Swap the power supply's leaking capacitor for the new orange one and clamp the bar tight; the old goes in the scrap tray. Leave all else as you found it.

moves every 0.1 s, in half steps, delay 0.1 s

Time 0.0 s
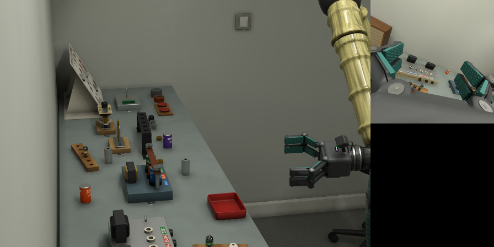C521 R561659596400506505503472596112e606574681

hold
R500496500
R500486500e500486500
R500474500e499472498
R502462499e500462500
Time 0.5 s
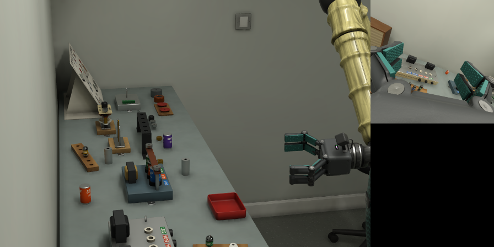C521 R561655596400506505503472596112e606571681

R502452499e502458506
R500448500e503456507
R500454500e502458504
R500460500e500460500
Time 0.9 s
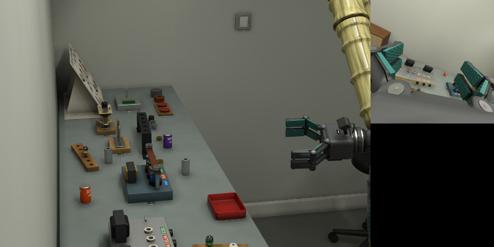C521 R562645596400506505503472596112e606561682

R500460500e500460500
R500462500e499460498
R500462500e499460498
R500462500e499460498
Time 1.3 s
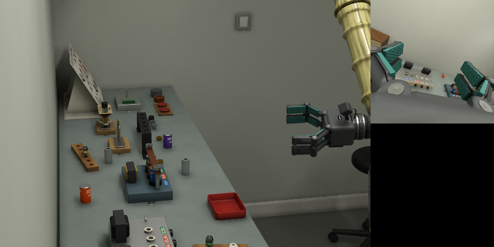C521 R561636596400506505503472596112e606553682

R500458500e500460500
R500458500e500458500
R500458500e500458500
R502460499e499460498
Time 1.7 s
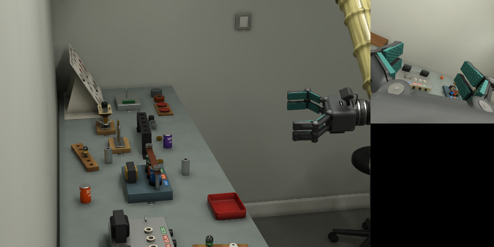C521 R561629596400506505503472596112e606546682

R502464499e498460496
R500472500e496462491
R500482500e497476493
R499494498
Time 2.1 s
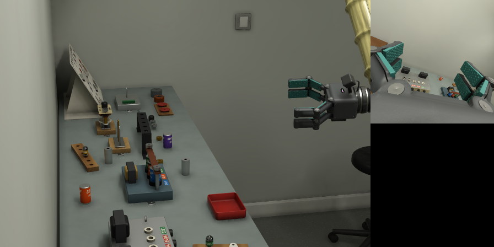C521 R562621596400506505503472596112e606536681

hold
hold
hold
hold
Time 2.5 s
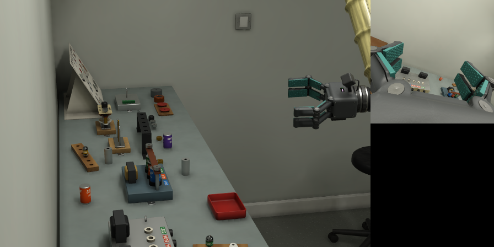C521 R561621596400506505503472596112e606536681

hold
R498498501
R496496502497500499500
R493496503495500498500
R487494505494500496500
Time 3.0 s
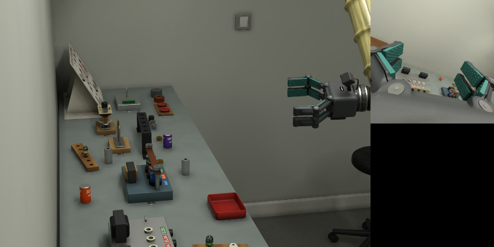C521 R561621596400507505503474597112e605537682

R483492507493502494500e480508530
R481490510491502493500e475510534
R477490512489502494500e473510540
R473488514486502493500e471514545
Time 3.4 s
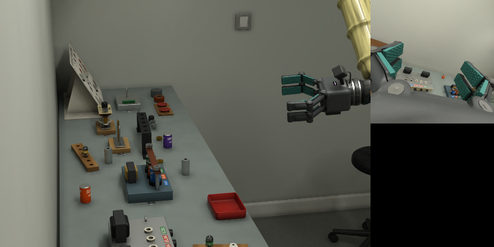C521 R556619598401512506503480598112e600538689

R468488516485502491500e470518552
R463488520483502490500e466520558
R458488524483504490500e464524563
R455488528482504488500e463530568
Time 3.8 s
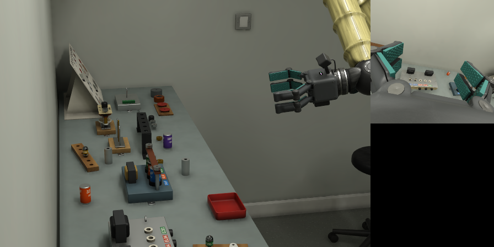C521 R548616602402520506505492600112e593543702

R450490532480504489500e463534572
R446490538478506490500e463538576
R443494544477506488500e462544579
R438496548477508486500e464548585
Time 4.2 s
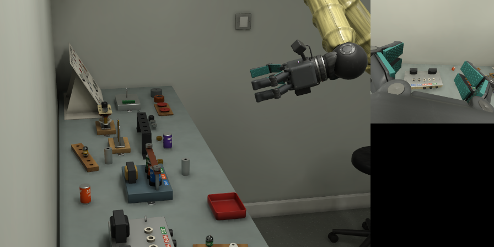C521 R537614610405530506509508599112e584551718

R435500556477508486500e465554586
R432504561476508489500e468560589
R428508567476510489500e472562588
R428514572475512487500e475568589
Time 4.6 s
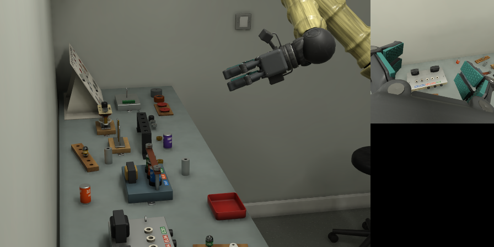C521 R522615623409541506517524595112e577564737

R427518579475512487500e480572591
R427524585476512489500e486576591
R429532593477514488500e491578591
R428538598477514488500e496582588
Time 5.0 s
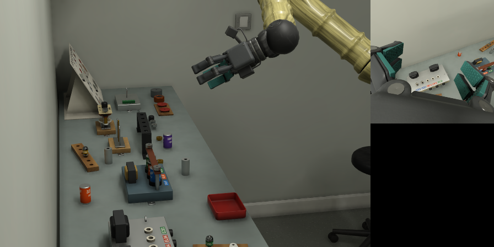C521 R506620642414551506529539587112e574580757

R430544601477516488500e504580587
R435550608478516490500e509582583
R440554610478518490500e515582581
R446560614480518489500e520582578
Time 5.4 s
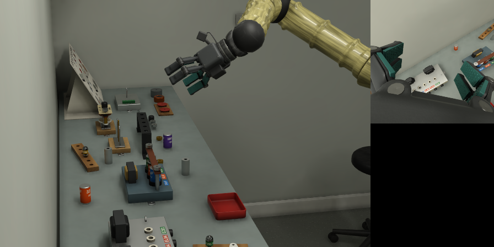C521 R491631665420560506543550575112e576598775

R451564614481518491500e525580574
R456568616483518492500e530578570
R463572618483518492500e534576564
R469574617485518491500e539570562
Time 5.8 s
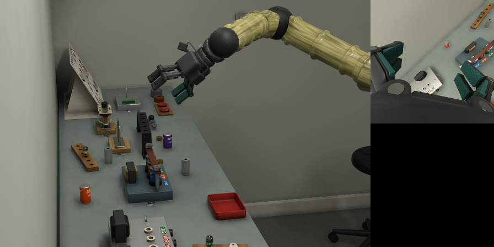C521 R482644687425566508555555563112e580611787

R475574615486518493500e541564556
R481572614488518492500e544560553
R489570609489518494500e544558547
R494570604491518493500e544550542
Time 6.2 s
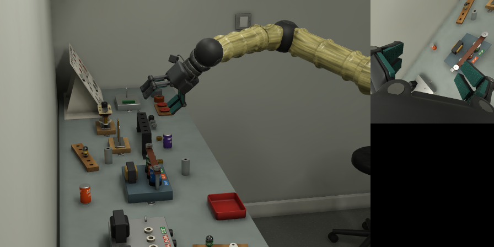C521 R476662716431572511567557547112e591629803

R499568600492516492500e545546540
R503564594493514494500e546542537
R506560586494514496500e544538533
R508554581494514496500e540530527
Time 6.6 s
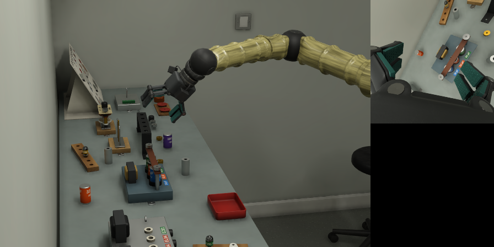C521 R476674734435575514574557537112e599636809

R509550572496512495500e539528525
R512544564497510497500e532526519
R513538555498510496500e532520519
R511530547498508496500e523514512
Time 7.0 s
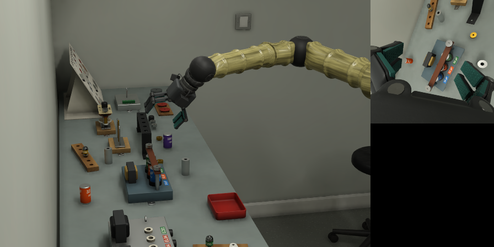C521 R478685750439577516578556528112e607643815

R509526537498506496500
R505518528497504499500
R506512519500504500500
R504506509
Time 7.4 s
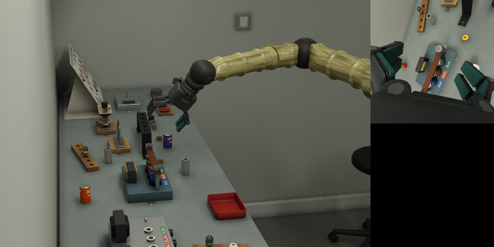C521 R480691759441579518580555524112e613646818

R501502502
hold
hold
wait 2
R501498497
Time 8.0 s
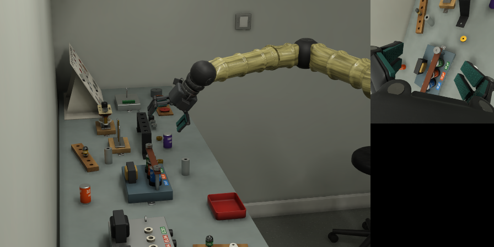C521 R480691759441579518580555524112e613646818

R500498496
hold
hold
R500500500498504496460
R489512505494520485460
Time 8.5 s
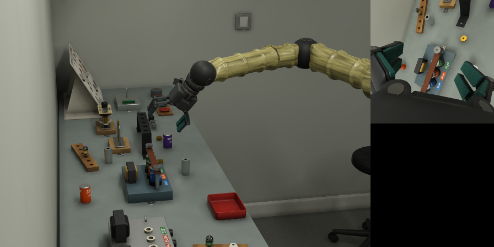C521 R480691759441579518580555524112e612646818

R474524511489540474460
R466530512486550467460
R469530513482554467464e417506448
R473532514476554469500
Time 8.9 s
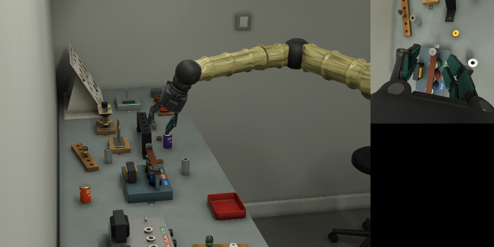C521 R474696761465590524592538493057e597645808

R473536514473556472500
R470538511470556476500
R473542507467554479500
R483546505472546486500
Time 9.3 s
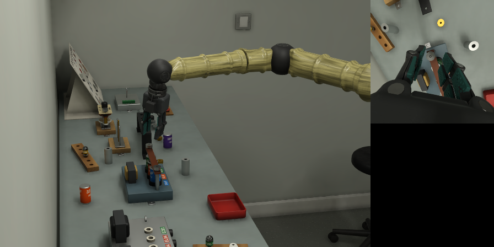C521 R468705764493599512586512450040e585650799

R493544503481532491500
R498538501490516496500
R499524498
R501510497
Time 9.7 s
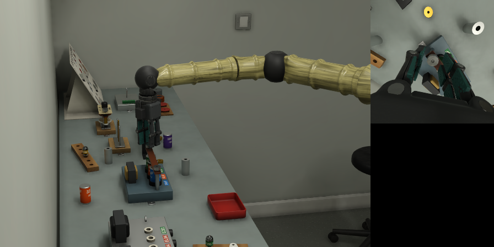C521 R466713765500600499574499433040e583653797

hold
hold
hold
R499500498500500500460
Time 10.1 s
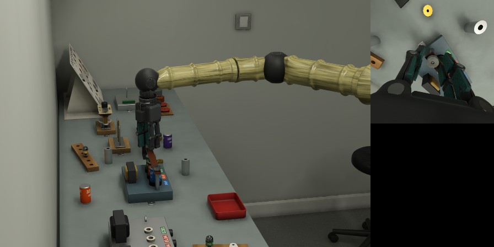C521 R466714765500600499574500433040e583654797

hold
hold
hold
R498498501501494502500
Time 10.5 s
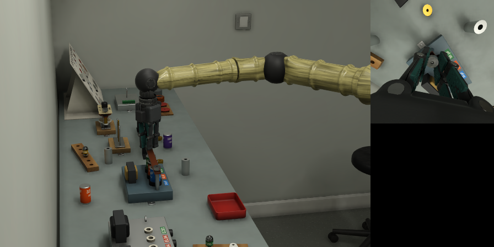C521 R466715765500600499574499433020e583654797

R498498501501458502500e500508500
R500498500500420500500
R500498500500402500500
R500498500500398500500
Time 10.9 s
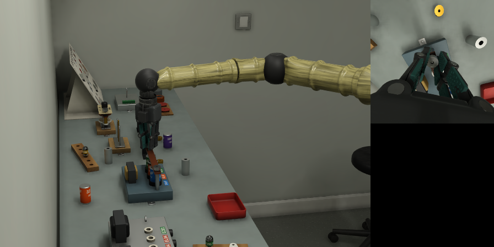C521 R466715765500600500594500467020e583655797

R500498500500398500500
R500498500498400501500e500504500
R500498500498400501500
R500498500500398500500
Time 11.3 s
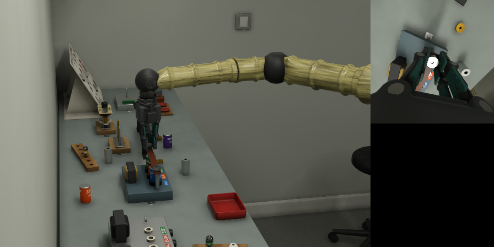C521 R466714765500600500587500549020e583654797

R500498500500398500500
R500498500500400500500e500504500
R500498500500400500500
R500498500500400500500
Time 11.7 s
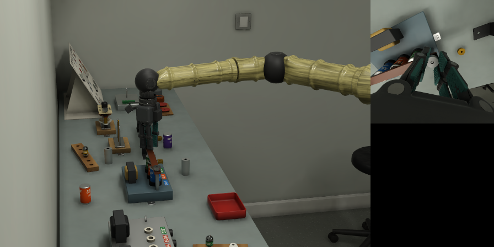C521 R466714764500600500529500596020e583654797

R500498500498398501500
R500498500498398501500
R500498500500400500500e500502500
R500498500500400500500
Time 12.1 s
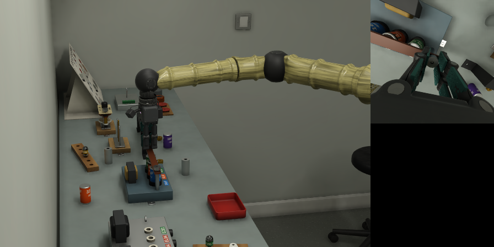C521 R466714764500600501455500589020e583653797

R500498500500398500500
R500498500499398498500
R500498500499400498500e502504499
R500498500498400501500
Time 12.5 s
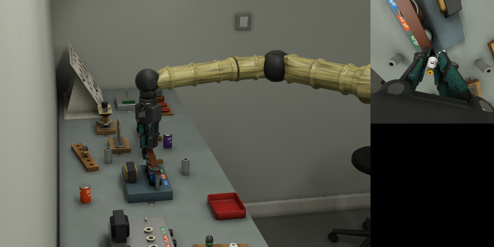C521 R466714764500600501406500534020e583653797

R500498500498398501500
R502498499500398500500
R502498499500400500500
R502498499500400500500e501500502
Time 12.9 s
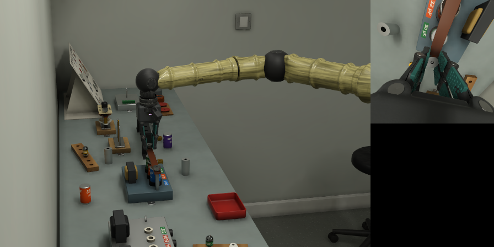C521 R466714765499600500408499460020e583652797

R502498499500398500500
R502498499500398500500
R501498497500400500500e502502499
R501498497500400500500
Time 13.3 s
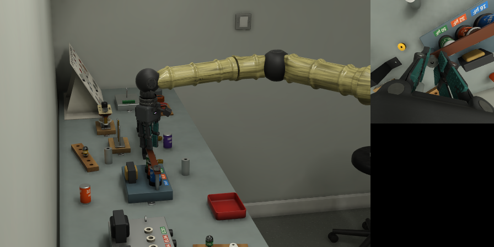C521 R467714765499600500453500412020e583652798

R501498497500418500500
R502498499500456500500
hold
hold
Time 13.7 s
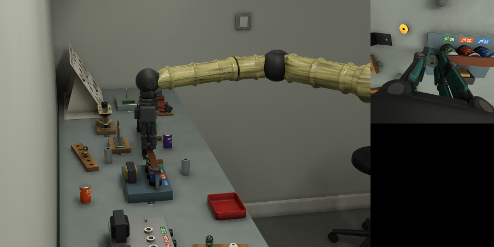C521 R466714765499600500498500400020e583652797

R502498499500542500516
R502498499500584500500
R501498497500600500500
R499498498500602500500e499506498
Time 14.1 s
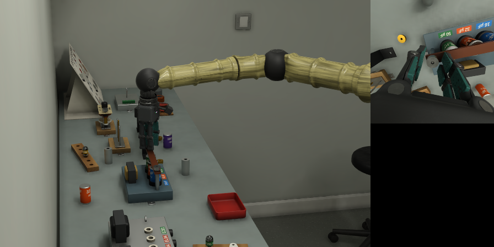C521 R467714765499600500459500409036e583652798

R499498498500602500500
R501500497500600500500
R502500499502600499500
R500498500502602499500e497502499
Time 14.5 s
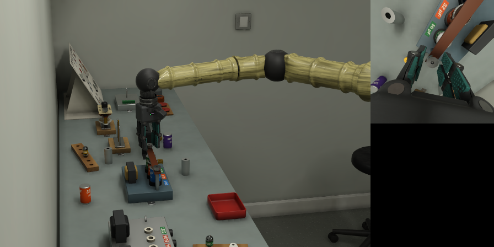C521 R467714764500600500407500462036e583652797

R499498498500602500500
R501498497500600500500
R500496500500600500500e500500500
R501500497502600499500
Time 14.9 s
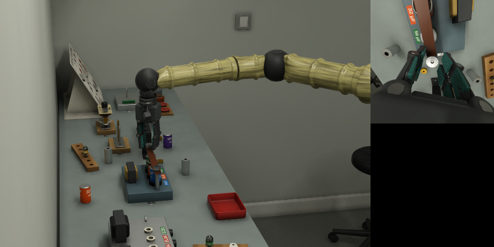C521 R467714765500600500411500545036e583652797

R501500497502600499500
R499498498500602500500e502504499
R500498500500602500500
R502500499502600499500
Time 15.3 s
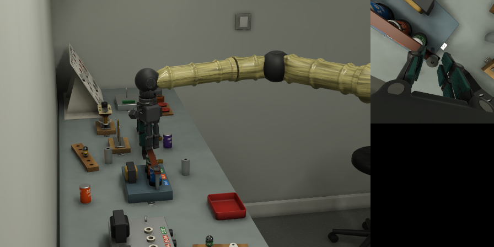C521 R467714764501600500458500591036e583653797

R501502497503600501500e501504502
R499498498501600502500
R500498500500600500500
R500496500500600500500e497502499
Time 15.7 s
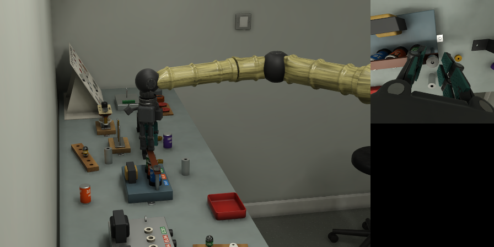C521 R466714765500600500540500592036e583653797

R501500497502602499500
R501500497502602499500
R501498497500600500500e500506500
R502498499500600500500
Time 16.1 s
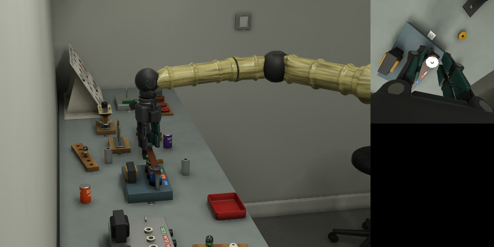C521 R467714764500600500592500539036e583654797

R500500500500600500500
R499498498502600499500
R499498498502602499500e502508499
R501498497503602501500
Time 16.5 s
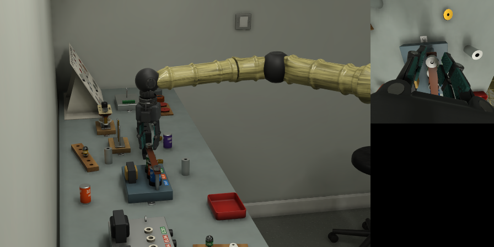C521 R466714764500600499593500464036e583654797

R502500499500582500500
R502500499500542500500
hold
R499498498
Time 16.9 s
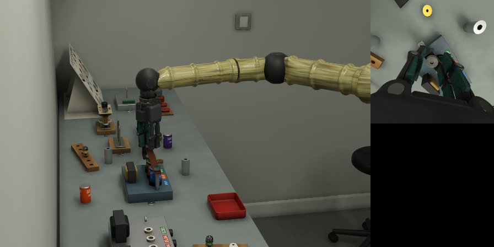C521 R467714765500600500574500432036e583655797

R499498498
R501500497500500500464
hold
hold
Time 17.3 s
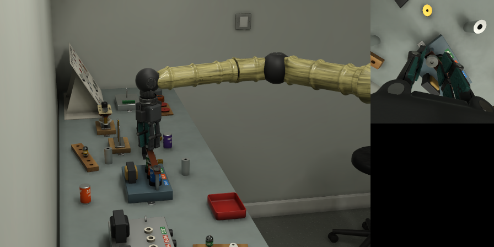C521 R467714765500600500574500432021e583655797

R501498497
hold
hold
R501498497500480500500
R501498497500440500500
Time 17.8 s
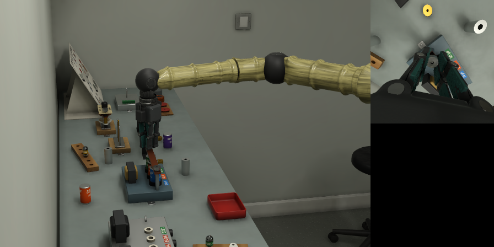C521 R467714765500600500574500432020e583655797

R502498499500410500500
R502498499500400500500e500504500
R502498499500400500500
R501498497497400499500
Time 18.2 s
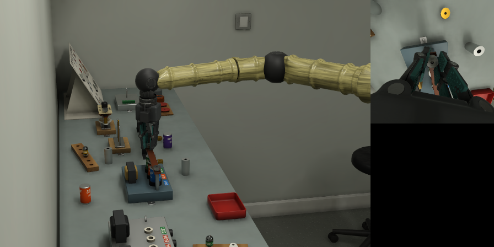C521 R466714765500600500600500493020e583654797

R501498497497398499500
R501498497500398500500
R502498499500400500500e500504500
R502498499500400500500
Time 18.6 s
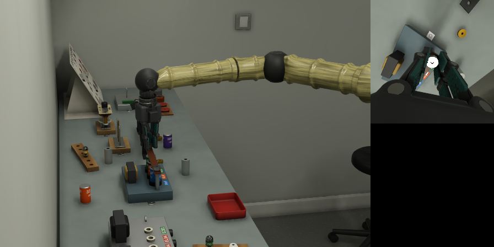C521 R466714765500600500577500564020e583654797

R502498499498400501500
R502498499497398499500
R502498499499398498500
R502498499500400500500e500504500
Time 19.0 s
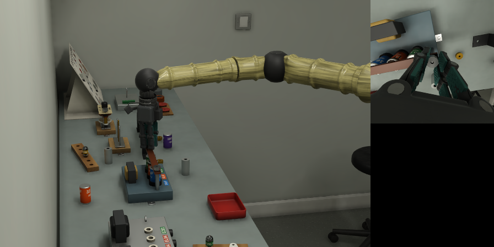C521 R466714765500600500522500598020e583653797

R502498499500400500500
R502498499500398500500
R502498499498398501500
R502498499497400499500e501502502
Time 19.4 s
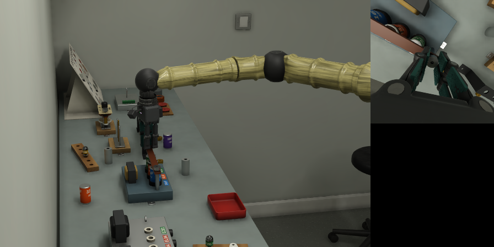C521 R466714764500600501440499580020e583652797

R502498499499400498500
R502498499500398500500
R502498499500398500500
R502498499499400498500e499500498
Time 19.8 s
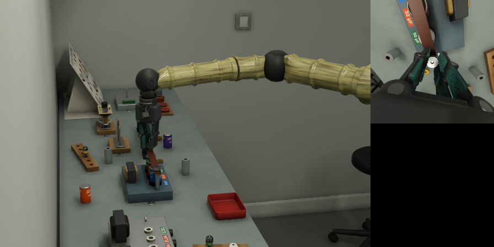C521 R467714764499600500401499517020e583652797

R502498499499400498500
R502498499500400500500
R502498499500400500500e500506500
R502500499500398500500
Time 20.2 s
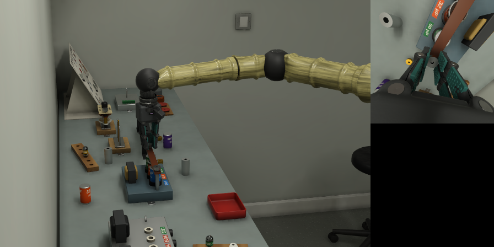C521 R467714764499600500416500445020e583652797

R502500499500398500500
R502500499500400500500
R502500499499402498500
R502500499499432498500
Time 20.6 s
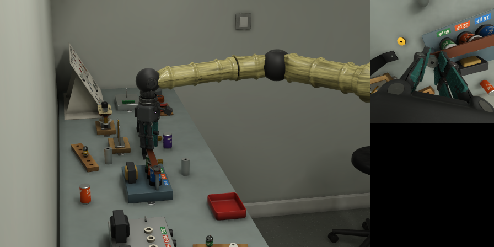C521 R467714764499600500468500405020e583652797

hold
R502500499500496500500
hold
R502500499500502500516
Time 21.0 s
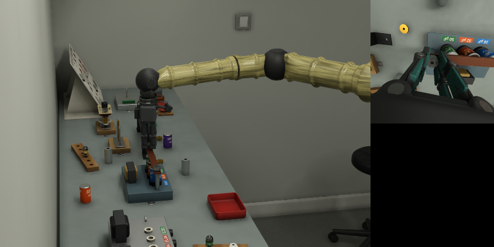C521 R467714765499600500498500400020e583651797

R502500499500534500500e500510500
R502500499500576500500
R499498498500596500500
R499496498500600500500
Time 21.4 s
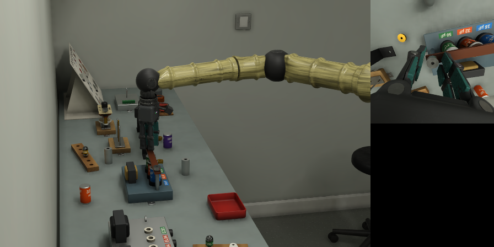C521 R467714765500600500462500407036e583652798

R501498497500600500500e500506500
R501500497500600500500
R499500498502602499500
R499498498502602499500
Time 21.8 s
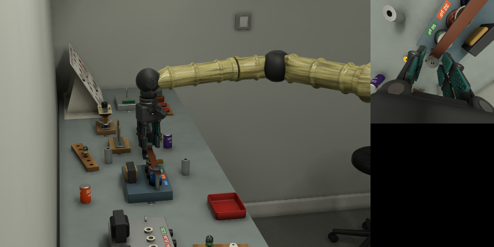C521 R467714765500600500405500468036e583652797

R501498497500600500500
R502498499500600500500e503508501
R500498500500602500500
R500500500502602499500
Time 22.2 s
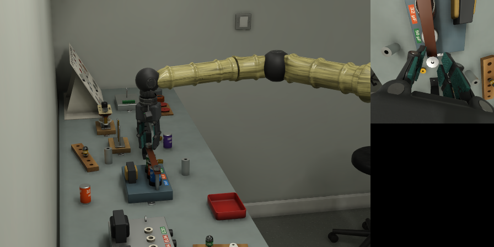C521 R467714765500600500409500542036e583653797

R499498498502600499500
R501498497500600500500
R502498499501600502500e503508503
R502498499502600499500
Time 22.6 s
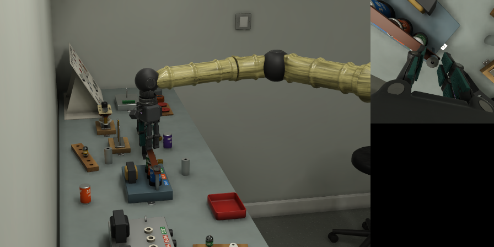C521 R467714764500600500454500589036e582652797

R499500498502602499500
R499498498501602502500
R501498497500600500500e503506501
R502498499500600500500
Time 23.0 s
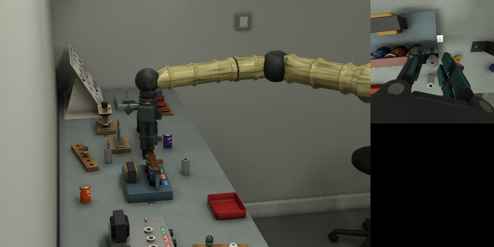C521 R467714765500600500528500596036e583653797

R499500498502600499500
R500500500502602499500
R499496498500602500500e500506500
R502496499500600500500
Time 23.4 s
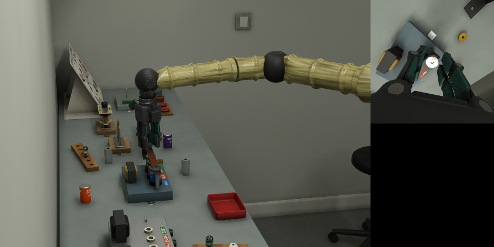C521 R467714764500600499591500542036e583654797

R502500499502600499500
R499500498502600499500
R498498496500600500500e500502500
R501498497501600502500
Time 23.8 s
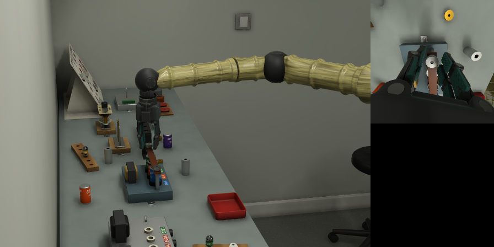C521 R467714764500600499597500477036e583654797

R502498499502588499500
R500498500502552499500e499504498
hold
hold
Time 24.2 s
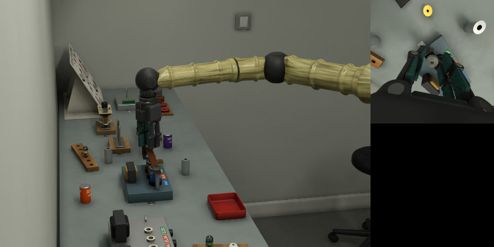C521 R466714765500600500574500432036e583654797

hold
hold
R501500497500500500464
hold
hold
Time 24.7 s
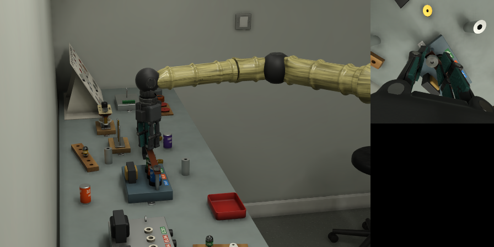C521 R467714764500600500574500433024e583654797

R502498499
R502498499500498500500
R502498499500470500500
R502498499500430500500
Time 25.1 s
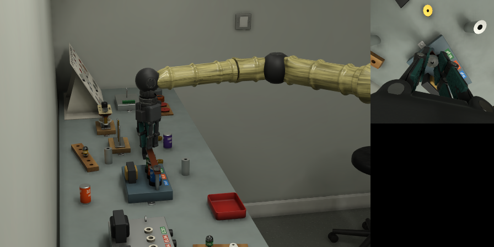C521 R466714765500600500576500435020e583654797

R501498497498404501500
R501498497498398501500e500504500
R502498499500398500500
R502498499500398500500
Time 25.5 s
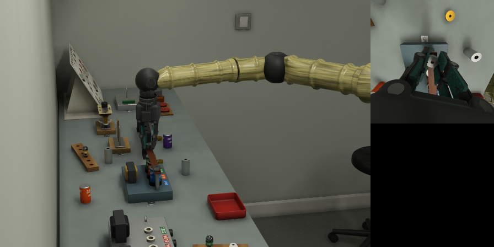C521 R466714765500600500600500508020e583654797

R502498499499400498500
R502498499499400498500e497500499
R502498499499398498500
R502498499500398500500
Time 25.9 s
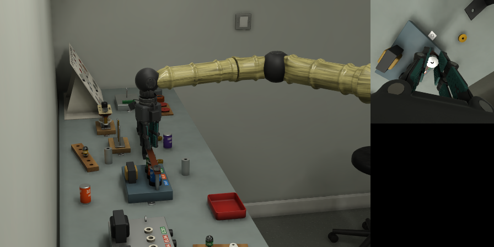C521 R466714764500600500567500574020e583653797

R502498499498398501500
R502498499497400499500e499504498
R502498499499400498500
R502498499500400500500
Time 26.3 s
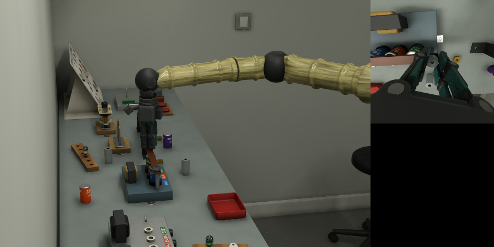C521 R466714764500600500507500600020e583653797

R502498499500398500500
R502498499499398498500e500500500
R502498499499400498500
R502498499499400498500
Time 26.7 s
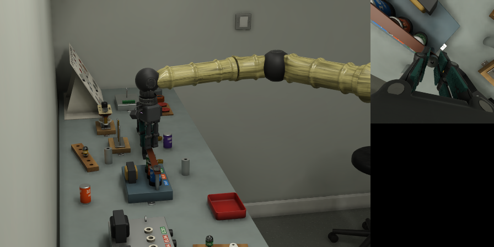C521 R466714764500600501436499577020e583652797

R502498499497398499500e500502500
R502498499497400499500
R502498499499400498500
R502498499500400500500
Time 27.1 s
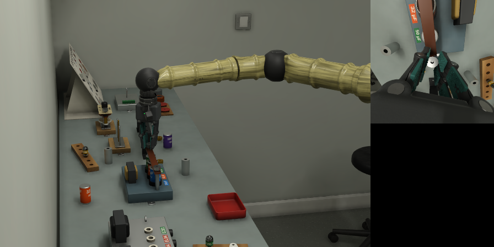C521 R466714765500600500401500512020e583652797

R502498499500398500500e500504500
R502498499500398500500
R502496499500398500500
R502496499500400500500
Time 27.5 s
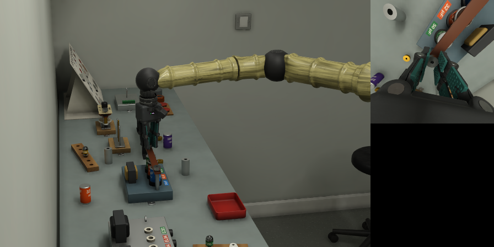C521 R466714765499600500426500433020e583652797

R501496497500400500500e500502500
R501496497500398500500
R502496499499408498500
R502496499500446500500
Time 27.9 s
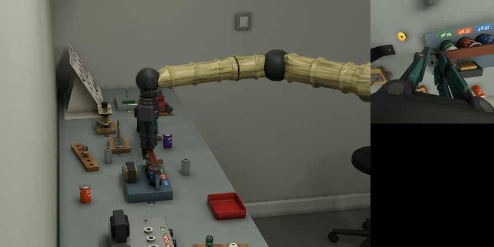C521 R466714765500600500490500401020e583652797

R502496499500482500500
hold
hold
R502498499500542500516
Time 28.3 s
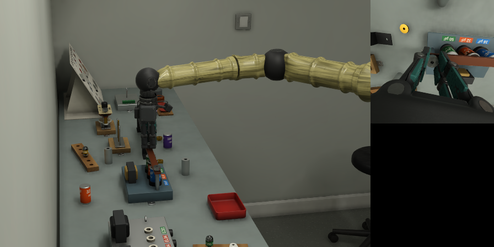C521 R466714765499600500498500400020e583651797

R502498499500584500500e500506500
R502496499500600500500
R499498498500602500500
R499500498500602500500
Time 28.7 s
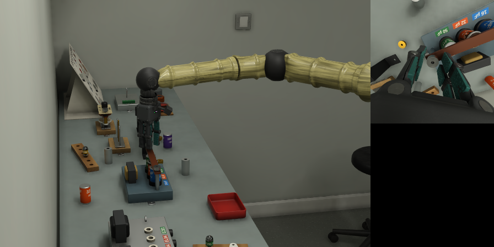C521 R467713765499600500435500424036e583652798

R501500497500602500500e497506499
R501498497502602499500
R501498497502600499500
R499498498500600500500
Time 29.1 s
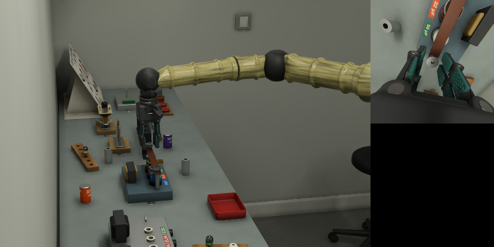C521 R467713764500600501401500490036e583652797

R500500500500600500500e500504500
R502500499500602500500
R501498497500602500500
R499496498500600500500e497500499
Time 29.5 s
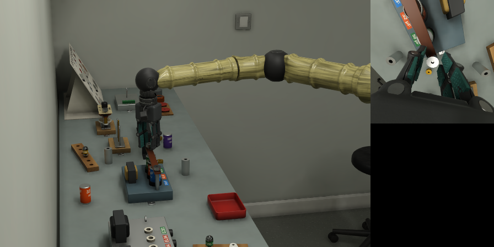C521 R467714765500600500416500554036e583652797

R501498497502600499500
R500500500502600499500e502508499
R500498500500600500500
R502500499500602500500
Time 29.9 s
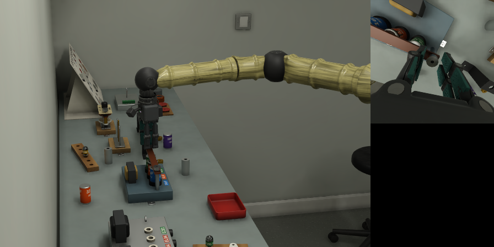C521 R467713765501600500475500597036e583653797

R499500498502602499500
R499498498503600501500e500504500
R501498497503600501500
R502500499500602500500
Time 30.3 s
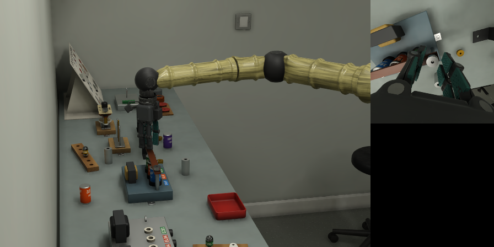C521 R467714764500600500557500582036e583653797

R500498500500602500500
R499498498500600500500e500506500
R499498498500600500500
R502500499502600499500
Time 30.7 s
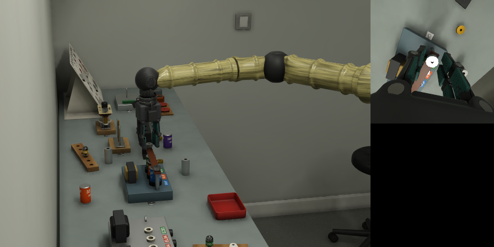C521 R467714764500600499598500521036e583654797

R502498499502602499500
R501498497500600500500e500508500
R499498498500600500500
R500500500502582499500
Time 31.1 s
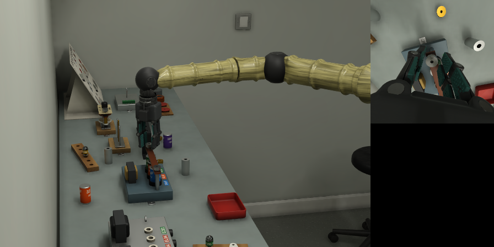C521 R467713764500600499590500456036e583654797

R501500497502542499500
hold
hold
R500500500500500500500
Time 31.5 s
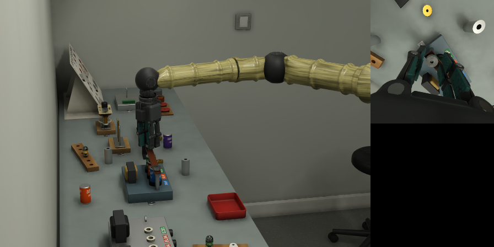C521 R467713764500600500574500433036e583654797

R500500500500500500464
hold
hold
hold
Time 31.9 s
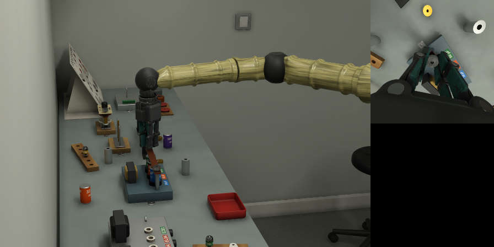C521 R467714765500600500574500433021e583654797

hold
hold
R502498499500480500500
R502498499500442500500
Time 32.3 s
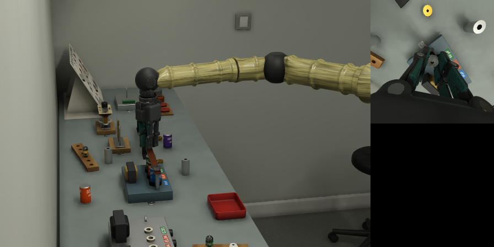C521 R466714765500600500575500434020e583654797

R502498499500412500500
R502498499500400500500e500504500
R502498499498398501500
R502498499498398501500
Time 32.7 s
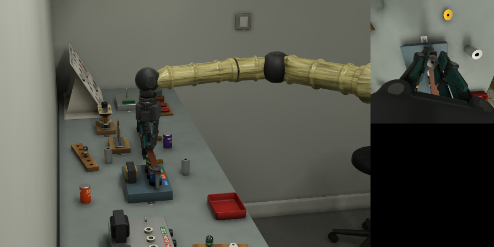C521 R466714765500600500600500492020e583654797

R502498499500398500500
R502498499500398500500
R502498499500398500500e497504499
R502498499500398500500
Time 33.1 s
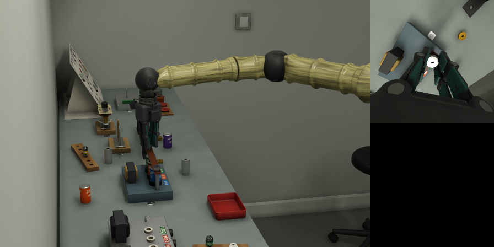C521 R466714765500600500571500570020e583653797

R502498499500398500500
R502498499500398500500
R502498499499398498500
R502498499499400498500e502504499
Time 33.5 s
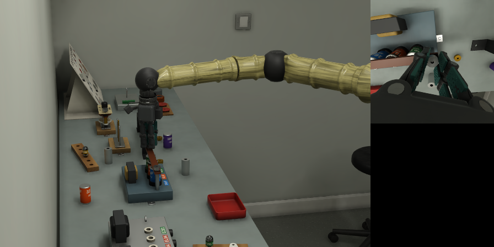C521 R466713764500600500503500600020e583652797

R502498499498400501500
R502498499498398501500
R502498499500398500500
R502498499499400498500e500498500
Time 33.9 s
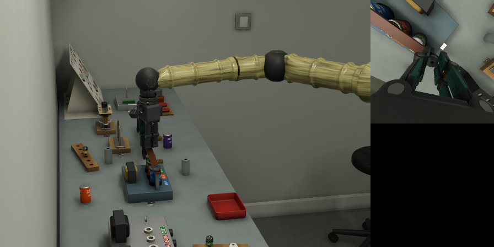C521 R467713765500600500441500580020e583653797

R502500499499400498500
R503500501500398500500
R503500501500398500500e500504500
R503500501500398500500
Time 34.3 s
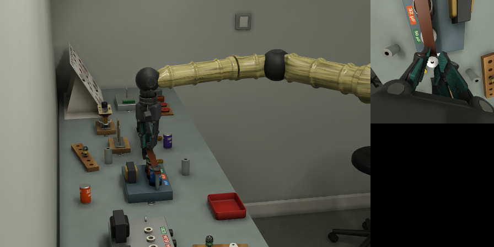C521 R467713765500600500400500508020e583652797

R502500499500400500500
R502500499500400500500
R500500500500398500500e500502500
R503500501500398500500
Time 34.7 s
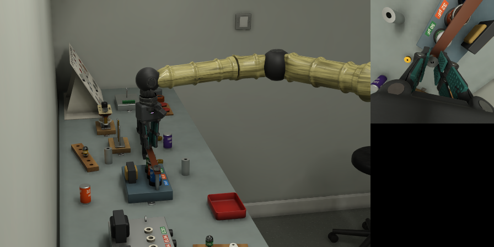C521 R466713765499600500417499445020e583652797

R503500501500400500500
R503500501500400500500
R501500502500402500500e500502500
R501500502500432500500
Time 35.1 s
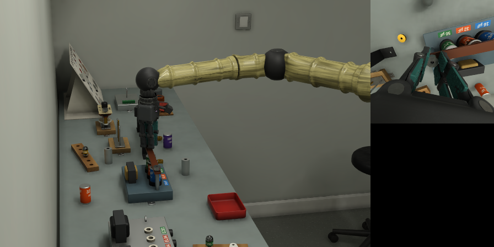C521 R466713765499600500486500401020e583651797

hold
hold
R503500501500500500500
R503500501500502500515
R501500502500536500500
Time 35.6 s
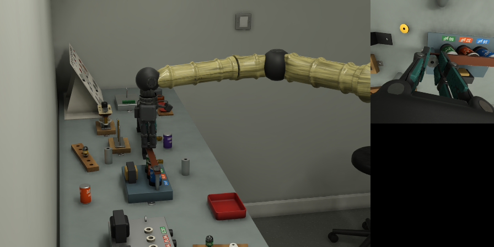C521 R467713765499600500498500400020e583652798

R500500500500576500500
R501498497500598500500e497506499
R501498497502602499500
R501500497502602499500
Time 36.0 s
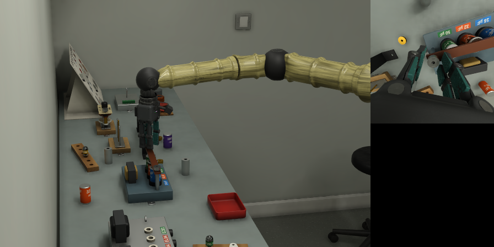C521 R467714765499600500445500417035e583652798

R499498498500602500500
R499498498500602500500
R502498499500602500500e500508500
R502500499500602500500
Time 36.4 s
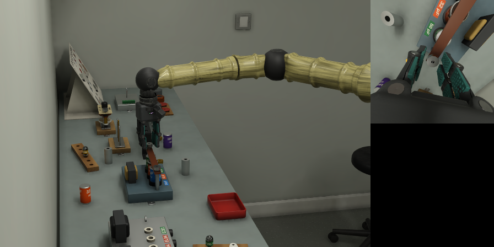C521 R467713765500600500402500478035e583652797

R500500500500602500500
R499498498502600499500
R501498497502600499500
R501500497500602500500e500508500
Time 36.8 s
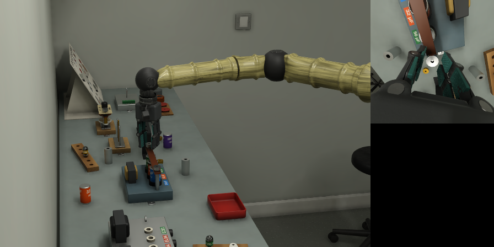C521 R467714765500600500414500551035e583652797

R500500500500602500500
R500500500502602499500
R499498498503602501500
R501498497501602502500e503508503
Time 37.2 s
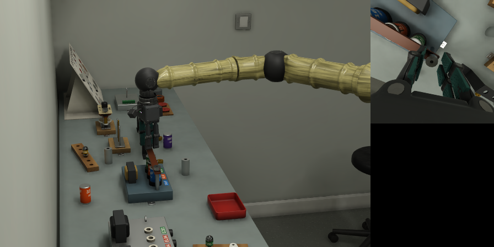C521 R467714765501600500474500597035e583652797

R502498499500602500500
R500500500500602500500
R499498498502602499500
R501498497502602499500
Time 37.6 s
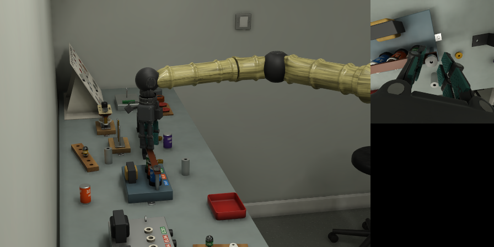C521 R467714765500600500548500587035e583653797

R501498497500602500500e500508500
R502500499500602500500
R500502500502602499500
R499500498502602499500
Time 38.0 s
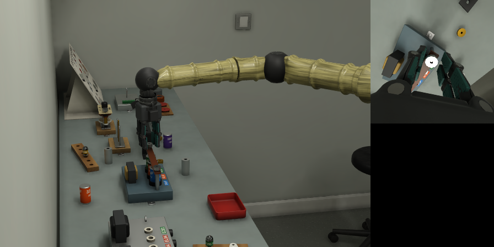C521 R467714765500600499596500529035e583654797

R501498497501576502500
R501496497501534502500
R500498500
hold
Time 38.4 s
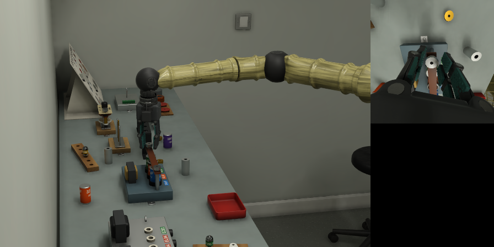C521 R467714765500600500599500486035e583653798

hold
R501498497
hold
R502498499
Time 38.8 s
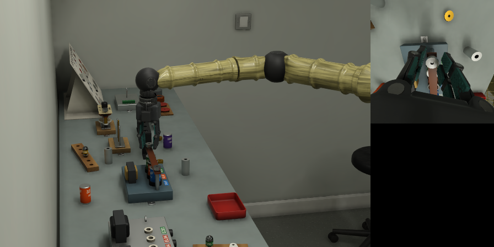C521 R467714765500600500599500486035e583653797

hold
hold
R501498497500500500464
hold
hold
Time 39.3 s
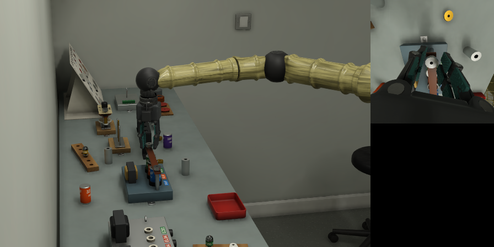C521 R467714765499600499599500486021e583653797

hold
hold
R502498499499474498500e499508498
R502498499499432498500
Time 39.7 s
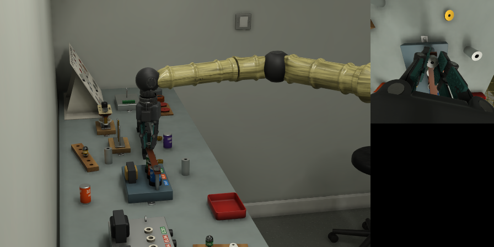C521 R466714765500600499600500493020e583654797

R502498499500406500500
R502498499500400500500
R503498501500400500500e500502500
R503498501500400500500
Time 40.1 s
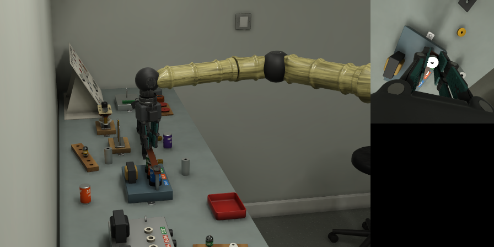C521 R466714765500600500579500561020e583653797

R503496501500398500500
R502496499500398500500
R502496499499398498500e502502499
R502496499499398498500
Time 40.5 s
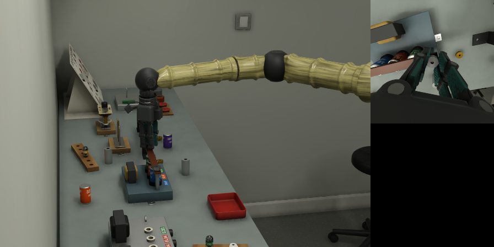C521 R466714765500600500516500599020e583653797

R503496501500400500500
R503496501498400501500
R503496501499400498500e500502500
R503496501499398498500
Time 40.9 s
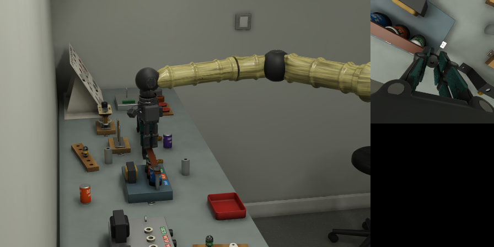C521 R466714764500600500452500588020e583652797

R502496499499398498500
R502496499500400500500
R502494499500400500500
R502494499499400498500e502504499
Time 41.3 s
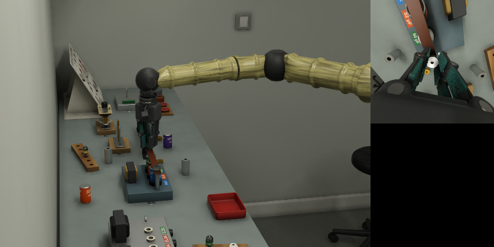C521 R466714764500600500402499521020e583652797

R500494500500400500500
R500494500500400500500
R500494500500400500500
R502496499500400500500
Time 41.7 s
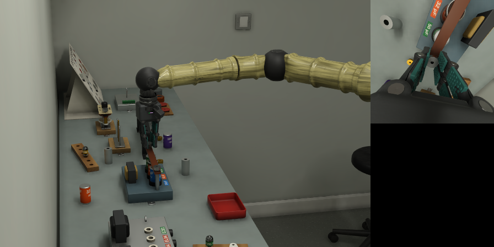C521 R466713765499600500414499449020e583651797

R502500499500400500500e498502501
R499500498499400498500
R499498498499398498500
R499494498500398500500
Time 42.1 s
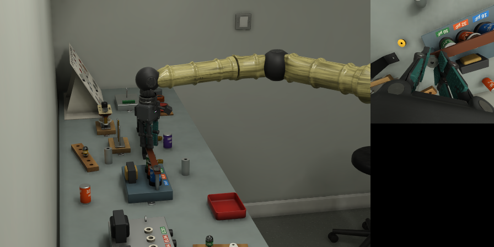C521 R466713765500600499464499407020e583652797

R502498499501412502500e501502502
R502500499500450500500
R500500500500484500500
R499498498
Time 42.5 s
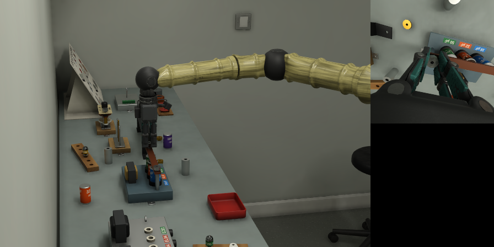C521 R467713765500600500514500401020e583651797

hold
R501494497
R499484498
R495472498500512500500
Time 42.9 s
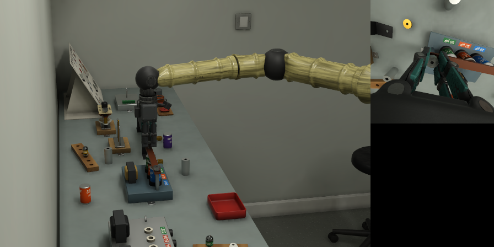C521 R466711765500600500514500401020e583651797

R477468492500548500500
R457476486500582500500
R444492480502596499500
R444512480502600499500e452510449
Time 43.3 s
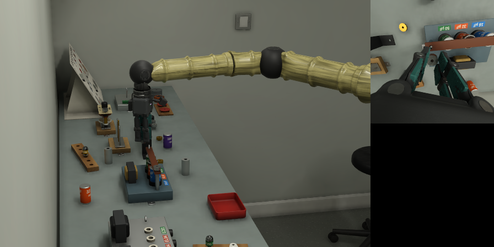C521 R458707762500600499463500407010e576648791

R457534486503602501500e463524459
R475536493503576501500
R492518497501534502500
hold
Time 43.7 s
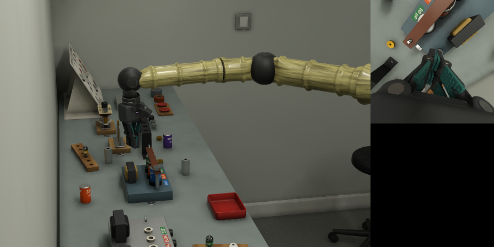C521 R452713760500600500421500439000e570652784

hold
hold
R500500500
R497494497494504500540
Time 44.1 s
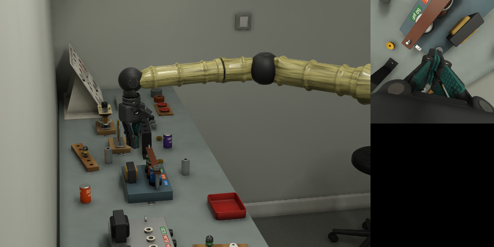C521 R452712760500600500421500439000e571652785

R491482495483512501540
R490484491470522500540
R491504493458528498520
R493522494450532495500
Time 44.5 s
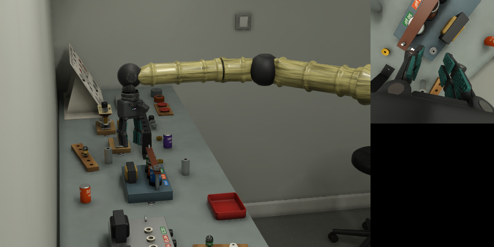C521 R450711759499598479413489452044e571655785

R496526495448532494500
R498526494447532492500
R498524494447530488500
R497524493447528483500
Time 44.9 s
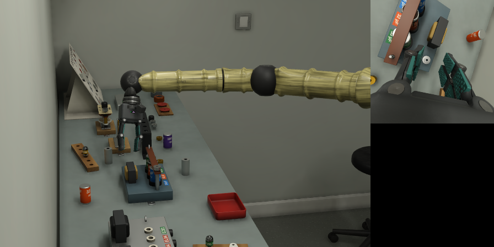C521 R449716758496585448404482477044e572663785

R497526493448526481500
R498526494448524479500
R498524494448522479500
R500520496457516481500
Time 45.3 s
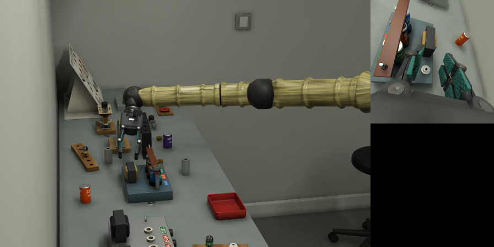C521 R448722757494555417400495503044e568676777

R500510496478508490500
hold
R502498499500500500500
R502500499
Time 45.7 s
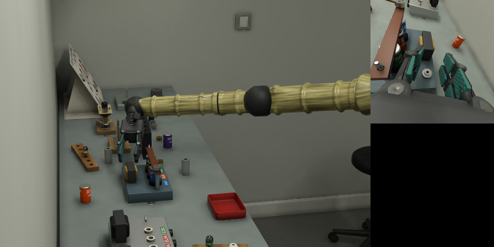C521 R449723757494547412400500507044e566679773

hold
hold
R501516497500500500494
R500532496
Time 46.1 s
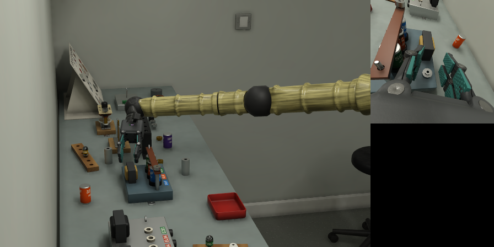C521 R449723757494547412400500507044e566679773

R500534496
R499522498
R502508499
R501500497
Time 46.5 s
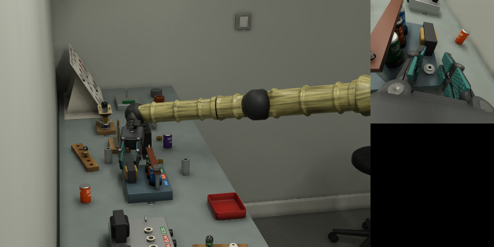C521 R448730757494547412400500507038e564681769

hold
hold
hold
hold
R500500500
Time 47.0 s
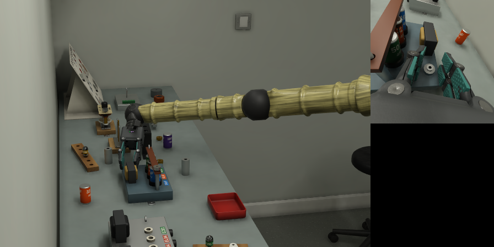C521 R448730757494547412400500507038e564681769

hold
hold
hold
R500498500501500502462
hold
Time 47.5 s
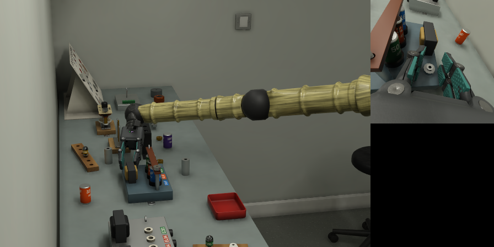C521 R448730757494547412400500507038e564681769

hold
hold
hold
hold
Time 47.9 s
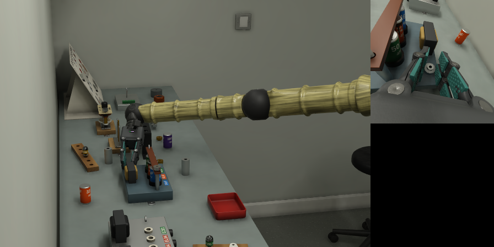C521 R448730757493547412400499507024e564681769

R499480498504500498500
R498446496512500497500
R496418486525500498500
R494410470539498499500
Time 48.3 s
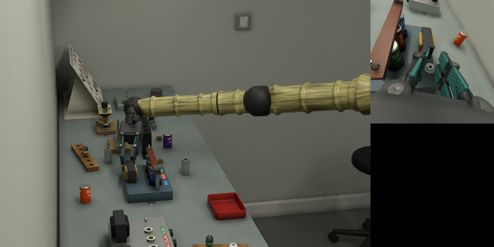C521 R448720756494555417400500507024e568676777

R483422444547498498500
R473450420549500497500
R467476406549500497500
R467492401549500497500
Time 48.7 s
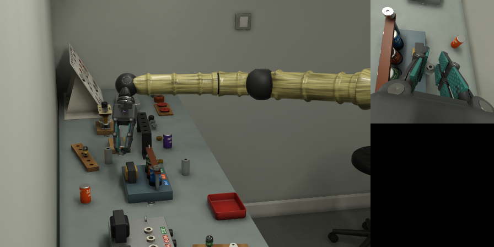C521 R444709743496578438400500507024e568665779

R468504403549500497500e451458436
R468514403550500496500e446464419
R470534413550500496500e446478408
R476562432550500496500e455490408
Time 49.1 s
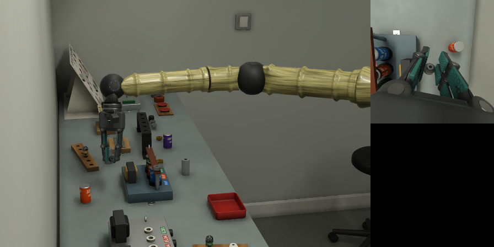C521 R436712720499597475400500506024e555654760

R486586456549500497500
R494600481549500497500
R499594498542500497500
R503578501532500498500
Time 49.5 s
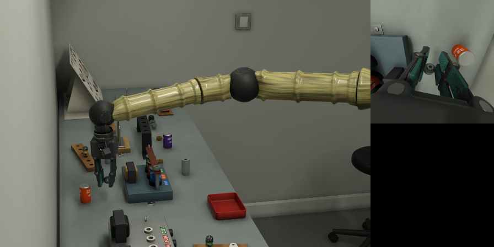C521 R434732714501600509400500507024e547657743

R501552502519500499500
R501530502
R503514501
R503506501
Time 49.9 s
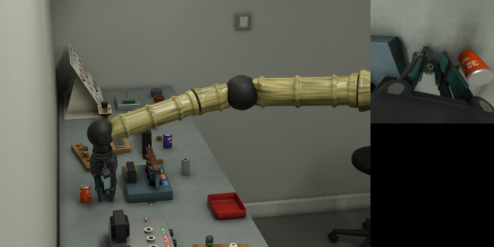C521 R434740715502598517400500507024e546660739

hold
hold
hold
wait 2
R500502500
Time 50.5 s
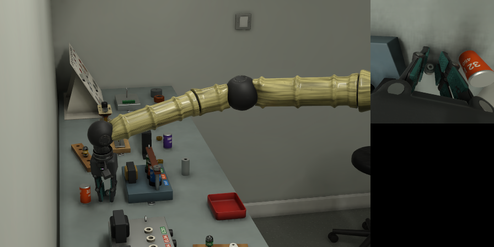C521 R434740715502598517400500507024e546660739

hold
hold
R502502499500500500520
hold
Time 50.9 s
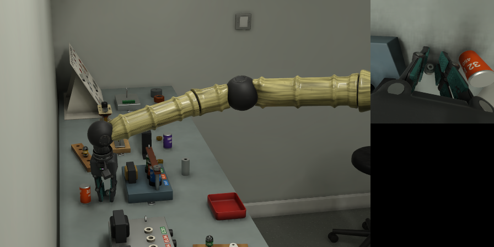C521 R434740715502598517400500507024e546660739

hold
hold
R500498500
hold
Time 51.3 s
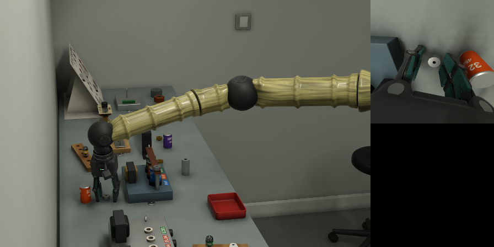C521 R434740715502598517400500507044e546661739

R501488502496500502500
R500468504487500501500
R503460516479500502500
R504472529470500502500
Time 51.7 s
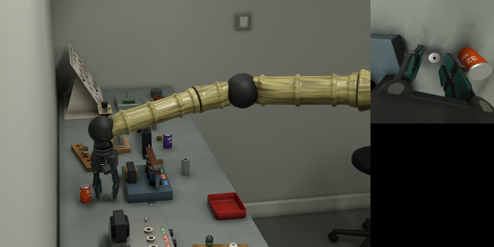C521 R434735716501600509400500507044e548659744

R504488540466500501500
R503496542464500502500
R502498532473500503500
R502498514
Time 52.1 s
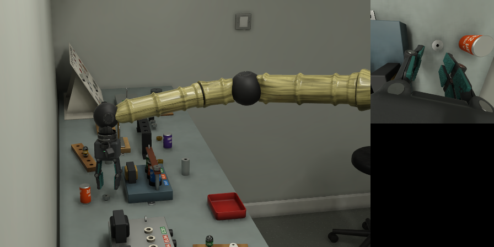C521 R434734724500599487400500507044e552661753

hold
hold
hold
R501500502500500500495
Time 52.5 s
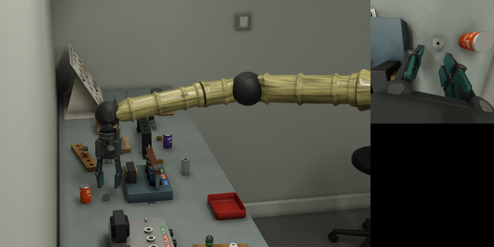C521 R435733724499599485400500506044e553662755

hold
hold
hold
R502478499
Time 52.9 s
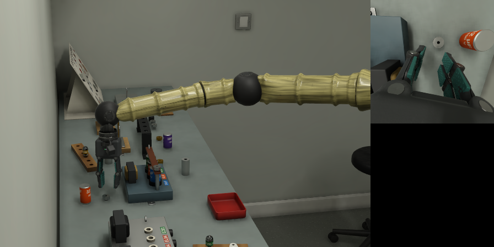C521 R435733725499599485400500506039e553662755

R500444500
R500424500500520500500
R504426498502556499500
R510440498504580498500
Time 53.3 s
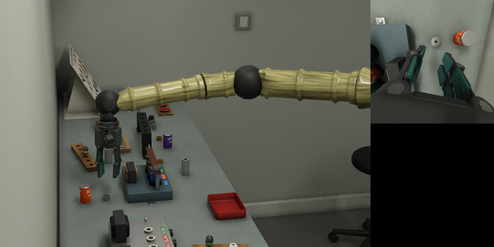C521 R435722725497599485402500518039e553657758

R514452496504586498500e517472536
R520460496503584497500
R527468493503584497500
R534474492503584497500
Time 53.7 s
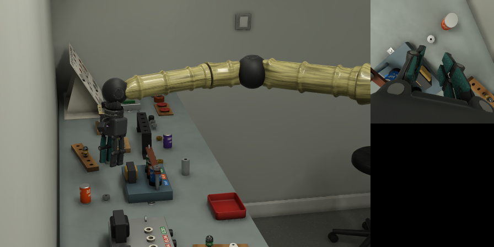C521 R439711724491599493437500578039e558648768

R536478493501586497500
R541484494500586496500
R542490491500586494500
R544492490500586494500e515490520
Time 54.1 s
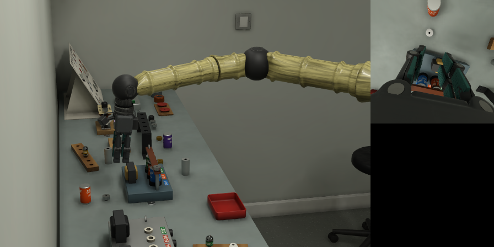C521 R448708722491600499497500600039e562643774

R545496489500588496500e515492520
R546498491500590496500e511494517
R548498491498592494500
R547500489496592495500
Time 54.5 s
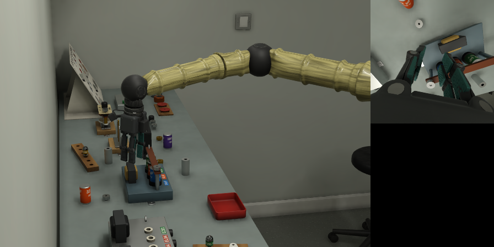C521 R456707721494600503553500585039e565642777

R548500491497592497500
R547500489497594497500
R549502488496594495500e517500521
R547504489497594497500e518508523
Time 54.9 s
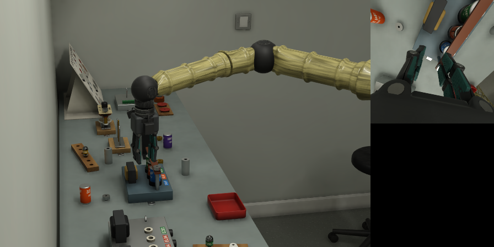C521 R468708718499600502597501522039e569640783

R544512490497590499500
R536522493496584500500
R526530494496556500500
R509526496497524499500
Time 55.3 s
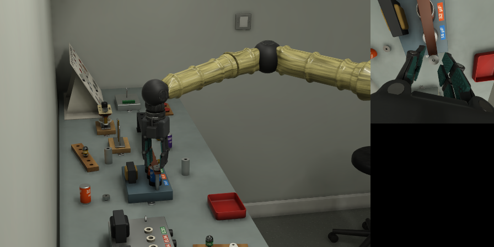C521 R476712717499600500594501466039e573642788

R501516497
R499506498
hold
hold
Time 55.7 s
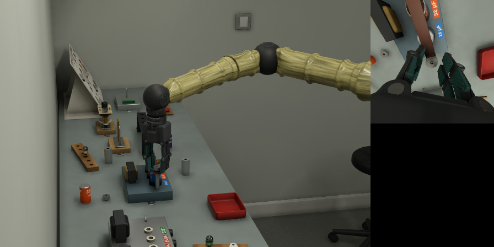C521 R476714717500600499593500463039e573643788

R500500500502500499461
hold
hold
hold
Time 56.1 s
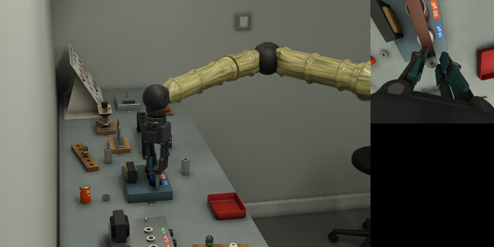C521 R476714716500600500593500463021e573643787

hold
hold
R503498501500486500500
R503498501500448500500
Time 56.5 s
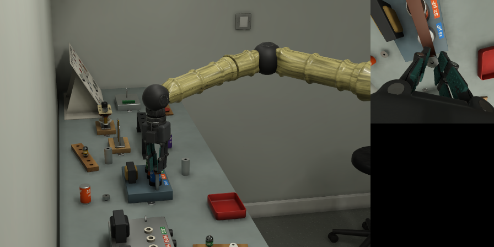C521 R476714716500600500593500464020e573643787

R503498501498414501500e504506505
R503498501498400501500
R503498501500398500500
R503498501500398500500e500502500
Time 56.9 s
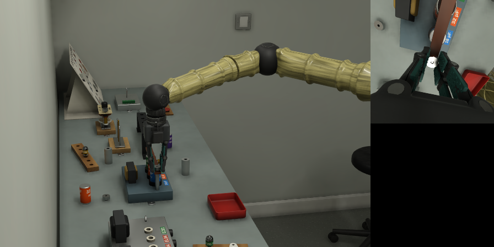C521 R476714716500600500597500525020e573644788

R503498501500398500500
R503498501500398500500
R503498501500398500500
R503498501500398500500e501510502
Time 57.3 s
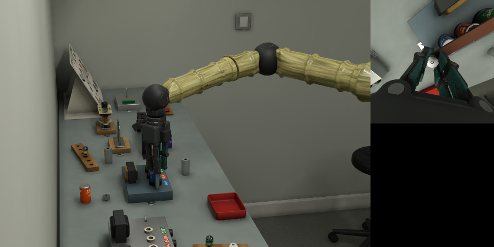C521 R476714716500600500545500589020e573643787

R503498501500398500500
R503498501500398500500
R503498501499398498500
R503498501499396498500e503506503
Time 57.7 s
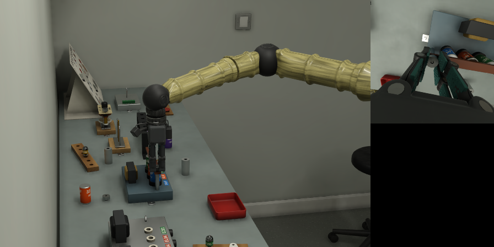C521 R476714716500600500472500596020e573644787

R503498501499398498500
R503498501497398499500
R501498502497398499500
R501498502500398500500
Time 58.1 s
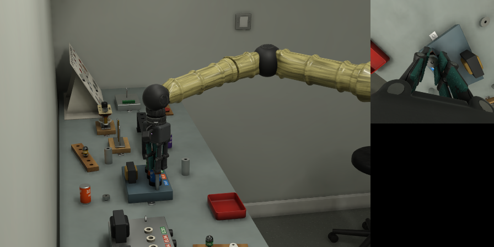C521 R476714716500600500413500550020e573645787

R501498502500398500500
R501498502500398500500
R501498502500398500500
R501498502500398500500e501514502
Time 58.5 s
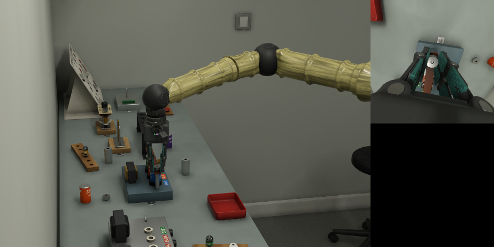C521 R476714716500600500401500486020e573644787

R501498502500398500500
R501498502500398500500
R501498502500398500500
R501498502500398500500e501506502
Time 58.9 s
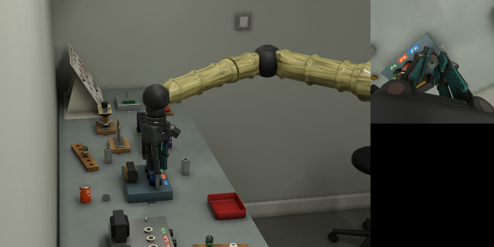C521 R476714716500600500446500416020e573645787

R501498502500398500500
R501498502497400499500
R501498502497400499500
R501498502500424500500e501506502
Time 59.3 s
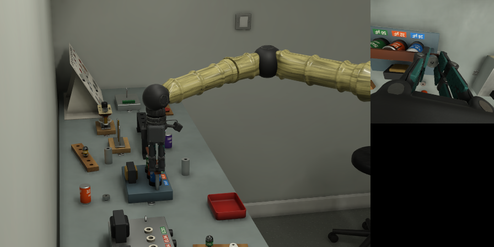C521 R476714716500600500509500400020e573646787

R501498502500466500500
R501498502500492500500
hold
R501498502500502500515
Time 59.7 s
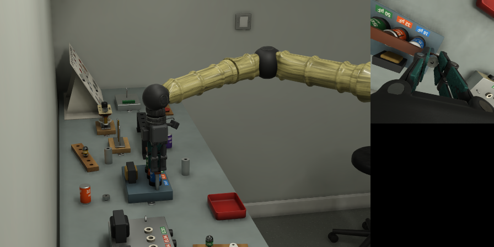C521 R476714716500600500534500406020e573647788

R501498502500528500500
R501498502500568500500
R500498500500592500500
R501498497502600499500
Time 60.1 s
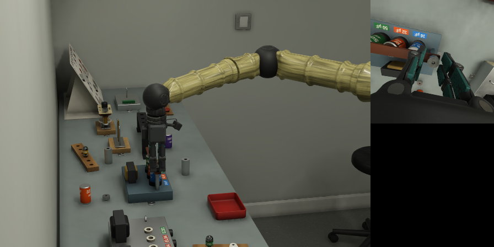C521 R476714717500600500501500400035e573646788

R501498497502602499500e500504500
R499500498500600500500
R500500500500600500500
R500500500502600499500
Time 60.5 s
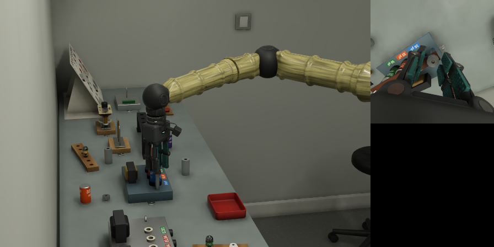C521 R476714717500600500432500426035e573646788

R501498497502600499500
R501498497500602500500e501504502
R500498500500602500500
R500502500500600500500
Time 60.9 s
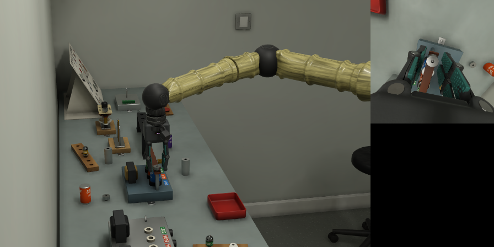C521 R476714717500600500400500493035e573645787

R499500498502600499500
R501498497502602499500e500502500
R502498499503602501500
R503500501501600502500
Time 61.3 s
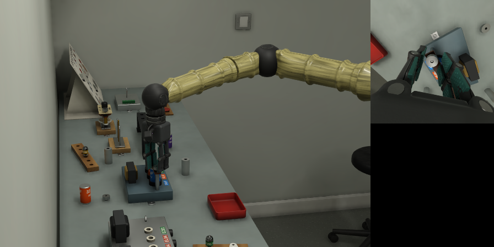C521 R476714717501600500423500564035e573645787

R500498500500600500500
R499500498500600500500e497502497
R499500498502602499500
R502500499502600499500
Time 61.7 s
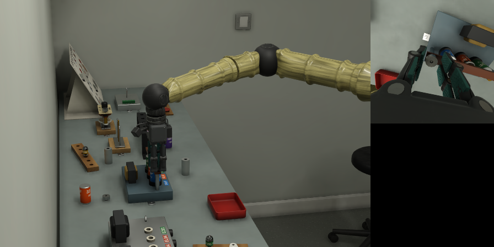C521 R476714717500600500498500600035e573645787

R500498500500600500500e503498503
R501500497500602500500
R499498498500602500500
R499498498503600501500e500500500
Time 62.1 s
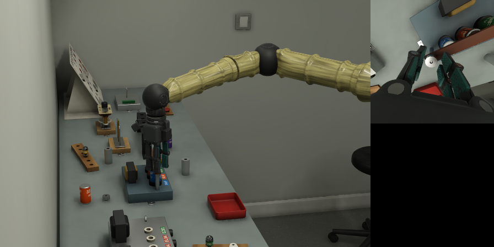C521 R476714717500600499560500580035e573644787

R500498500502600499500
R502500499500600500500
R500500500500602500500
R499498498502600499500e503500501
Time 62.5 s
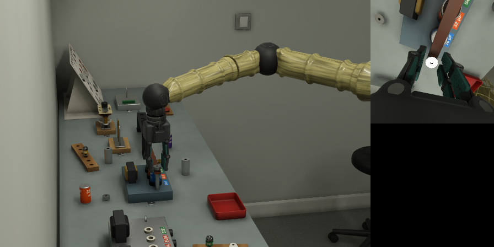C521 R476714717500600499600500507035e573643788

R501498497502594499500
R501500497500558500500
R500498500500520500500
hold
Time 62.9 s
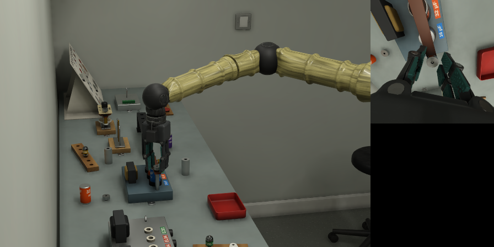C521 R476714717500600500593500463035e573643787

hold
R499500498500500500464
hold
hold
hold
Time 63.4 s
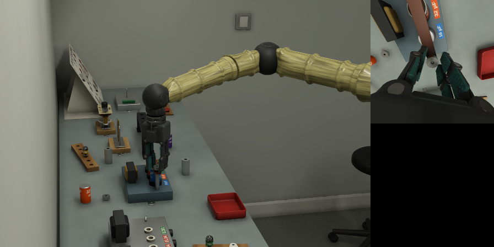C521 R476714716500600500593500463021e573643787

R501498502500492500500
R501498502500458500500
R501498502500420500500
R501498502500402500500
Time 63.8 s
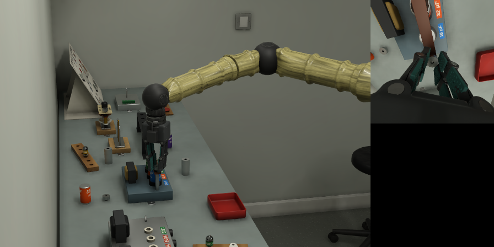C521 R476714716500600500597500476020e573643787

R501500502498398501500e501508502
R501500502498398501500
R501500502498398501500
R501500502500398500500e503506503
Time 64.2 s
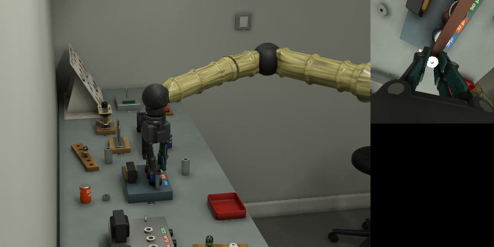C521 R476714716500600500583500556020e573644787

R501500502500398500500
R501500502498398501500
R501500502498398501500
R501500502498396501500e501506502
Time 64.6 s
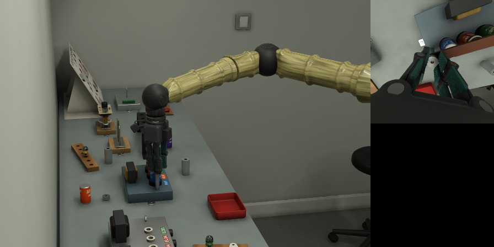C521 R476714716500600500522500597020e573644787

R501500502500398500500
R501500502500398500500
R501500502498398501500e501508502
R501500502498398501500
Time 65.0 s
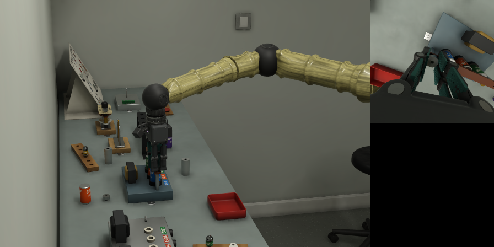C521 R476714716500600500449500586020e573645787

R501500502500398500500
R501500502500398500500
R501500502500398500500e501508502
R501500502500398500500
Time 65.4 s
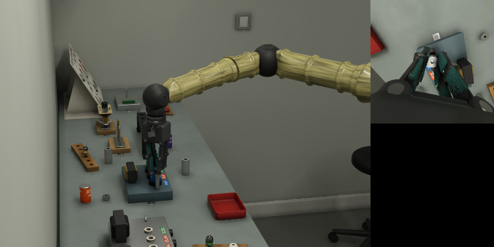C521 R476714716500600500404500527020e573646787

R501500502500400500500
R501500502500400500500
R501500502500398500500e503504503
R501500502500398500500
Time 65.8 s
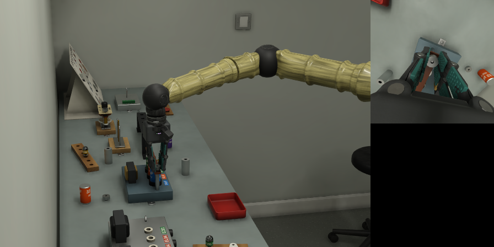C521 R476714716500600500408500462020e573645787

R501500502500400500500
R501500502499400498500
R501500502499398498500
R501500502500398500500e501510502
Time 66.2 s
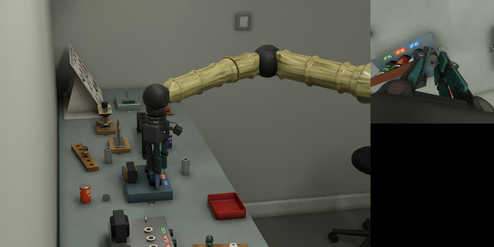C521 R476714716500600500468500405020e573645787

R501500502498400501500
R501500502498418501500
R501500502500458500500
hold
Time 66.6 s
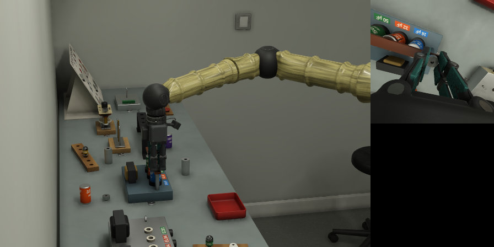C521 R476714716500600500529500404020e573647788

hold
R501500502500542500516
R501500502502584499500
R500500500502600499500e500504500
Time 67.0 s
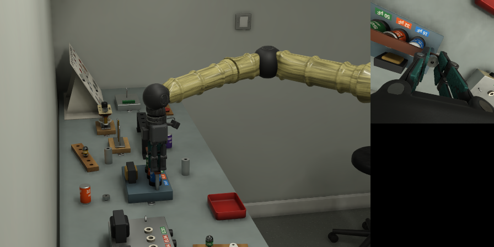C521 R476714717500600500513500401034e573646788

R499498498500602500500
R499500498500602500500
R502500499502600499500
R502500499502600499500
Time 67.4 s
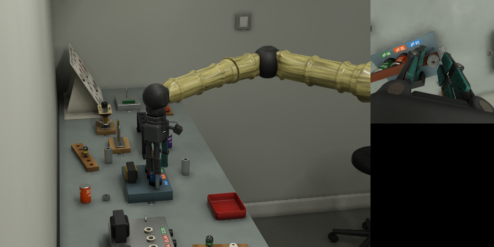C521 R476714717500600500449500414036e573646788

R499498498500600500500e500502500
R499498498500602500500
R502500499500602500500
R500498500500600500500e503498503
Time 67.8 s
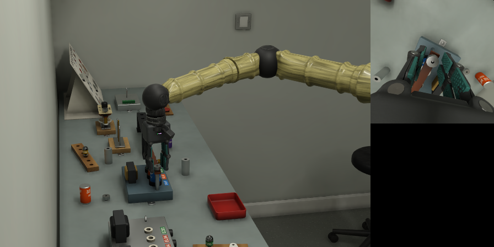C521 R476714717500600500402500482036e573645787

R502500499502600499500
R500498500502600499500
R499498498500602500500e500498500
R501500497500602500500
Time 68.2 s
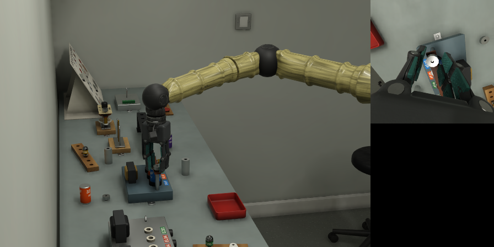C521 R476714717500600500416500554036e573645787

R502500499502600499500e500500500
R500498500502600499500
R499500498501600502500e501504502
R499498498501602502500
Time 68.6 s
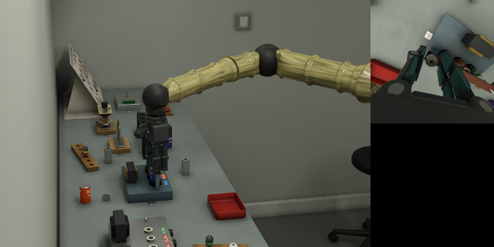C521 R476714717501600500467500595036e573645787

R502498499500602500500
R502502499502600499500
R500500500502600499500e497500497
R499498498500600500500
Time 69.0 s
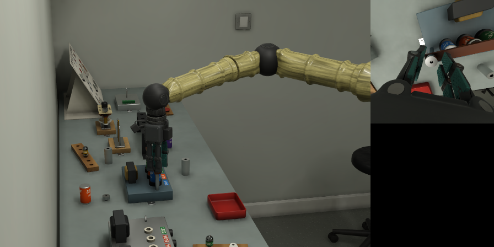C521 R476714717500600500542500591036e573644787

R500500500500602500500
R502500499500602500500
R499498498502600499500e503500501
R499498498502600499500
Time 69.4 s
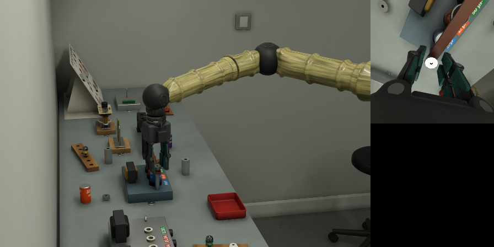C521 R476714717500600499596500528036e573644787

R501500497502600499500
R502498499500582500500
R502500499500542500500
R500498500500512500500
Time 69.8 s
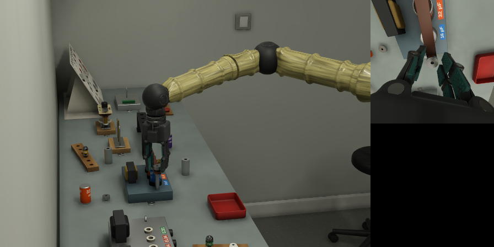C521 R476714717500600500594500465036e573642787

hold
hold
R502500499500500500464
hold
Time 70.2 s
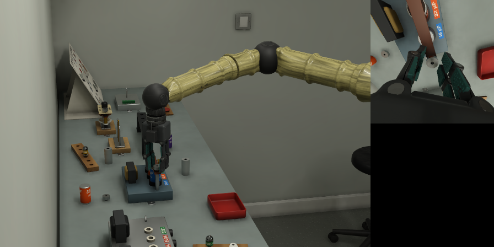C521 R476714717500600500593500463036e573642787

R499500498
hold
R500498500500480500500
R501498502500440500500e501510502
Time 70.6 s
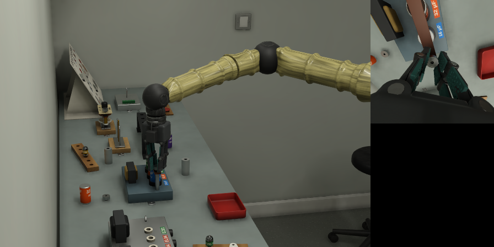C521 R476714716500600500594500465020e573642787

R501498502500410500500
R501498502500400500500
R500498500500398500500
R500498500498398501500e501508502
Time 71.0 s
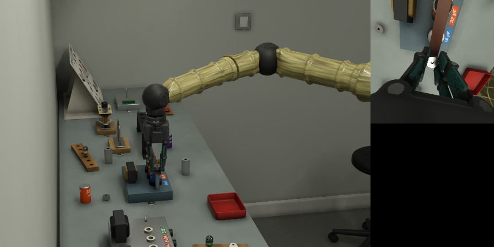C521 R476714716500600500596500529020e573643787

R500498500498398501500
R501500502498400501500
R501500502500400500500
R501500502500398500500e500506500
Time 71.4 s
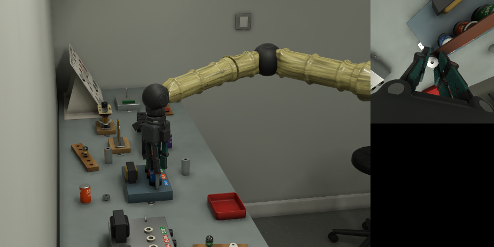C521 R476714716500600500558500582020e573644787

R501500502500400500500
R501500502500400500500
R501500502498398501500
R501500502498398501500e501506502
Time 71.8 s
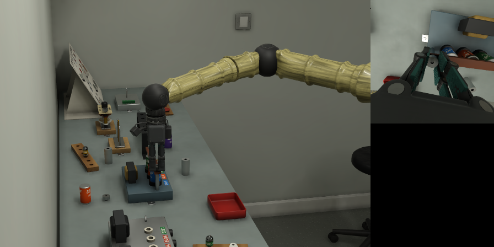C521 R476714716500600500476500597020e573644787

R501500502500400500500
R501500502500400500500
R501500502500400500500e500502500
R501500502500400500500
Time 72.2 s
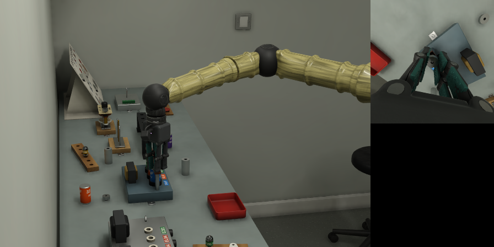C521 R476714716500600500421500562020e573645787

R501500502499398498500
R500500500499398498500e500504500
R500500500500400500500
R500500500500400500500
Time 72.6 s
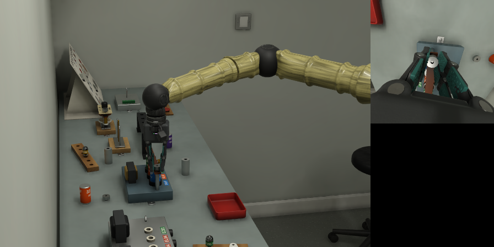C521 R476714716500600500400500491020e573646787

R500500500500398500500e503506503
R500500500500398500500
R500500500500400500500
R500500500498400501500
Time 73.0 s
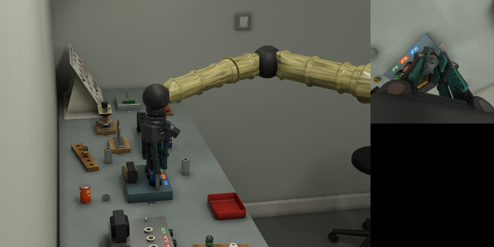C521 R476714716500600500434500425020e573646787

R500500500499398498500e500504500
R500500500499398498500
R500500500498402501500
R500500500498434501500
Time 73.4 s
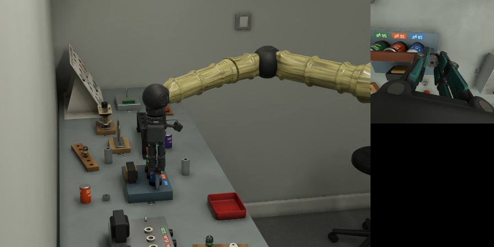C521 R476714716500600500513500401020e573646787

R500500500500472500500
hold
hold
R500500500500544500516e500504500
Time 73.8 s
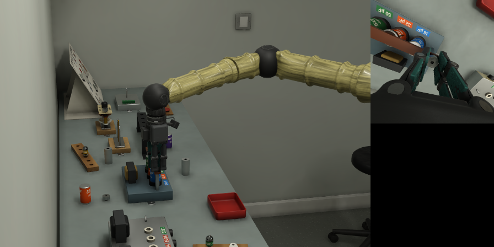C521 R476714716500600500534500406020e573646787

R500500500500586500500
R500500500500600500500
R499498498500600500500e500500500
R501500497502600499500
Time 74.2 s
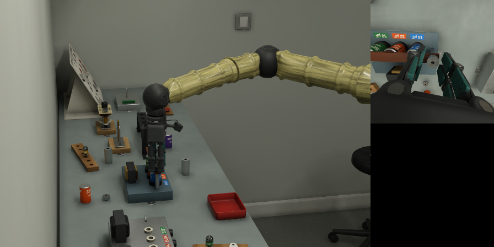C521 R476714717500600500475500403036e573646788

R501500497502600499500
R499500498500602500500e500500500
R500500500500602500500
R503500501500600500500e497502499
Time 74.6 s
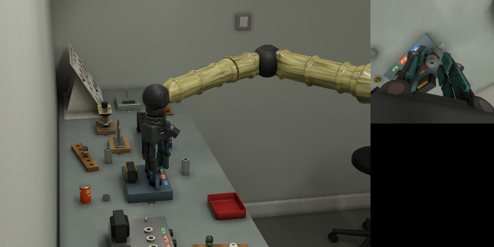C521 R476714716500600500421500439036e573646787

R502498499500600500500
R501500497500600500500
R499500498502600499500e499500498
R500498500502602499500
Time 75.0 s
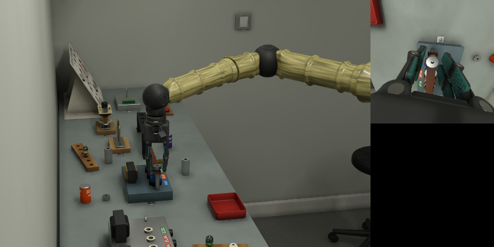C521 R476714716500600500401500510036e573645787

R500498500500602500500
R500496500500600500500e501500502
R502500499502600499500
R499502498502602499500
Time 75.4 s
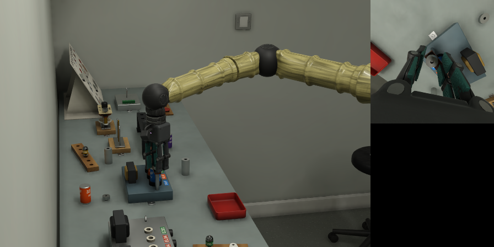C521 R476713717500600500442501582036e573645787

R501502497500602500500
R500498500501600502500e503498503
R500498500503600501500
R501498497502600499500e500504500
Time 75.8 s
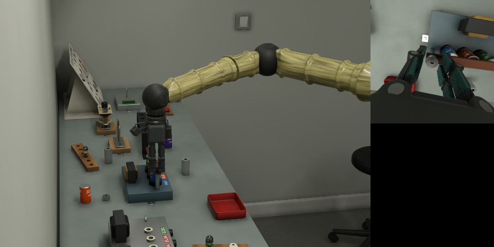C521 R476714717500600500505500600036e573644787

R499494498500600500500
R502502499500602500500
R502502499500602500500
R500500500500600500500e500498500
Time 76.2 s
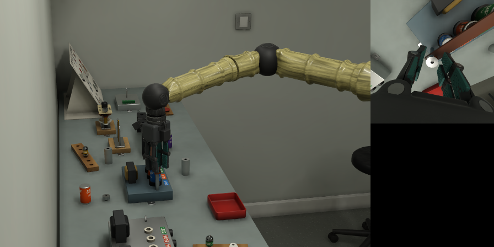C521 R476714716500600500579500562036e573644787

R499498498502600499500
R499498498502600499500
R499496498500602500500e500498500
R502500499500582500500
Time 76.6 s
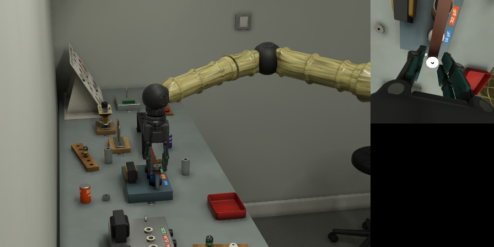C521 R476714716500600500600500500036e573643787

R502502499500542500500
R500500500
hold
hold
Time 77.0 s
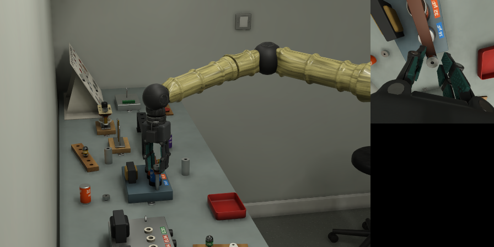C521 R476714717500600499593500463036e573643787

hold
R502500499500500500464
hold
hold
hold
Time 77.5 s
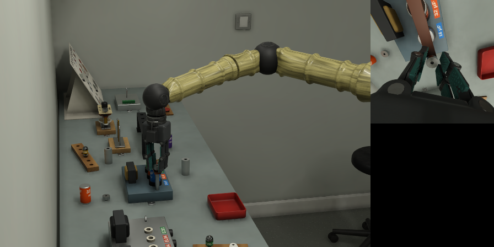C521 R476714716500600499593500463021e573643787

R500498500502496499500
R500498500500462500500
R500498500500422500500
R500498500500404500500e500506500
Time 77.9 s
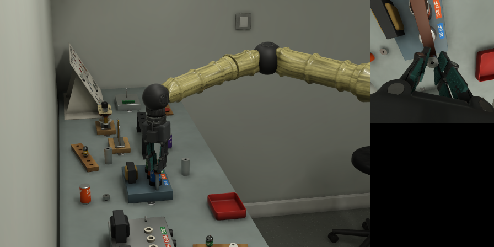C521 R476714716500600500597500474020e573643787

R500498500500400500500
R500498500500398500500
R500498500498398501500e501508502
R500498500498400501500
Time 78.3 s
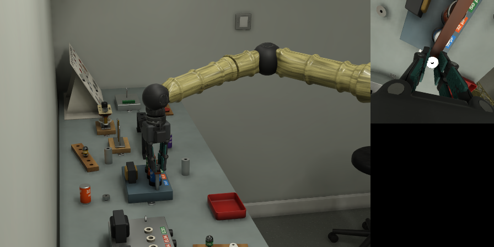C521 R476714716500600500584500555020e573644787

R500498500500400500500
R500498500500398500500
R500500500498398501500e501508502
R500500500498400501500
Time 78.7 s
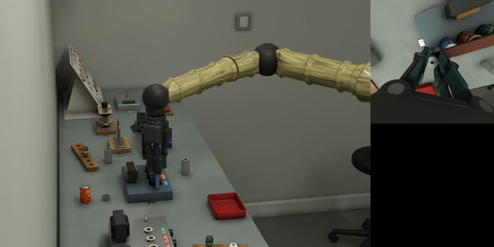C521 R476714716500600500523500597020e573645787

R500500500498400501500
R500500500500400500500
R500500500500398500500e500504500
R500500500497398499500
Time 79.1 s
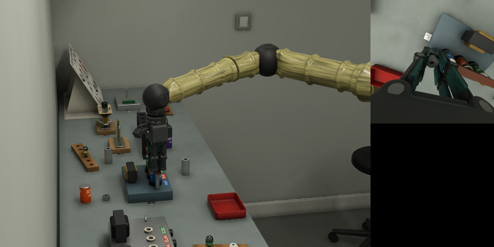C521 R476714716500600500450500587020e573645787

R500500500499400498500
R500500500500400500500e500502500
R500500500500398500500
R500500500500398500500
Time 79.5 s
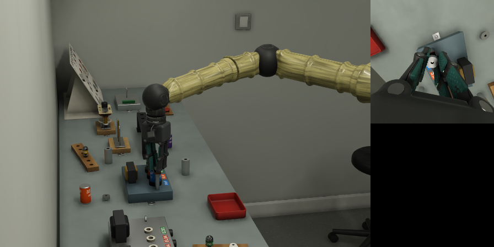C521 R476714716500600500407500537020e573645787

R500500500500400500500
R500500500500400500500
R500500500498400501500
R500500500499398498500
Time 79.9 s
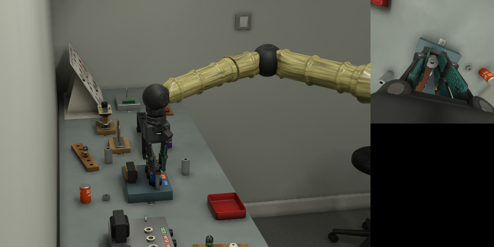C521 R476714716500600500407500463020e573645787

R500500500499398498500
R500500500498400501500e502518504
R500500500498400501500
R500500500498398501500
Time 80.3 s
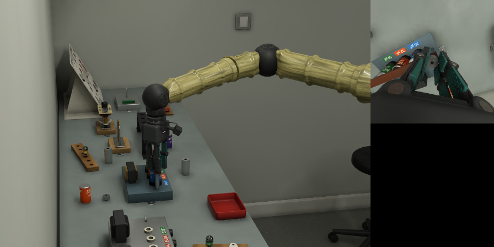C521 R476714716500600500458500409020e573646787

R500500500498398501500e501506502
R500500500500414500500
R500500500500454500500
hold
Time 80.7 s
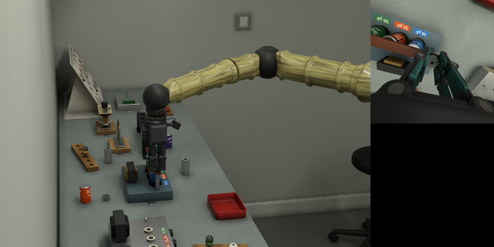C521 R476714716500600500532501405020e573647788

hold
R500500500500542500516
R500500500500586500500
R500500500500602500500e500498500
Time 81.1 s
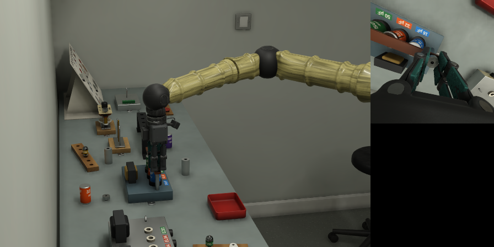C521 R476714717500600500513501401028e573646787

R501498497500602500500
R501498497500602500500e497504499
R501498497500602500500
R500500500500602500500
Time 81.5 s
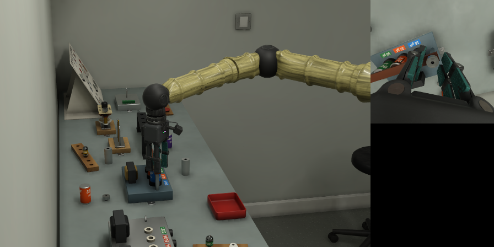C521 R476714716500600500440500420036e573646787

R500500500500602500500
R500498500500602500500e501504502
R501498497502602499500
R502500499502602499500
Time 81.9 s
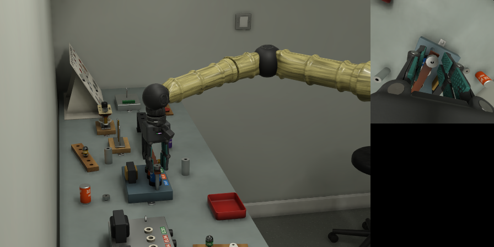C521 R476714717500600500403500474036e573646788

R499500498500602500500
R500498500500602500500e503500503
R502498499500602500500
R502498499502602499500
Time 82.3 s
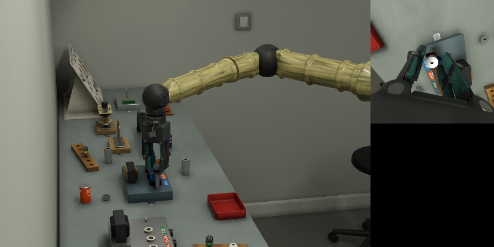C521 R476714717500600500418500557036e573645787

R499498498502602499500
R499500498500602500500
R500500500500602500500e501508502
R500498500502602499500
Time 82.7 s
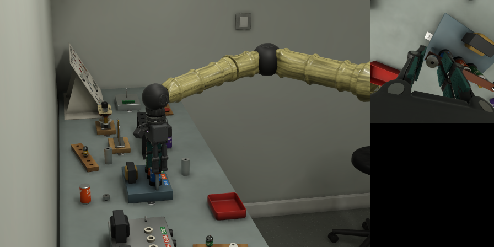C521 R476714716500600500471500596036e573644787

R502500499502602499500
R501500497501602502500e501502502
R502498499501602502500
R500500500502600499500
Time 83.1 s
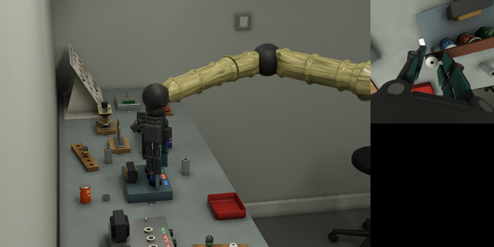C521 R476714716500600500546500589036e573645787

R499498498502600499500
R501500497500600500500e500498500
R502498499500568500500
R500498500500526500500
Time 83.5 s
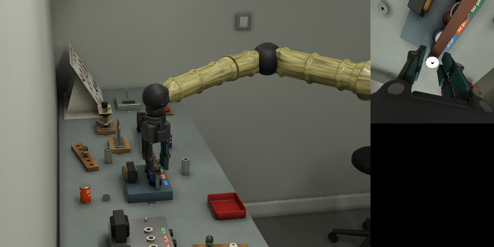C521 R476714716500600500596500527036e573644787

hold
R499500498500500500500
R501500497500500500464
hold
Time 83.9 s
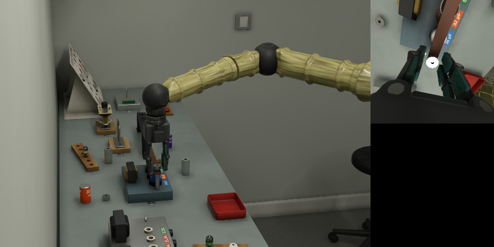C521 R476714716500600500598500522036e573644787

R500500500
hold
R500498500500498500500
R500498500500466500500
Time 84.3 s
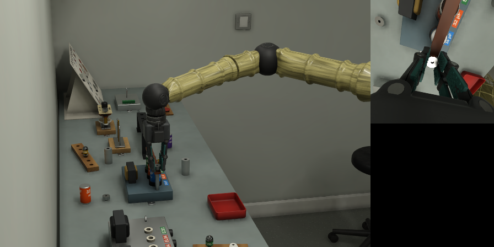C521 R476714716500600500598500522020e573644787

R500498500500426500500e500504500
R500498500500404500500
R500498500500400500500
R500498500498400501500
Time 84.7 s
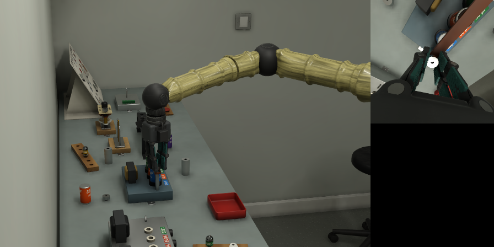C521 R476714716500600500578500563020e573644787

R500498500498400501500e501508502
R500498500500400500500
R500496500500398500500
R500496500498400501500e501506502
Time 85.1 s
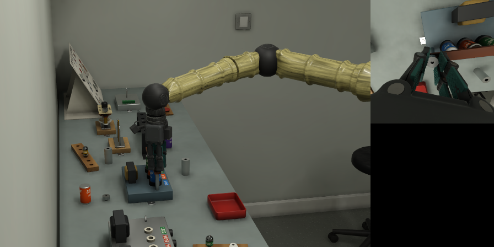C521 R476714716500600500514500599020e573645787

R500496500498400501500
R500496500498400501500
R500496500500400500500
R500496500500398500500e500502500
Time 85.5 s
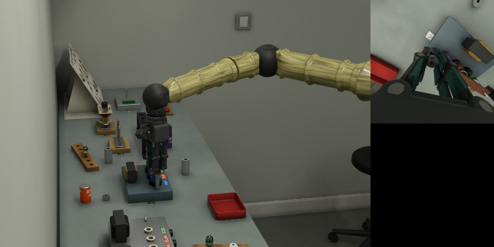C521 R476714716500600500442500582020e573645787

R500496500499398498500
R500496500499400498500
R500496500497400499500e500500500
R500496500498400501500
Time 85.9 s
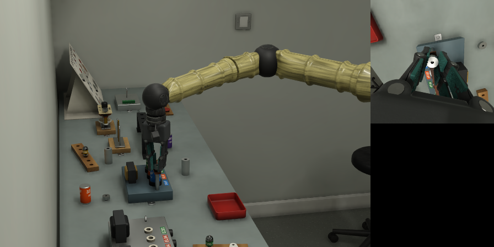C521 R476714716500600500402500519020e573645787

R500494500500400500500
R500494500500400500500
R502496499500398500500e501508502
R502500499500398500500
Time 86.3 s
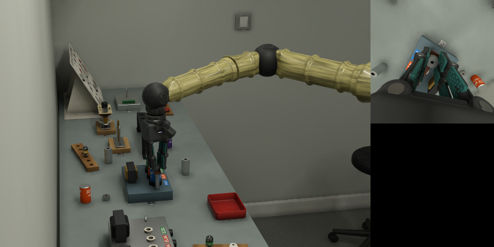C521 R476713716500600500415500447020e573645787

R499502498498400501500
R499502498500400500500
R502498499500400500500e501506502
R502496499500400500500
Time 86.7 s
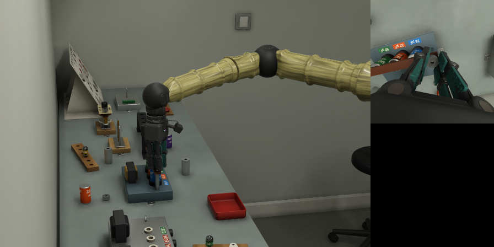C521 R476713716500600500475500403020e573645787

R500498500500400500500
R499498498500418500500
R501500497500458500500
R502500499500488500500
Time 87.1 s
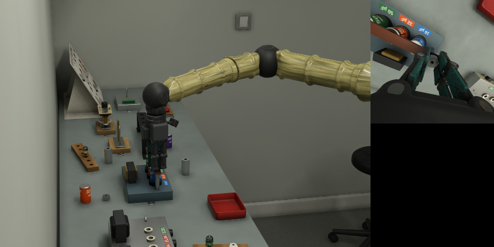C521 R476713716500600500546500411020e573646787

hold
R500498500
hold
hold
R499498498
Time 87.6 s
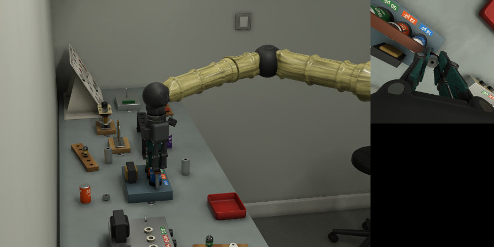C521 R476713716500600500548500412020e573646788

hold
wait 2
R501484497
R497472499500506500500
R484468498500540500500e492494491
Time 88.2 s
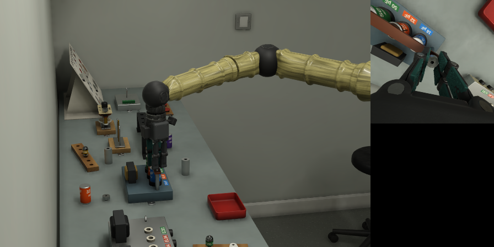C521 R475710716500600500546500411020e573644787

R470474495500578500500
R456486495502596499500
R449496493502600499500
R452512494501602502500e473506466
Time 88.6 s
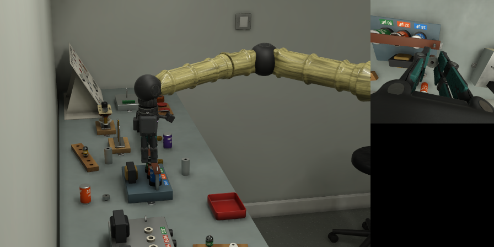C521 R468706716501600500492500400020e569643783

R461526495501602502500e477514471
R472540496501602502500e482520477
R482548499503600501500e490522487
R488554498501598502500e494524492
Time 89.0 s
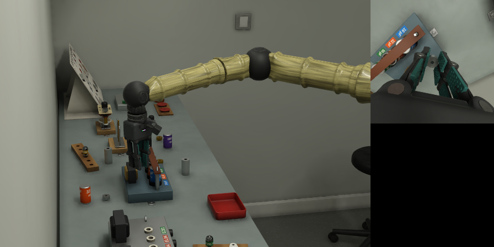C521 R460713715500600500425500434020e564645777

R495554498501592502500
R499562498500558500500
R500566500
R500552500
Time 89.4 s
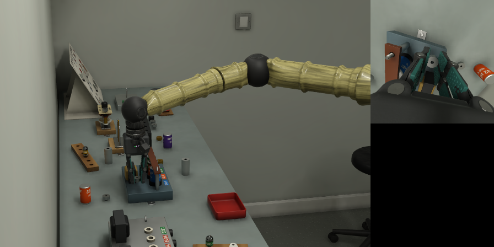C521 R459728715500600500402500481020e563652774

R502530499
R502510499
hold
hold
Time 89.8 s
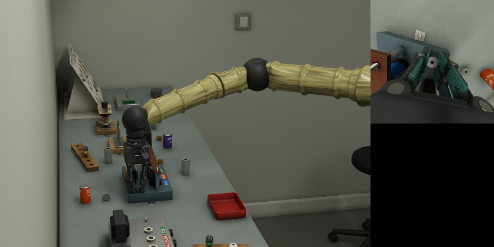C521 R459732715500600500402500481020e562654774

hold
R500500500500500500519
hold
hold
hold
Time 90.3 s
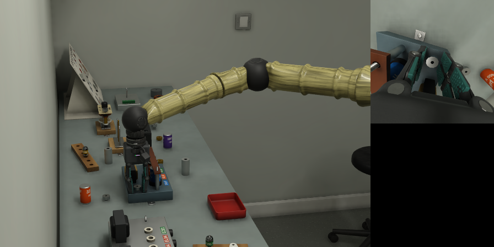C521 R459732715500600500402500481040e562654774

R501480497
R501446497e505482507
R499426498497514499500
R500428500493536499500
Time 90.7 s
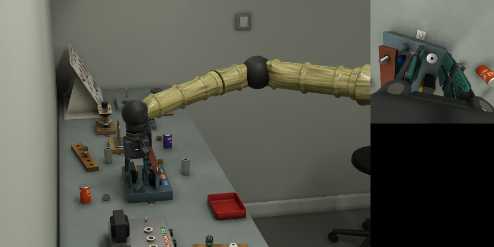C521 R459723715500600499401500485039e563651775

R503444501487558499500
R502458504479578502500
R502468506479588507500
R505470507480590509500
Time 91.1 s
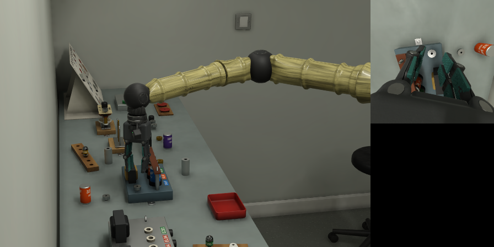C521 R459713716494599487408499538039e568648782

R508472508481588512500e544500553
R510476513485586515500e547500554
R511480517487582516500e544494547
R510480518490580517500e538488538
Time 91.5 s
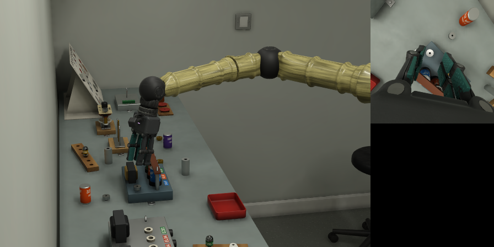C521 R461708718477596485443499582039e575648790

R511486517493578518500e530490529
R512488519495576519500e522492521
R513490521499576518500
R514492522501576519500
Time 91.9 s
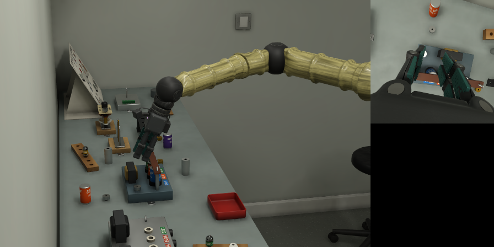C521 R463705722458591499497500600039e582645797

R514494522505576517500
R514496522507574517500e482500484
R513496521509572516500e471506473
R516500522513572514500
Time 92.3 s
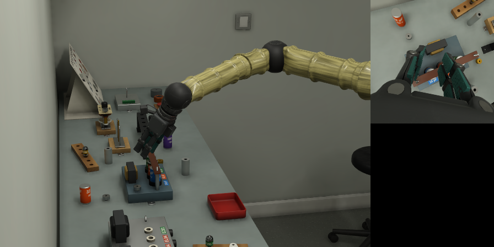C521 R467704727453584527551501586039e581644796

R515498520515570511500
R515500520517568508500
R517500519517568508500
R517500519516568506500e455486445
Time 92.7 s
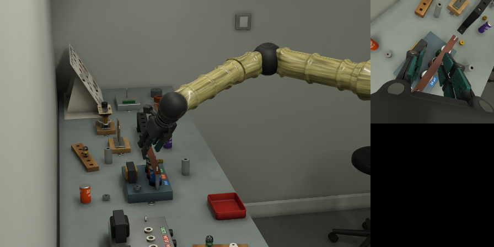C521 R470703732467577555586501550039e573644788

R515500515514558503500e456464443
R508496508511534500500e473468462
hold
hold
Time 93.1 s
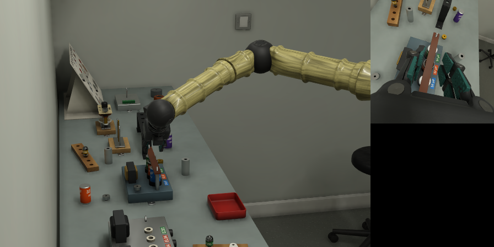C521 R472703735486571569598501519039e565639778

hold
hold
R501500497
R501500497
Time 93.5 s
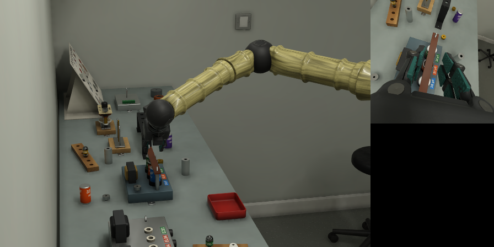C521 R472703735487571570598500519039e565639777

hold
R500502500
hold
hold
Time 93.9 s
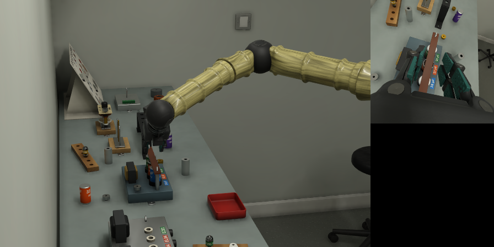C521 R472704735487571570598500519039e565639777

R501526497500498500494e498486494
R499552498e493492490
R499548498
R499530498
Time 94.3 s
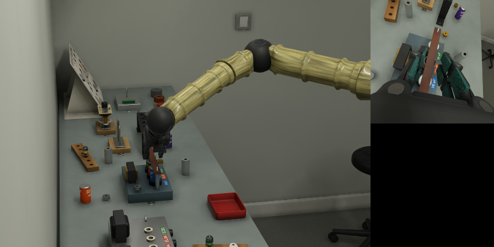C521 R472711735486571570598500520033e564638776

R502514499
hold
hold
hold
hold
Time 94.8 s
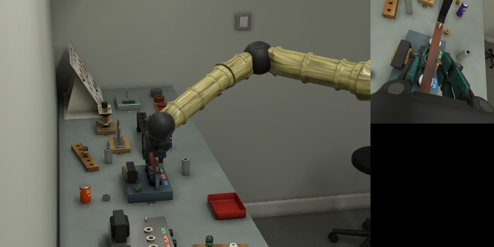C521 R472713735486571569598500520033e564640775

hold
R501498502
hold
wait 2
R501498497500500500467
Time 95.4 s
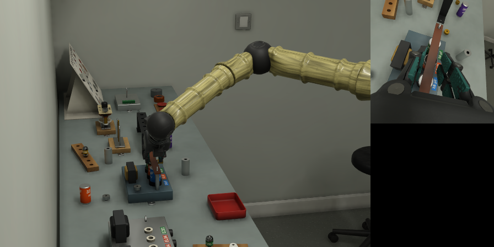C521 R472713735486571569598500520033e564640776

hold
hold
R500500500
R500494500
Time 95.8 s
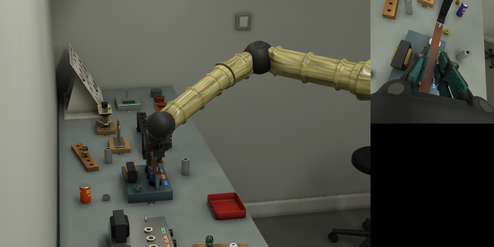C521 R472713735486571569598500520021e564640776

R500480500
R500468500e502474499
R501462497e503456497
R519462490e506446498
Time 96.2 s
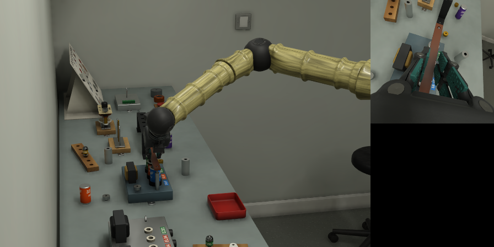C521 R472708735486571569598500520021e564634775

R552466478e516434506
R582478468e517428504
R598492461e518438506
R595520462e512474508
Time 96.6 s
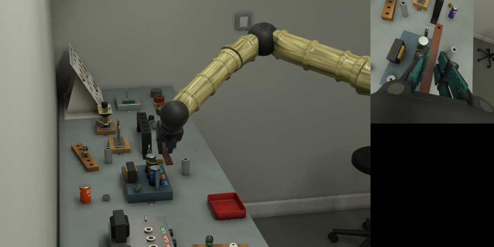C521 R488703729485570569598501520021e568620777

R582554468
R558584478
R529602488
R512606493
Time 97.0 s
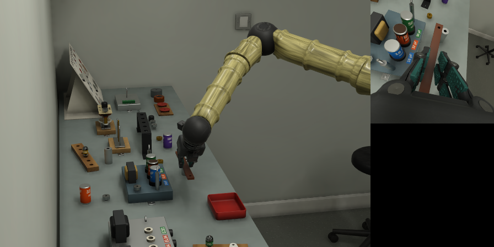C521 R500716725486571569598500520021e567623777

R505600496
R502578499
R503552501
R502526499
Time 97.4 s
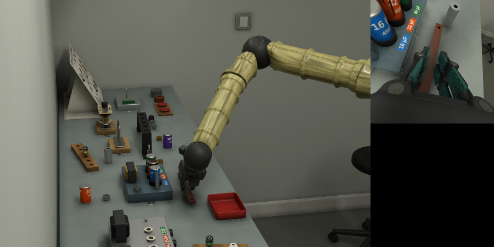C521 R501737724487571570598500519021e563636773

hold
hold
hold
R500500500500500500513
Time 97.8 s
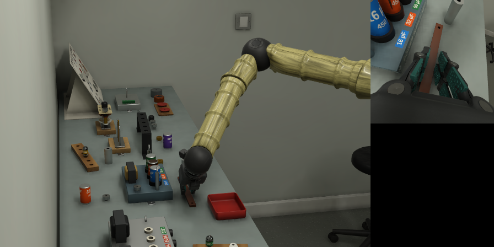C521 R501738724486571569598500520021e563636773

hold
hold
hold
R499494498
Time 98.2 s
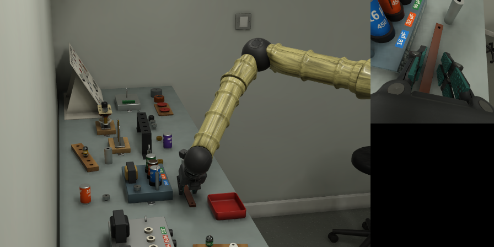C521 R501738724486571569598500520034e563636773

R499466498
R500434500
R498410501498494501500e522454521
R493404503498488501500e529448527
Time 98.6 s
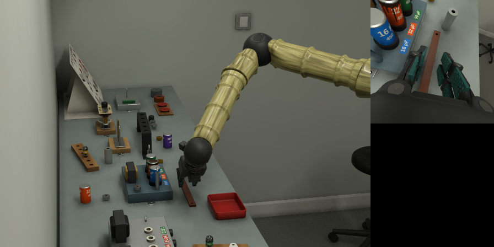C521 R501728724486571569598500520034e564632775

R474410515499482498500e531446526
R454422524499476498500e530454524
R434446534497472499500
R421470544497470499500
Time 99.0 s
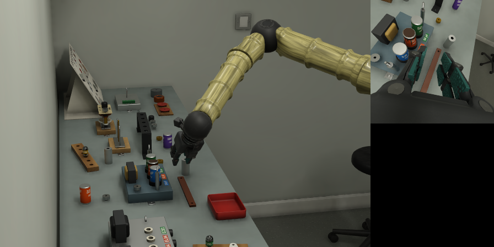C521 R491709729474572564593500538034e572620782

R416488548497470499500
R415496547498472501500
R429500538498476501500
R448502531498482501500
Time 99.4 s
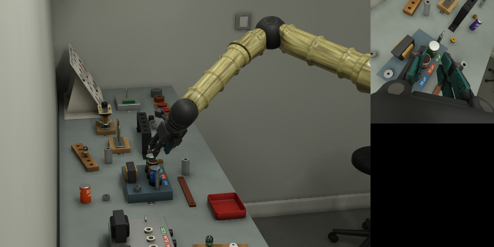C521 R474707739463574557583499555034e575620785

R472500516501488502500
hold
hold
hold
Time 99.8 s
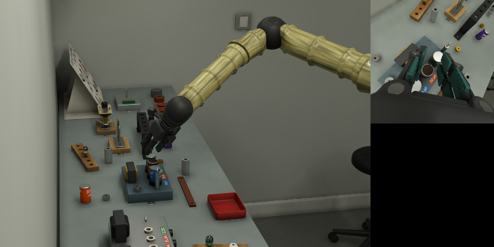C521 R471707741459573555580500560034e575620786

R500502500
hold
R500502500
R499502498
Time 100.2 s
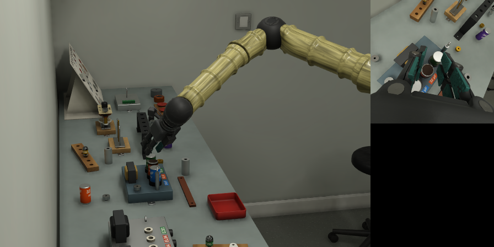C521 R471708741459573555580500560034e575620786

hold
hold
hold
R502532499500500500513
R502562499
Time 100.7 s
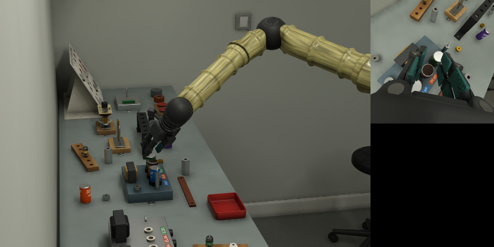C521 R470708741459573555580500560034e575620786

R500562500
R500538500
R502516499
hold
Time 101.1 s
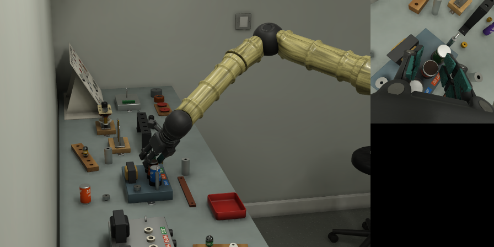C521 R470719741459573555580500560047e573625785

hold
hold
hold
R501496497
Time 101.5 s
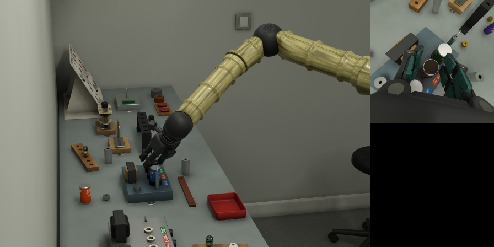C521 R470720741459573555580500560047e573626784

hold
hold
hold
R502500499500500500479
hold
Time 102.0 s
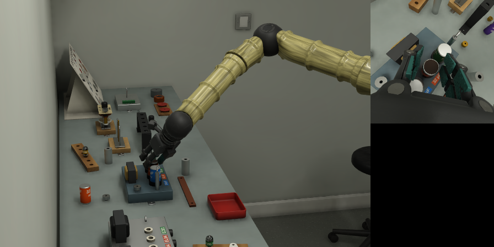C521 R471719741459573555580500560047e573626784

hold
hold
hold
hold
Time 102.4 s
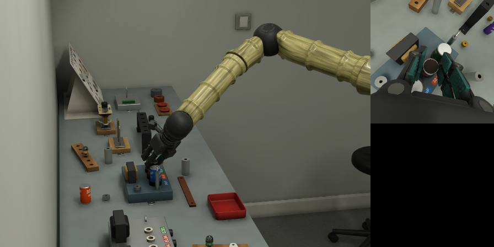C521 R471719741459573555580500560033e573626784

R500496500
R500484500
R499468498500500500490
R503446497500496500500
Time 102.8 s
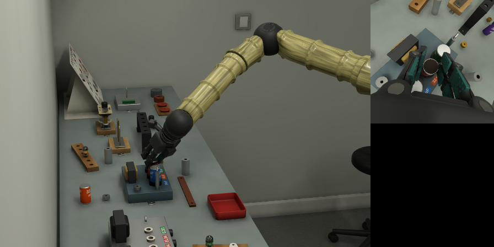C521 R470716741459573555580500560033e573624785

R509430492500488500500
R526424480500482500500
R548430465500478500500e542466532
R566452450500476500500
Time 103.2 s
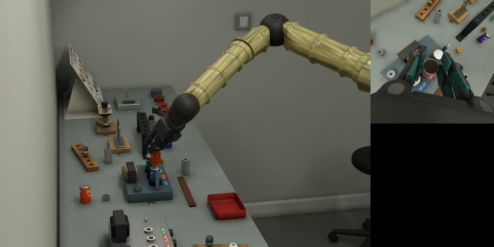C521 R476701737453573549572500569033e581616790

R576476444499474498500
R579492441499474498500
R583498439499476498500
R583502439500476500500
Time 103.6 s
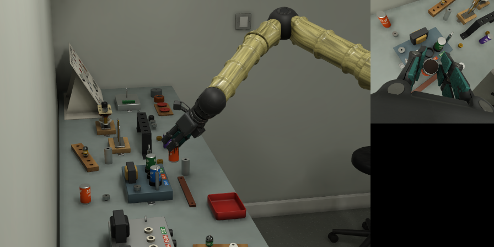C521 R493698725444573539558500582033e588613796

R583504439500474500500
R583512439499474498500
R581520440499474498500
R577532441500474500500e500520506
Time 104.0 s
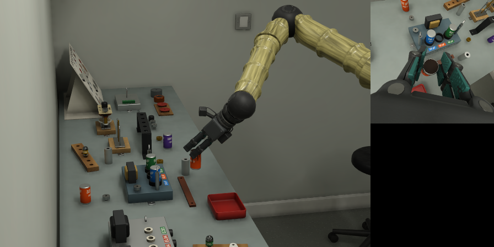C521 R509699713438573529543500590033e591612798

R576542444500476500500
R571552448499476498500
R565554453499476498500
R555548460499478498500
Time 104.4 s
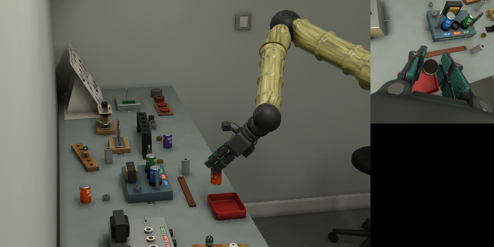C521 R525709702434573518526500597033e589616798

R541536469500484500500
R523522484500492500500
hold
hold
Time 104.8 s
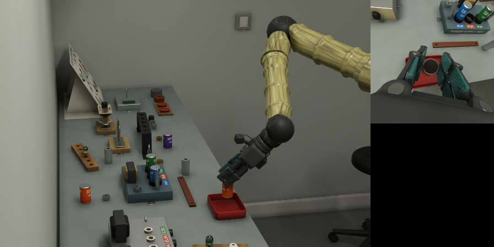C521 R532716697433573511516500599033e587621797

R499498498
R499502498
R497524499
R497546499
R497548499
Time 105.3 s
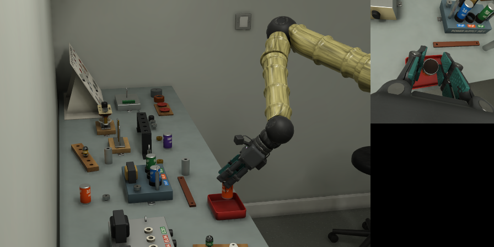C521 R532718697433573511516500599033e586623797

R500538500
R502526499
R502516499
hold
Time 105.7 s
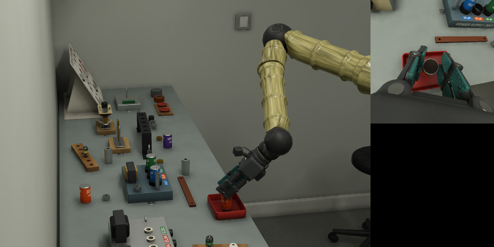C521 R532726697433573511516500599033e583628796

hold
hold
R499502498
R499504498
hold
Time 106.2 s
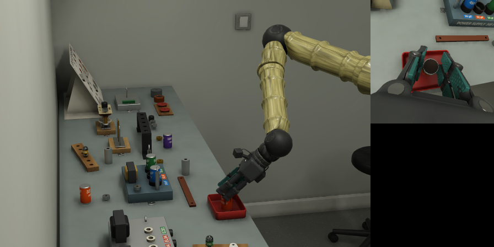C521 R532728697433573511516500599033e583629796

R500504500
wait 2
R500504500499500498540
R500504500499500498540
R500504500500500500540
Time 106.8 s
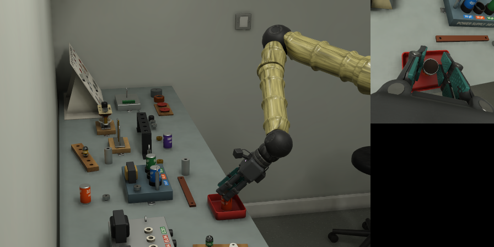C521 R532728697433573511516500599037e583629796

R499500498500500500540
R501500497500500500520
hold
hold
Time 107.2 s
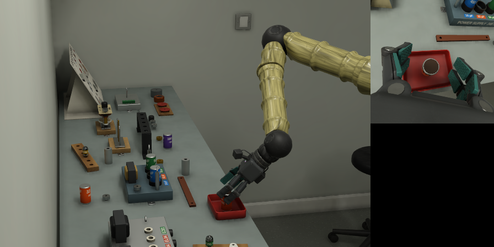C521 R532728696433573511516500599089e582629795

R500498500
R500480500
R499446498
R487422501
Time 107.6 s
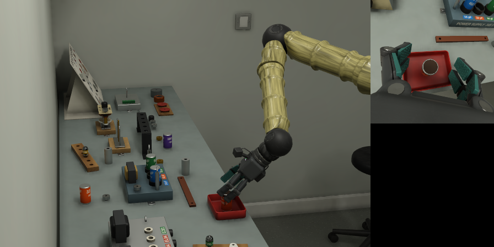C521 R532725697433573511516500599090e583628796

R467416503
R438432507
R414456508
R401480512500502500500
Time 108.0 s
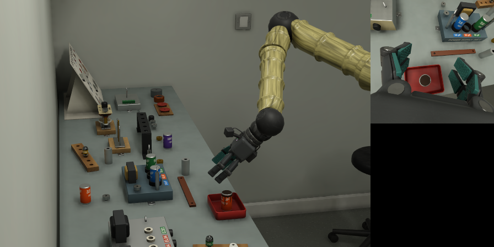C521 R522709698433573511516500599090e588617797

R397492513
R398498510
R398500510500502500500
R396502511e474508480
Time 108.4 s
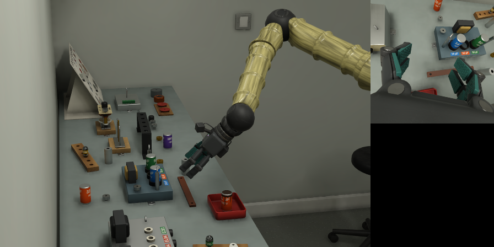C521 R497707701434574513518500598090e583614792

R396502511
R397502513
R398500510499502503500
R398502510
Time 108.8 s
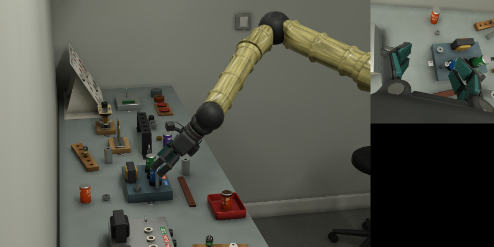C521 R477707703434574513519500598090e578616787

R398502510
R396500511
R396502511
R398502510501502502500
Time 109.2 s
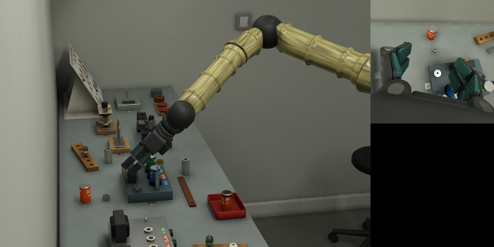C521 R452708706434574513519500598090e568618777

R396502511
R399504512
R399508512
R404522510500502500500
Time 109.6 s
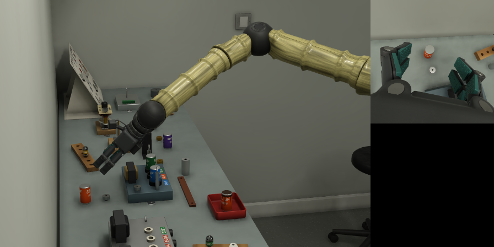C521 R429708708434574514520500598090e559623765

R414546508
R438560507
R469564504
R492548501
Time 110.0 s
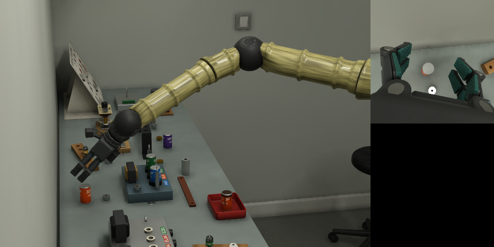C521 R416717710434574514521500598090e553631756

hold
R502504499501500502500
hold
R500502500
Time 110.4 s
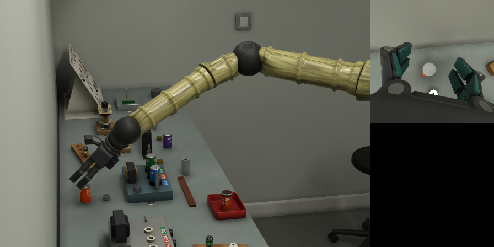C521 R415722710434573514521500598089e552635755

R500512500500500500460
R504528498
R504532500
R502526499
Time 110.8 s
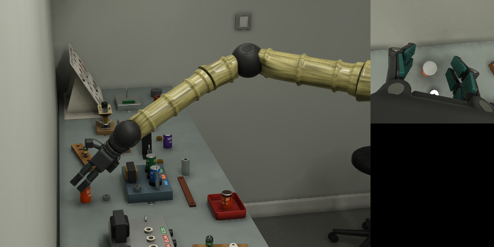C521 R416726710434573514521500598051e552638754

R500514500
hold
hold
hold
hold
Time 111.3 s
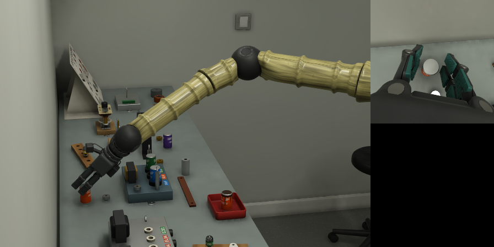C521 R416728710434573514521500598050e551639754

R502500499500500500476
hold
hold
R499498498
hold
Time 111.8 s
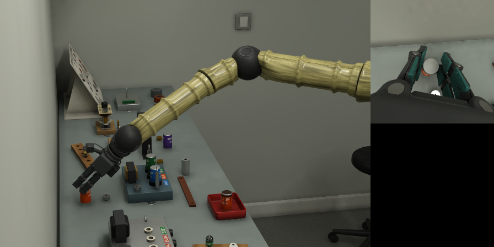C521 R416728710434573514521500598033e551639754

hold
R500482500500502500490
R500452500500506500500
R503424501500512500500e503464503
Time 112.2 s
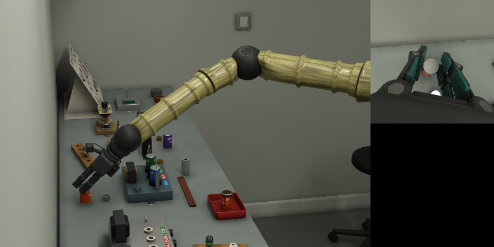C521 R416727710434573515522500598033e552638754

R507406501502520499500
R517406508500524500500
R534412518500526500500
R555432533500526500500
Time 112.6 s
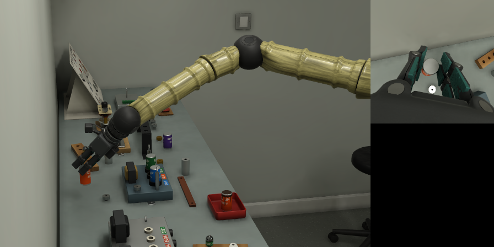C521 R418707711436573525536501593033e554625756

R574454542500526500500
R586478549501526497500
R590494549501526497500
R590500549501526497500
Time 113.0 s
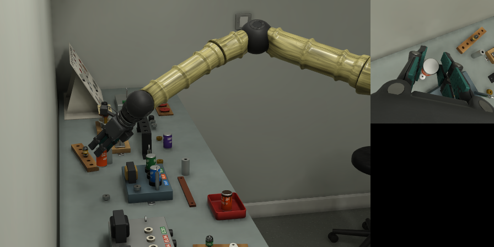C521 R432698719441573535551501586033e560617764

R590500549499526498500
R590500549499526498500
R591502551502526499500
R590508549502526499500
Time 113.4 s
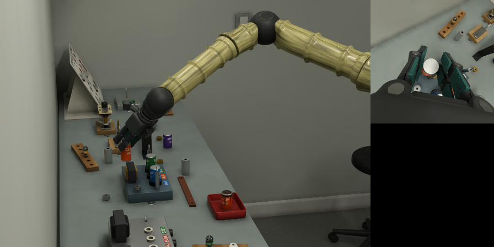C521 R454698731450573546568501573033e571611777

R587518548499526498500
R568530538499522498500
R539544520501514497500e504524514
R513542505501508497500
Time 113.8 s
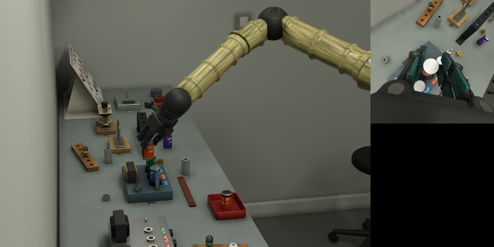C521 R469701740457573553578501562033e576611783

R503522501
R502502499
R504498498
hold
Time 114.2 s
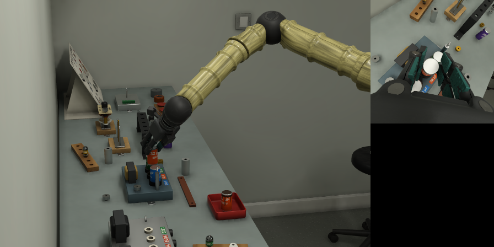C521 R470707741460574555581500559033e575615783

hold
hold
R499500498
hold
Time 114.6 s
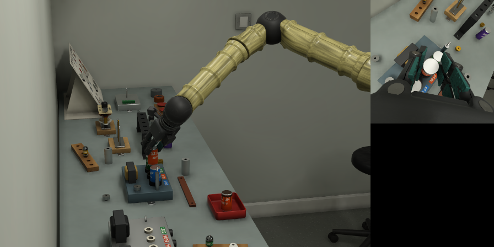C521 R471707741460574554581500559033e575615783

hold
hold
hold
R504526498
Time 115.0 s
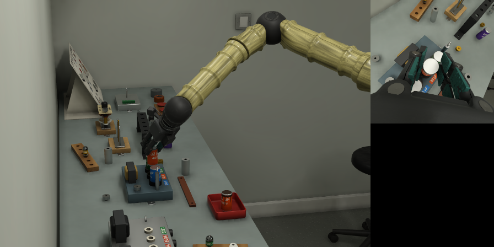C521 R470707741460574554581500559033e575615783

R503552497498500501500
R502552499
R500532500
R502522499
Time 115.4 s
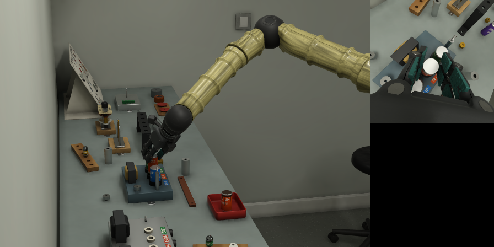C521 R470716741460574554581501559033e573619783

R503518497
R501512497
hold
hold
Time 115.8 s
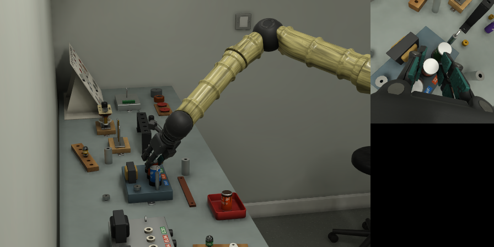C521 R471720741460574554580501559033e572621782

hold
hold
R502498499
R503498501
hold
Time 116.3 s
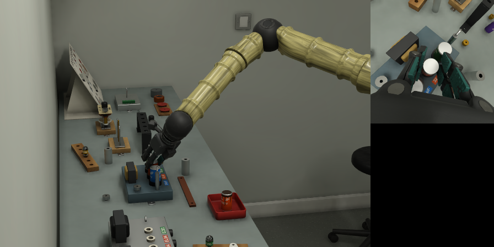C521 R471720741460574554581501559033e572621782

hold
hold
R501498497500500500513
hold
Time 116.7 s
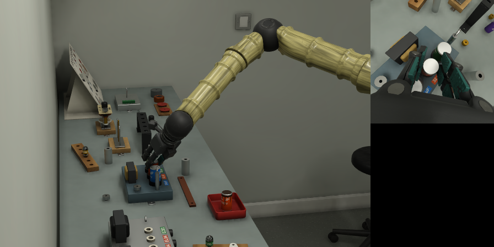C521 R471720741460574554580501559038e572621782

hold
R500500500
R502482499
R504452498500502500500
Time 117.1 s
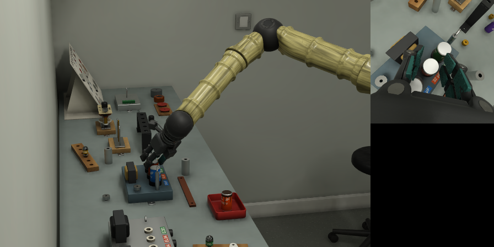C521 R471720741460574554580501559046e572621783

R524442485503510501500
R557460465503522501500
R577482452503528501500
R583496450504532500500
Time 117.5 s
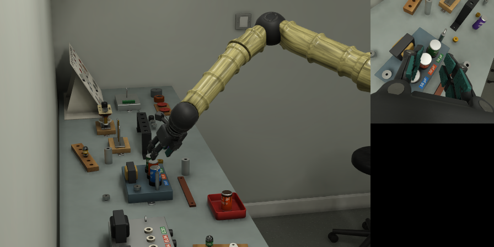C521 R479710736465573558586501551046e574615782

R584512452504532500500
R580532453504532500500
R567556463504530498500
R546578474504526498500
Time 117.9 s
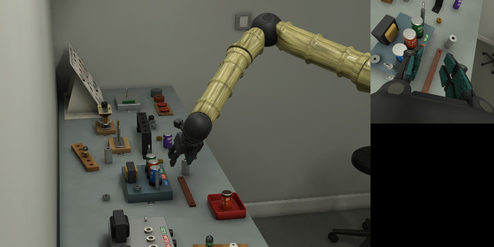C521 R498716726480571567596501527046e568617775

R524582485502518499500
R510568493e479550485
R504544498
R502520499
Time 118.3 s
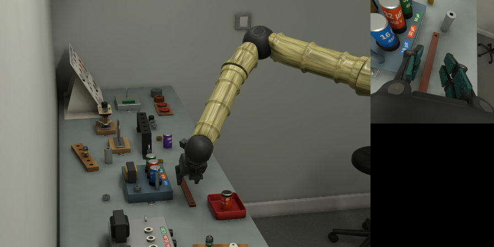C521 R501730724486570570598500520046e563625772

hold
hold
hold
R501516502500500500487
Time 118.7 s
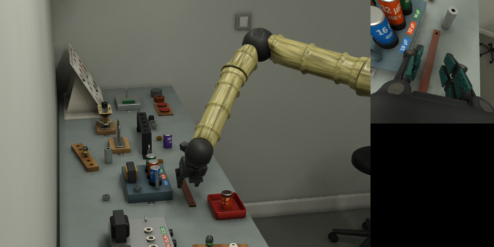C521 R501731724486571569598501520046e563627772

R501534502
R500534500
R497520499
R500508500
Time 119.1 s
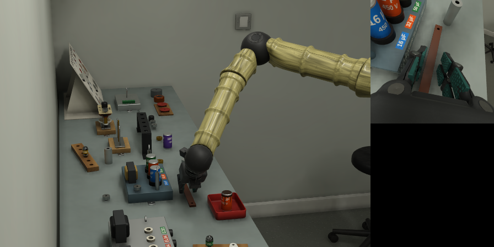C521 R501737724486571569598501520033e561631771

R502502499
hold
hold
R499500498500500500467
hold
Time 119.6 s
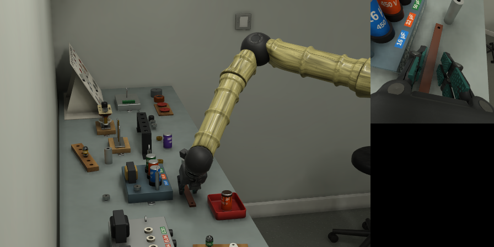C521 R501738724486571569598501520033e561631771

hold
R500498500
R500492500
R500464500
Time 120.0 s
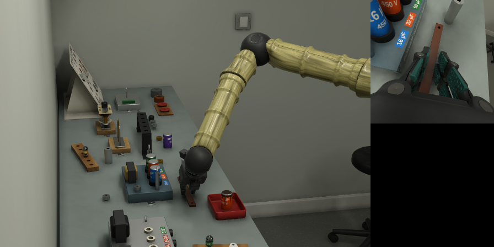C521 R501738724486571569598501520021e561631771

R500430500
R500402500
R496390502
R477394512
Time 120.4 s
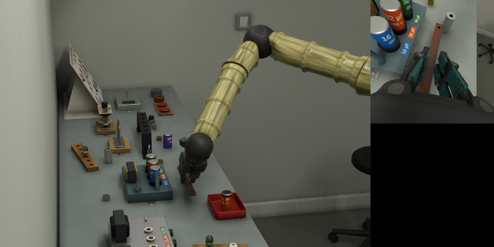C521 R501721725485571569598501520021e566619774

R454408524
R429436537
R415464545e498498496
R420486542
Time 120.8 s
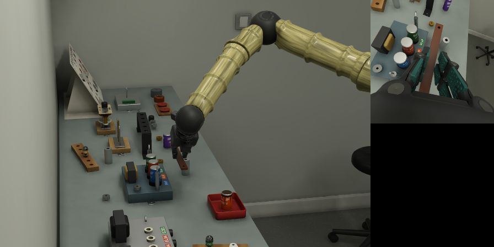C521 R492705729486571569598500519021e568613774

R437498535
R465500519
hold
hold
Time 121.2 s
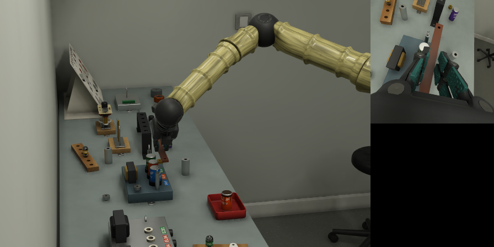C521 R478703737486571569598500519021e567615773

hold
hold
hold
R480504493
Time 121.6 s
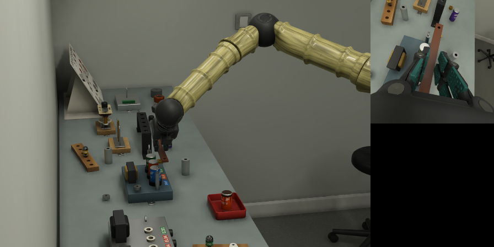C521 R478703737486571569598501520021e567615773

R462510488
R467518488
R484522494
R497518499
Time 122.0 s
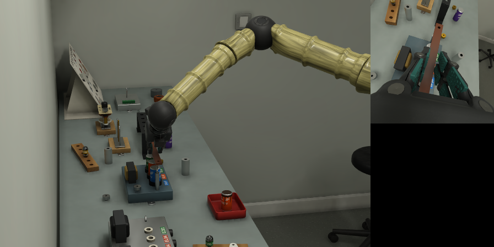C521 R472706735486571569598500520021e563618768

R501516502
R500518500
R499520498
R502518499
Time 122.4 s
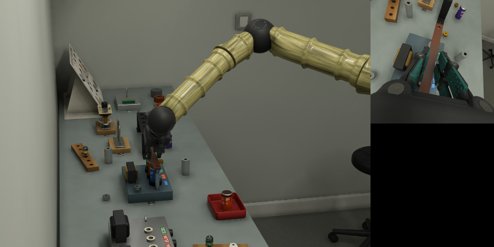C521 R472710735486571569598500520021e562620768

R502516499
hold
R499502498
hold
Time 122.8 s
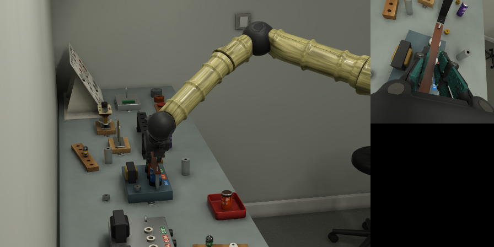C521 R472713735486571569598501520021e561621768

hold
R502500499500500500527
hold
hold
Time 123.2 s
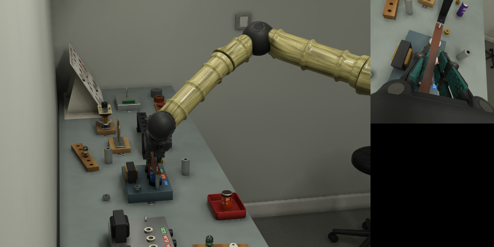C521 R472713735486571569598501520035e561621768

hold
R499496498500498500500
R497480497497486499500
R496464495493472499500
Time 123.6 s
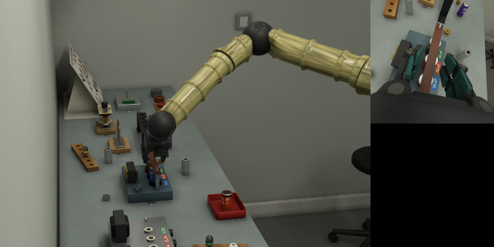C521 R472713735484571569598500522048e562621768

R494468492488456497500
R492482486485442495500
R486492482485434491500
R485496480486430488500
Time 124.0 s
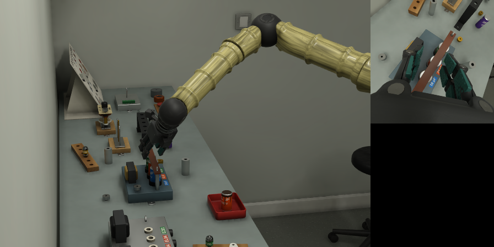C521 R470707732462578550580500560048e572615780

R486498478486428488500
R488498477487428486500
R486500478489428485500e535514542
R485500476491428484500
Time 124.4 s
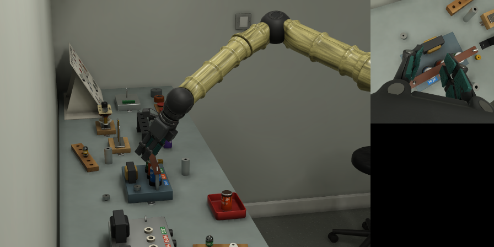C521 R467706727452586520538500592048e580616789

R486502478495430483500e514494512
R488500481497432482500e504490500
R489500479497434484500
R490502481500436485500
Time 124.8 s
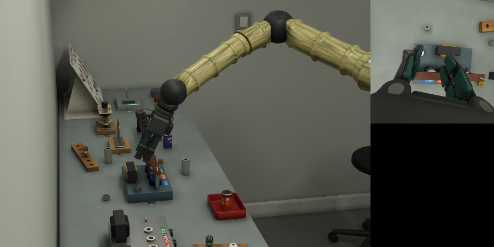C521 R465707723459591498494500600048e581615791

R490506482502434484500
R490508481506430484500
R489510479509426485500
R489512479513420484500
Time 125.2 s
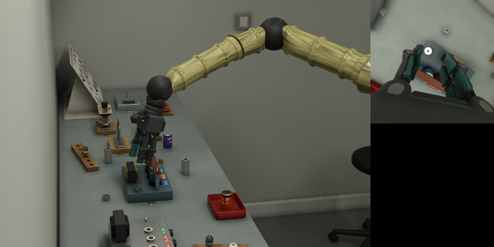C521 R462708719475595484447500584048e578621789

R490518482515414485500
R491522484519408488500
R495526487520406491500
R495528489522410495500
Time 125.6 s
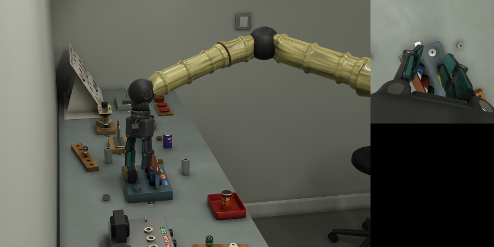C521 R460712716496599487406501534048e568628779

R497534493522414500500
R498544494516438502500
R499552498509472501500
R501542502
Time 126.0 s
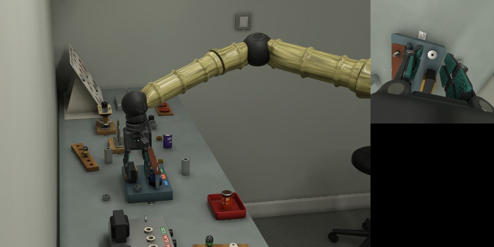C521 R459721714501600499402500482048e562631771

R500520500
hold
hold
R502502499500500500489
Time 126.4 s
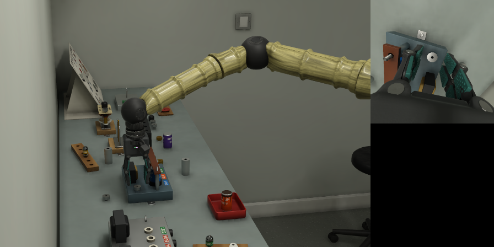C521 R459725715501600500402501481048e561634770

R500518500
R500534500
R499534498
R501522497
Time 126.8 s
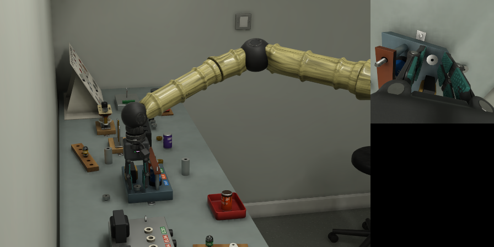C521 R459730715501600500402501481037e560636769

R502508499
hold
R500500500
hold
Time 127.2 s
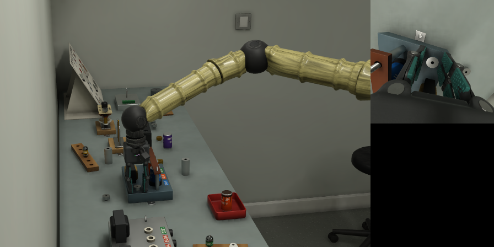C521 R459732715501600500402501481037e560637769

hold
hold
R502498499500500500463
hold
hold
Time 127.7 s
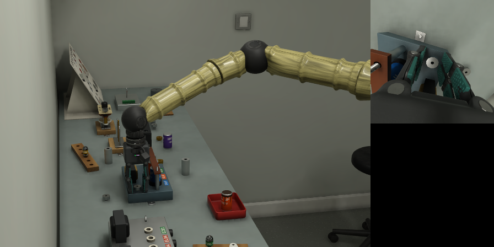C521 R459732715501600500402501481036e560637769

R499498498
hold
hold
R500484500
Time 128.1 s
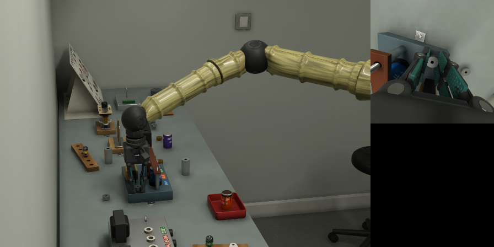C521 R459732715501600500402501481020e560637769

R500456500
R502436499498486501500
R504434498500462500500
R504442498500436500500
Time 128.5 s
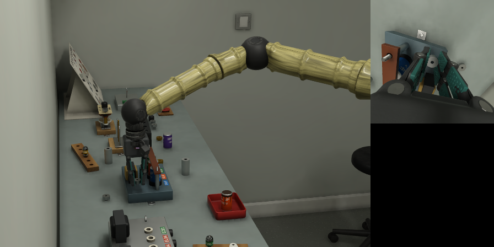C521 R459724715500600499403500477020e561633770

R506454500500418500500
R513462501500408500500
R522466501500404500500
R528470499500402500500
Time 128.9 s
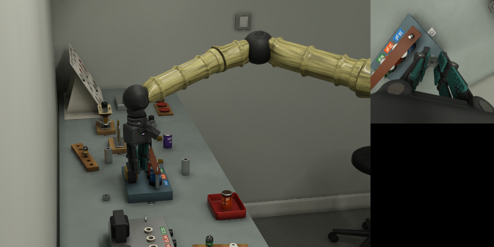C521 R461713715500600500431500428020e563630773

R532478499499402498500
R538486502499404498500
R538492502499408498500
R529496501500430500500
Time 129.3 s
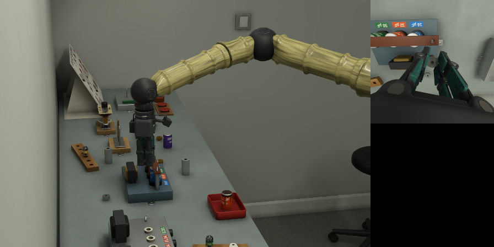C521 R468708715500600500497500400020e568628779

R514498498500466500500
hold
hold
R500500500500500500500
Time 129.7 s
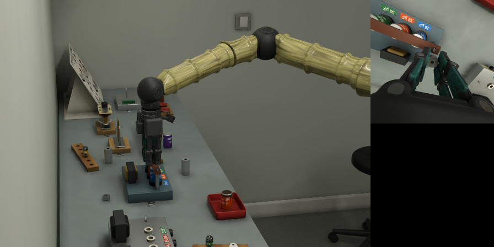C521 R472708715500600501529501404020e570628782

hold
hold
R516504502
R529508507
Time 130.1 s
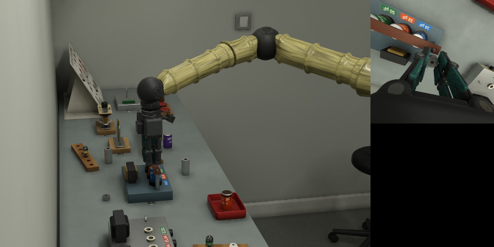C521 R472708715500600501529501404020e571628782

R523510508
R510510502
R501514497
R499514498e499518503
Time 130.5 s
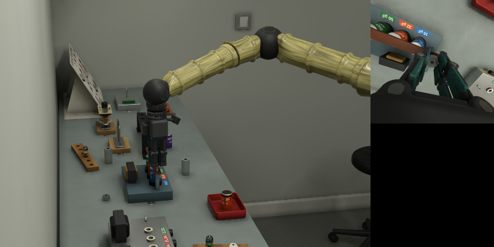C521 R476710717500600500529500404020e572629785

R500514500e499518503
R500514500e497508499
hold
R502502499
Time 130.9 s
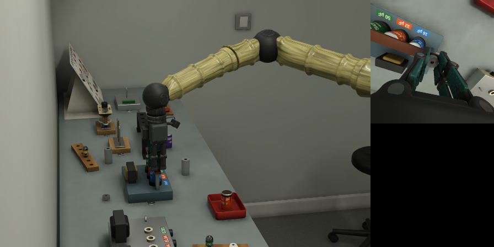C521 R476713716500600500529500404020e572631785

hold
hold
R502502499500542500500
R502502499500584500500e498464490
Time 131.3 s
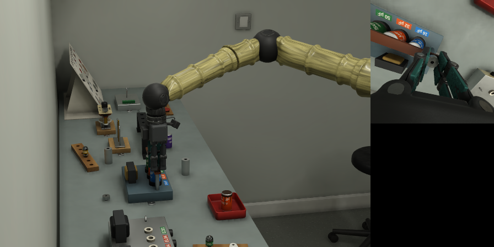C521 R476713716500600500525500403020e572631785

R502502499499602498500e493442479
R502502499501606497500
R502502499502606499500
R502502499502606499500
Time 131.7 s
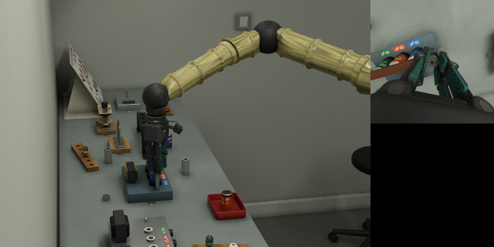C521 R476713716500600500443500418020e571622782

R502502499501606497500
R502502499502606499500
R502502499502606499500
R502502499501606497500
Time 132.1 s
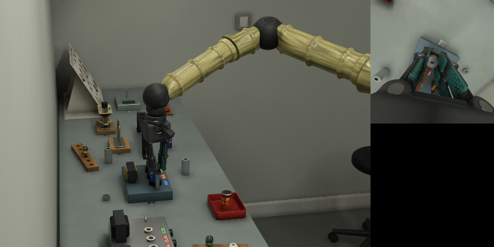C521 R476714716500600500404499473020e571619781

R502502499501606497500
R502502499501606497500
R502502499501606497500
R502502499501606497500
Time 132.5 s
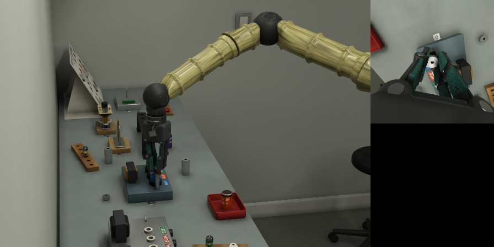C521 R476714716499600499413500550020e571615779

R502502499501606497500
R502502499501606497500
R502502499501606497500
R502502499502606499500
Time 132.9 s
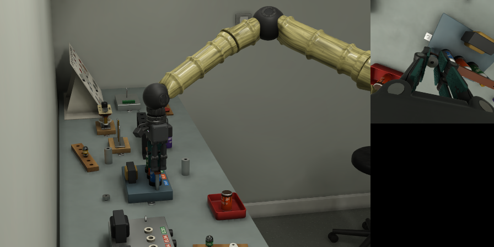C521 R476714716499600499485500599020e570608775

R502502499502606499500
R502502499501606497500
R502502499501606497500
R502502499502606499500
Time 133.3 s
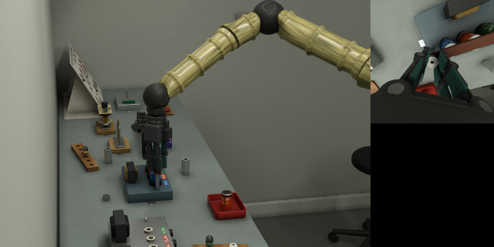C521 R476714716499600500552501585020e570604771

R502502499502606499500
R502502499501606497500
R502502499501610497500e493462457
R502502499501610497500
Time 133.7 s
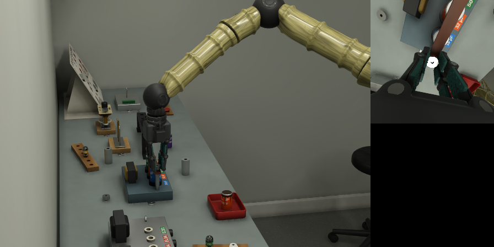C521 R476714716499600499599501512020e568595763

R502502499501608497500
R502502499501574497500
R502502499501530497500
hold
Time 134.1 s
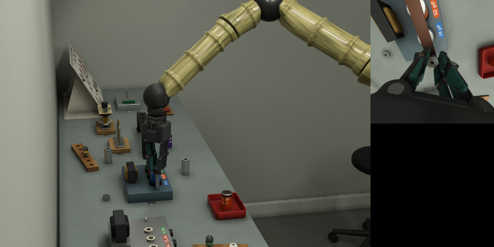C521 R476714716499600500591501459020e568590757

hold
R502502499502452499516
R502502499502406499500
R500502500499388498500
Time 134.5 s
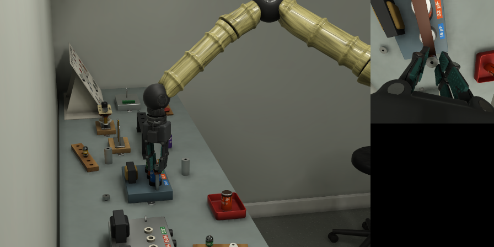C521 R476714716499600501598501481034e568591758

R500500500497388499500
R499498498498392501500
R501498497500394500500
R499500498500394500500
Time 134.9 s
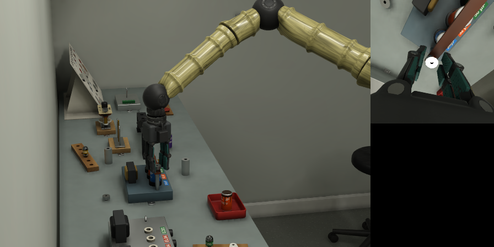C521 R476714716500600500574500567036e569601768

R500500500498394501500
R500500500498394501500
R502500499498396501500
R500498500500396500500
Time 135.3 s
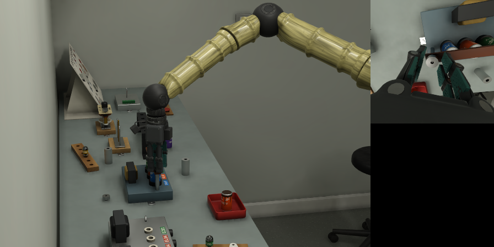C521 R476714717500600500504500600036e570608774

R499500498500394500500
R499500498498394501500
R502500499498394501500
R502498499500394500500
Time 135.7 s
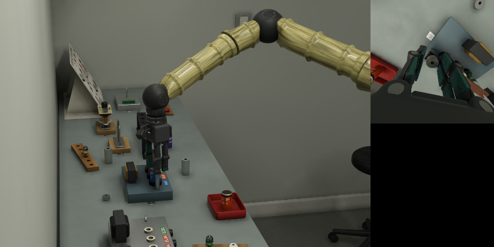C521 R476714716500600499439500579036e570612777

R499500498500394500500
R499500498500396500500e502530514
R500500500498394501500
R502500499498394501500
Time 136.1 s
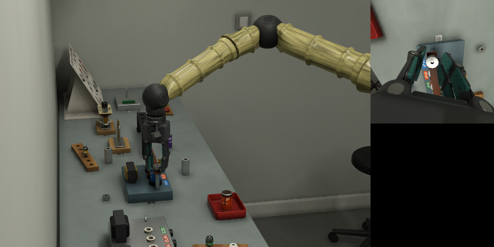C521 R476714716500600500401500512036e571618780

R500498500500394500500
R501500497500396500500
R501500497500396500500
R500500500500396500500
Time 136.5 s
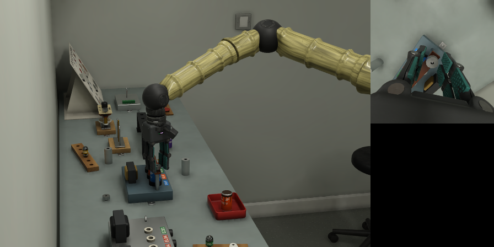C521 R476714716500600500428500430036e571623782

R500498500498396501500
R500500500500398500500
R499500498500398500500
R501498497500400500500e502530510
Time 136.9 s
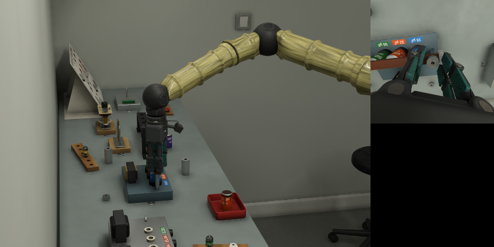C521 R476714717500600500488500401036e571625783

R502500499500430500500
R501502502500470500500
hold
R501498497
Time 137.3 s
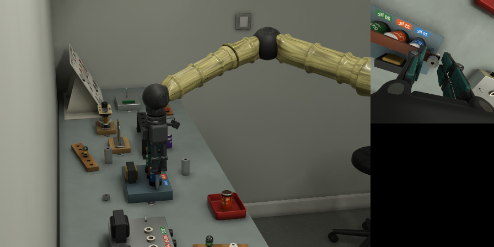C521 R476714717500600500529500404036e572629784

R501498497
hold
R500500500500500500464
hold
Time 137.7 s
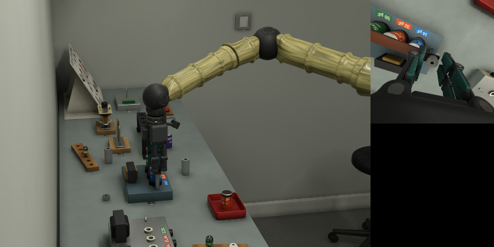C521 R476714717500600500529500404036e572629784

hold
hold
hold
hold
R502500499500514500500
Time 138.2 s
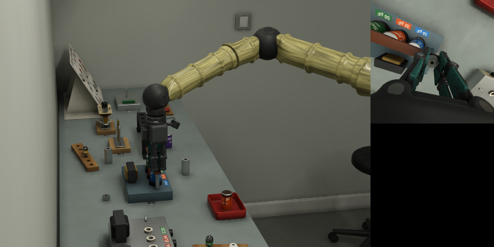C521 R476714716500600500529500404020e572629784

R502500499500550500500e500482496
R502500499500584500500
R502500499502600499500
R502500499502602499500
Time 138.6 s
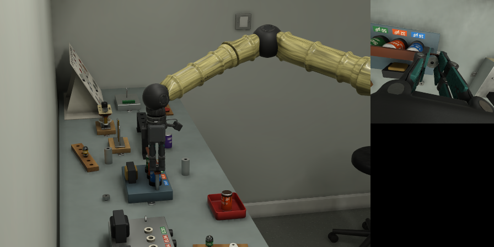C521 R476714716500600500495500400020e572626783

R502500499502604499500
R502500499502604499500
R502500499502606499500
R502500499501606497500
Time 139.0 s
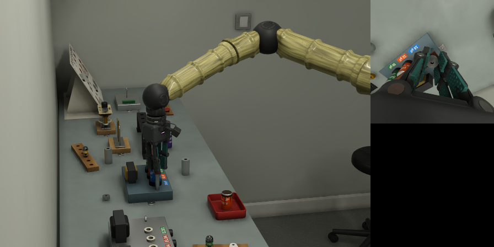C521 R476714716500600500420500440020e571622782

R502500499501606497500
R502500499502606499500
R502500499502606499500
R502500499502606499500
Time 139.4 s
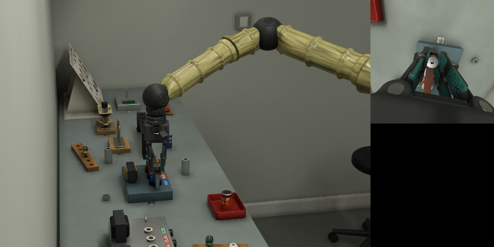C521 R476714716500600499400500505020e571619780

R502500499502606499500
R502500499501606497500
R502500499501606497500
R502500499502606499500
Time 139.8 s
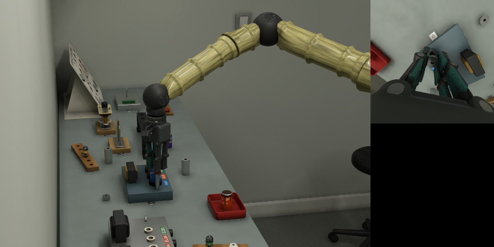C521 R476714716500600500441500581020e570613777

R502500499502606499500
R502500499502606499500
R502500499502606499500
R502500499502606499500
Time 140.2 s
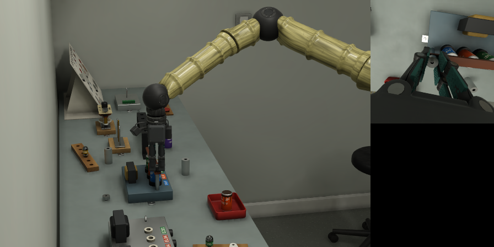C521 R476714716499600500507500600020e570609775

R502500499502604499500
R502500499502604499500
R502500499501606497500
R502500499501606497500
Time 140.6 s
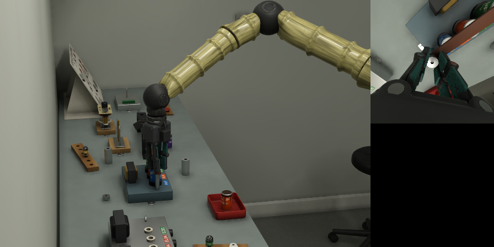C521 R476714716499600500582501557020e569602770

R502500499502606499500
R502500499502608499500
R502500499501606497500
R502500499501572497500
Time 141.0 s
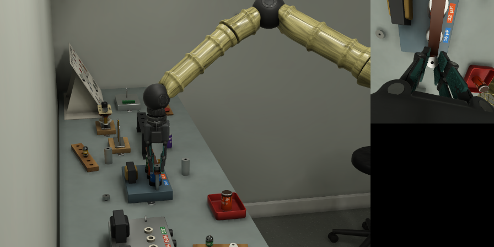C521 R476714716499600500600501490020e569597765

R502500499501530497500
hold
hold
R502500499502452499516
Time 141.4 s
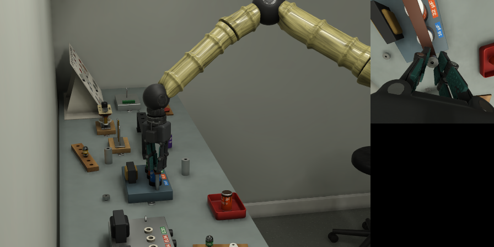C521 R476714716499600500591501458020e568594761

R502500499500406500500
R502500499499388498500
R500500500499388498500
R497498499498390501500
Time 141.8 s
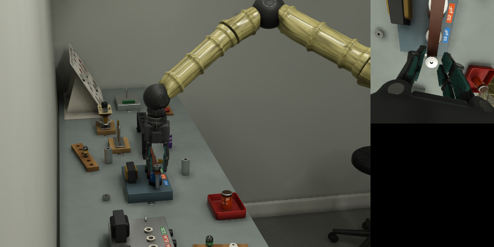C521 R476714717500600500599500512036e569599767

R499500498498392501500
R502498499500394500500
R502500499500396500500
R499500498498396501500
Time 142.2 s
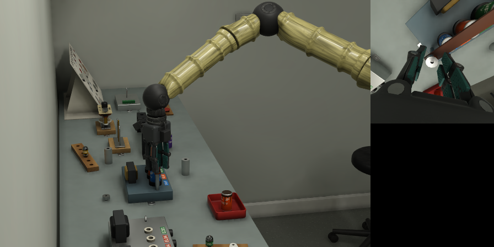C521 R476714716500600500559500580036e570606772

R499500498498394501500
R500498500500394500500
R500500500500394500500
R501500497498394501500
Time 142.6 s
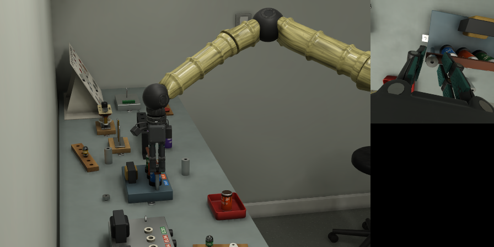C521 R476714717500600500475500597036e570613777

R501500497498396501500e504534520
R502500499500396500500
R501500502500394500500
R499500498500394500500
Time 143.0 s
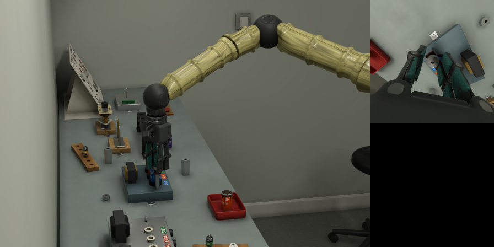C521 R476714716500600500419500558036e571618780

R499498498500394500500
R500498500498394501500
R500500500498396501500
R500500500500396500500
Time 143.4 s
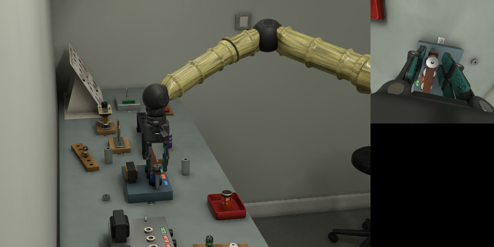C521 R476714717500600499404500473036e571623782

R501498497500396500500
R501500497500398500500
R502500499500400500500
R500498500500400500500
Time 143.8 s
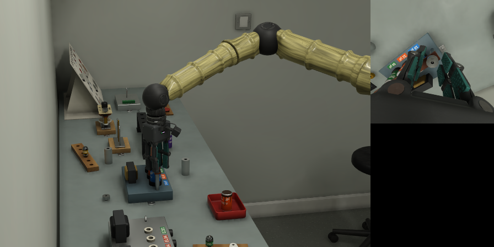C521 R476714716500600500450500413036e571625783

R500500500500398500500e500518504
R499500498500398500500e501530508
R501500497500426500500
R500498500500466500500
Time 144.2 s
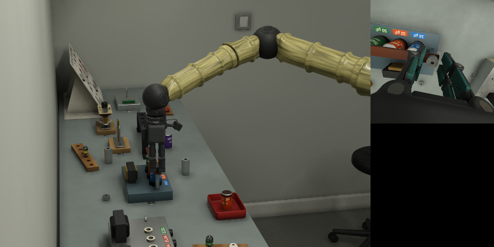C521 R476714716500600501514501401036e572629784

R500498500500492500500
hold
R501500497500502500464
hold
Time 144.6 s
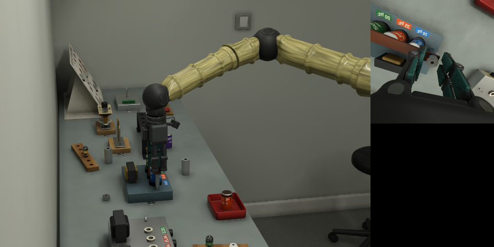C521 R476714716500600501529500404036e572630784

R500500500
hold
hold
R502500499500526500500
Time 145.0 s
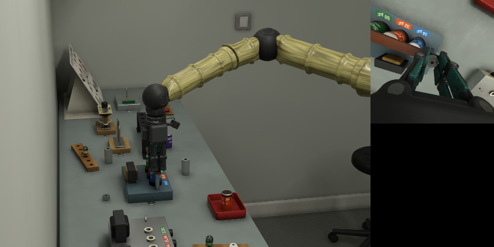C521 R476714716500600501529500404020e572630784

R502500499500566500500e500476494
R502500499500594500500e497448484
R502500499500604500500
R502500499502606499500
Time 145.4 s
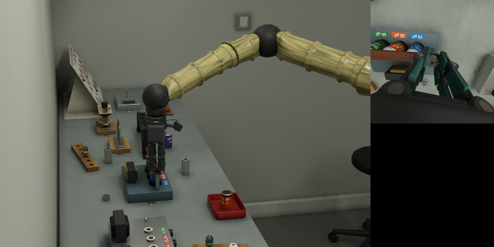C521 R476714716500600500478500403020e571623782

R502500499502606499500
R502500499502606499500
R502500499501606497500
R502500499501606497500
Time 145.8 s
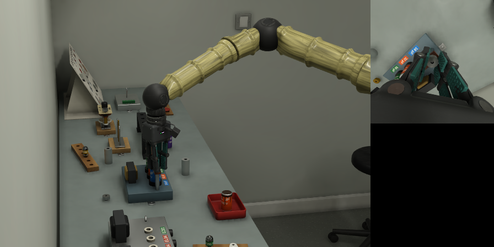C521 R476714716500600500420500439020e571620781

R502500499502606499500
R502500499502606499500
R502500499501606497500
R502500499501606497500
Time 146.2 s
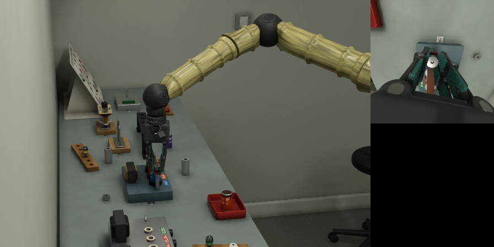C521 R476714716500600499403500524020e571614778

R502500499501606497500
R502500499502606499500
R502500499502606499500
R502500499502606499500
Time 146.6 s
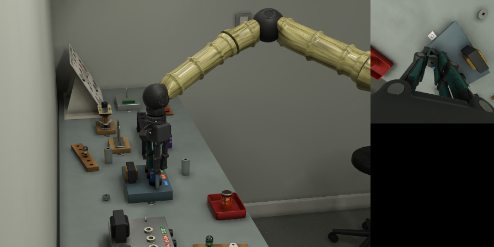C521 R476714716500600499441500581020e570611776

R502500499502606499500
R502500499501606497500e495466474
R502500499501606497500
R502500499502606499500
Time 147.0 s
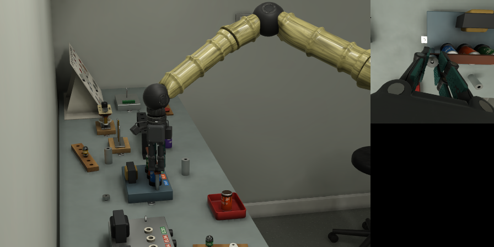C521 R476714716499600499527501596020e569603770

R502500499502606499500
R502500499502608499500
R502500499501610497500
R502500499501612497500
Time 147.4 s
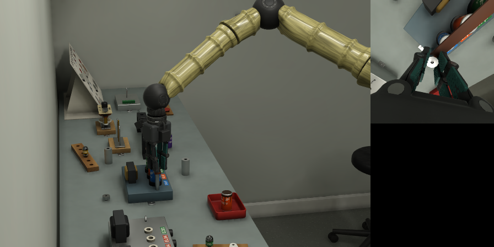C521 R476714716499600499583501556020e569597766

R502500499501612497500
R502500499503610497500e490460446
R502500499503586497500
R502500499502542499500
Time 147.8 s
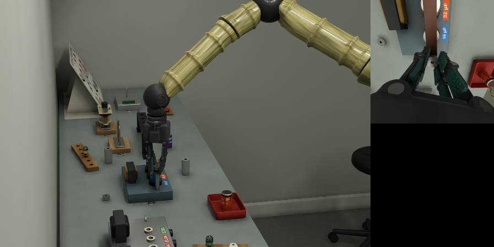C521 R476714716499600500595501469020e567588755

hold
hold
R502500499500452500516
R502500499500406500500
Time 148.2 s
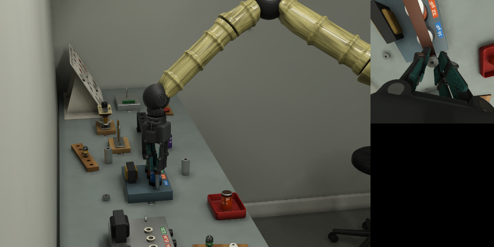C521 R476714716500600500593501462020e567589756

R500500500500388500500
R500500500500388500500
R499500498498390501500
R499498498498390501500
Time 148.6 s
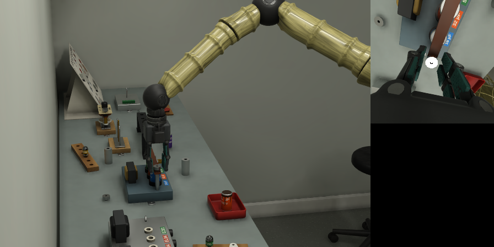C521 R476714717500600500591500542036e569597765

R500498500500392500500
R500500500500394500500
R499500498498394501500
R502500499498394501500
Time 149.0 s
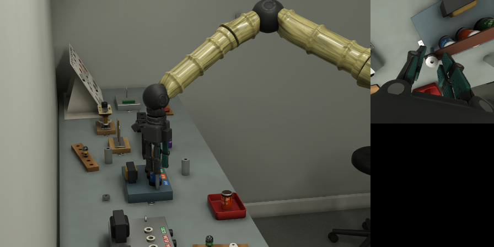C521 R476714717500600500541500591036e569603770

R502500499500394500500
R502500499500394500500
R499500498498394501500
R499500498498396501500
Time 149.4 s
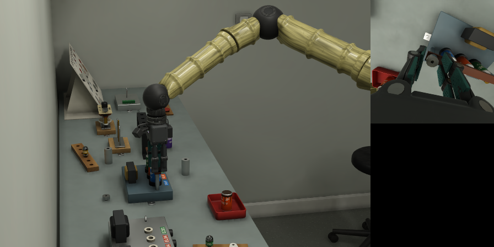C521 R476714716500600500463500593036e570609775

R500500500500396500500
R502500499500394500500
R501500497500394500500
R499500498500394500500
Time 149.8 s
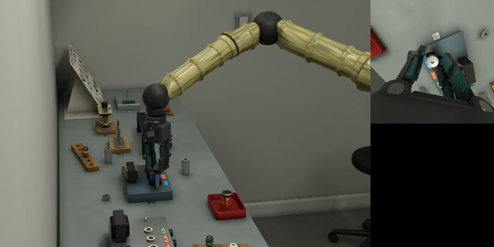C521 R476714716500600500408500539036e571615778

R500500500500394500500e504528514
R500500500498394501500
R500500500498396501500
R502500499500396500500
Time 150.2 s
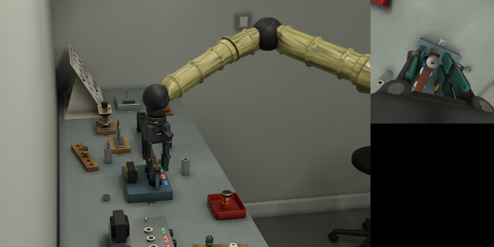C521 R476714717500600500412500452036e571621781

R501500497500394500500
R499498498500394500500
R500498500500396500500
R500500500500396500500e501524508
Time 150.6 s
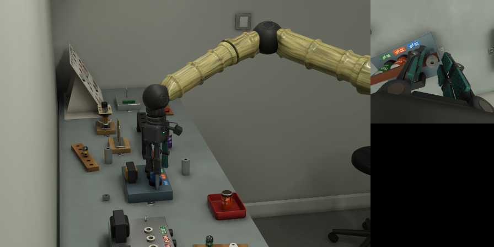C521 R476714716500600500472500404036e571624783

R501500497500402500500e502530510
R501500497500438500500
R500500500500476500500
hold
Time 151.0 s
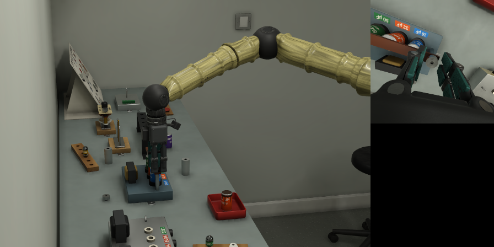C521 R476714716500600500528500404036e572628784

hold
R502500499500502500464
hold
hold
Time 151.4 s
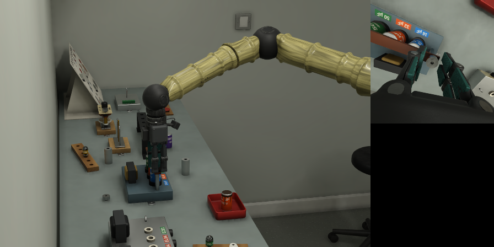C521 R476714717500600500529500404036e572628784

R499498498
hold
hold
hold
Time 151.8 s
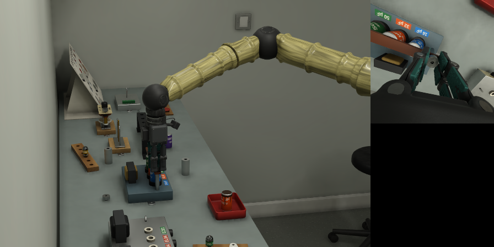C521 R476714716500600500529500404021e572628784

hold
R502500499500504500500
R502500499500538500500e500482496
R502500499500578500500
R502500499502598499500
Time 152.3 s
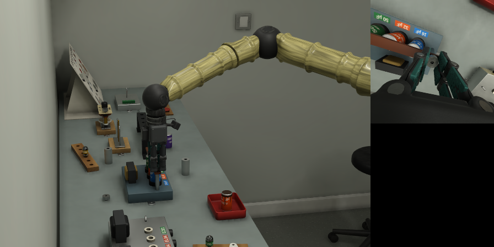C521 R476714716500600500510500400020e571626783

R502500499502604499500
R502500499502606499500
R502500499502606499500
R502500499502606499500
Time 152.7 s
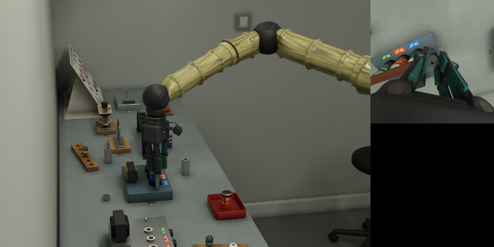C521 R476714716500600500437500423020e571622782

R502500499501606497500
R502500499501606497500
R502500499502606499500
R502500499502606499500
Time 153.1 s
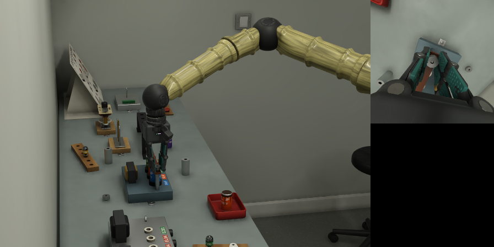C521 R476714716500600500402500481020e571619780

R502500499502606499500
R502500499500606500500
R502500499500606500500
R502500499502606499500
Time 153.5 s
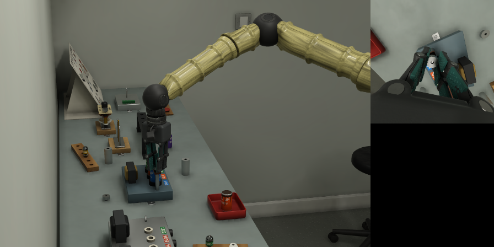C521 R476714716500600500418500557020e571615778

R502500499501606497500
R502500499502604499500
R502500499502606499500
R502500499502606499500
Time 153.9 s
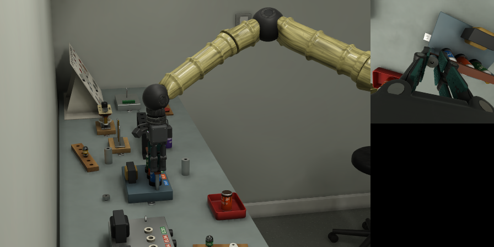C521 R476714716499600500493500600020e570608774

R502500499502606499500
R502500499502606499500
R502500499502606499500
R502500499501606497500
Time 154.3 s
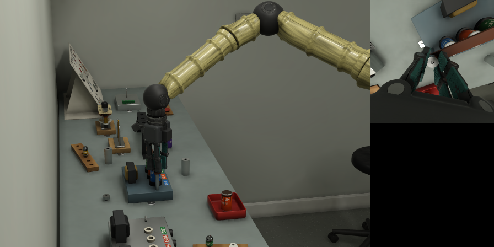C521 R476714716499600500559501581020e570604771

R502500499501606497500
R502500499502608499500
R502500499502610499500
R502500499501610497500
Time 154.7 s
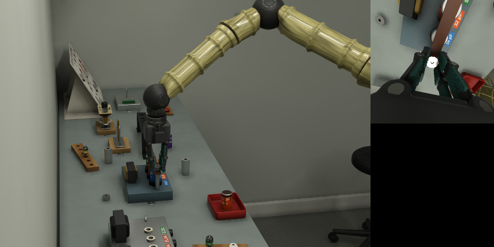C521 R476714716499600500599501514020e569597765

R502500499501578497500
R502500499501534497500
hold
hold
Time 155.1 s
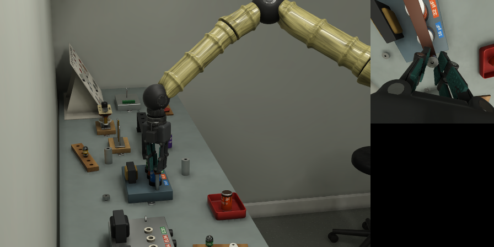C521 R476714716500600500591500458020e568592760

R502500499500454500515
R502500499500408500500
R502500499500392500500
R500500500500392500500
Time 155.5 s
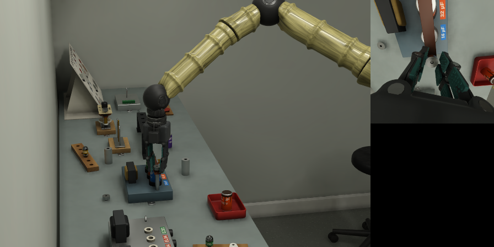C521 R476714717499600500600501500035e569597765

R499500498500392500500
R499500498500392500500
R500500500500392500500
R500500500498392501500
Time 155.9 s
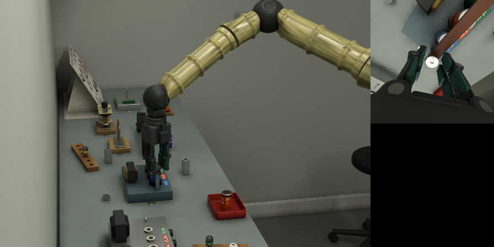C521 R476715716500600500576500565035e569603770

R500500500498394501500
R500498500500394500500
R501498497500394500500
R501500497500398500500
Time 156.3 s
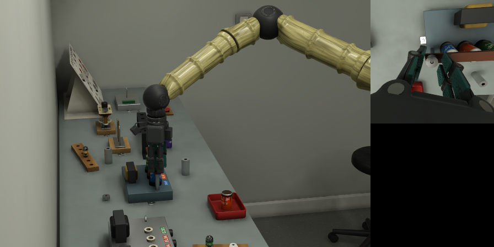C521 R476714716500600500495500600035e570611776

R500502500500398500500
R500500500497398499500
R500498500497398499500
R502500499500398500500
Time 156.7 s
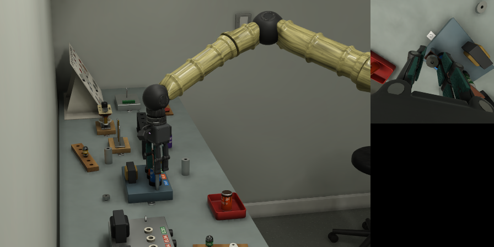C521 R476715717500600499427501568035e571616779

R501498497501398502500
R501500497498398501500
R500500500500398500500
R500500500500398500500
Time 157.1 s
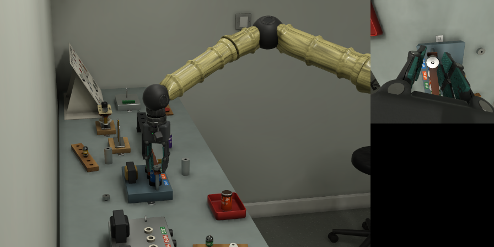C521 R476714716500600500400500499035e571620781

R499500498500398500500
R499500498500398500500
R500498500500398500500
R502500499498398501500
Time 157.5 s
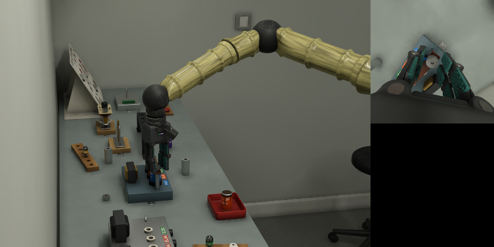C521 R476714716500600500429500429035e571623782

R502500499498398501500
R500500500500398500500
R499498498500410500500
R501500497500448500500
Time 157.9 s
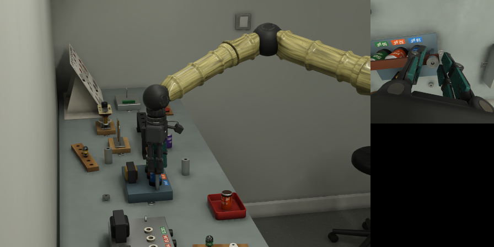C521 R476714717500600500497500400035e571626783

hold
hold
R500498500500500500464
hold
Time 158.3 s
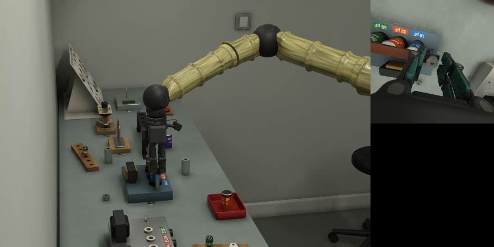C521 R476715716500600500512500401035e572626783

hold
R502500499
R502500499500502500500
R502500499502532499500
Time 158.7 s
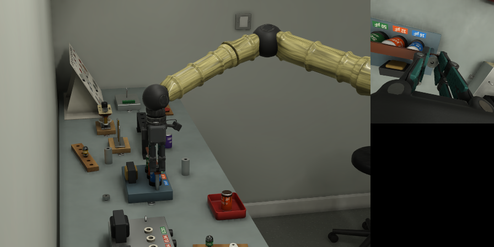C521 R476714716500600500512500401021e572626783

R502500499502572499500
R502500499502596499500
R502500499500602500500
R502500499500602500500
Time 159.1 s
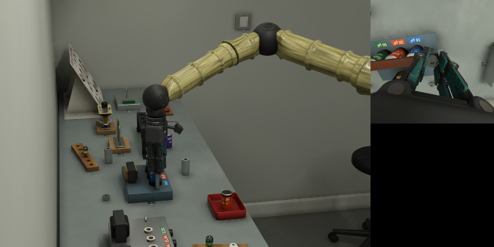C521 R476714716500600500468500405020e571624782

R502500499502602499500
R502500499501602497500
R502500499501604497500
R502500499502604499500
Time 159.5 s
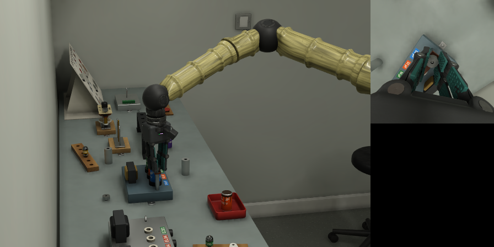C521 R476714716500600500407500463020e571620781

R502500499502602499500
R502500499502602499500
R502500499502602499500
R502500499502602499500
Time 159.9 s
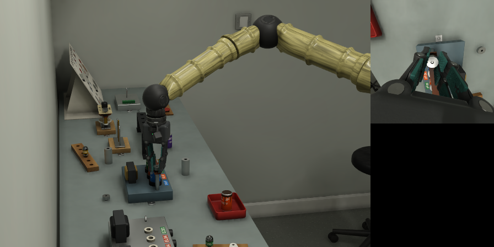C521 R476714716500600499404500529020e571617779

R502500499502602499500
R502500499499602498500
R502500499500604500500
R502500499502606499500
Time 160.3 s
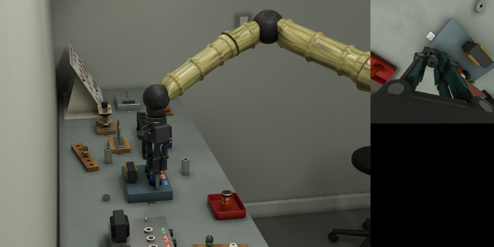C521 R476715716499600499460500592020e570611776

R502500499501606497500
R502500499501608497500e496480484
R502500499502608499500
R502500499502604499500
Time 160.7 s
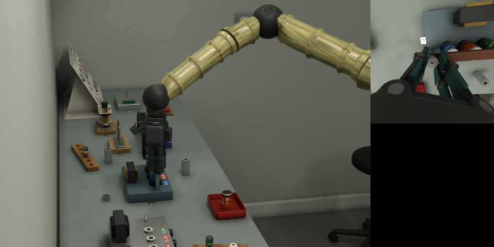C521 R476715716500600500529500596020e570607774

R502500499502584499500
R502500499500564500500
R502500499500554500500
R502500499502554499500
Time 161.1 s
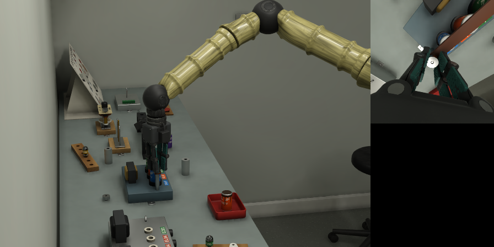C521 R476715716499600500582501558021e569602770

R502500499502554499500
R502500499500554500500
R502500499500554500500
R502500499501554497500
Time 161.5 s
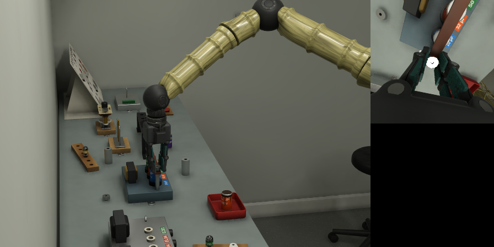C521 R476715716499600500597501524021e569599767

R502500499501554497500
R502500499501556497500
R502500499501556497500
R502500499501556497500
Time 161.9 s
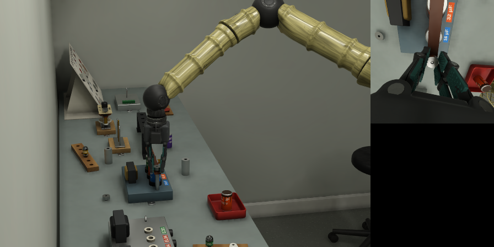C521 R476715716499600500599501489021e568596763

R502500499502556499500
R502500499502558499500
R502498499499558498500
R502498499499556498500
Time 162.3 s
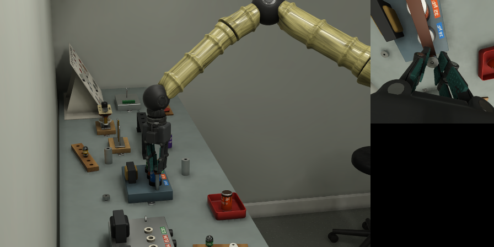C521 R476715716499600500589501455021e568592760

R502498499501540497500
hold
hold
hold
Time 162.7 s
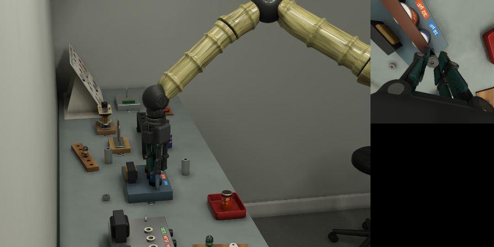C521 R476715716500600500577500436020e567591757

R502498499500526500500
R502498499500550500500
R502496499502538499500
R502496499502516499500
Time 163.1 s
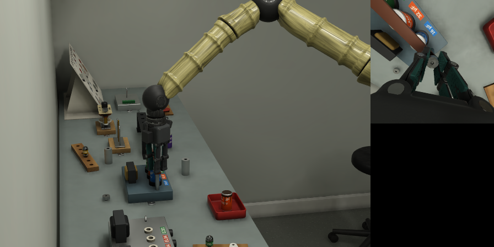C521 R476715716500600500564500423020e567590756

hold
R502496499500502500500
R502496499500502500528
hold
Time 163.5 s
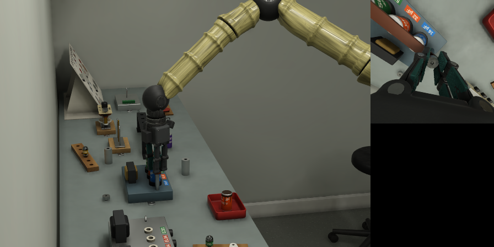C521 R476715716500600500559500419020e567589754

hold
hold
R497496499500496500500
R493478499500476500500
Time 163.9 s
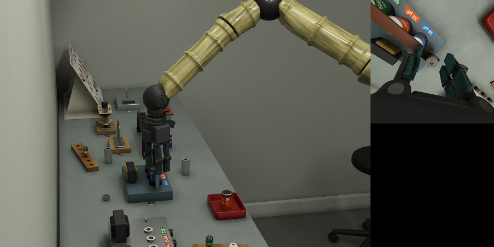C521 R476715716500600500558500419048e567588754

R484460498500454500500
R471466497500428500500
R460484497500406500500
R454496498498398501500e485560526
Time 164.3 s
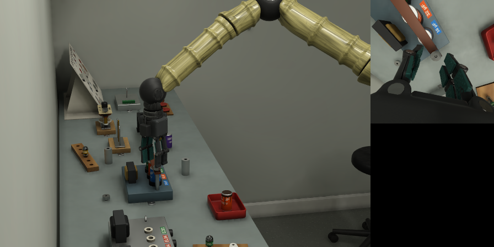C521 R472708716500600501587500450048e566593758

R454498498498400501500e483562522
R458498498498402501500
R457498496501400502500
R457500496501402502500
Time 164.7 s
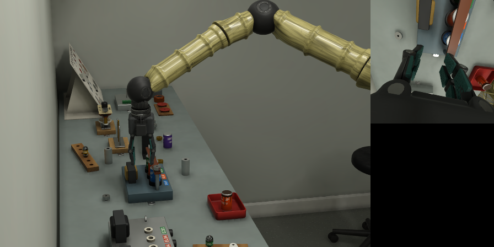C521 R462708716500600500597500523048e562605761

R457502496498404501500
R458502498498404501500
R458502498501404502500
R457500496501406502500
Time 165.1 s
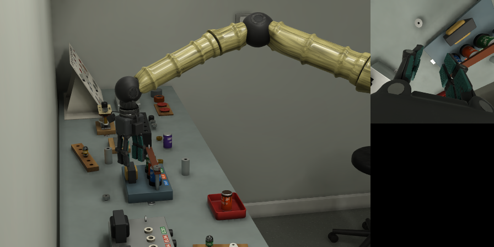C521 R452708715500600500557500582048e558615759

R458504494498406501500
R460506497498404501500
R461512499501404502500
R462518497501406502500
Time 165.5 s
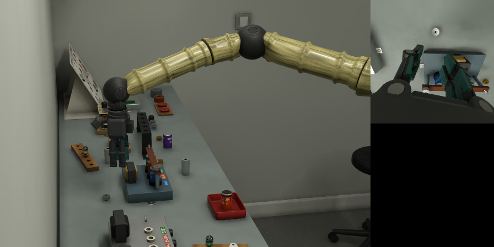C521 R444708715500600499498501600048e554623755

R465524495500406500500
R471528497498404501500
R476532499499404503500
R482538499501404502500
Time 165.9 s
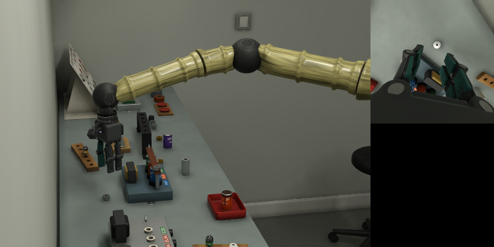C521 R436713714501600499433501574048e550632748

R486540497501402502500
R490546498500400500500
R496550500498404501500
R500556500498436501500
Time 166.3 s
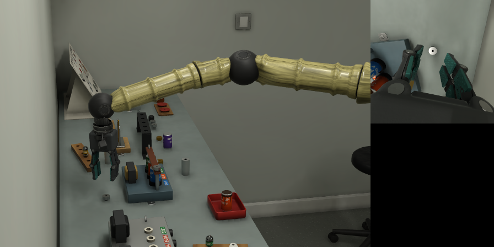C521 R433724714501600500400501501048e547644743

R500558500501474502500
R501540497
R502516499
hold
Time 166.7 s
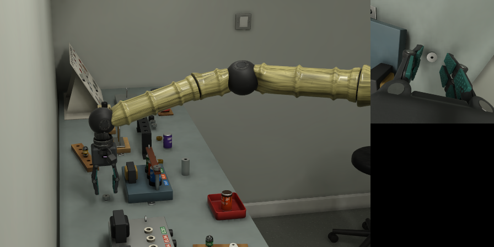C521 R433734714500600500402500481048e547649742

hold
R500518500500500500489
R500536500
R500536500
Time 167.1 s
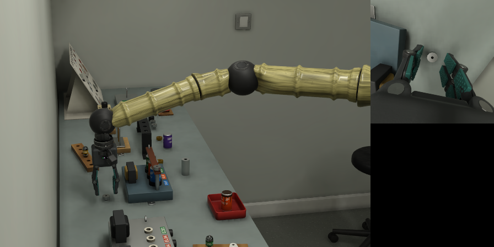C521 R433736714500600500402500481036e547651742

R501520502
R502508499
hold
hold
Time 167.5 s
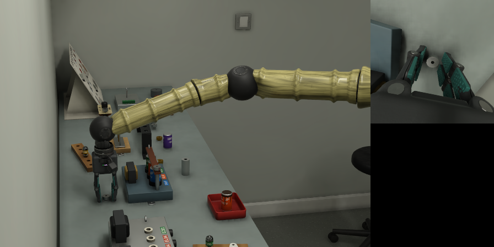C521 R433741714500600500402500481037e547653741

hold
R500498500500500500463
hold
hold
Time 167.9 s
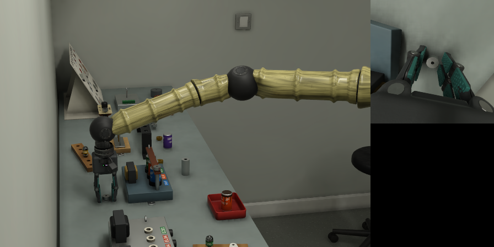C521 R433741715500600500402500481027e546653741

hold
R500494500
R500466500
R500434500500498500500
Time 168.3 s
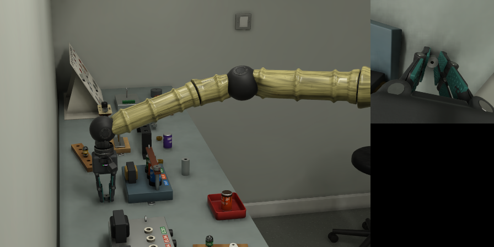C521 R433740714500600500402500481020e547652741

R501408502500484500500
R504400505499466498500
R512400519499454498500e515440531
R524412537500448500500e524440553
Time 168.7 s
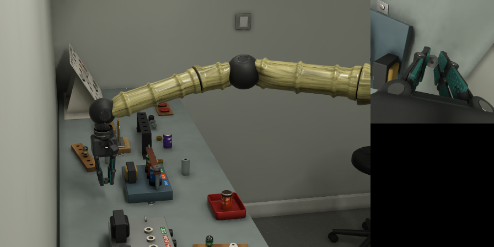C521 R433723715500600500405500469020e548643745

R538436564500446500500
R548462582499444498500
R552486591499444498500
R553496590499446498500
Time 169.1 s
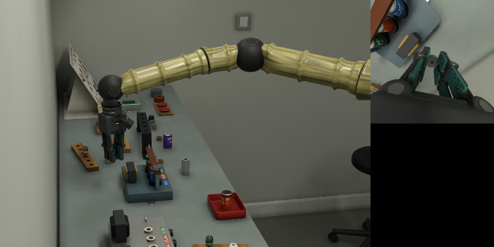C521 R442708730500600500429500430020e558632765

R556500591499446498500
R555498590499444498500
R555498590499444498500
R552500587500448500500
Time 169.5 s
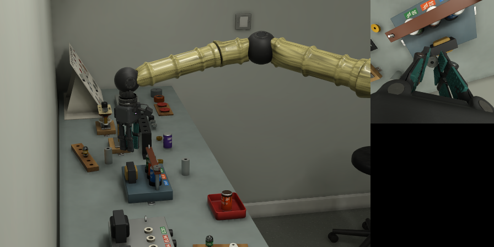C521 R452708747500600500459500409020e567631779

R544500573500456500500
R534498555500466500500
R519498529500482500500
hold
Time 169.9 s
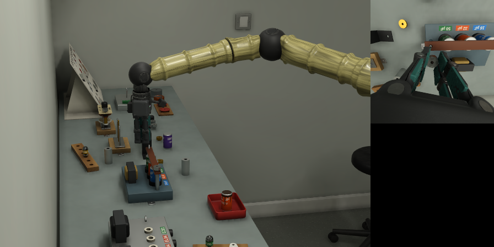C521 R462708765500600500492500400020e579631792

hold
R498500496502500499500
R502500499
R516502497
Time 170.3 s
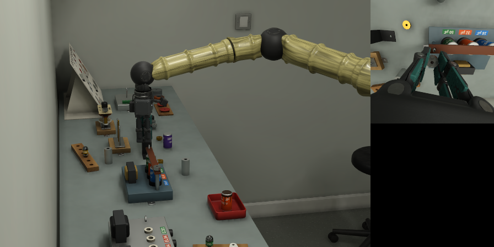C521 R462708765500600500493500400020e578631792

R529506496
R523510497
R508512499
R500514496499500498500
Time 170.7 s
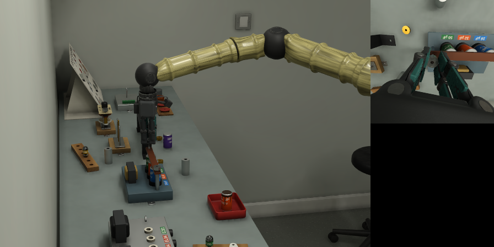C521 R467710765500600500493500400020e581631795

R498514496
R502512499
R502512499
hold
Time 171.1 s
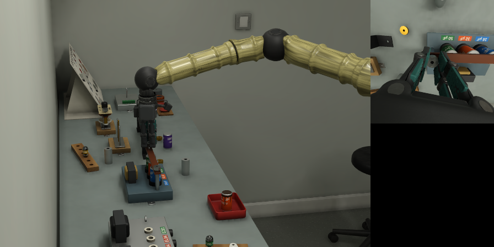C521 R467713764501600500493500400020e581632794

hold
R501504497500542500500e498486496
R501504497500584500500e492460486
R502504499500602500500
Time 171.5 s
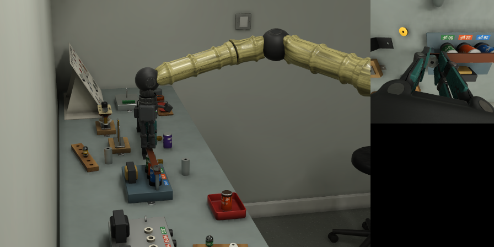C521 R466713765500600500473500404020e580629793

R502504499502606499500e495472489
R502504499501606497500
R502504499500606500500
R502504499502606499500
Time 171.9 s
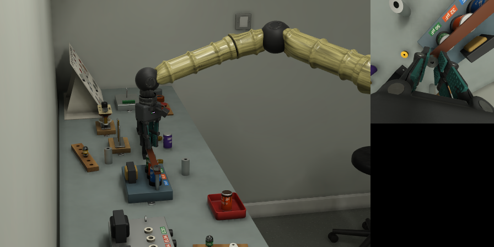C521 R466713765500600500413500451020e580624791

R502504499501606497500
R502504499499606498500
R502504499499606498500
R502504499501606497500
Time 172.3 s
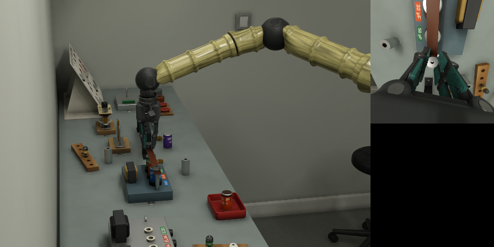C521 R466713765500600499402500518020e579621790

R501504497501606497500
R501504497501606497500
R502504499502606499500
R502506499500606500500
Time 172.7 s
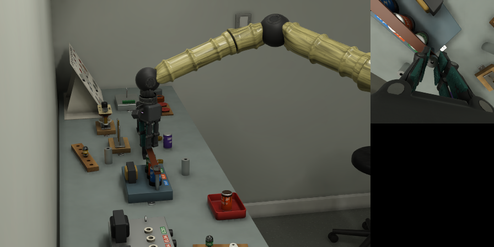C521 R466713765500600500453500588020e578617788

R502506499499608498500
R502506499501608497500
R501506497502606499500e491474480
R501506497502606499500
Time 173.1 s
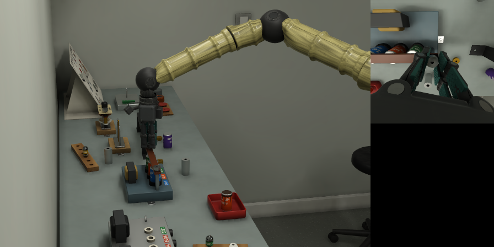C521 R466713765499600500521500598020e577614786

R501506497501606497500
R502506499501606497500
R502506499502606499500
R502506499502606499500
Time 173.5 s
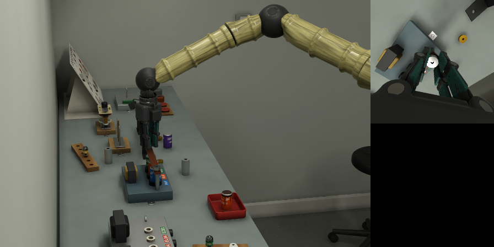C521 R466714765499600500584501554020e576608782

R501506497501608497500e487474469
R501506497501610497500
R501506497501612497500
R502506499501610497500
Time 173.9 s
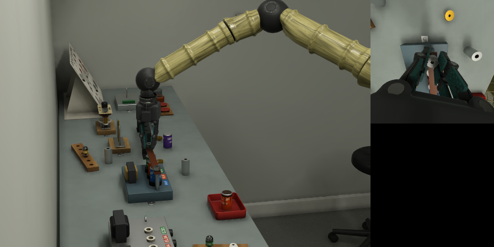C521 R466714765499600500597501476020e574602776

R502506499501574497500
R502506499502530499500
hold
R502506499499500498500
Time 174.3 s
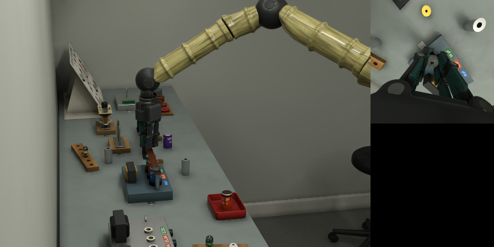C521 R466714765499600500571501430020e572599772

hold
hold
R501504497500452500516
R501504497500406500500e506522524
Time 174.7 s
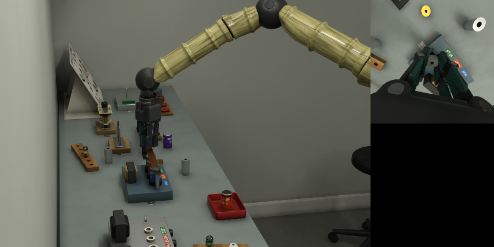C521 R466714765500600500574501432020e572599772

R500502500500390500500
R500498500500390500500
R501498497500390500500
R501498497498392501500
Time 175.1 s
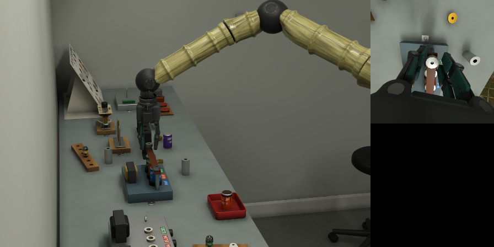C521 R467714765500600501598500518036e575605779

R499500498497394499500
R500500500500396500500
R499498498500396500500
R502498499500394500500
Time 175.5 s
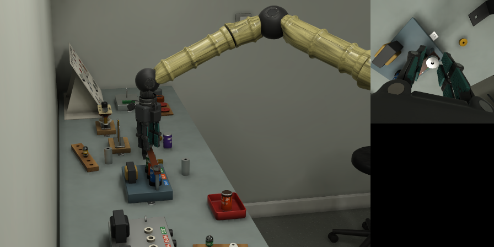C521 R466714765500600500565500576036e576610783

R502500499498394501500
R500500500498394501500e505518513
R500500500498394501500
R499498498500394500500
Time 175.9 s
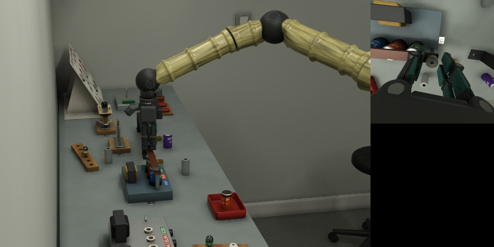C521 R466714765500600499480500598036e578616787

R501498497500396500500
R501498497500396500500
R500500500498394501500
R500500500498394501500e506528515
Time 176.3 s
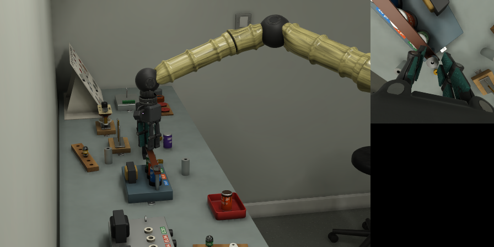C521 R466714765500600500416500555036e579620790

R501500497500394500500
R499498498500394500500
R501498497500394500500
R502498499500396500500
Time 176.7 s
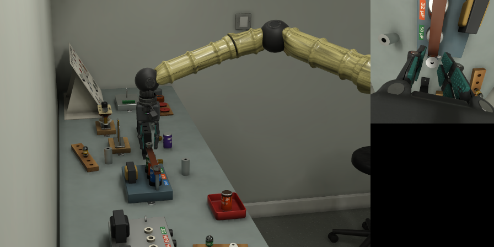C521 R466714765500600500401500488036e579624791

R500498500498394501500
R500500500498394501500
R501500497500396500500
R500498496500396500500e505534511
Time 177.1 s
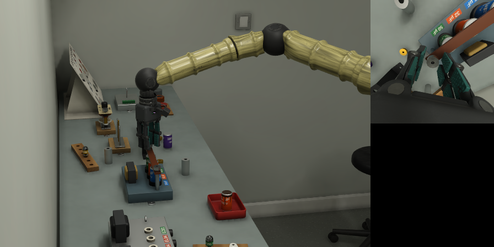C521 R467714765500600500447500415036e580628793

R499496498500400500500e506548515
R501500502500434500500
R500502500500474500500
R501500497
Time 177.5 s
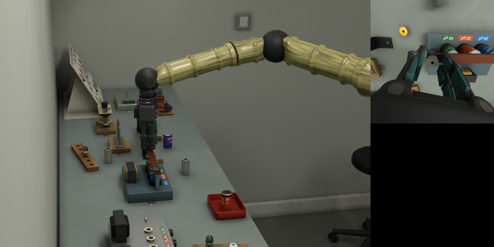C521 R466714765500600500493500400036e581634795

hold
hold
hold
R499500498500500500464
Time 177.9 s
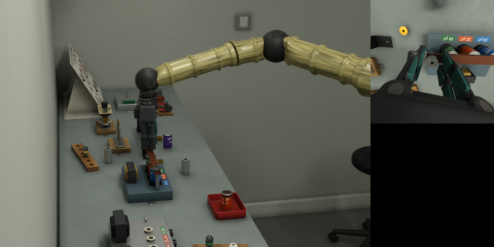C521 R467714765500600500493500400036e581634795

hold
hold
hold
hold
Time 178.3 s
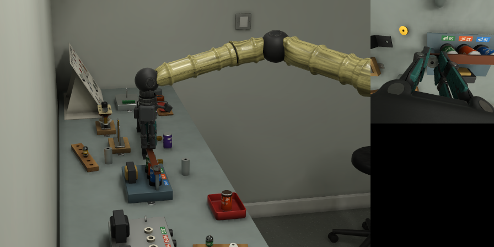C521 R466714765500600500493500400020e581634795

hold
R502498499500516500500
R502498499500554500500
R501498497502588499500e495466489
R501498497502602499500e493452483
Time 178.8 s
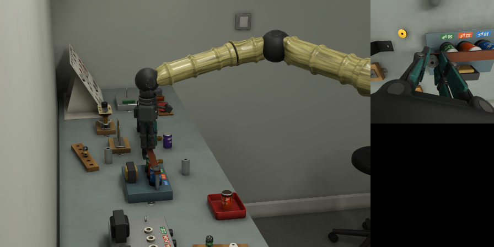C521 R466714765500600500476500403020e581633795

R501498497502604499500
R502498499502606499500
R502498499502606499500
R502498499502606499500
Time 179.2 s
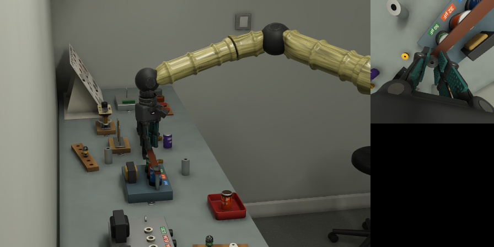C521 R466714765500600500415500448020e580626792

R501498497502606499500
R501498497502606499500
R501498497502606499500
R502498499502606499500
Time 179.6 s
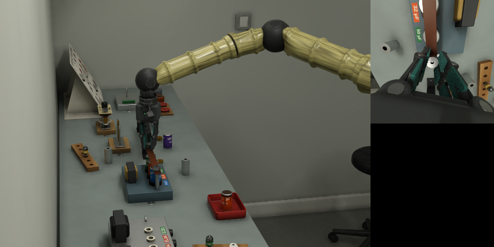C521 R466714765500600500406500534020e579622791

R502498499500606500500
R502498499500604500500
R502498499501606497500
R501498497501606497500
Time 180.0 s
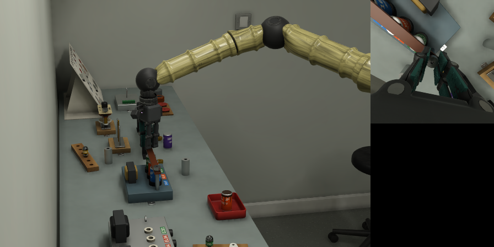C521 R466714765499600499449500586020e579620790

R501500497502606499500
R501500497502606499500
R502500499502606499500e490476482
R502500499502606499500
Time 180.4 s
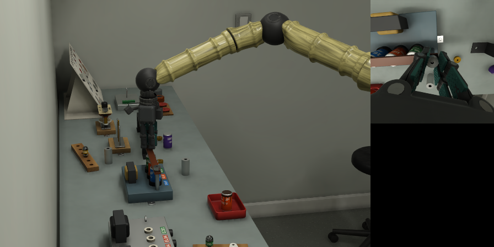C521 R466714765499600500527501596020e578616787

R502500499502606499500
R502500499501606497500
R501500497501606497500
R501500497502604499500
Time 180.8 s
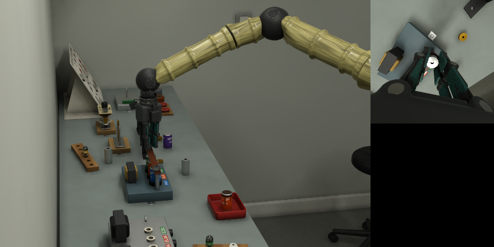C521 R466714765499600500588501548020e577611784

R501500497502604499500
R502500499501606497500e488472471
R502500499501608497500
R501500497501602497500
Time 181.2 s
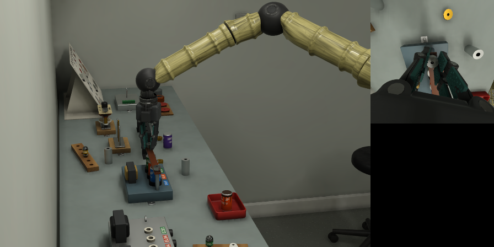C521 R466714765499600500593501462020e574604777

R501500497501566497500
hold
hold
hold
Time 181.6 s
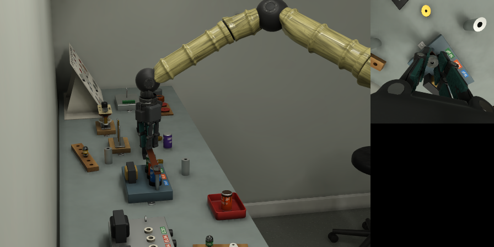C521 R466714765500600500571500429020e573602775

R502500499500454500516
R502500499500408500500
R500498500500392500500
R500498500500392500500
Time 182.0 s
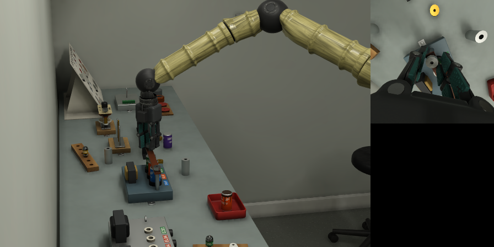C521 R467714764500600501590501456037e574604778

R499498498497394499500
R501498497499394498500
R499498498500394500500
R500500500498394501500
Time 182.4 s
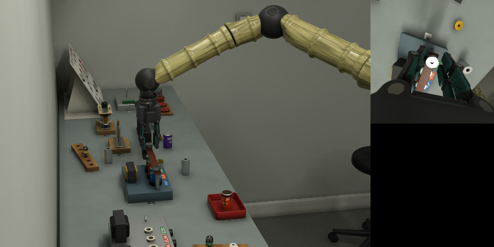C521 R467714764500600500590500544036e576611784

R500500500498394501500
R502500499498394501500
R501500497498396501500
R499498498500396500500
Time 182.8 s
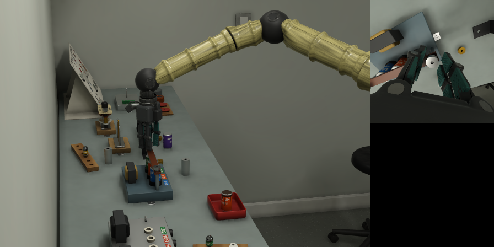C521 R467714765500600500531500595036e578617788

R499498498500394500500
R499500498498394501500
R502498499498394501500
R502500499500394500500
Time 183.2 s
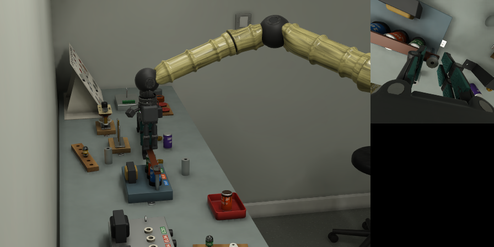C521 R466714764500600500463500593036e578620789

R499500498500394500500
R499498498498396501500
R502498499498396501500
R502500499500394500500
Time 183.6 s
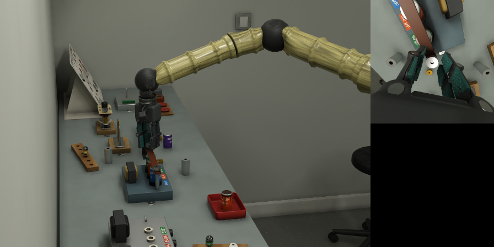C521 R466714764500600499405500530036e579624792

R499500498500394500500
R499500498500394500500
R501498497498394501500
R502498499498396501500
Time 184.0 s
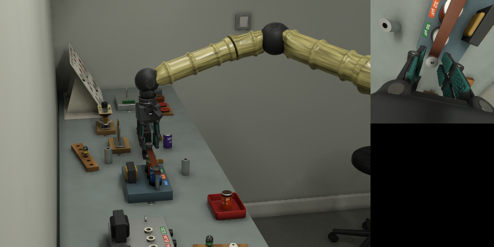C521 R466714764501600500412500453036e580627793

R500498500500398500500
R499500498500400500500
R501500497500400500500e504528509
R502500499500426500500
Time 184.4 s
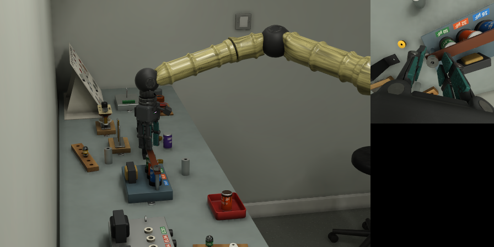C521 R466714764500600500469500405036e580631794

R501500502500466500500
R499498498
hold
hold
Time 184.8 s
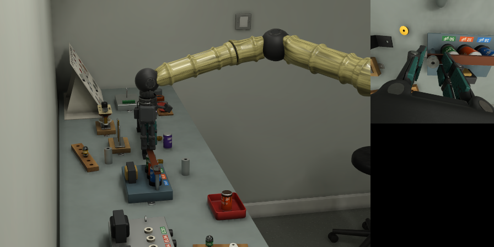C521 R466714765500600500494500400036e581632794

hold
R500500500500500500464
hold
hold
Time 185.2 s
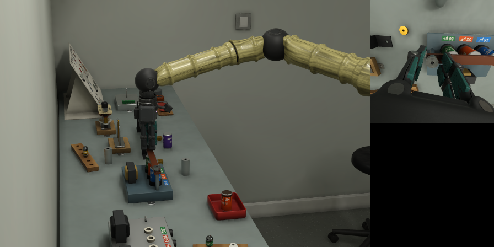C521 R466714765500600500494500400030e580632794

hold
R502498499500510500500
R502498499500548500500e498484496
R502498499500584500500
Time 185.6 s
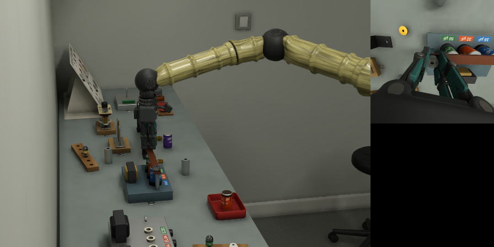C521 R466714765500600500491500400020e581632794

R502498499500598500500
R501498497502600499500
R502498499502602499500
R502498499502604499500
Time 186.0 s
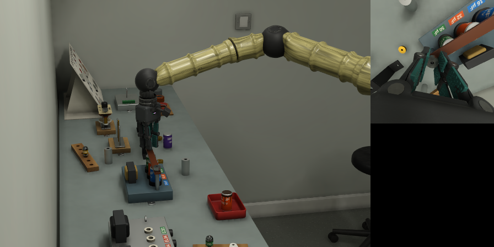C521 R466714765500600500424500435020e580628793

R502498499502606499500
R502498499502606499500
R501498497500606500500
R501498497500606500500
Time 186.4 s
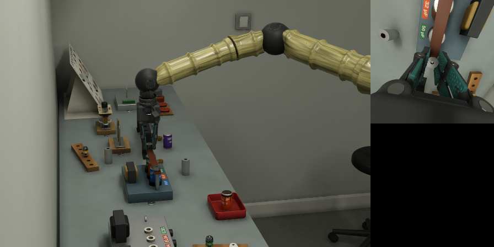C521 R466714765500600500400500509020e580625792

R501498497502606499500
R502498499502606499500
R502498499500606500500
R502498499500604500500
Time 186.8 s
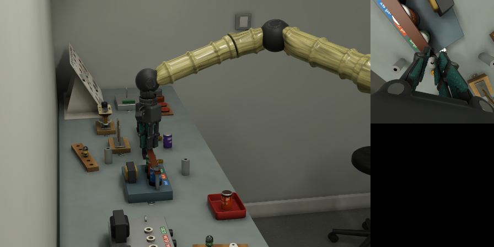C521 R466714765500600500437500578020e579622791

R502498499502604499500
R501498497501606497500
R501498497501606497500
R501498497502606499500
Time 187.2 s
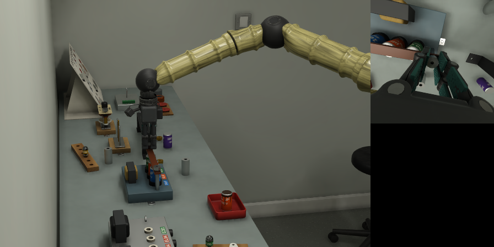C521 R466714765500600500501500600020e579619789

R502498499502606499500
R502498499502606499500
R502498499502606499500
R501498497502606499500
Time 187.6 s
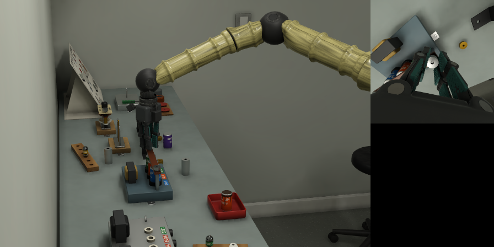C521 R466714765499600500572501569020e578615787

R501498497502606499500
R501498497502606499500e490472476
R502498499501606497500
R502498499501604497500
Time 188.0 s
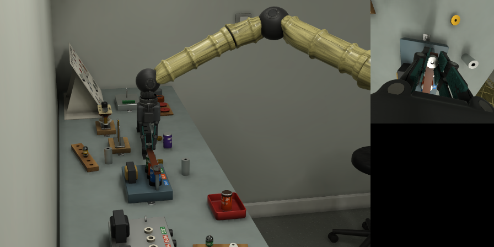C521 R466715765499600500599501487020e576609782

R502498499502604499500
R502498499502578499500
R502498499501536497500
hold
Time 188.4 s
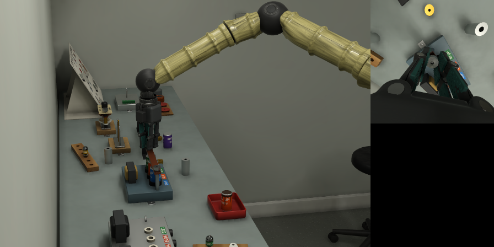C521 R466715765500600500572500430020e574605778

R502498499500500500500
hold
R502498499500498500516
R501498497500470500500
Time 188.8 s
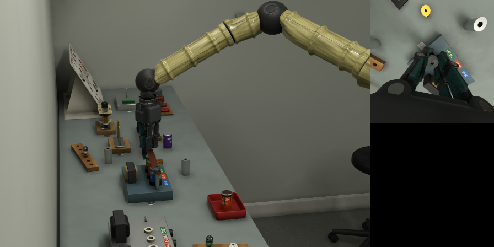C521 R466715765500600500571500429020e574605778

R499496498500426500500
R500498500500398500500
R500500500500392500500
R499500498498394501500
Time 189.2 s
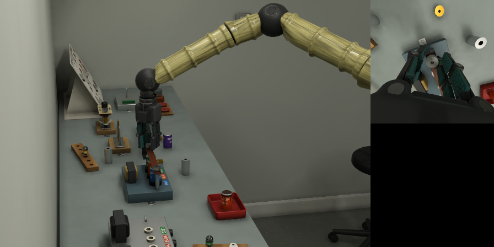C521 R467714765500600501598500478036e576610782

R501498497498394501500
R502498499500394500500
R499498498500394500500
R500500500500394500500
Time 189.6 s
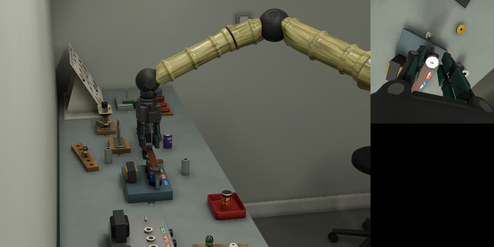C521 R467714764500600500589500546036e577613785

R500500500498396501500
R501498497498396501500
R502500499500394500500
R499498498500394500500
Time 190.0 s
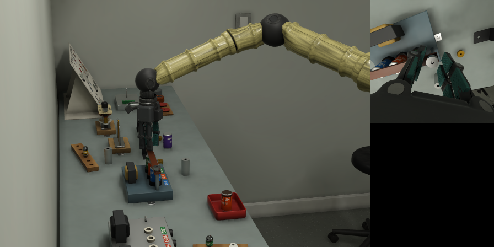C521 R467714765500600500530500595036e578618788

R499498498500394500500e505526513
R501500497498394501500
R502500499498396501500
R500500500500396500500
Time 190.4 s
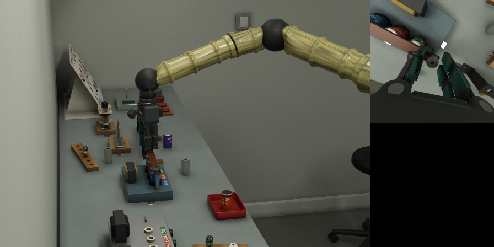C521 R467714764500600499444500583036e580624791

R499498498500394500500
R501498497500394500500
R502498499498396501500
R502500499498398501500
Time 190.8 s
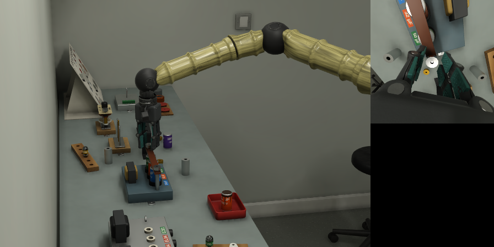C521 R466714765500600500404500528036e580626792

R500500500500400500500
R499498498500400500500
R499498498500398500500
R501498497500398500500
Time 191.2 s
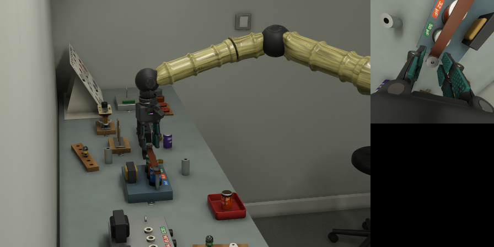C521 R466714765500600500411500454036e580629793

R502500499500400500500
R500500500500400500500e502518506
R499498498500406500500
R502500499500442500500
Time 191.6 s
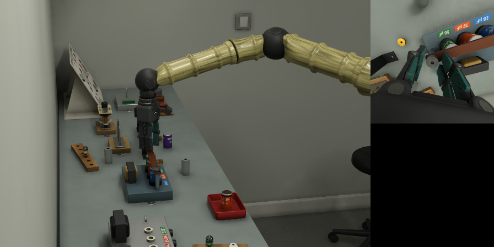C521 R466714765500600500476500403036e581632794

R501498497500480500500
hold
R499498498
R500498500500500500464
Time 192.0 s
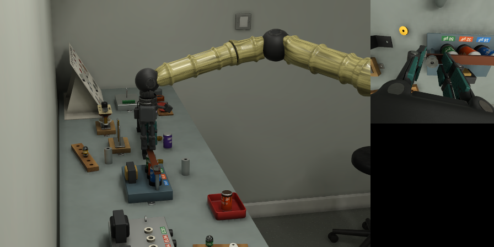C521 R467714764500600500493501400036e581633794

hold
hold
hold
R502500499500508500500
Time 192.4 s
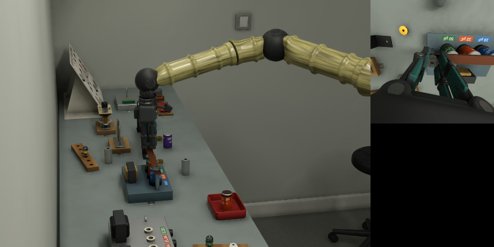C521 R466714765500600500494500400021e581633794

R501500497500542500500
R501500497500580500500e493466488
R502500499500600500500
R502500499502604499500e495470489
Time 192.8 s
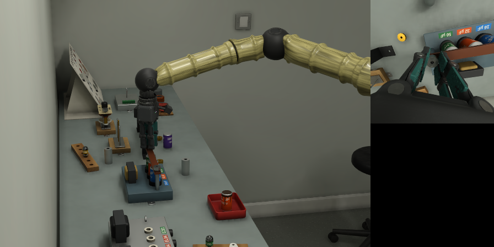C521 R466714765500600500463500407020e580630793

R502500499502604499500
R502500499502606499500
R502500499501606497500
R502500499501606497500
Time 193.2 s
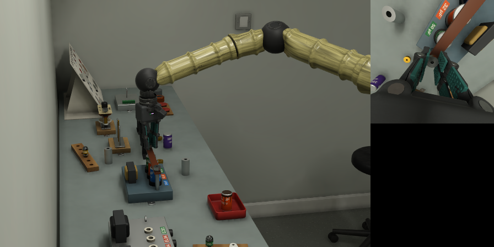C521 R466714765500600500408500460020e580624792

R501500497502606499500
R502500499502606499500
R502500499500606500500
R502502499500606500500
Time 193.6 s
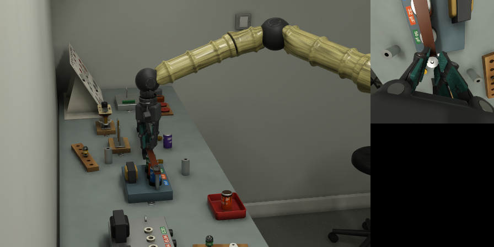C521 R466714765500600500407500538020e579621790

R501502497501606497500
R501502497501606497500
R501502497500604500500
R502502499500606500500
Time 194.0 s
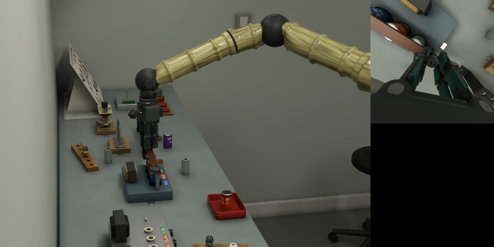C521 R466714765500600500462500593020e578618788

R502502499502606499500
R502502499502606499500
R501502497502604499500
R501502497501606497500e491474478
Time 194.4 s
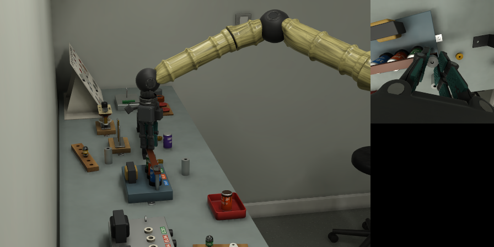C521 R466714765499600500540501592020e577613786

R501502497501606497500
R501502497502606499500
R502502499502606499500
R502502499501608497500
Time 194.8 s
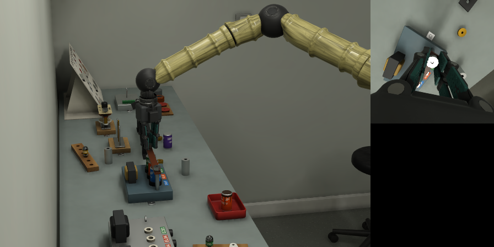C521 R466714765499600500597501526020e575607780

R502502499501608497500
R501502497501610497500
R501502497501608497500e484472463
R502502499501574497500
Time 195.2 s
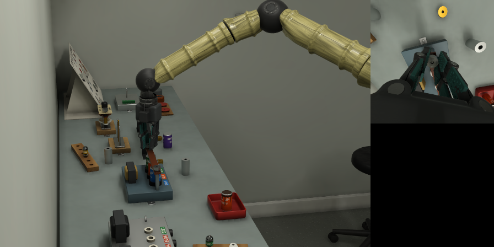C521 R466714765499600500590501457020e574603776

R502502499501530497500
hold
hold
R502502499500454500515
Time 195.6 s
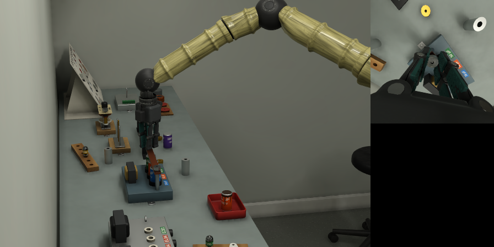C521 R466714765500600500570500429020e572600773

R501502497500408500500
R502502499500392500500
R500500500500392500500
R499498498498392501500
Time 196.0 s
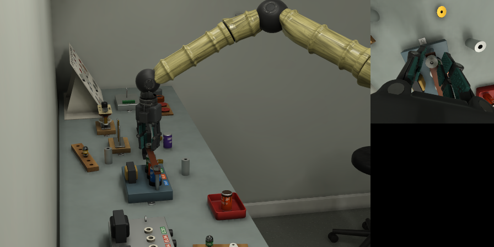C521 R467715765500600501597500475035e574604777

R498498496498392501500
R500498500500394500500
R500498500500392500500
R501500497498392501500
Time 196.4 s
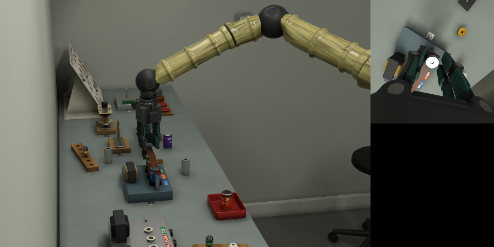C521 R466714765500600500579500561035e576611784

R501500497498392501500
R499498498500394500500
R500500500500394500500
R499498498498396501500
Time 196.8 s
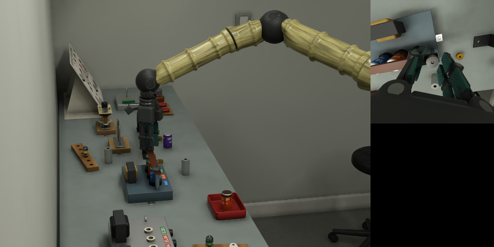C521 R467715765500600500521500598035e577615787

R502500499500396500500
R502498499500398500500
R499498498498398501500
R499500498498398501500
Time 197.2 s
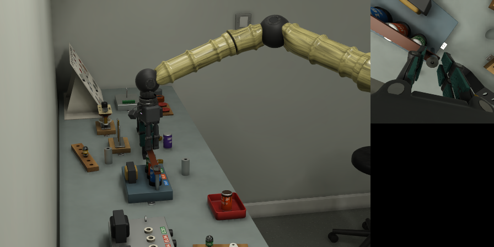C521 R467714765500600500438500579035e579621790

R500500500500398500500
R500498500500398500500
R501500497500398500500
R501498497500398500500
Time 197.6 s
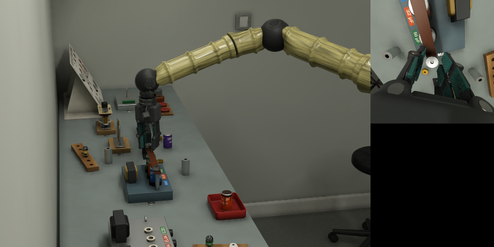C521 R466714765500600500403500523035e579623791

R502498499498398501500
R500498500498398501500
R500500500500398500500
R501500497500398500500
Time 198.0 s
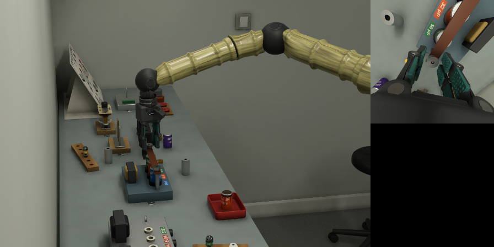C521 R467714765500600500419500441035e580627792

R501498497500398500500
R499498498500414500500
R499500498500454500500
R501500497500486500500
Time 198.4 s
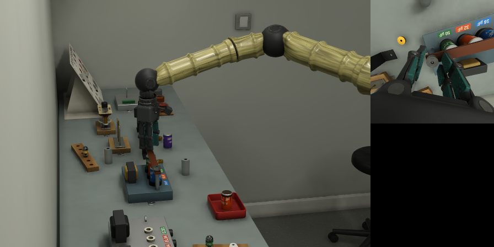C521 R466714765500600500473500404035e580629793

hold
hold
R500498500
R500500500500500500464
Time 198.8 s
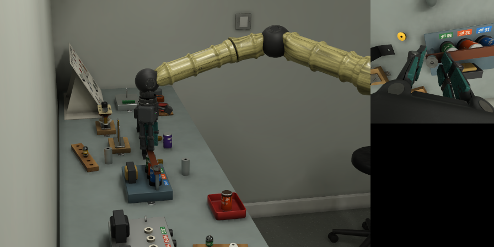C521 R467714764500600500476500403035e580629793

hold
hold
hold
R502498499500504500500
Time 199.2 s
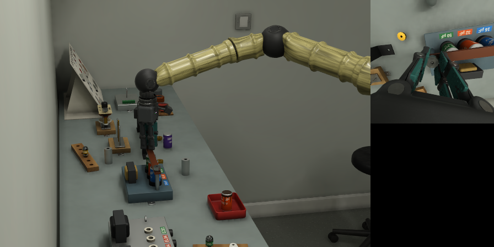C521 R466715765500600500476500403021e580629793

R502498499500536500500
R502496499500574500500
R501496497502596499500
R501496497502602499500
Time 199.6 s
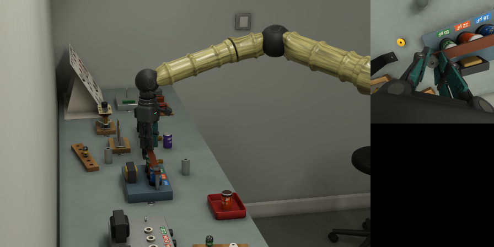C521 R466715765500600500443500418020e580628793

R501496497502604499500
R502496499502602499500
R502496499502602499500
R502496499502602499500e496480491
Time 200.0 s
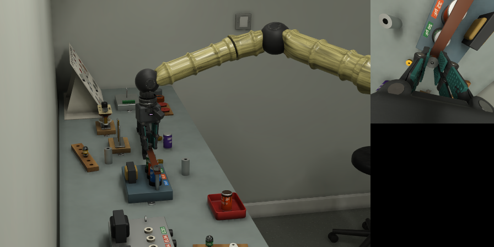C521 R466715765500600499402500481020e579625792

R502496499502602499500
R501496497502602499500
R501496497502602499500
R501496497500602500500
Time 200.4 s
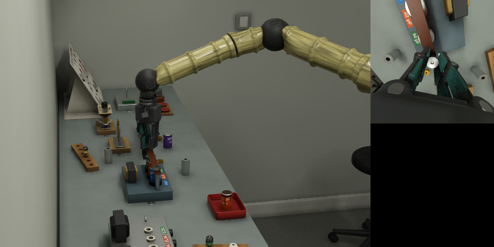C521 R466715765500600500416500555020e579621790

R502496499500602500500
R502496499502602499500
R502496499502604499500
R501496497502604499500
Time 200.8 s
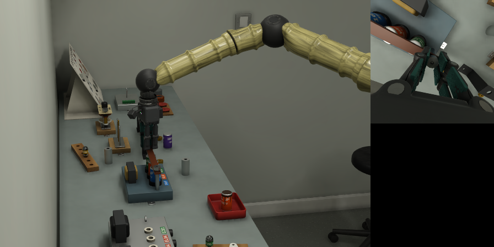C521 R466715765499600500478500598020e578617788

R501496497502606499500e492472482
R501496497500608500500
R501496497502608499500
R502496499502608499500
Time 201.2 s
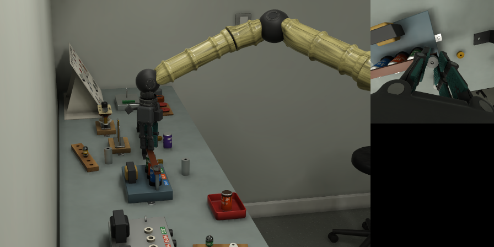C521 R466715765499600500546501589020e577613785

R502496499500602500500
R502494499500582500500
R502494499502562499500
R501494497502552499500
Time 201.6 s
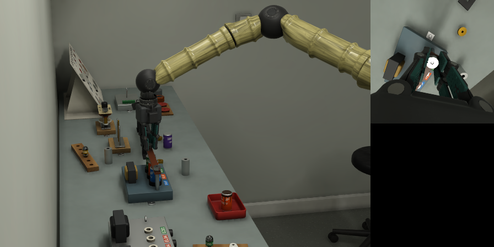C521 R466715765499600500595501533020e576608782

R501494497500552500500
R501494497500552500500
R502494499500554500500
R502494499500554500500
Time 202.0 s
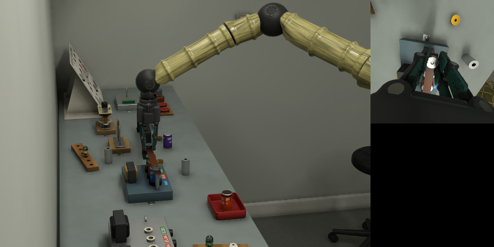C521 R466715765499600500600501502021e575607780

R502494499502554499500e491482480
R502494499502554499500
R501494497502554499500
R501494497499556498500
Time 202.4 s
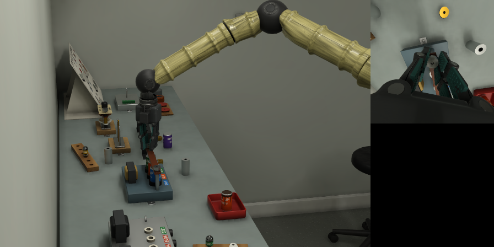C521 R466715765499600500594501466021e574604777

R502494499499556498500
R502494499502556499500
R502494499502556499500
R501494497500558500500
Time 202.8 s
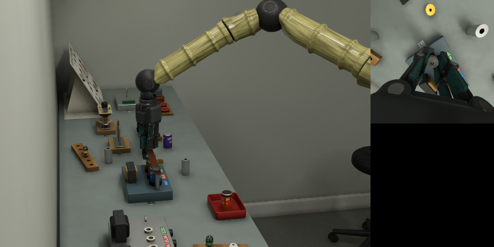C521 R466715765500600500576500435020e573601774

R502494499500554500500
R502494499502528499500
hold
R502494499500502500500
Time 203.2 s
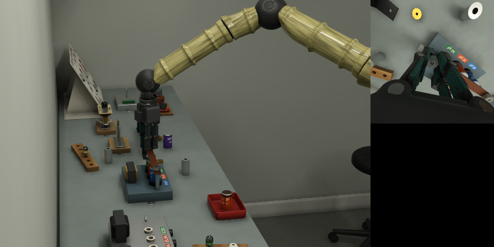C521 R466715765500600500551500414020e572599771

hold
R502494499500508500500
R502494499500532500500
R501494497500552500500
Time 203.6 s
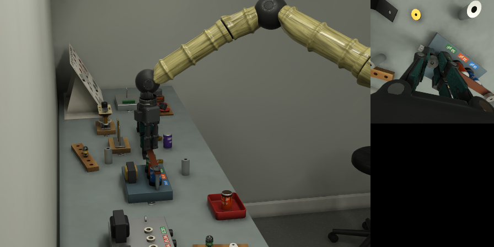C521 R466715765500600500542500409020e571599770

R501494497500538500500
hold
hold
hold
hold
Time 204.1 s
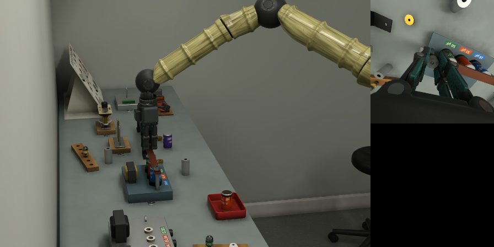C521 R466715765500600500527500404020e571598769

R501492497
R501490497
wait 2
R501490497500504500540
R501490497500504500540
R501490497500502500540
R503496497502502499538
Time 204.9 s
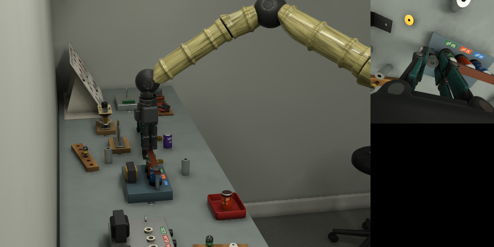C521 R466714764500600500526500404044e571597769

R502502499
hold
R502490499502496499500
R502460499506484500500
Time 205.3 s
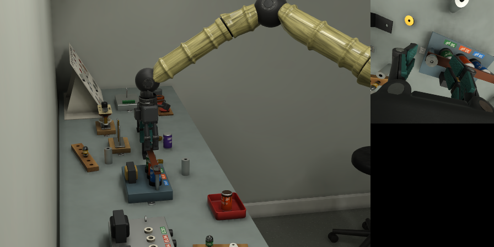C521 R467714764500600501526501403070e571596768

R504438498515468500500
R509434496524446501500
R516440496532432504500e524428470
R520446496534428509500
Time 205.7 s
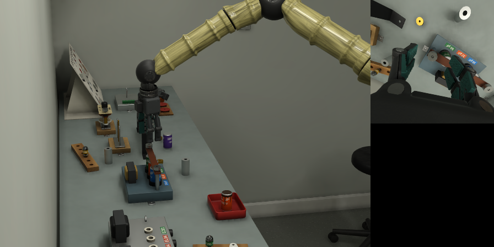C521 R467703764498599511548511413070e574589766

R523446493531428513500
R525450492529430516500
R525452492526432520500
R527456491523434523500
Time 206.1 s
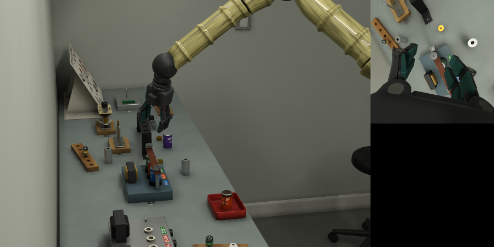C521 R472692763477593529583534455070e584572762

R528458488517438525500
R528460488513440525500
R524466490511448521500
R515484494505472511500
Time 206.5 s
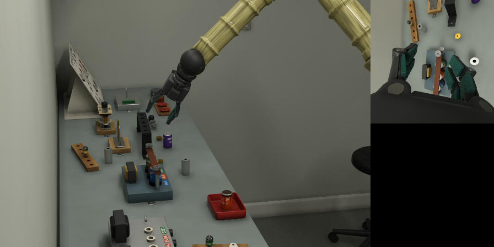C521 R479682761445581522583555508070e601557764

hold
hold
hold
hold
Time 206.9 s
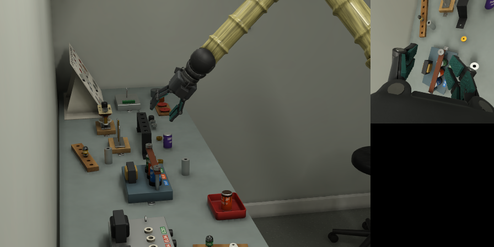C521 R479681760441579518581557515070e602557765

hold
R500502500
hold
hold
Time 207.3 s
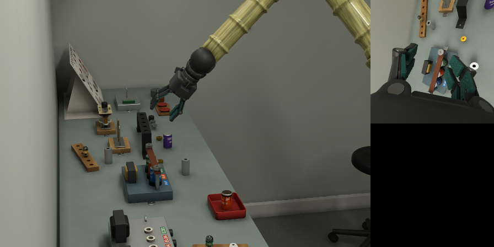C521 R480681760441579518581557514070e602557766

hold
hold
R500500500
hold
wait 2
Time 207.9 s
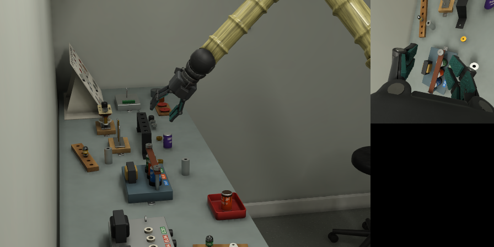C521 R480681761441579518581557514070e602557766

hold
hold
hold
hold
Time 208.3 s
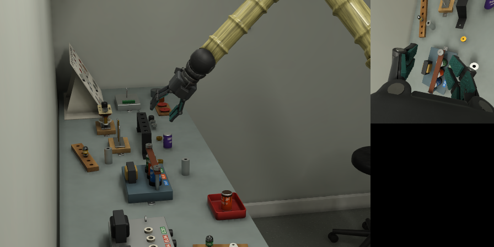C521 R480681761441579518581557514070e602557766

hold
hold
hold
hold
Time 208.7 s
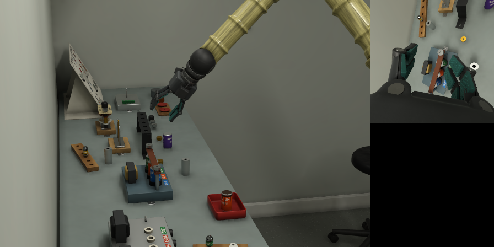C521 R480681761441579518581557514070e602557766

done
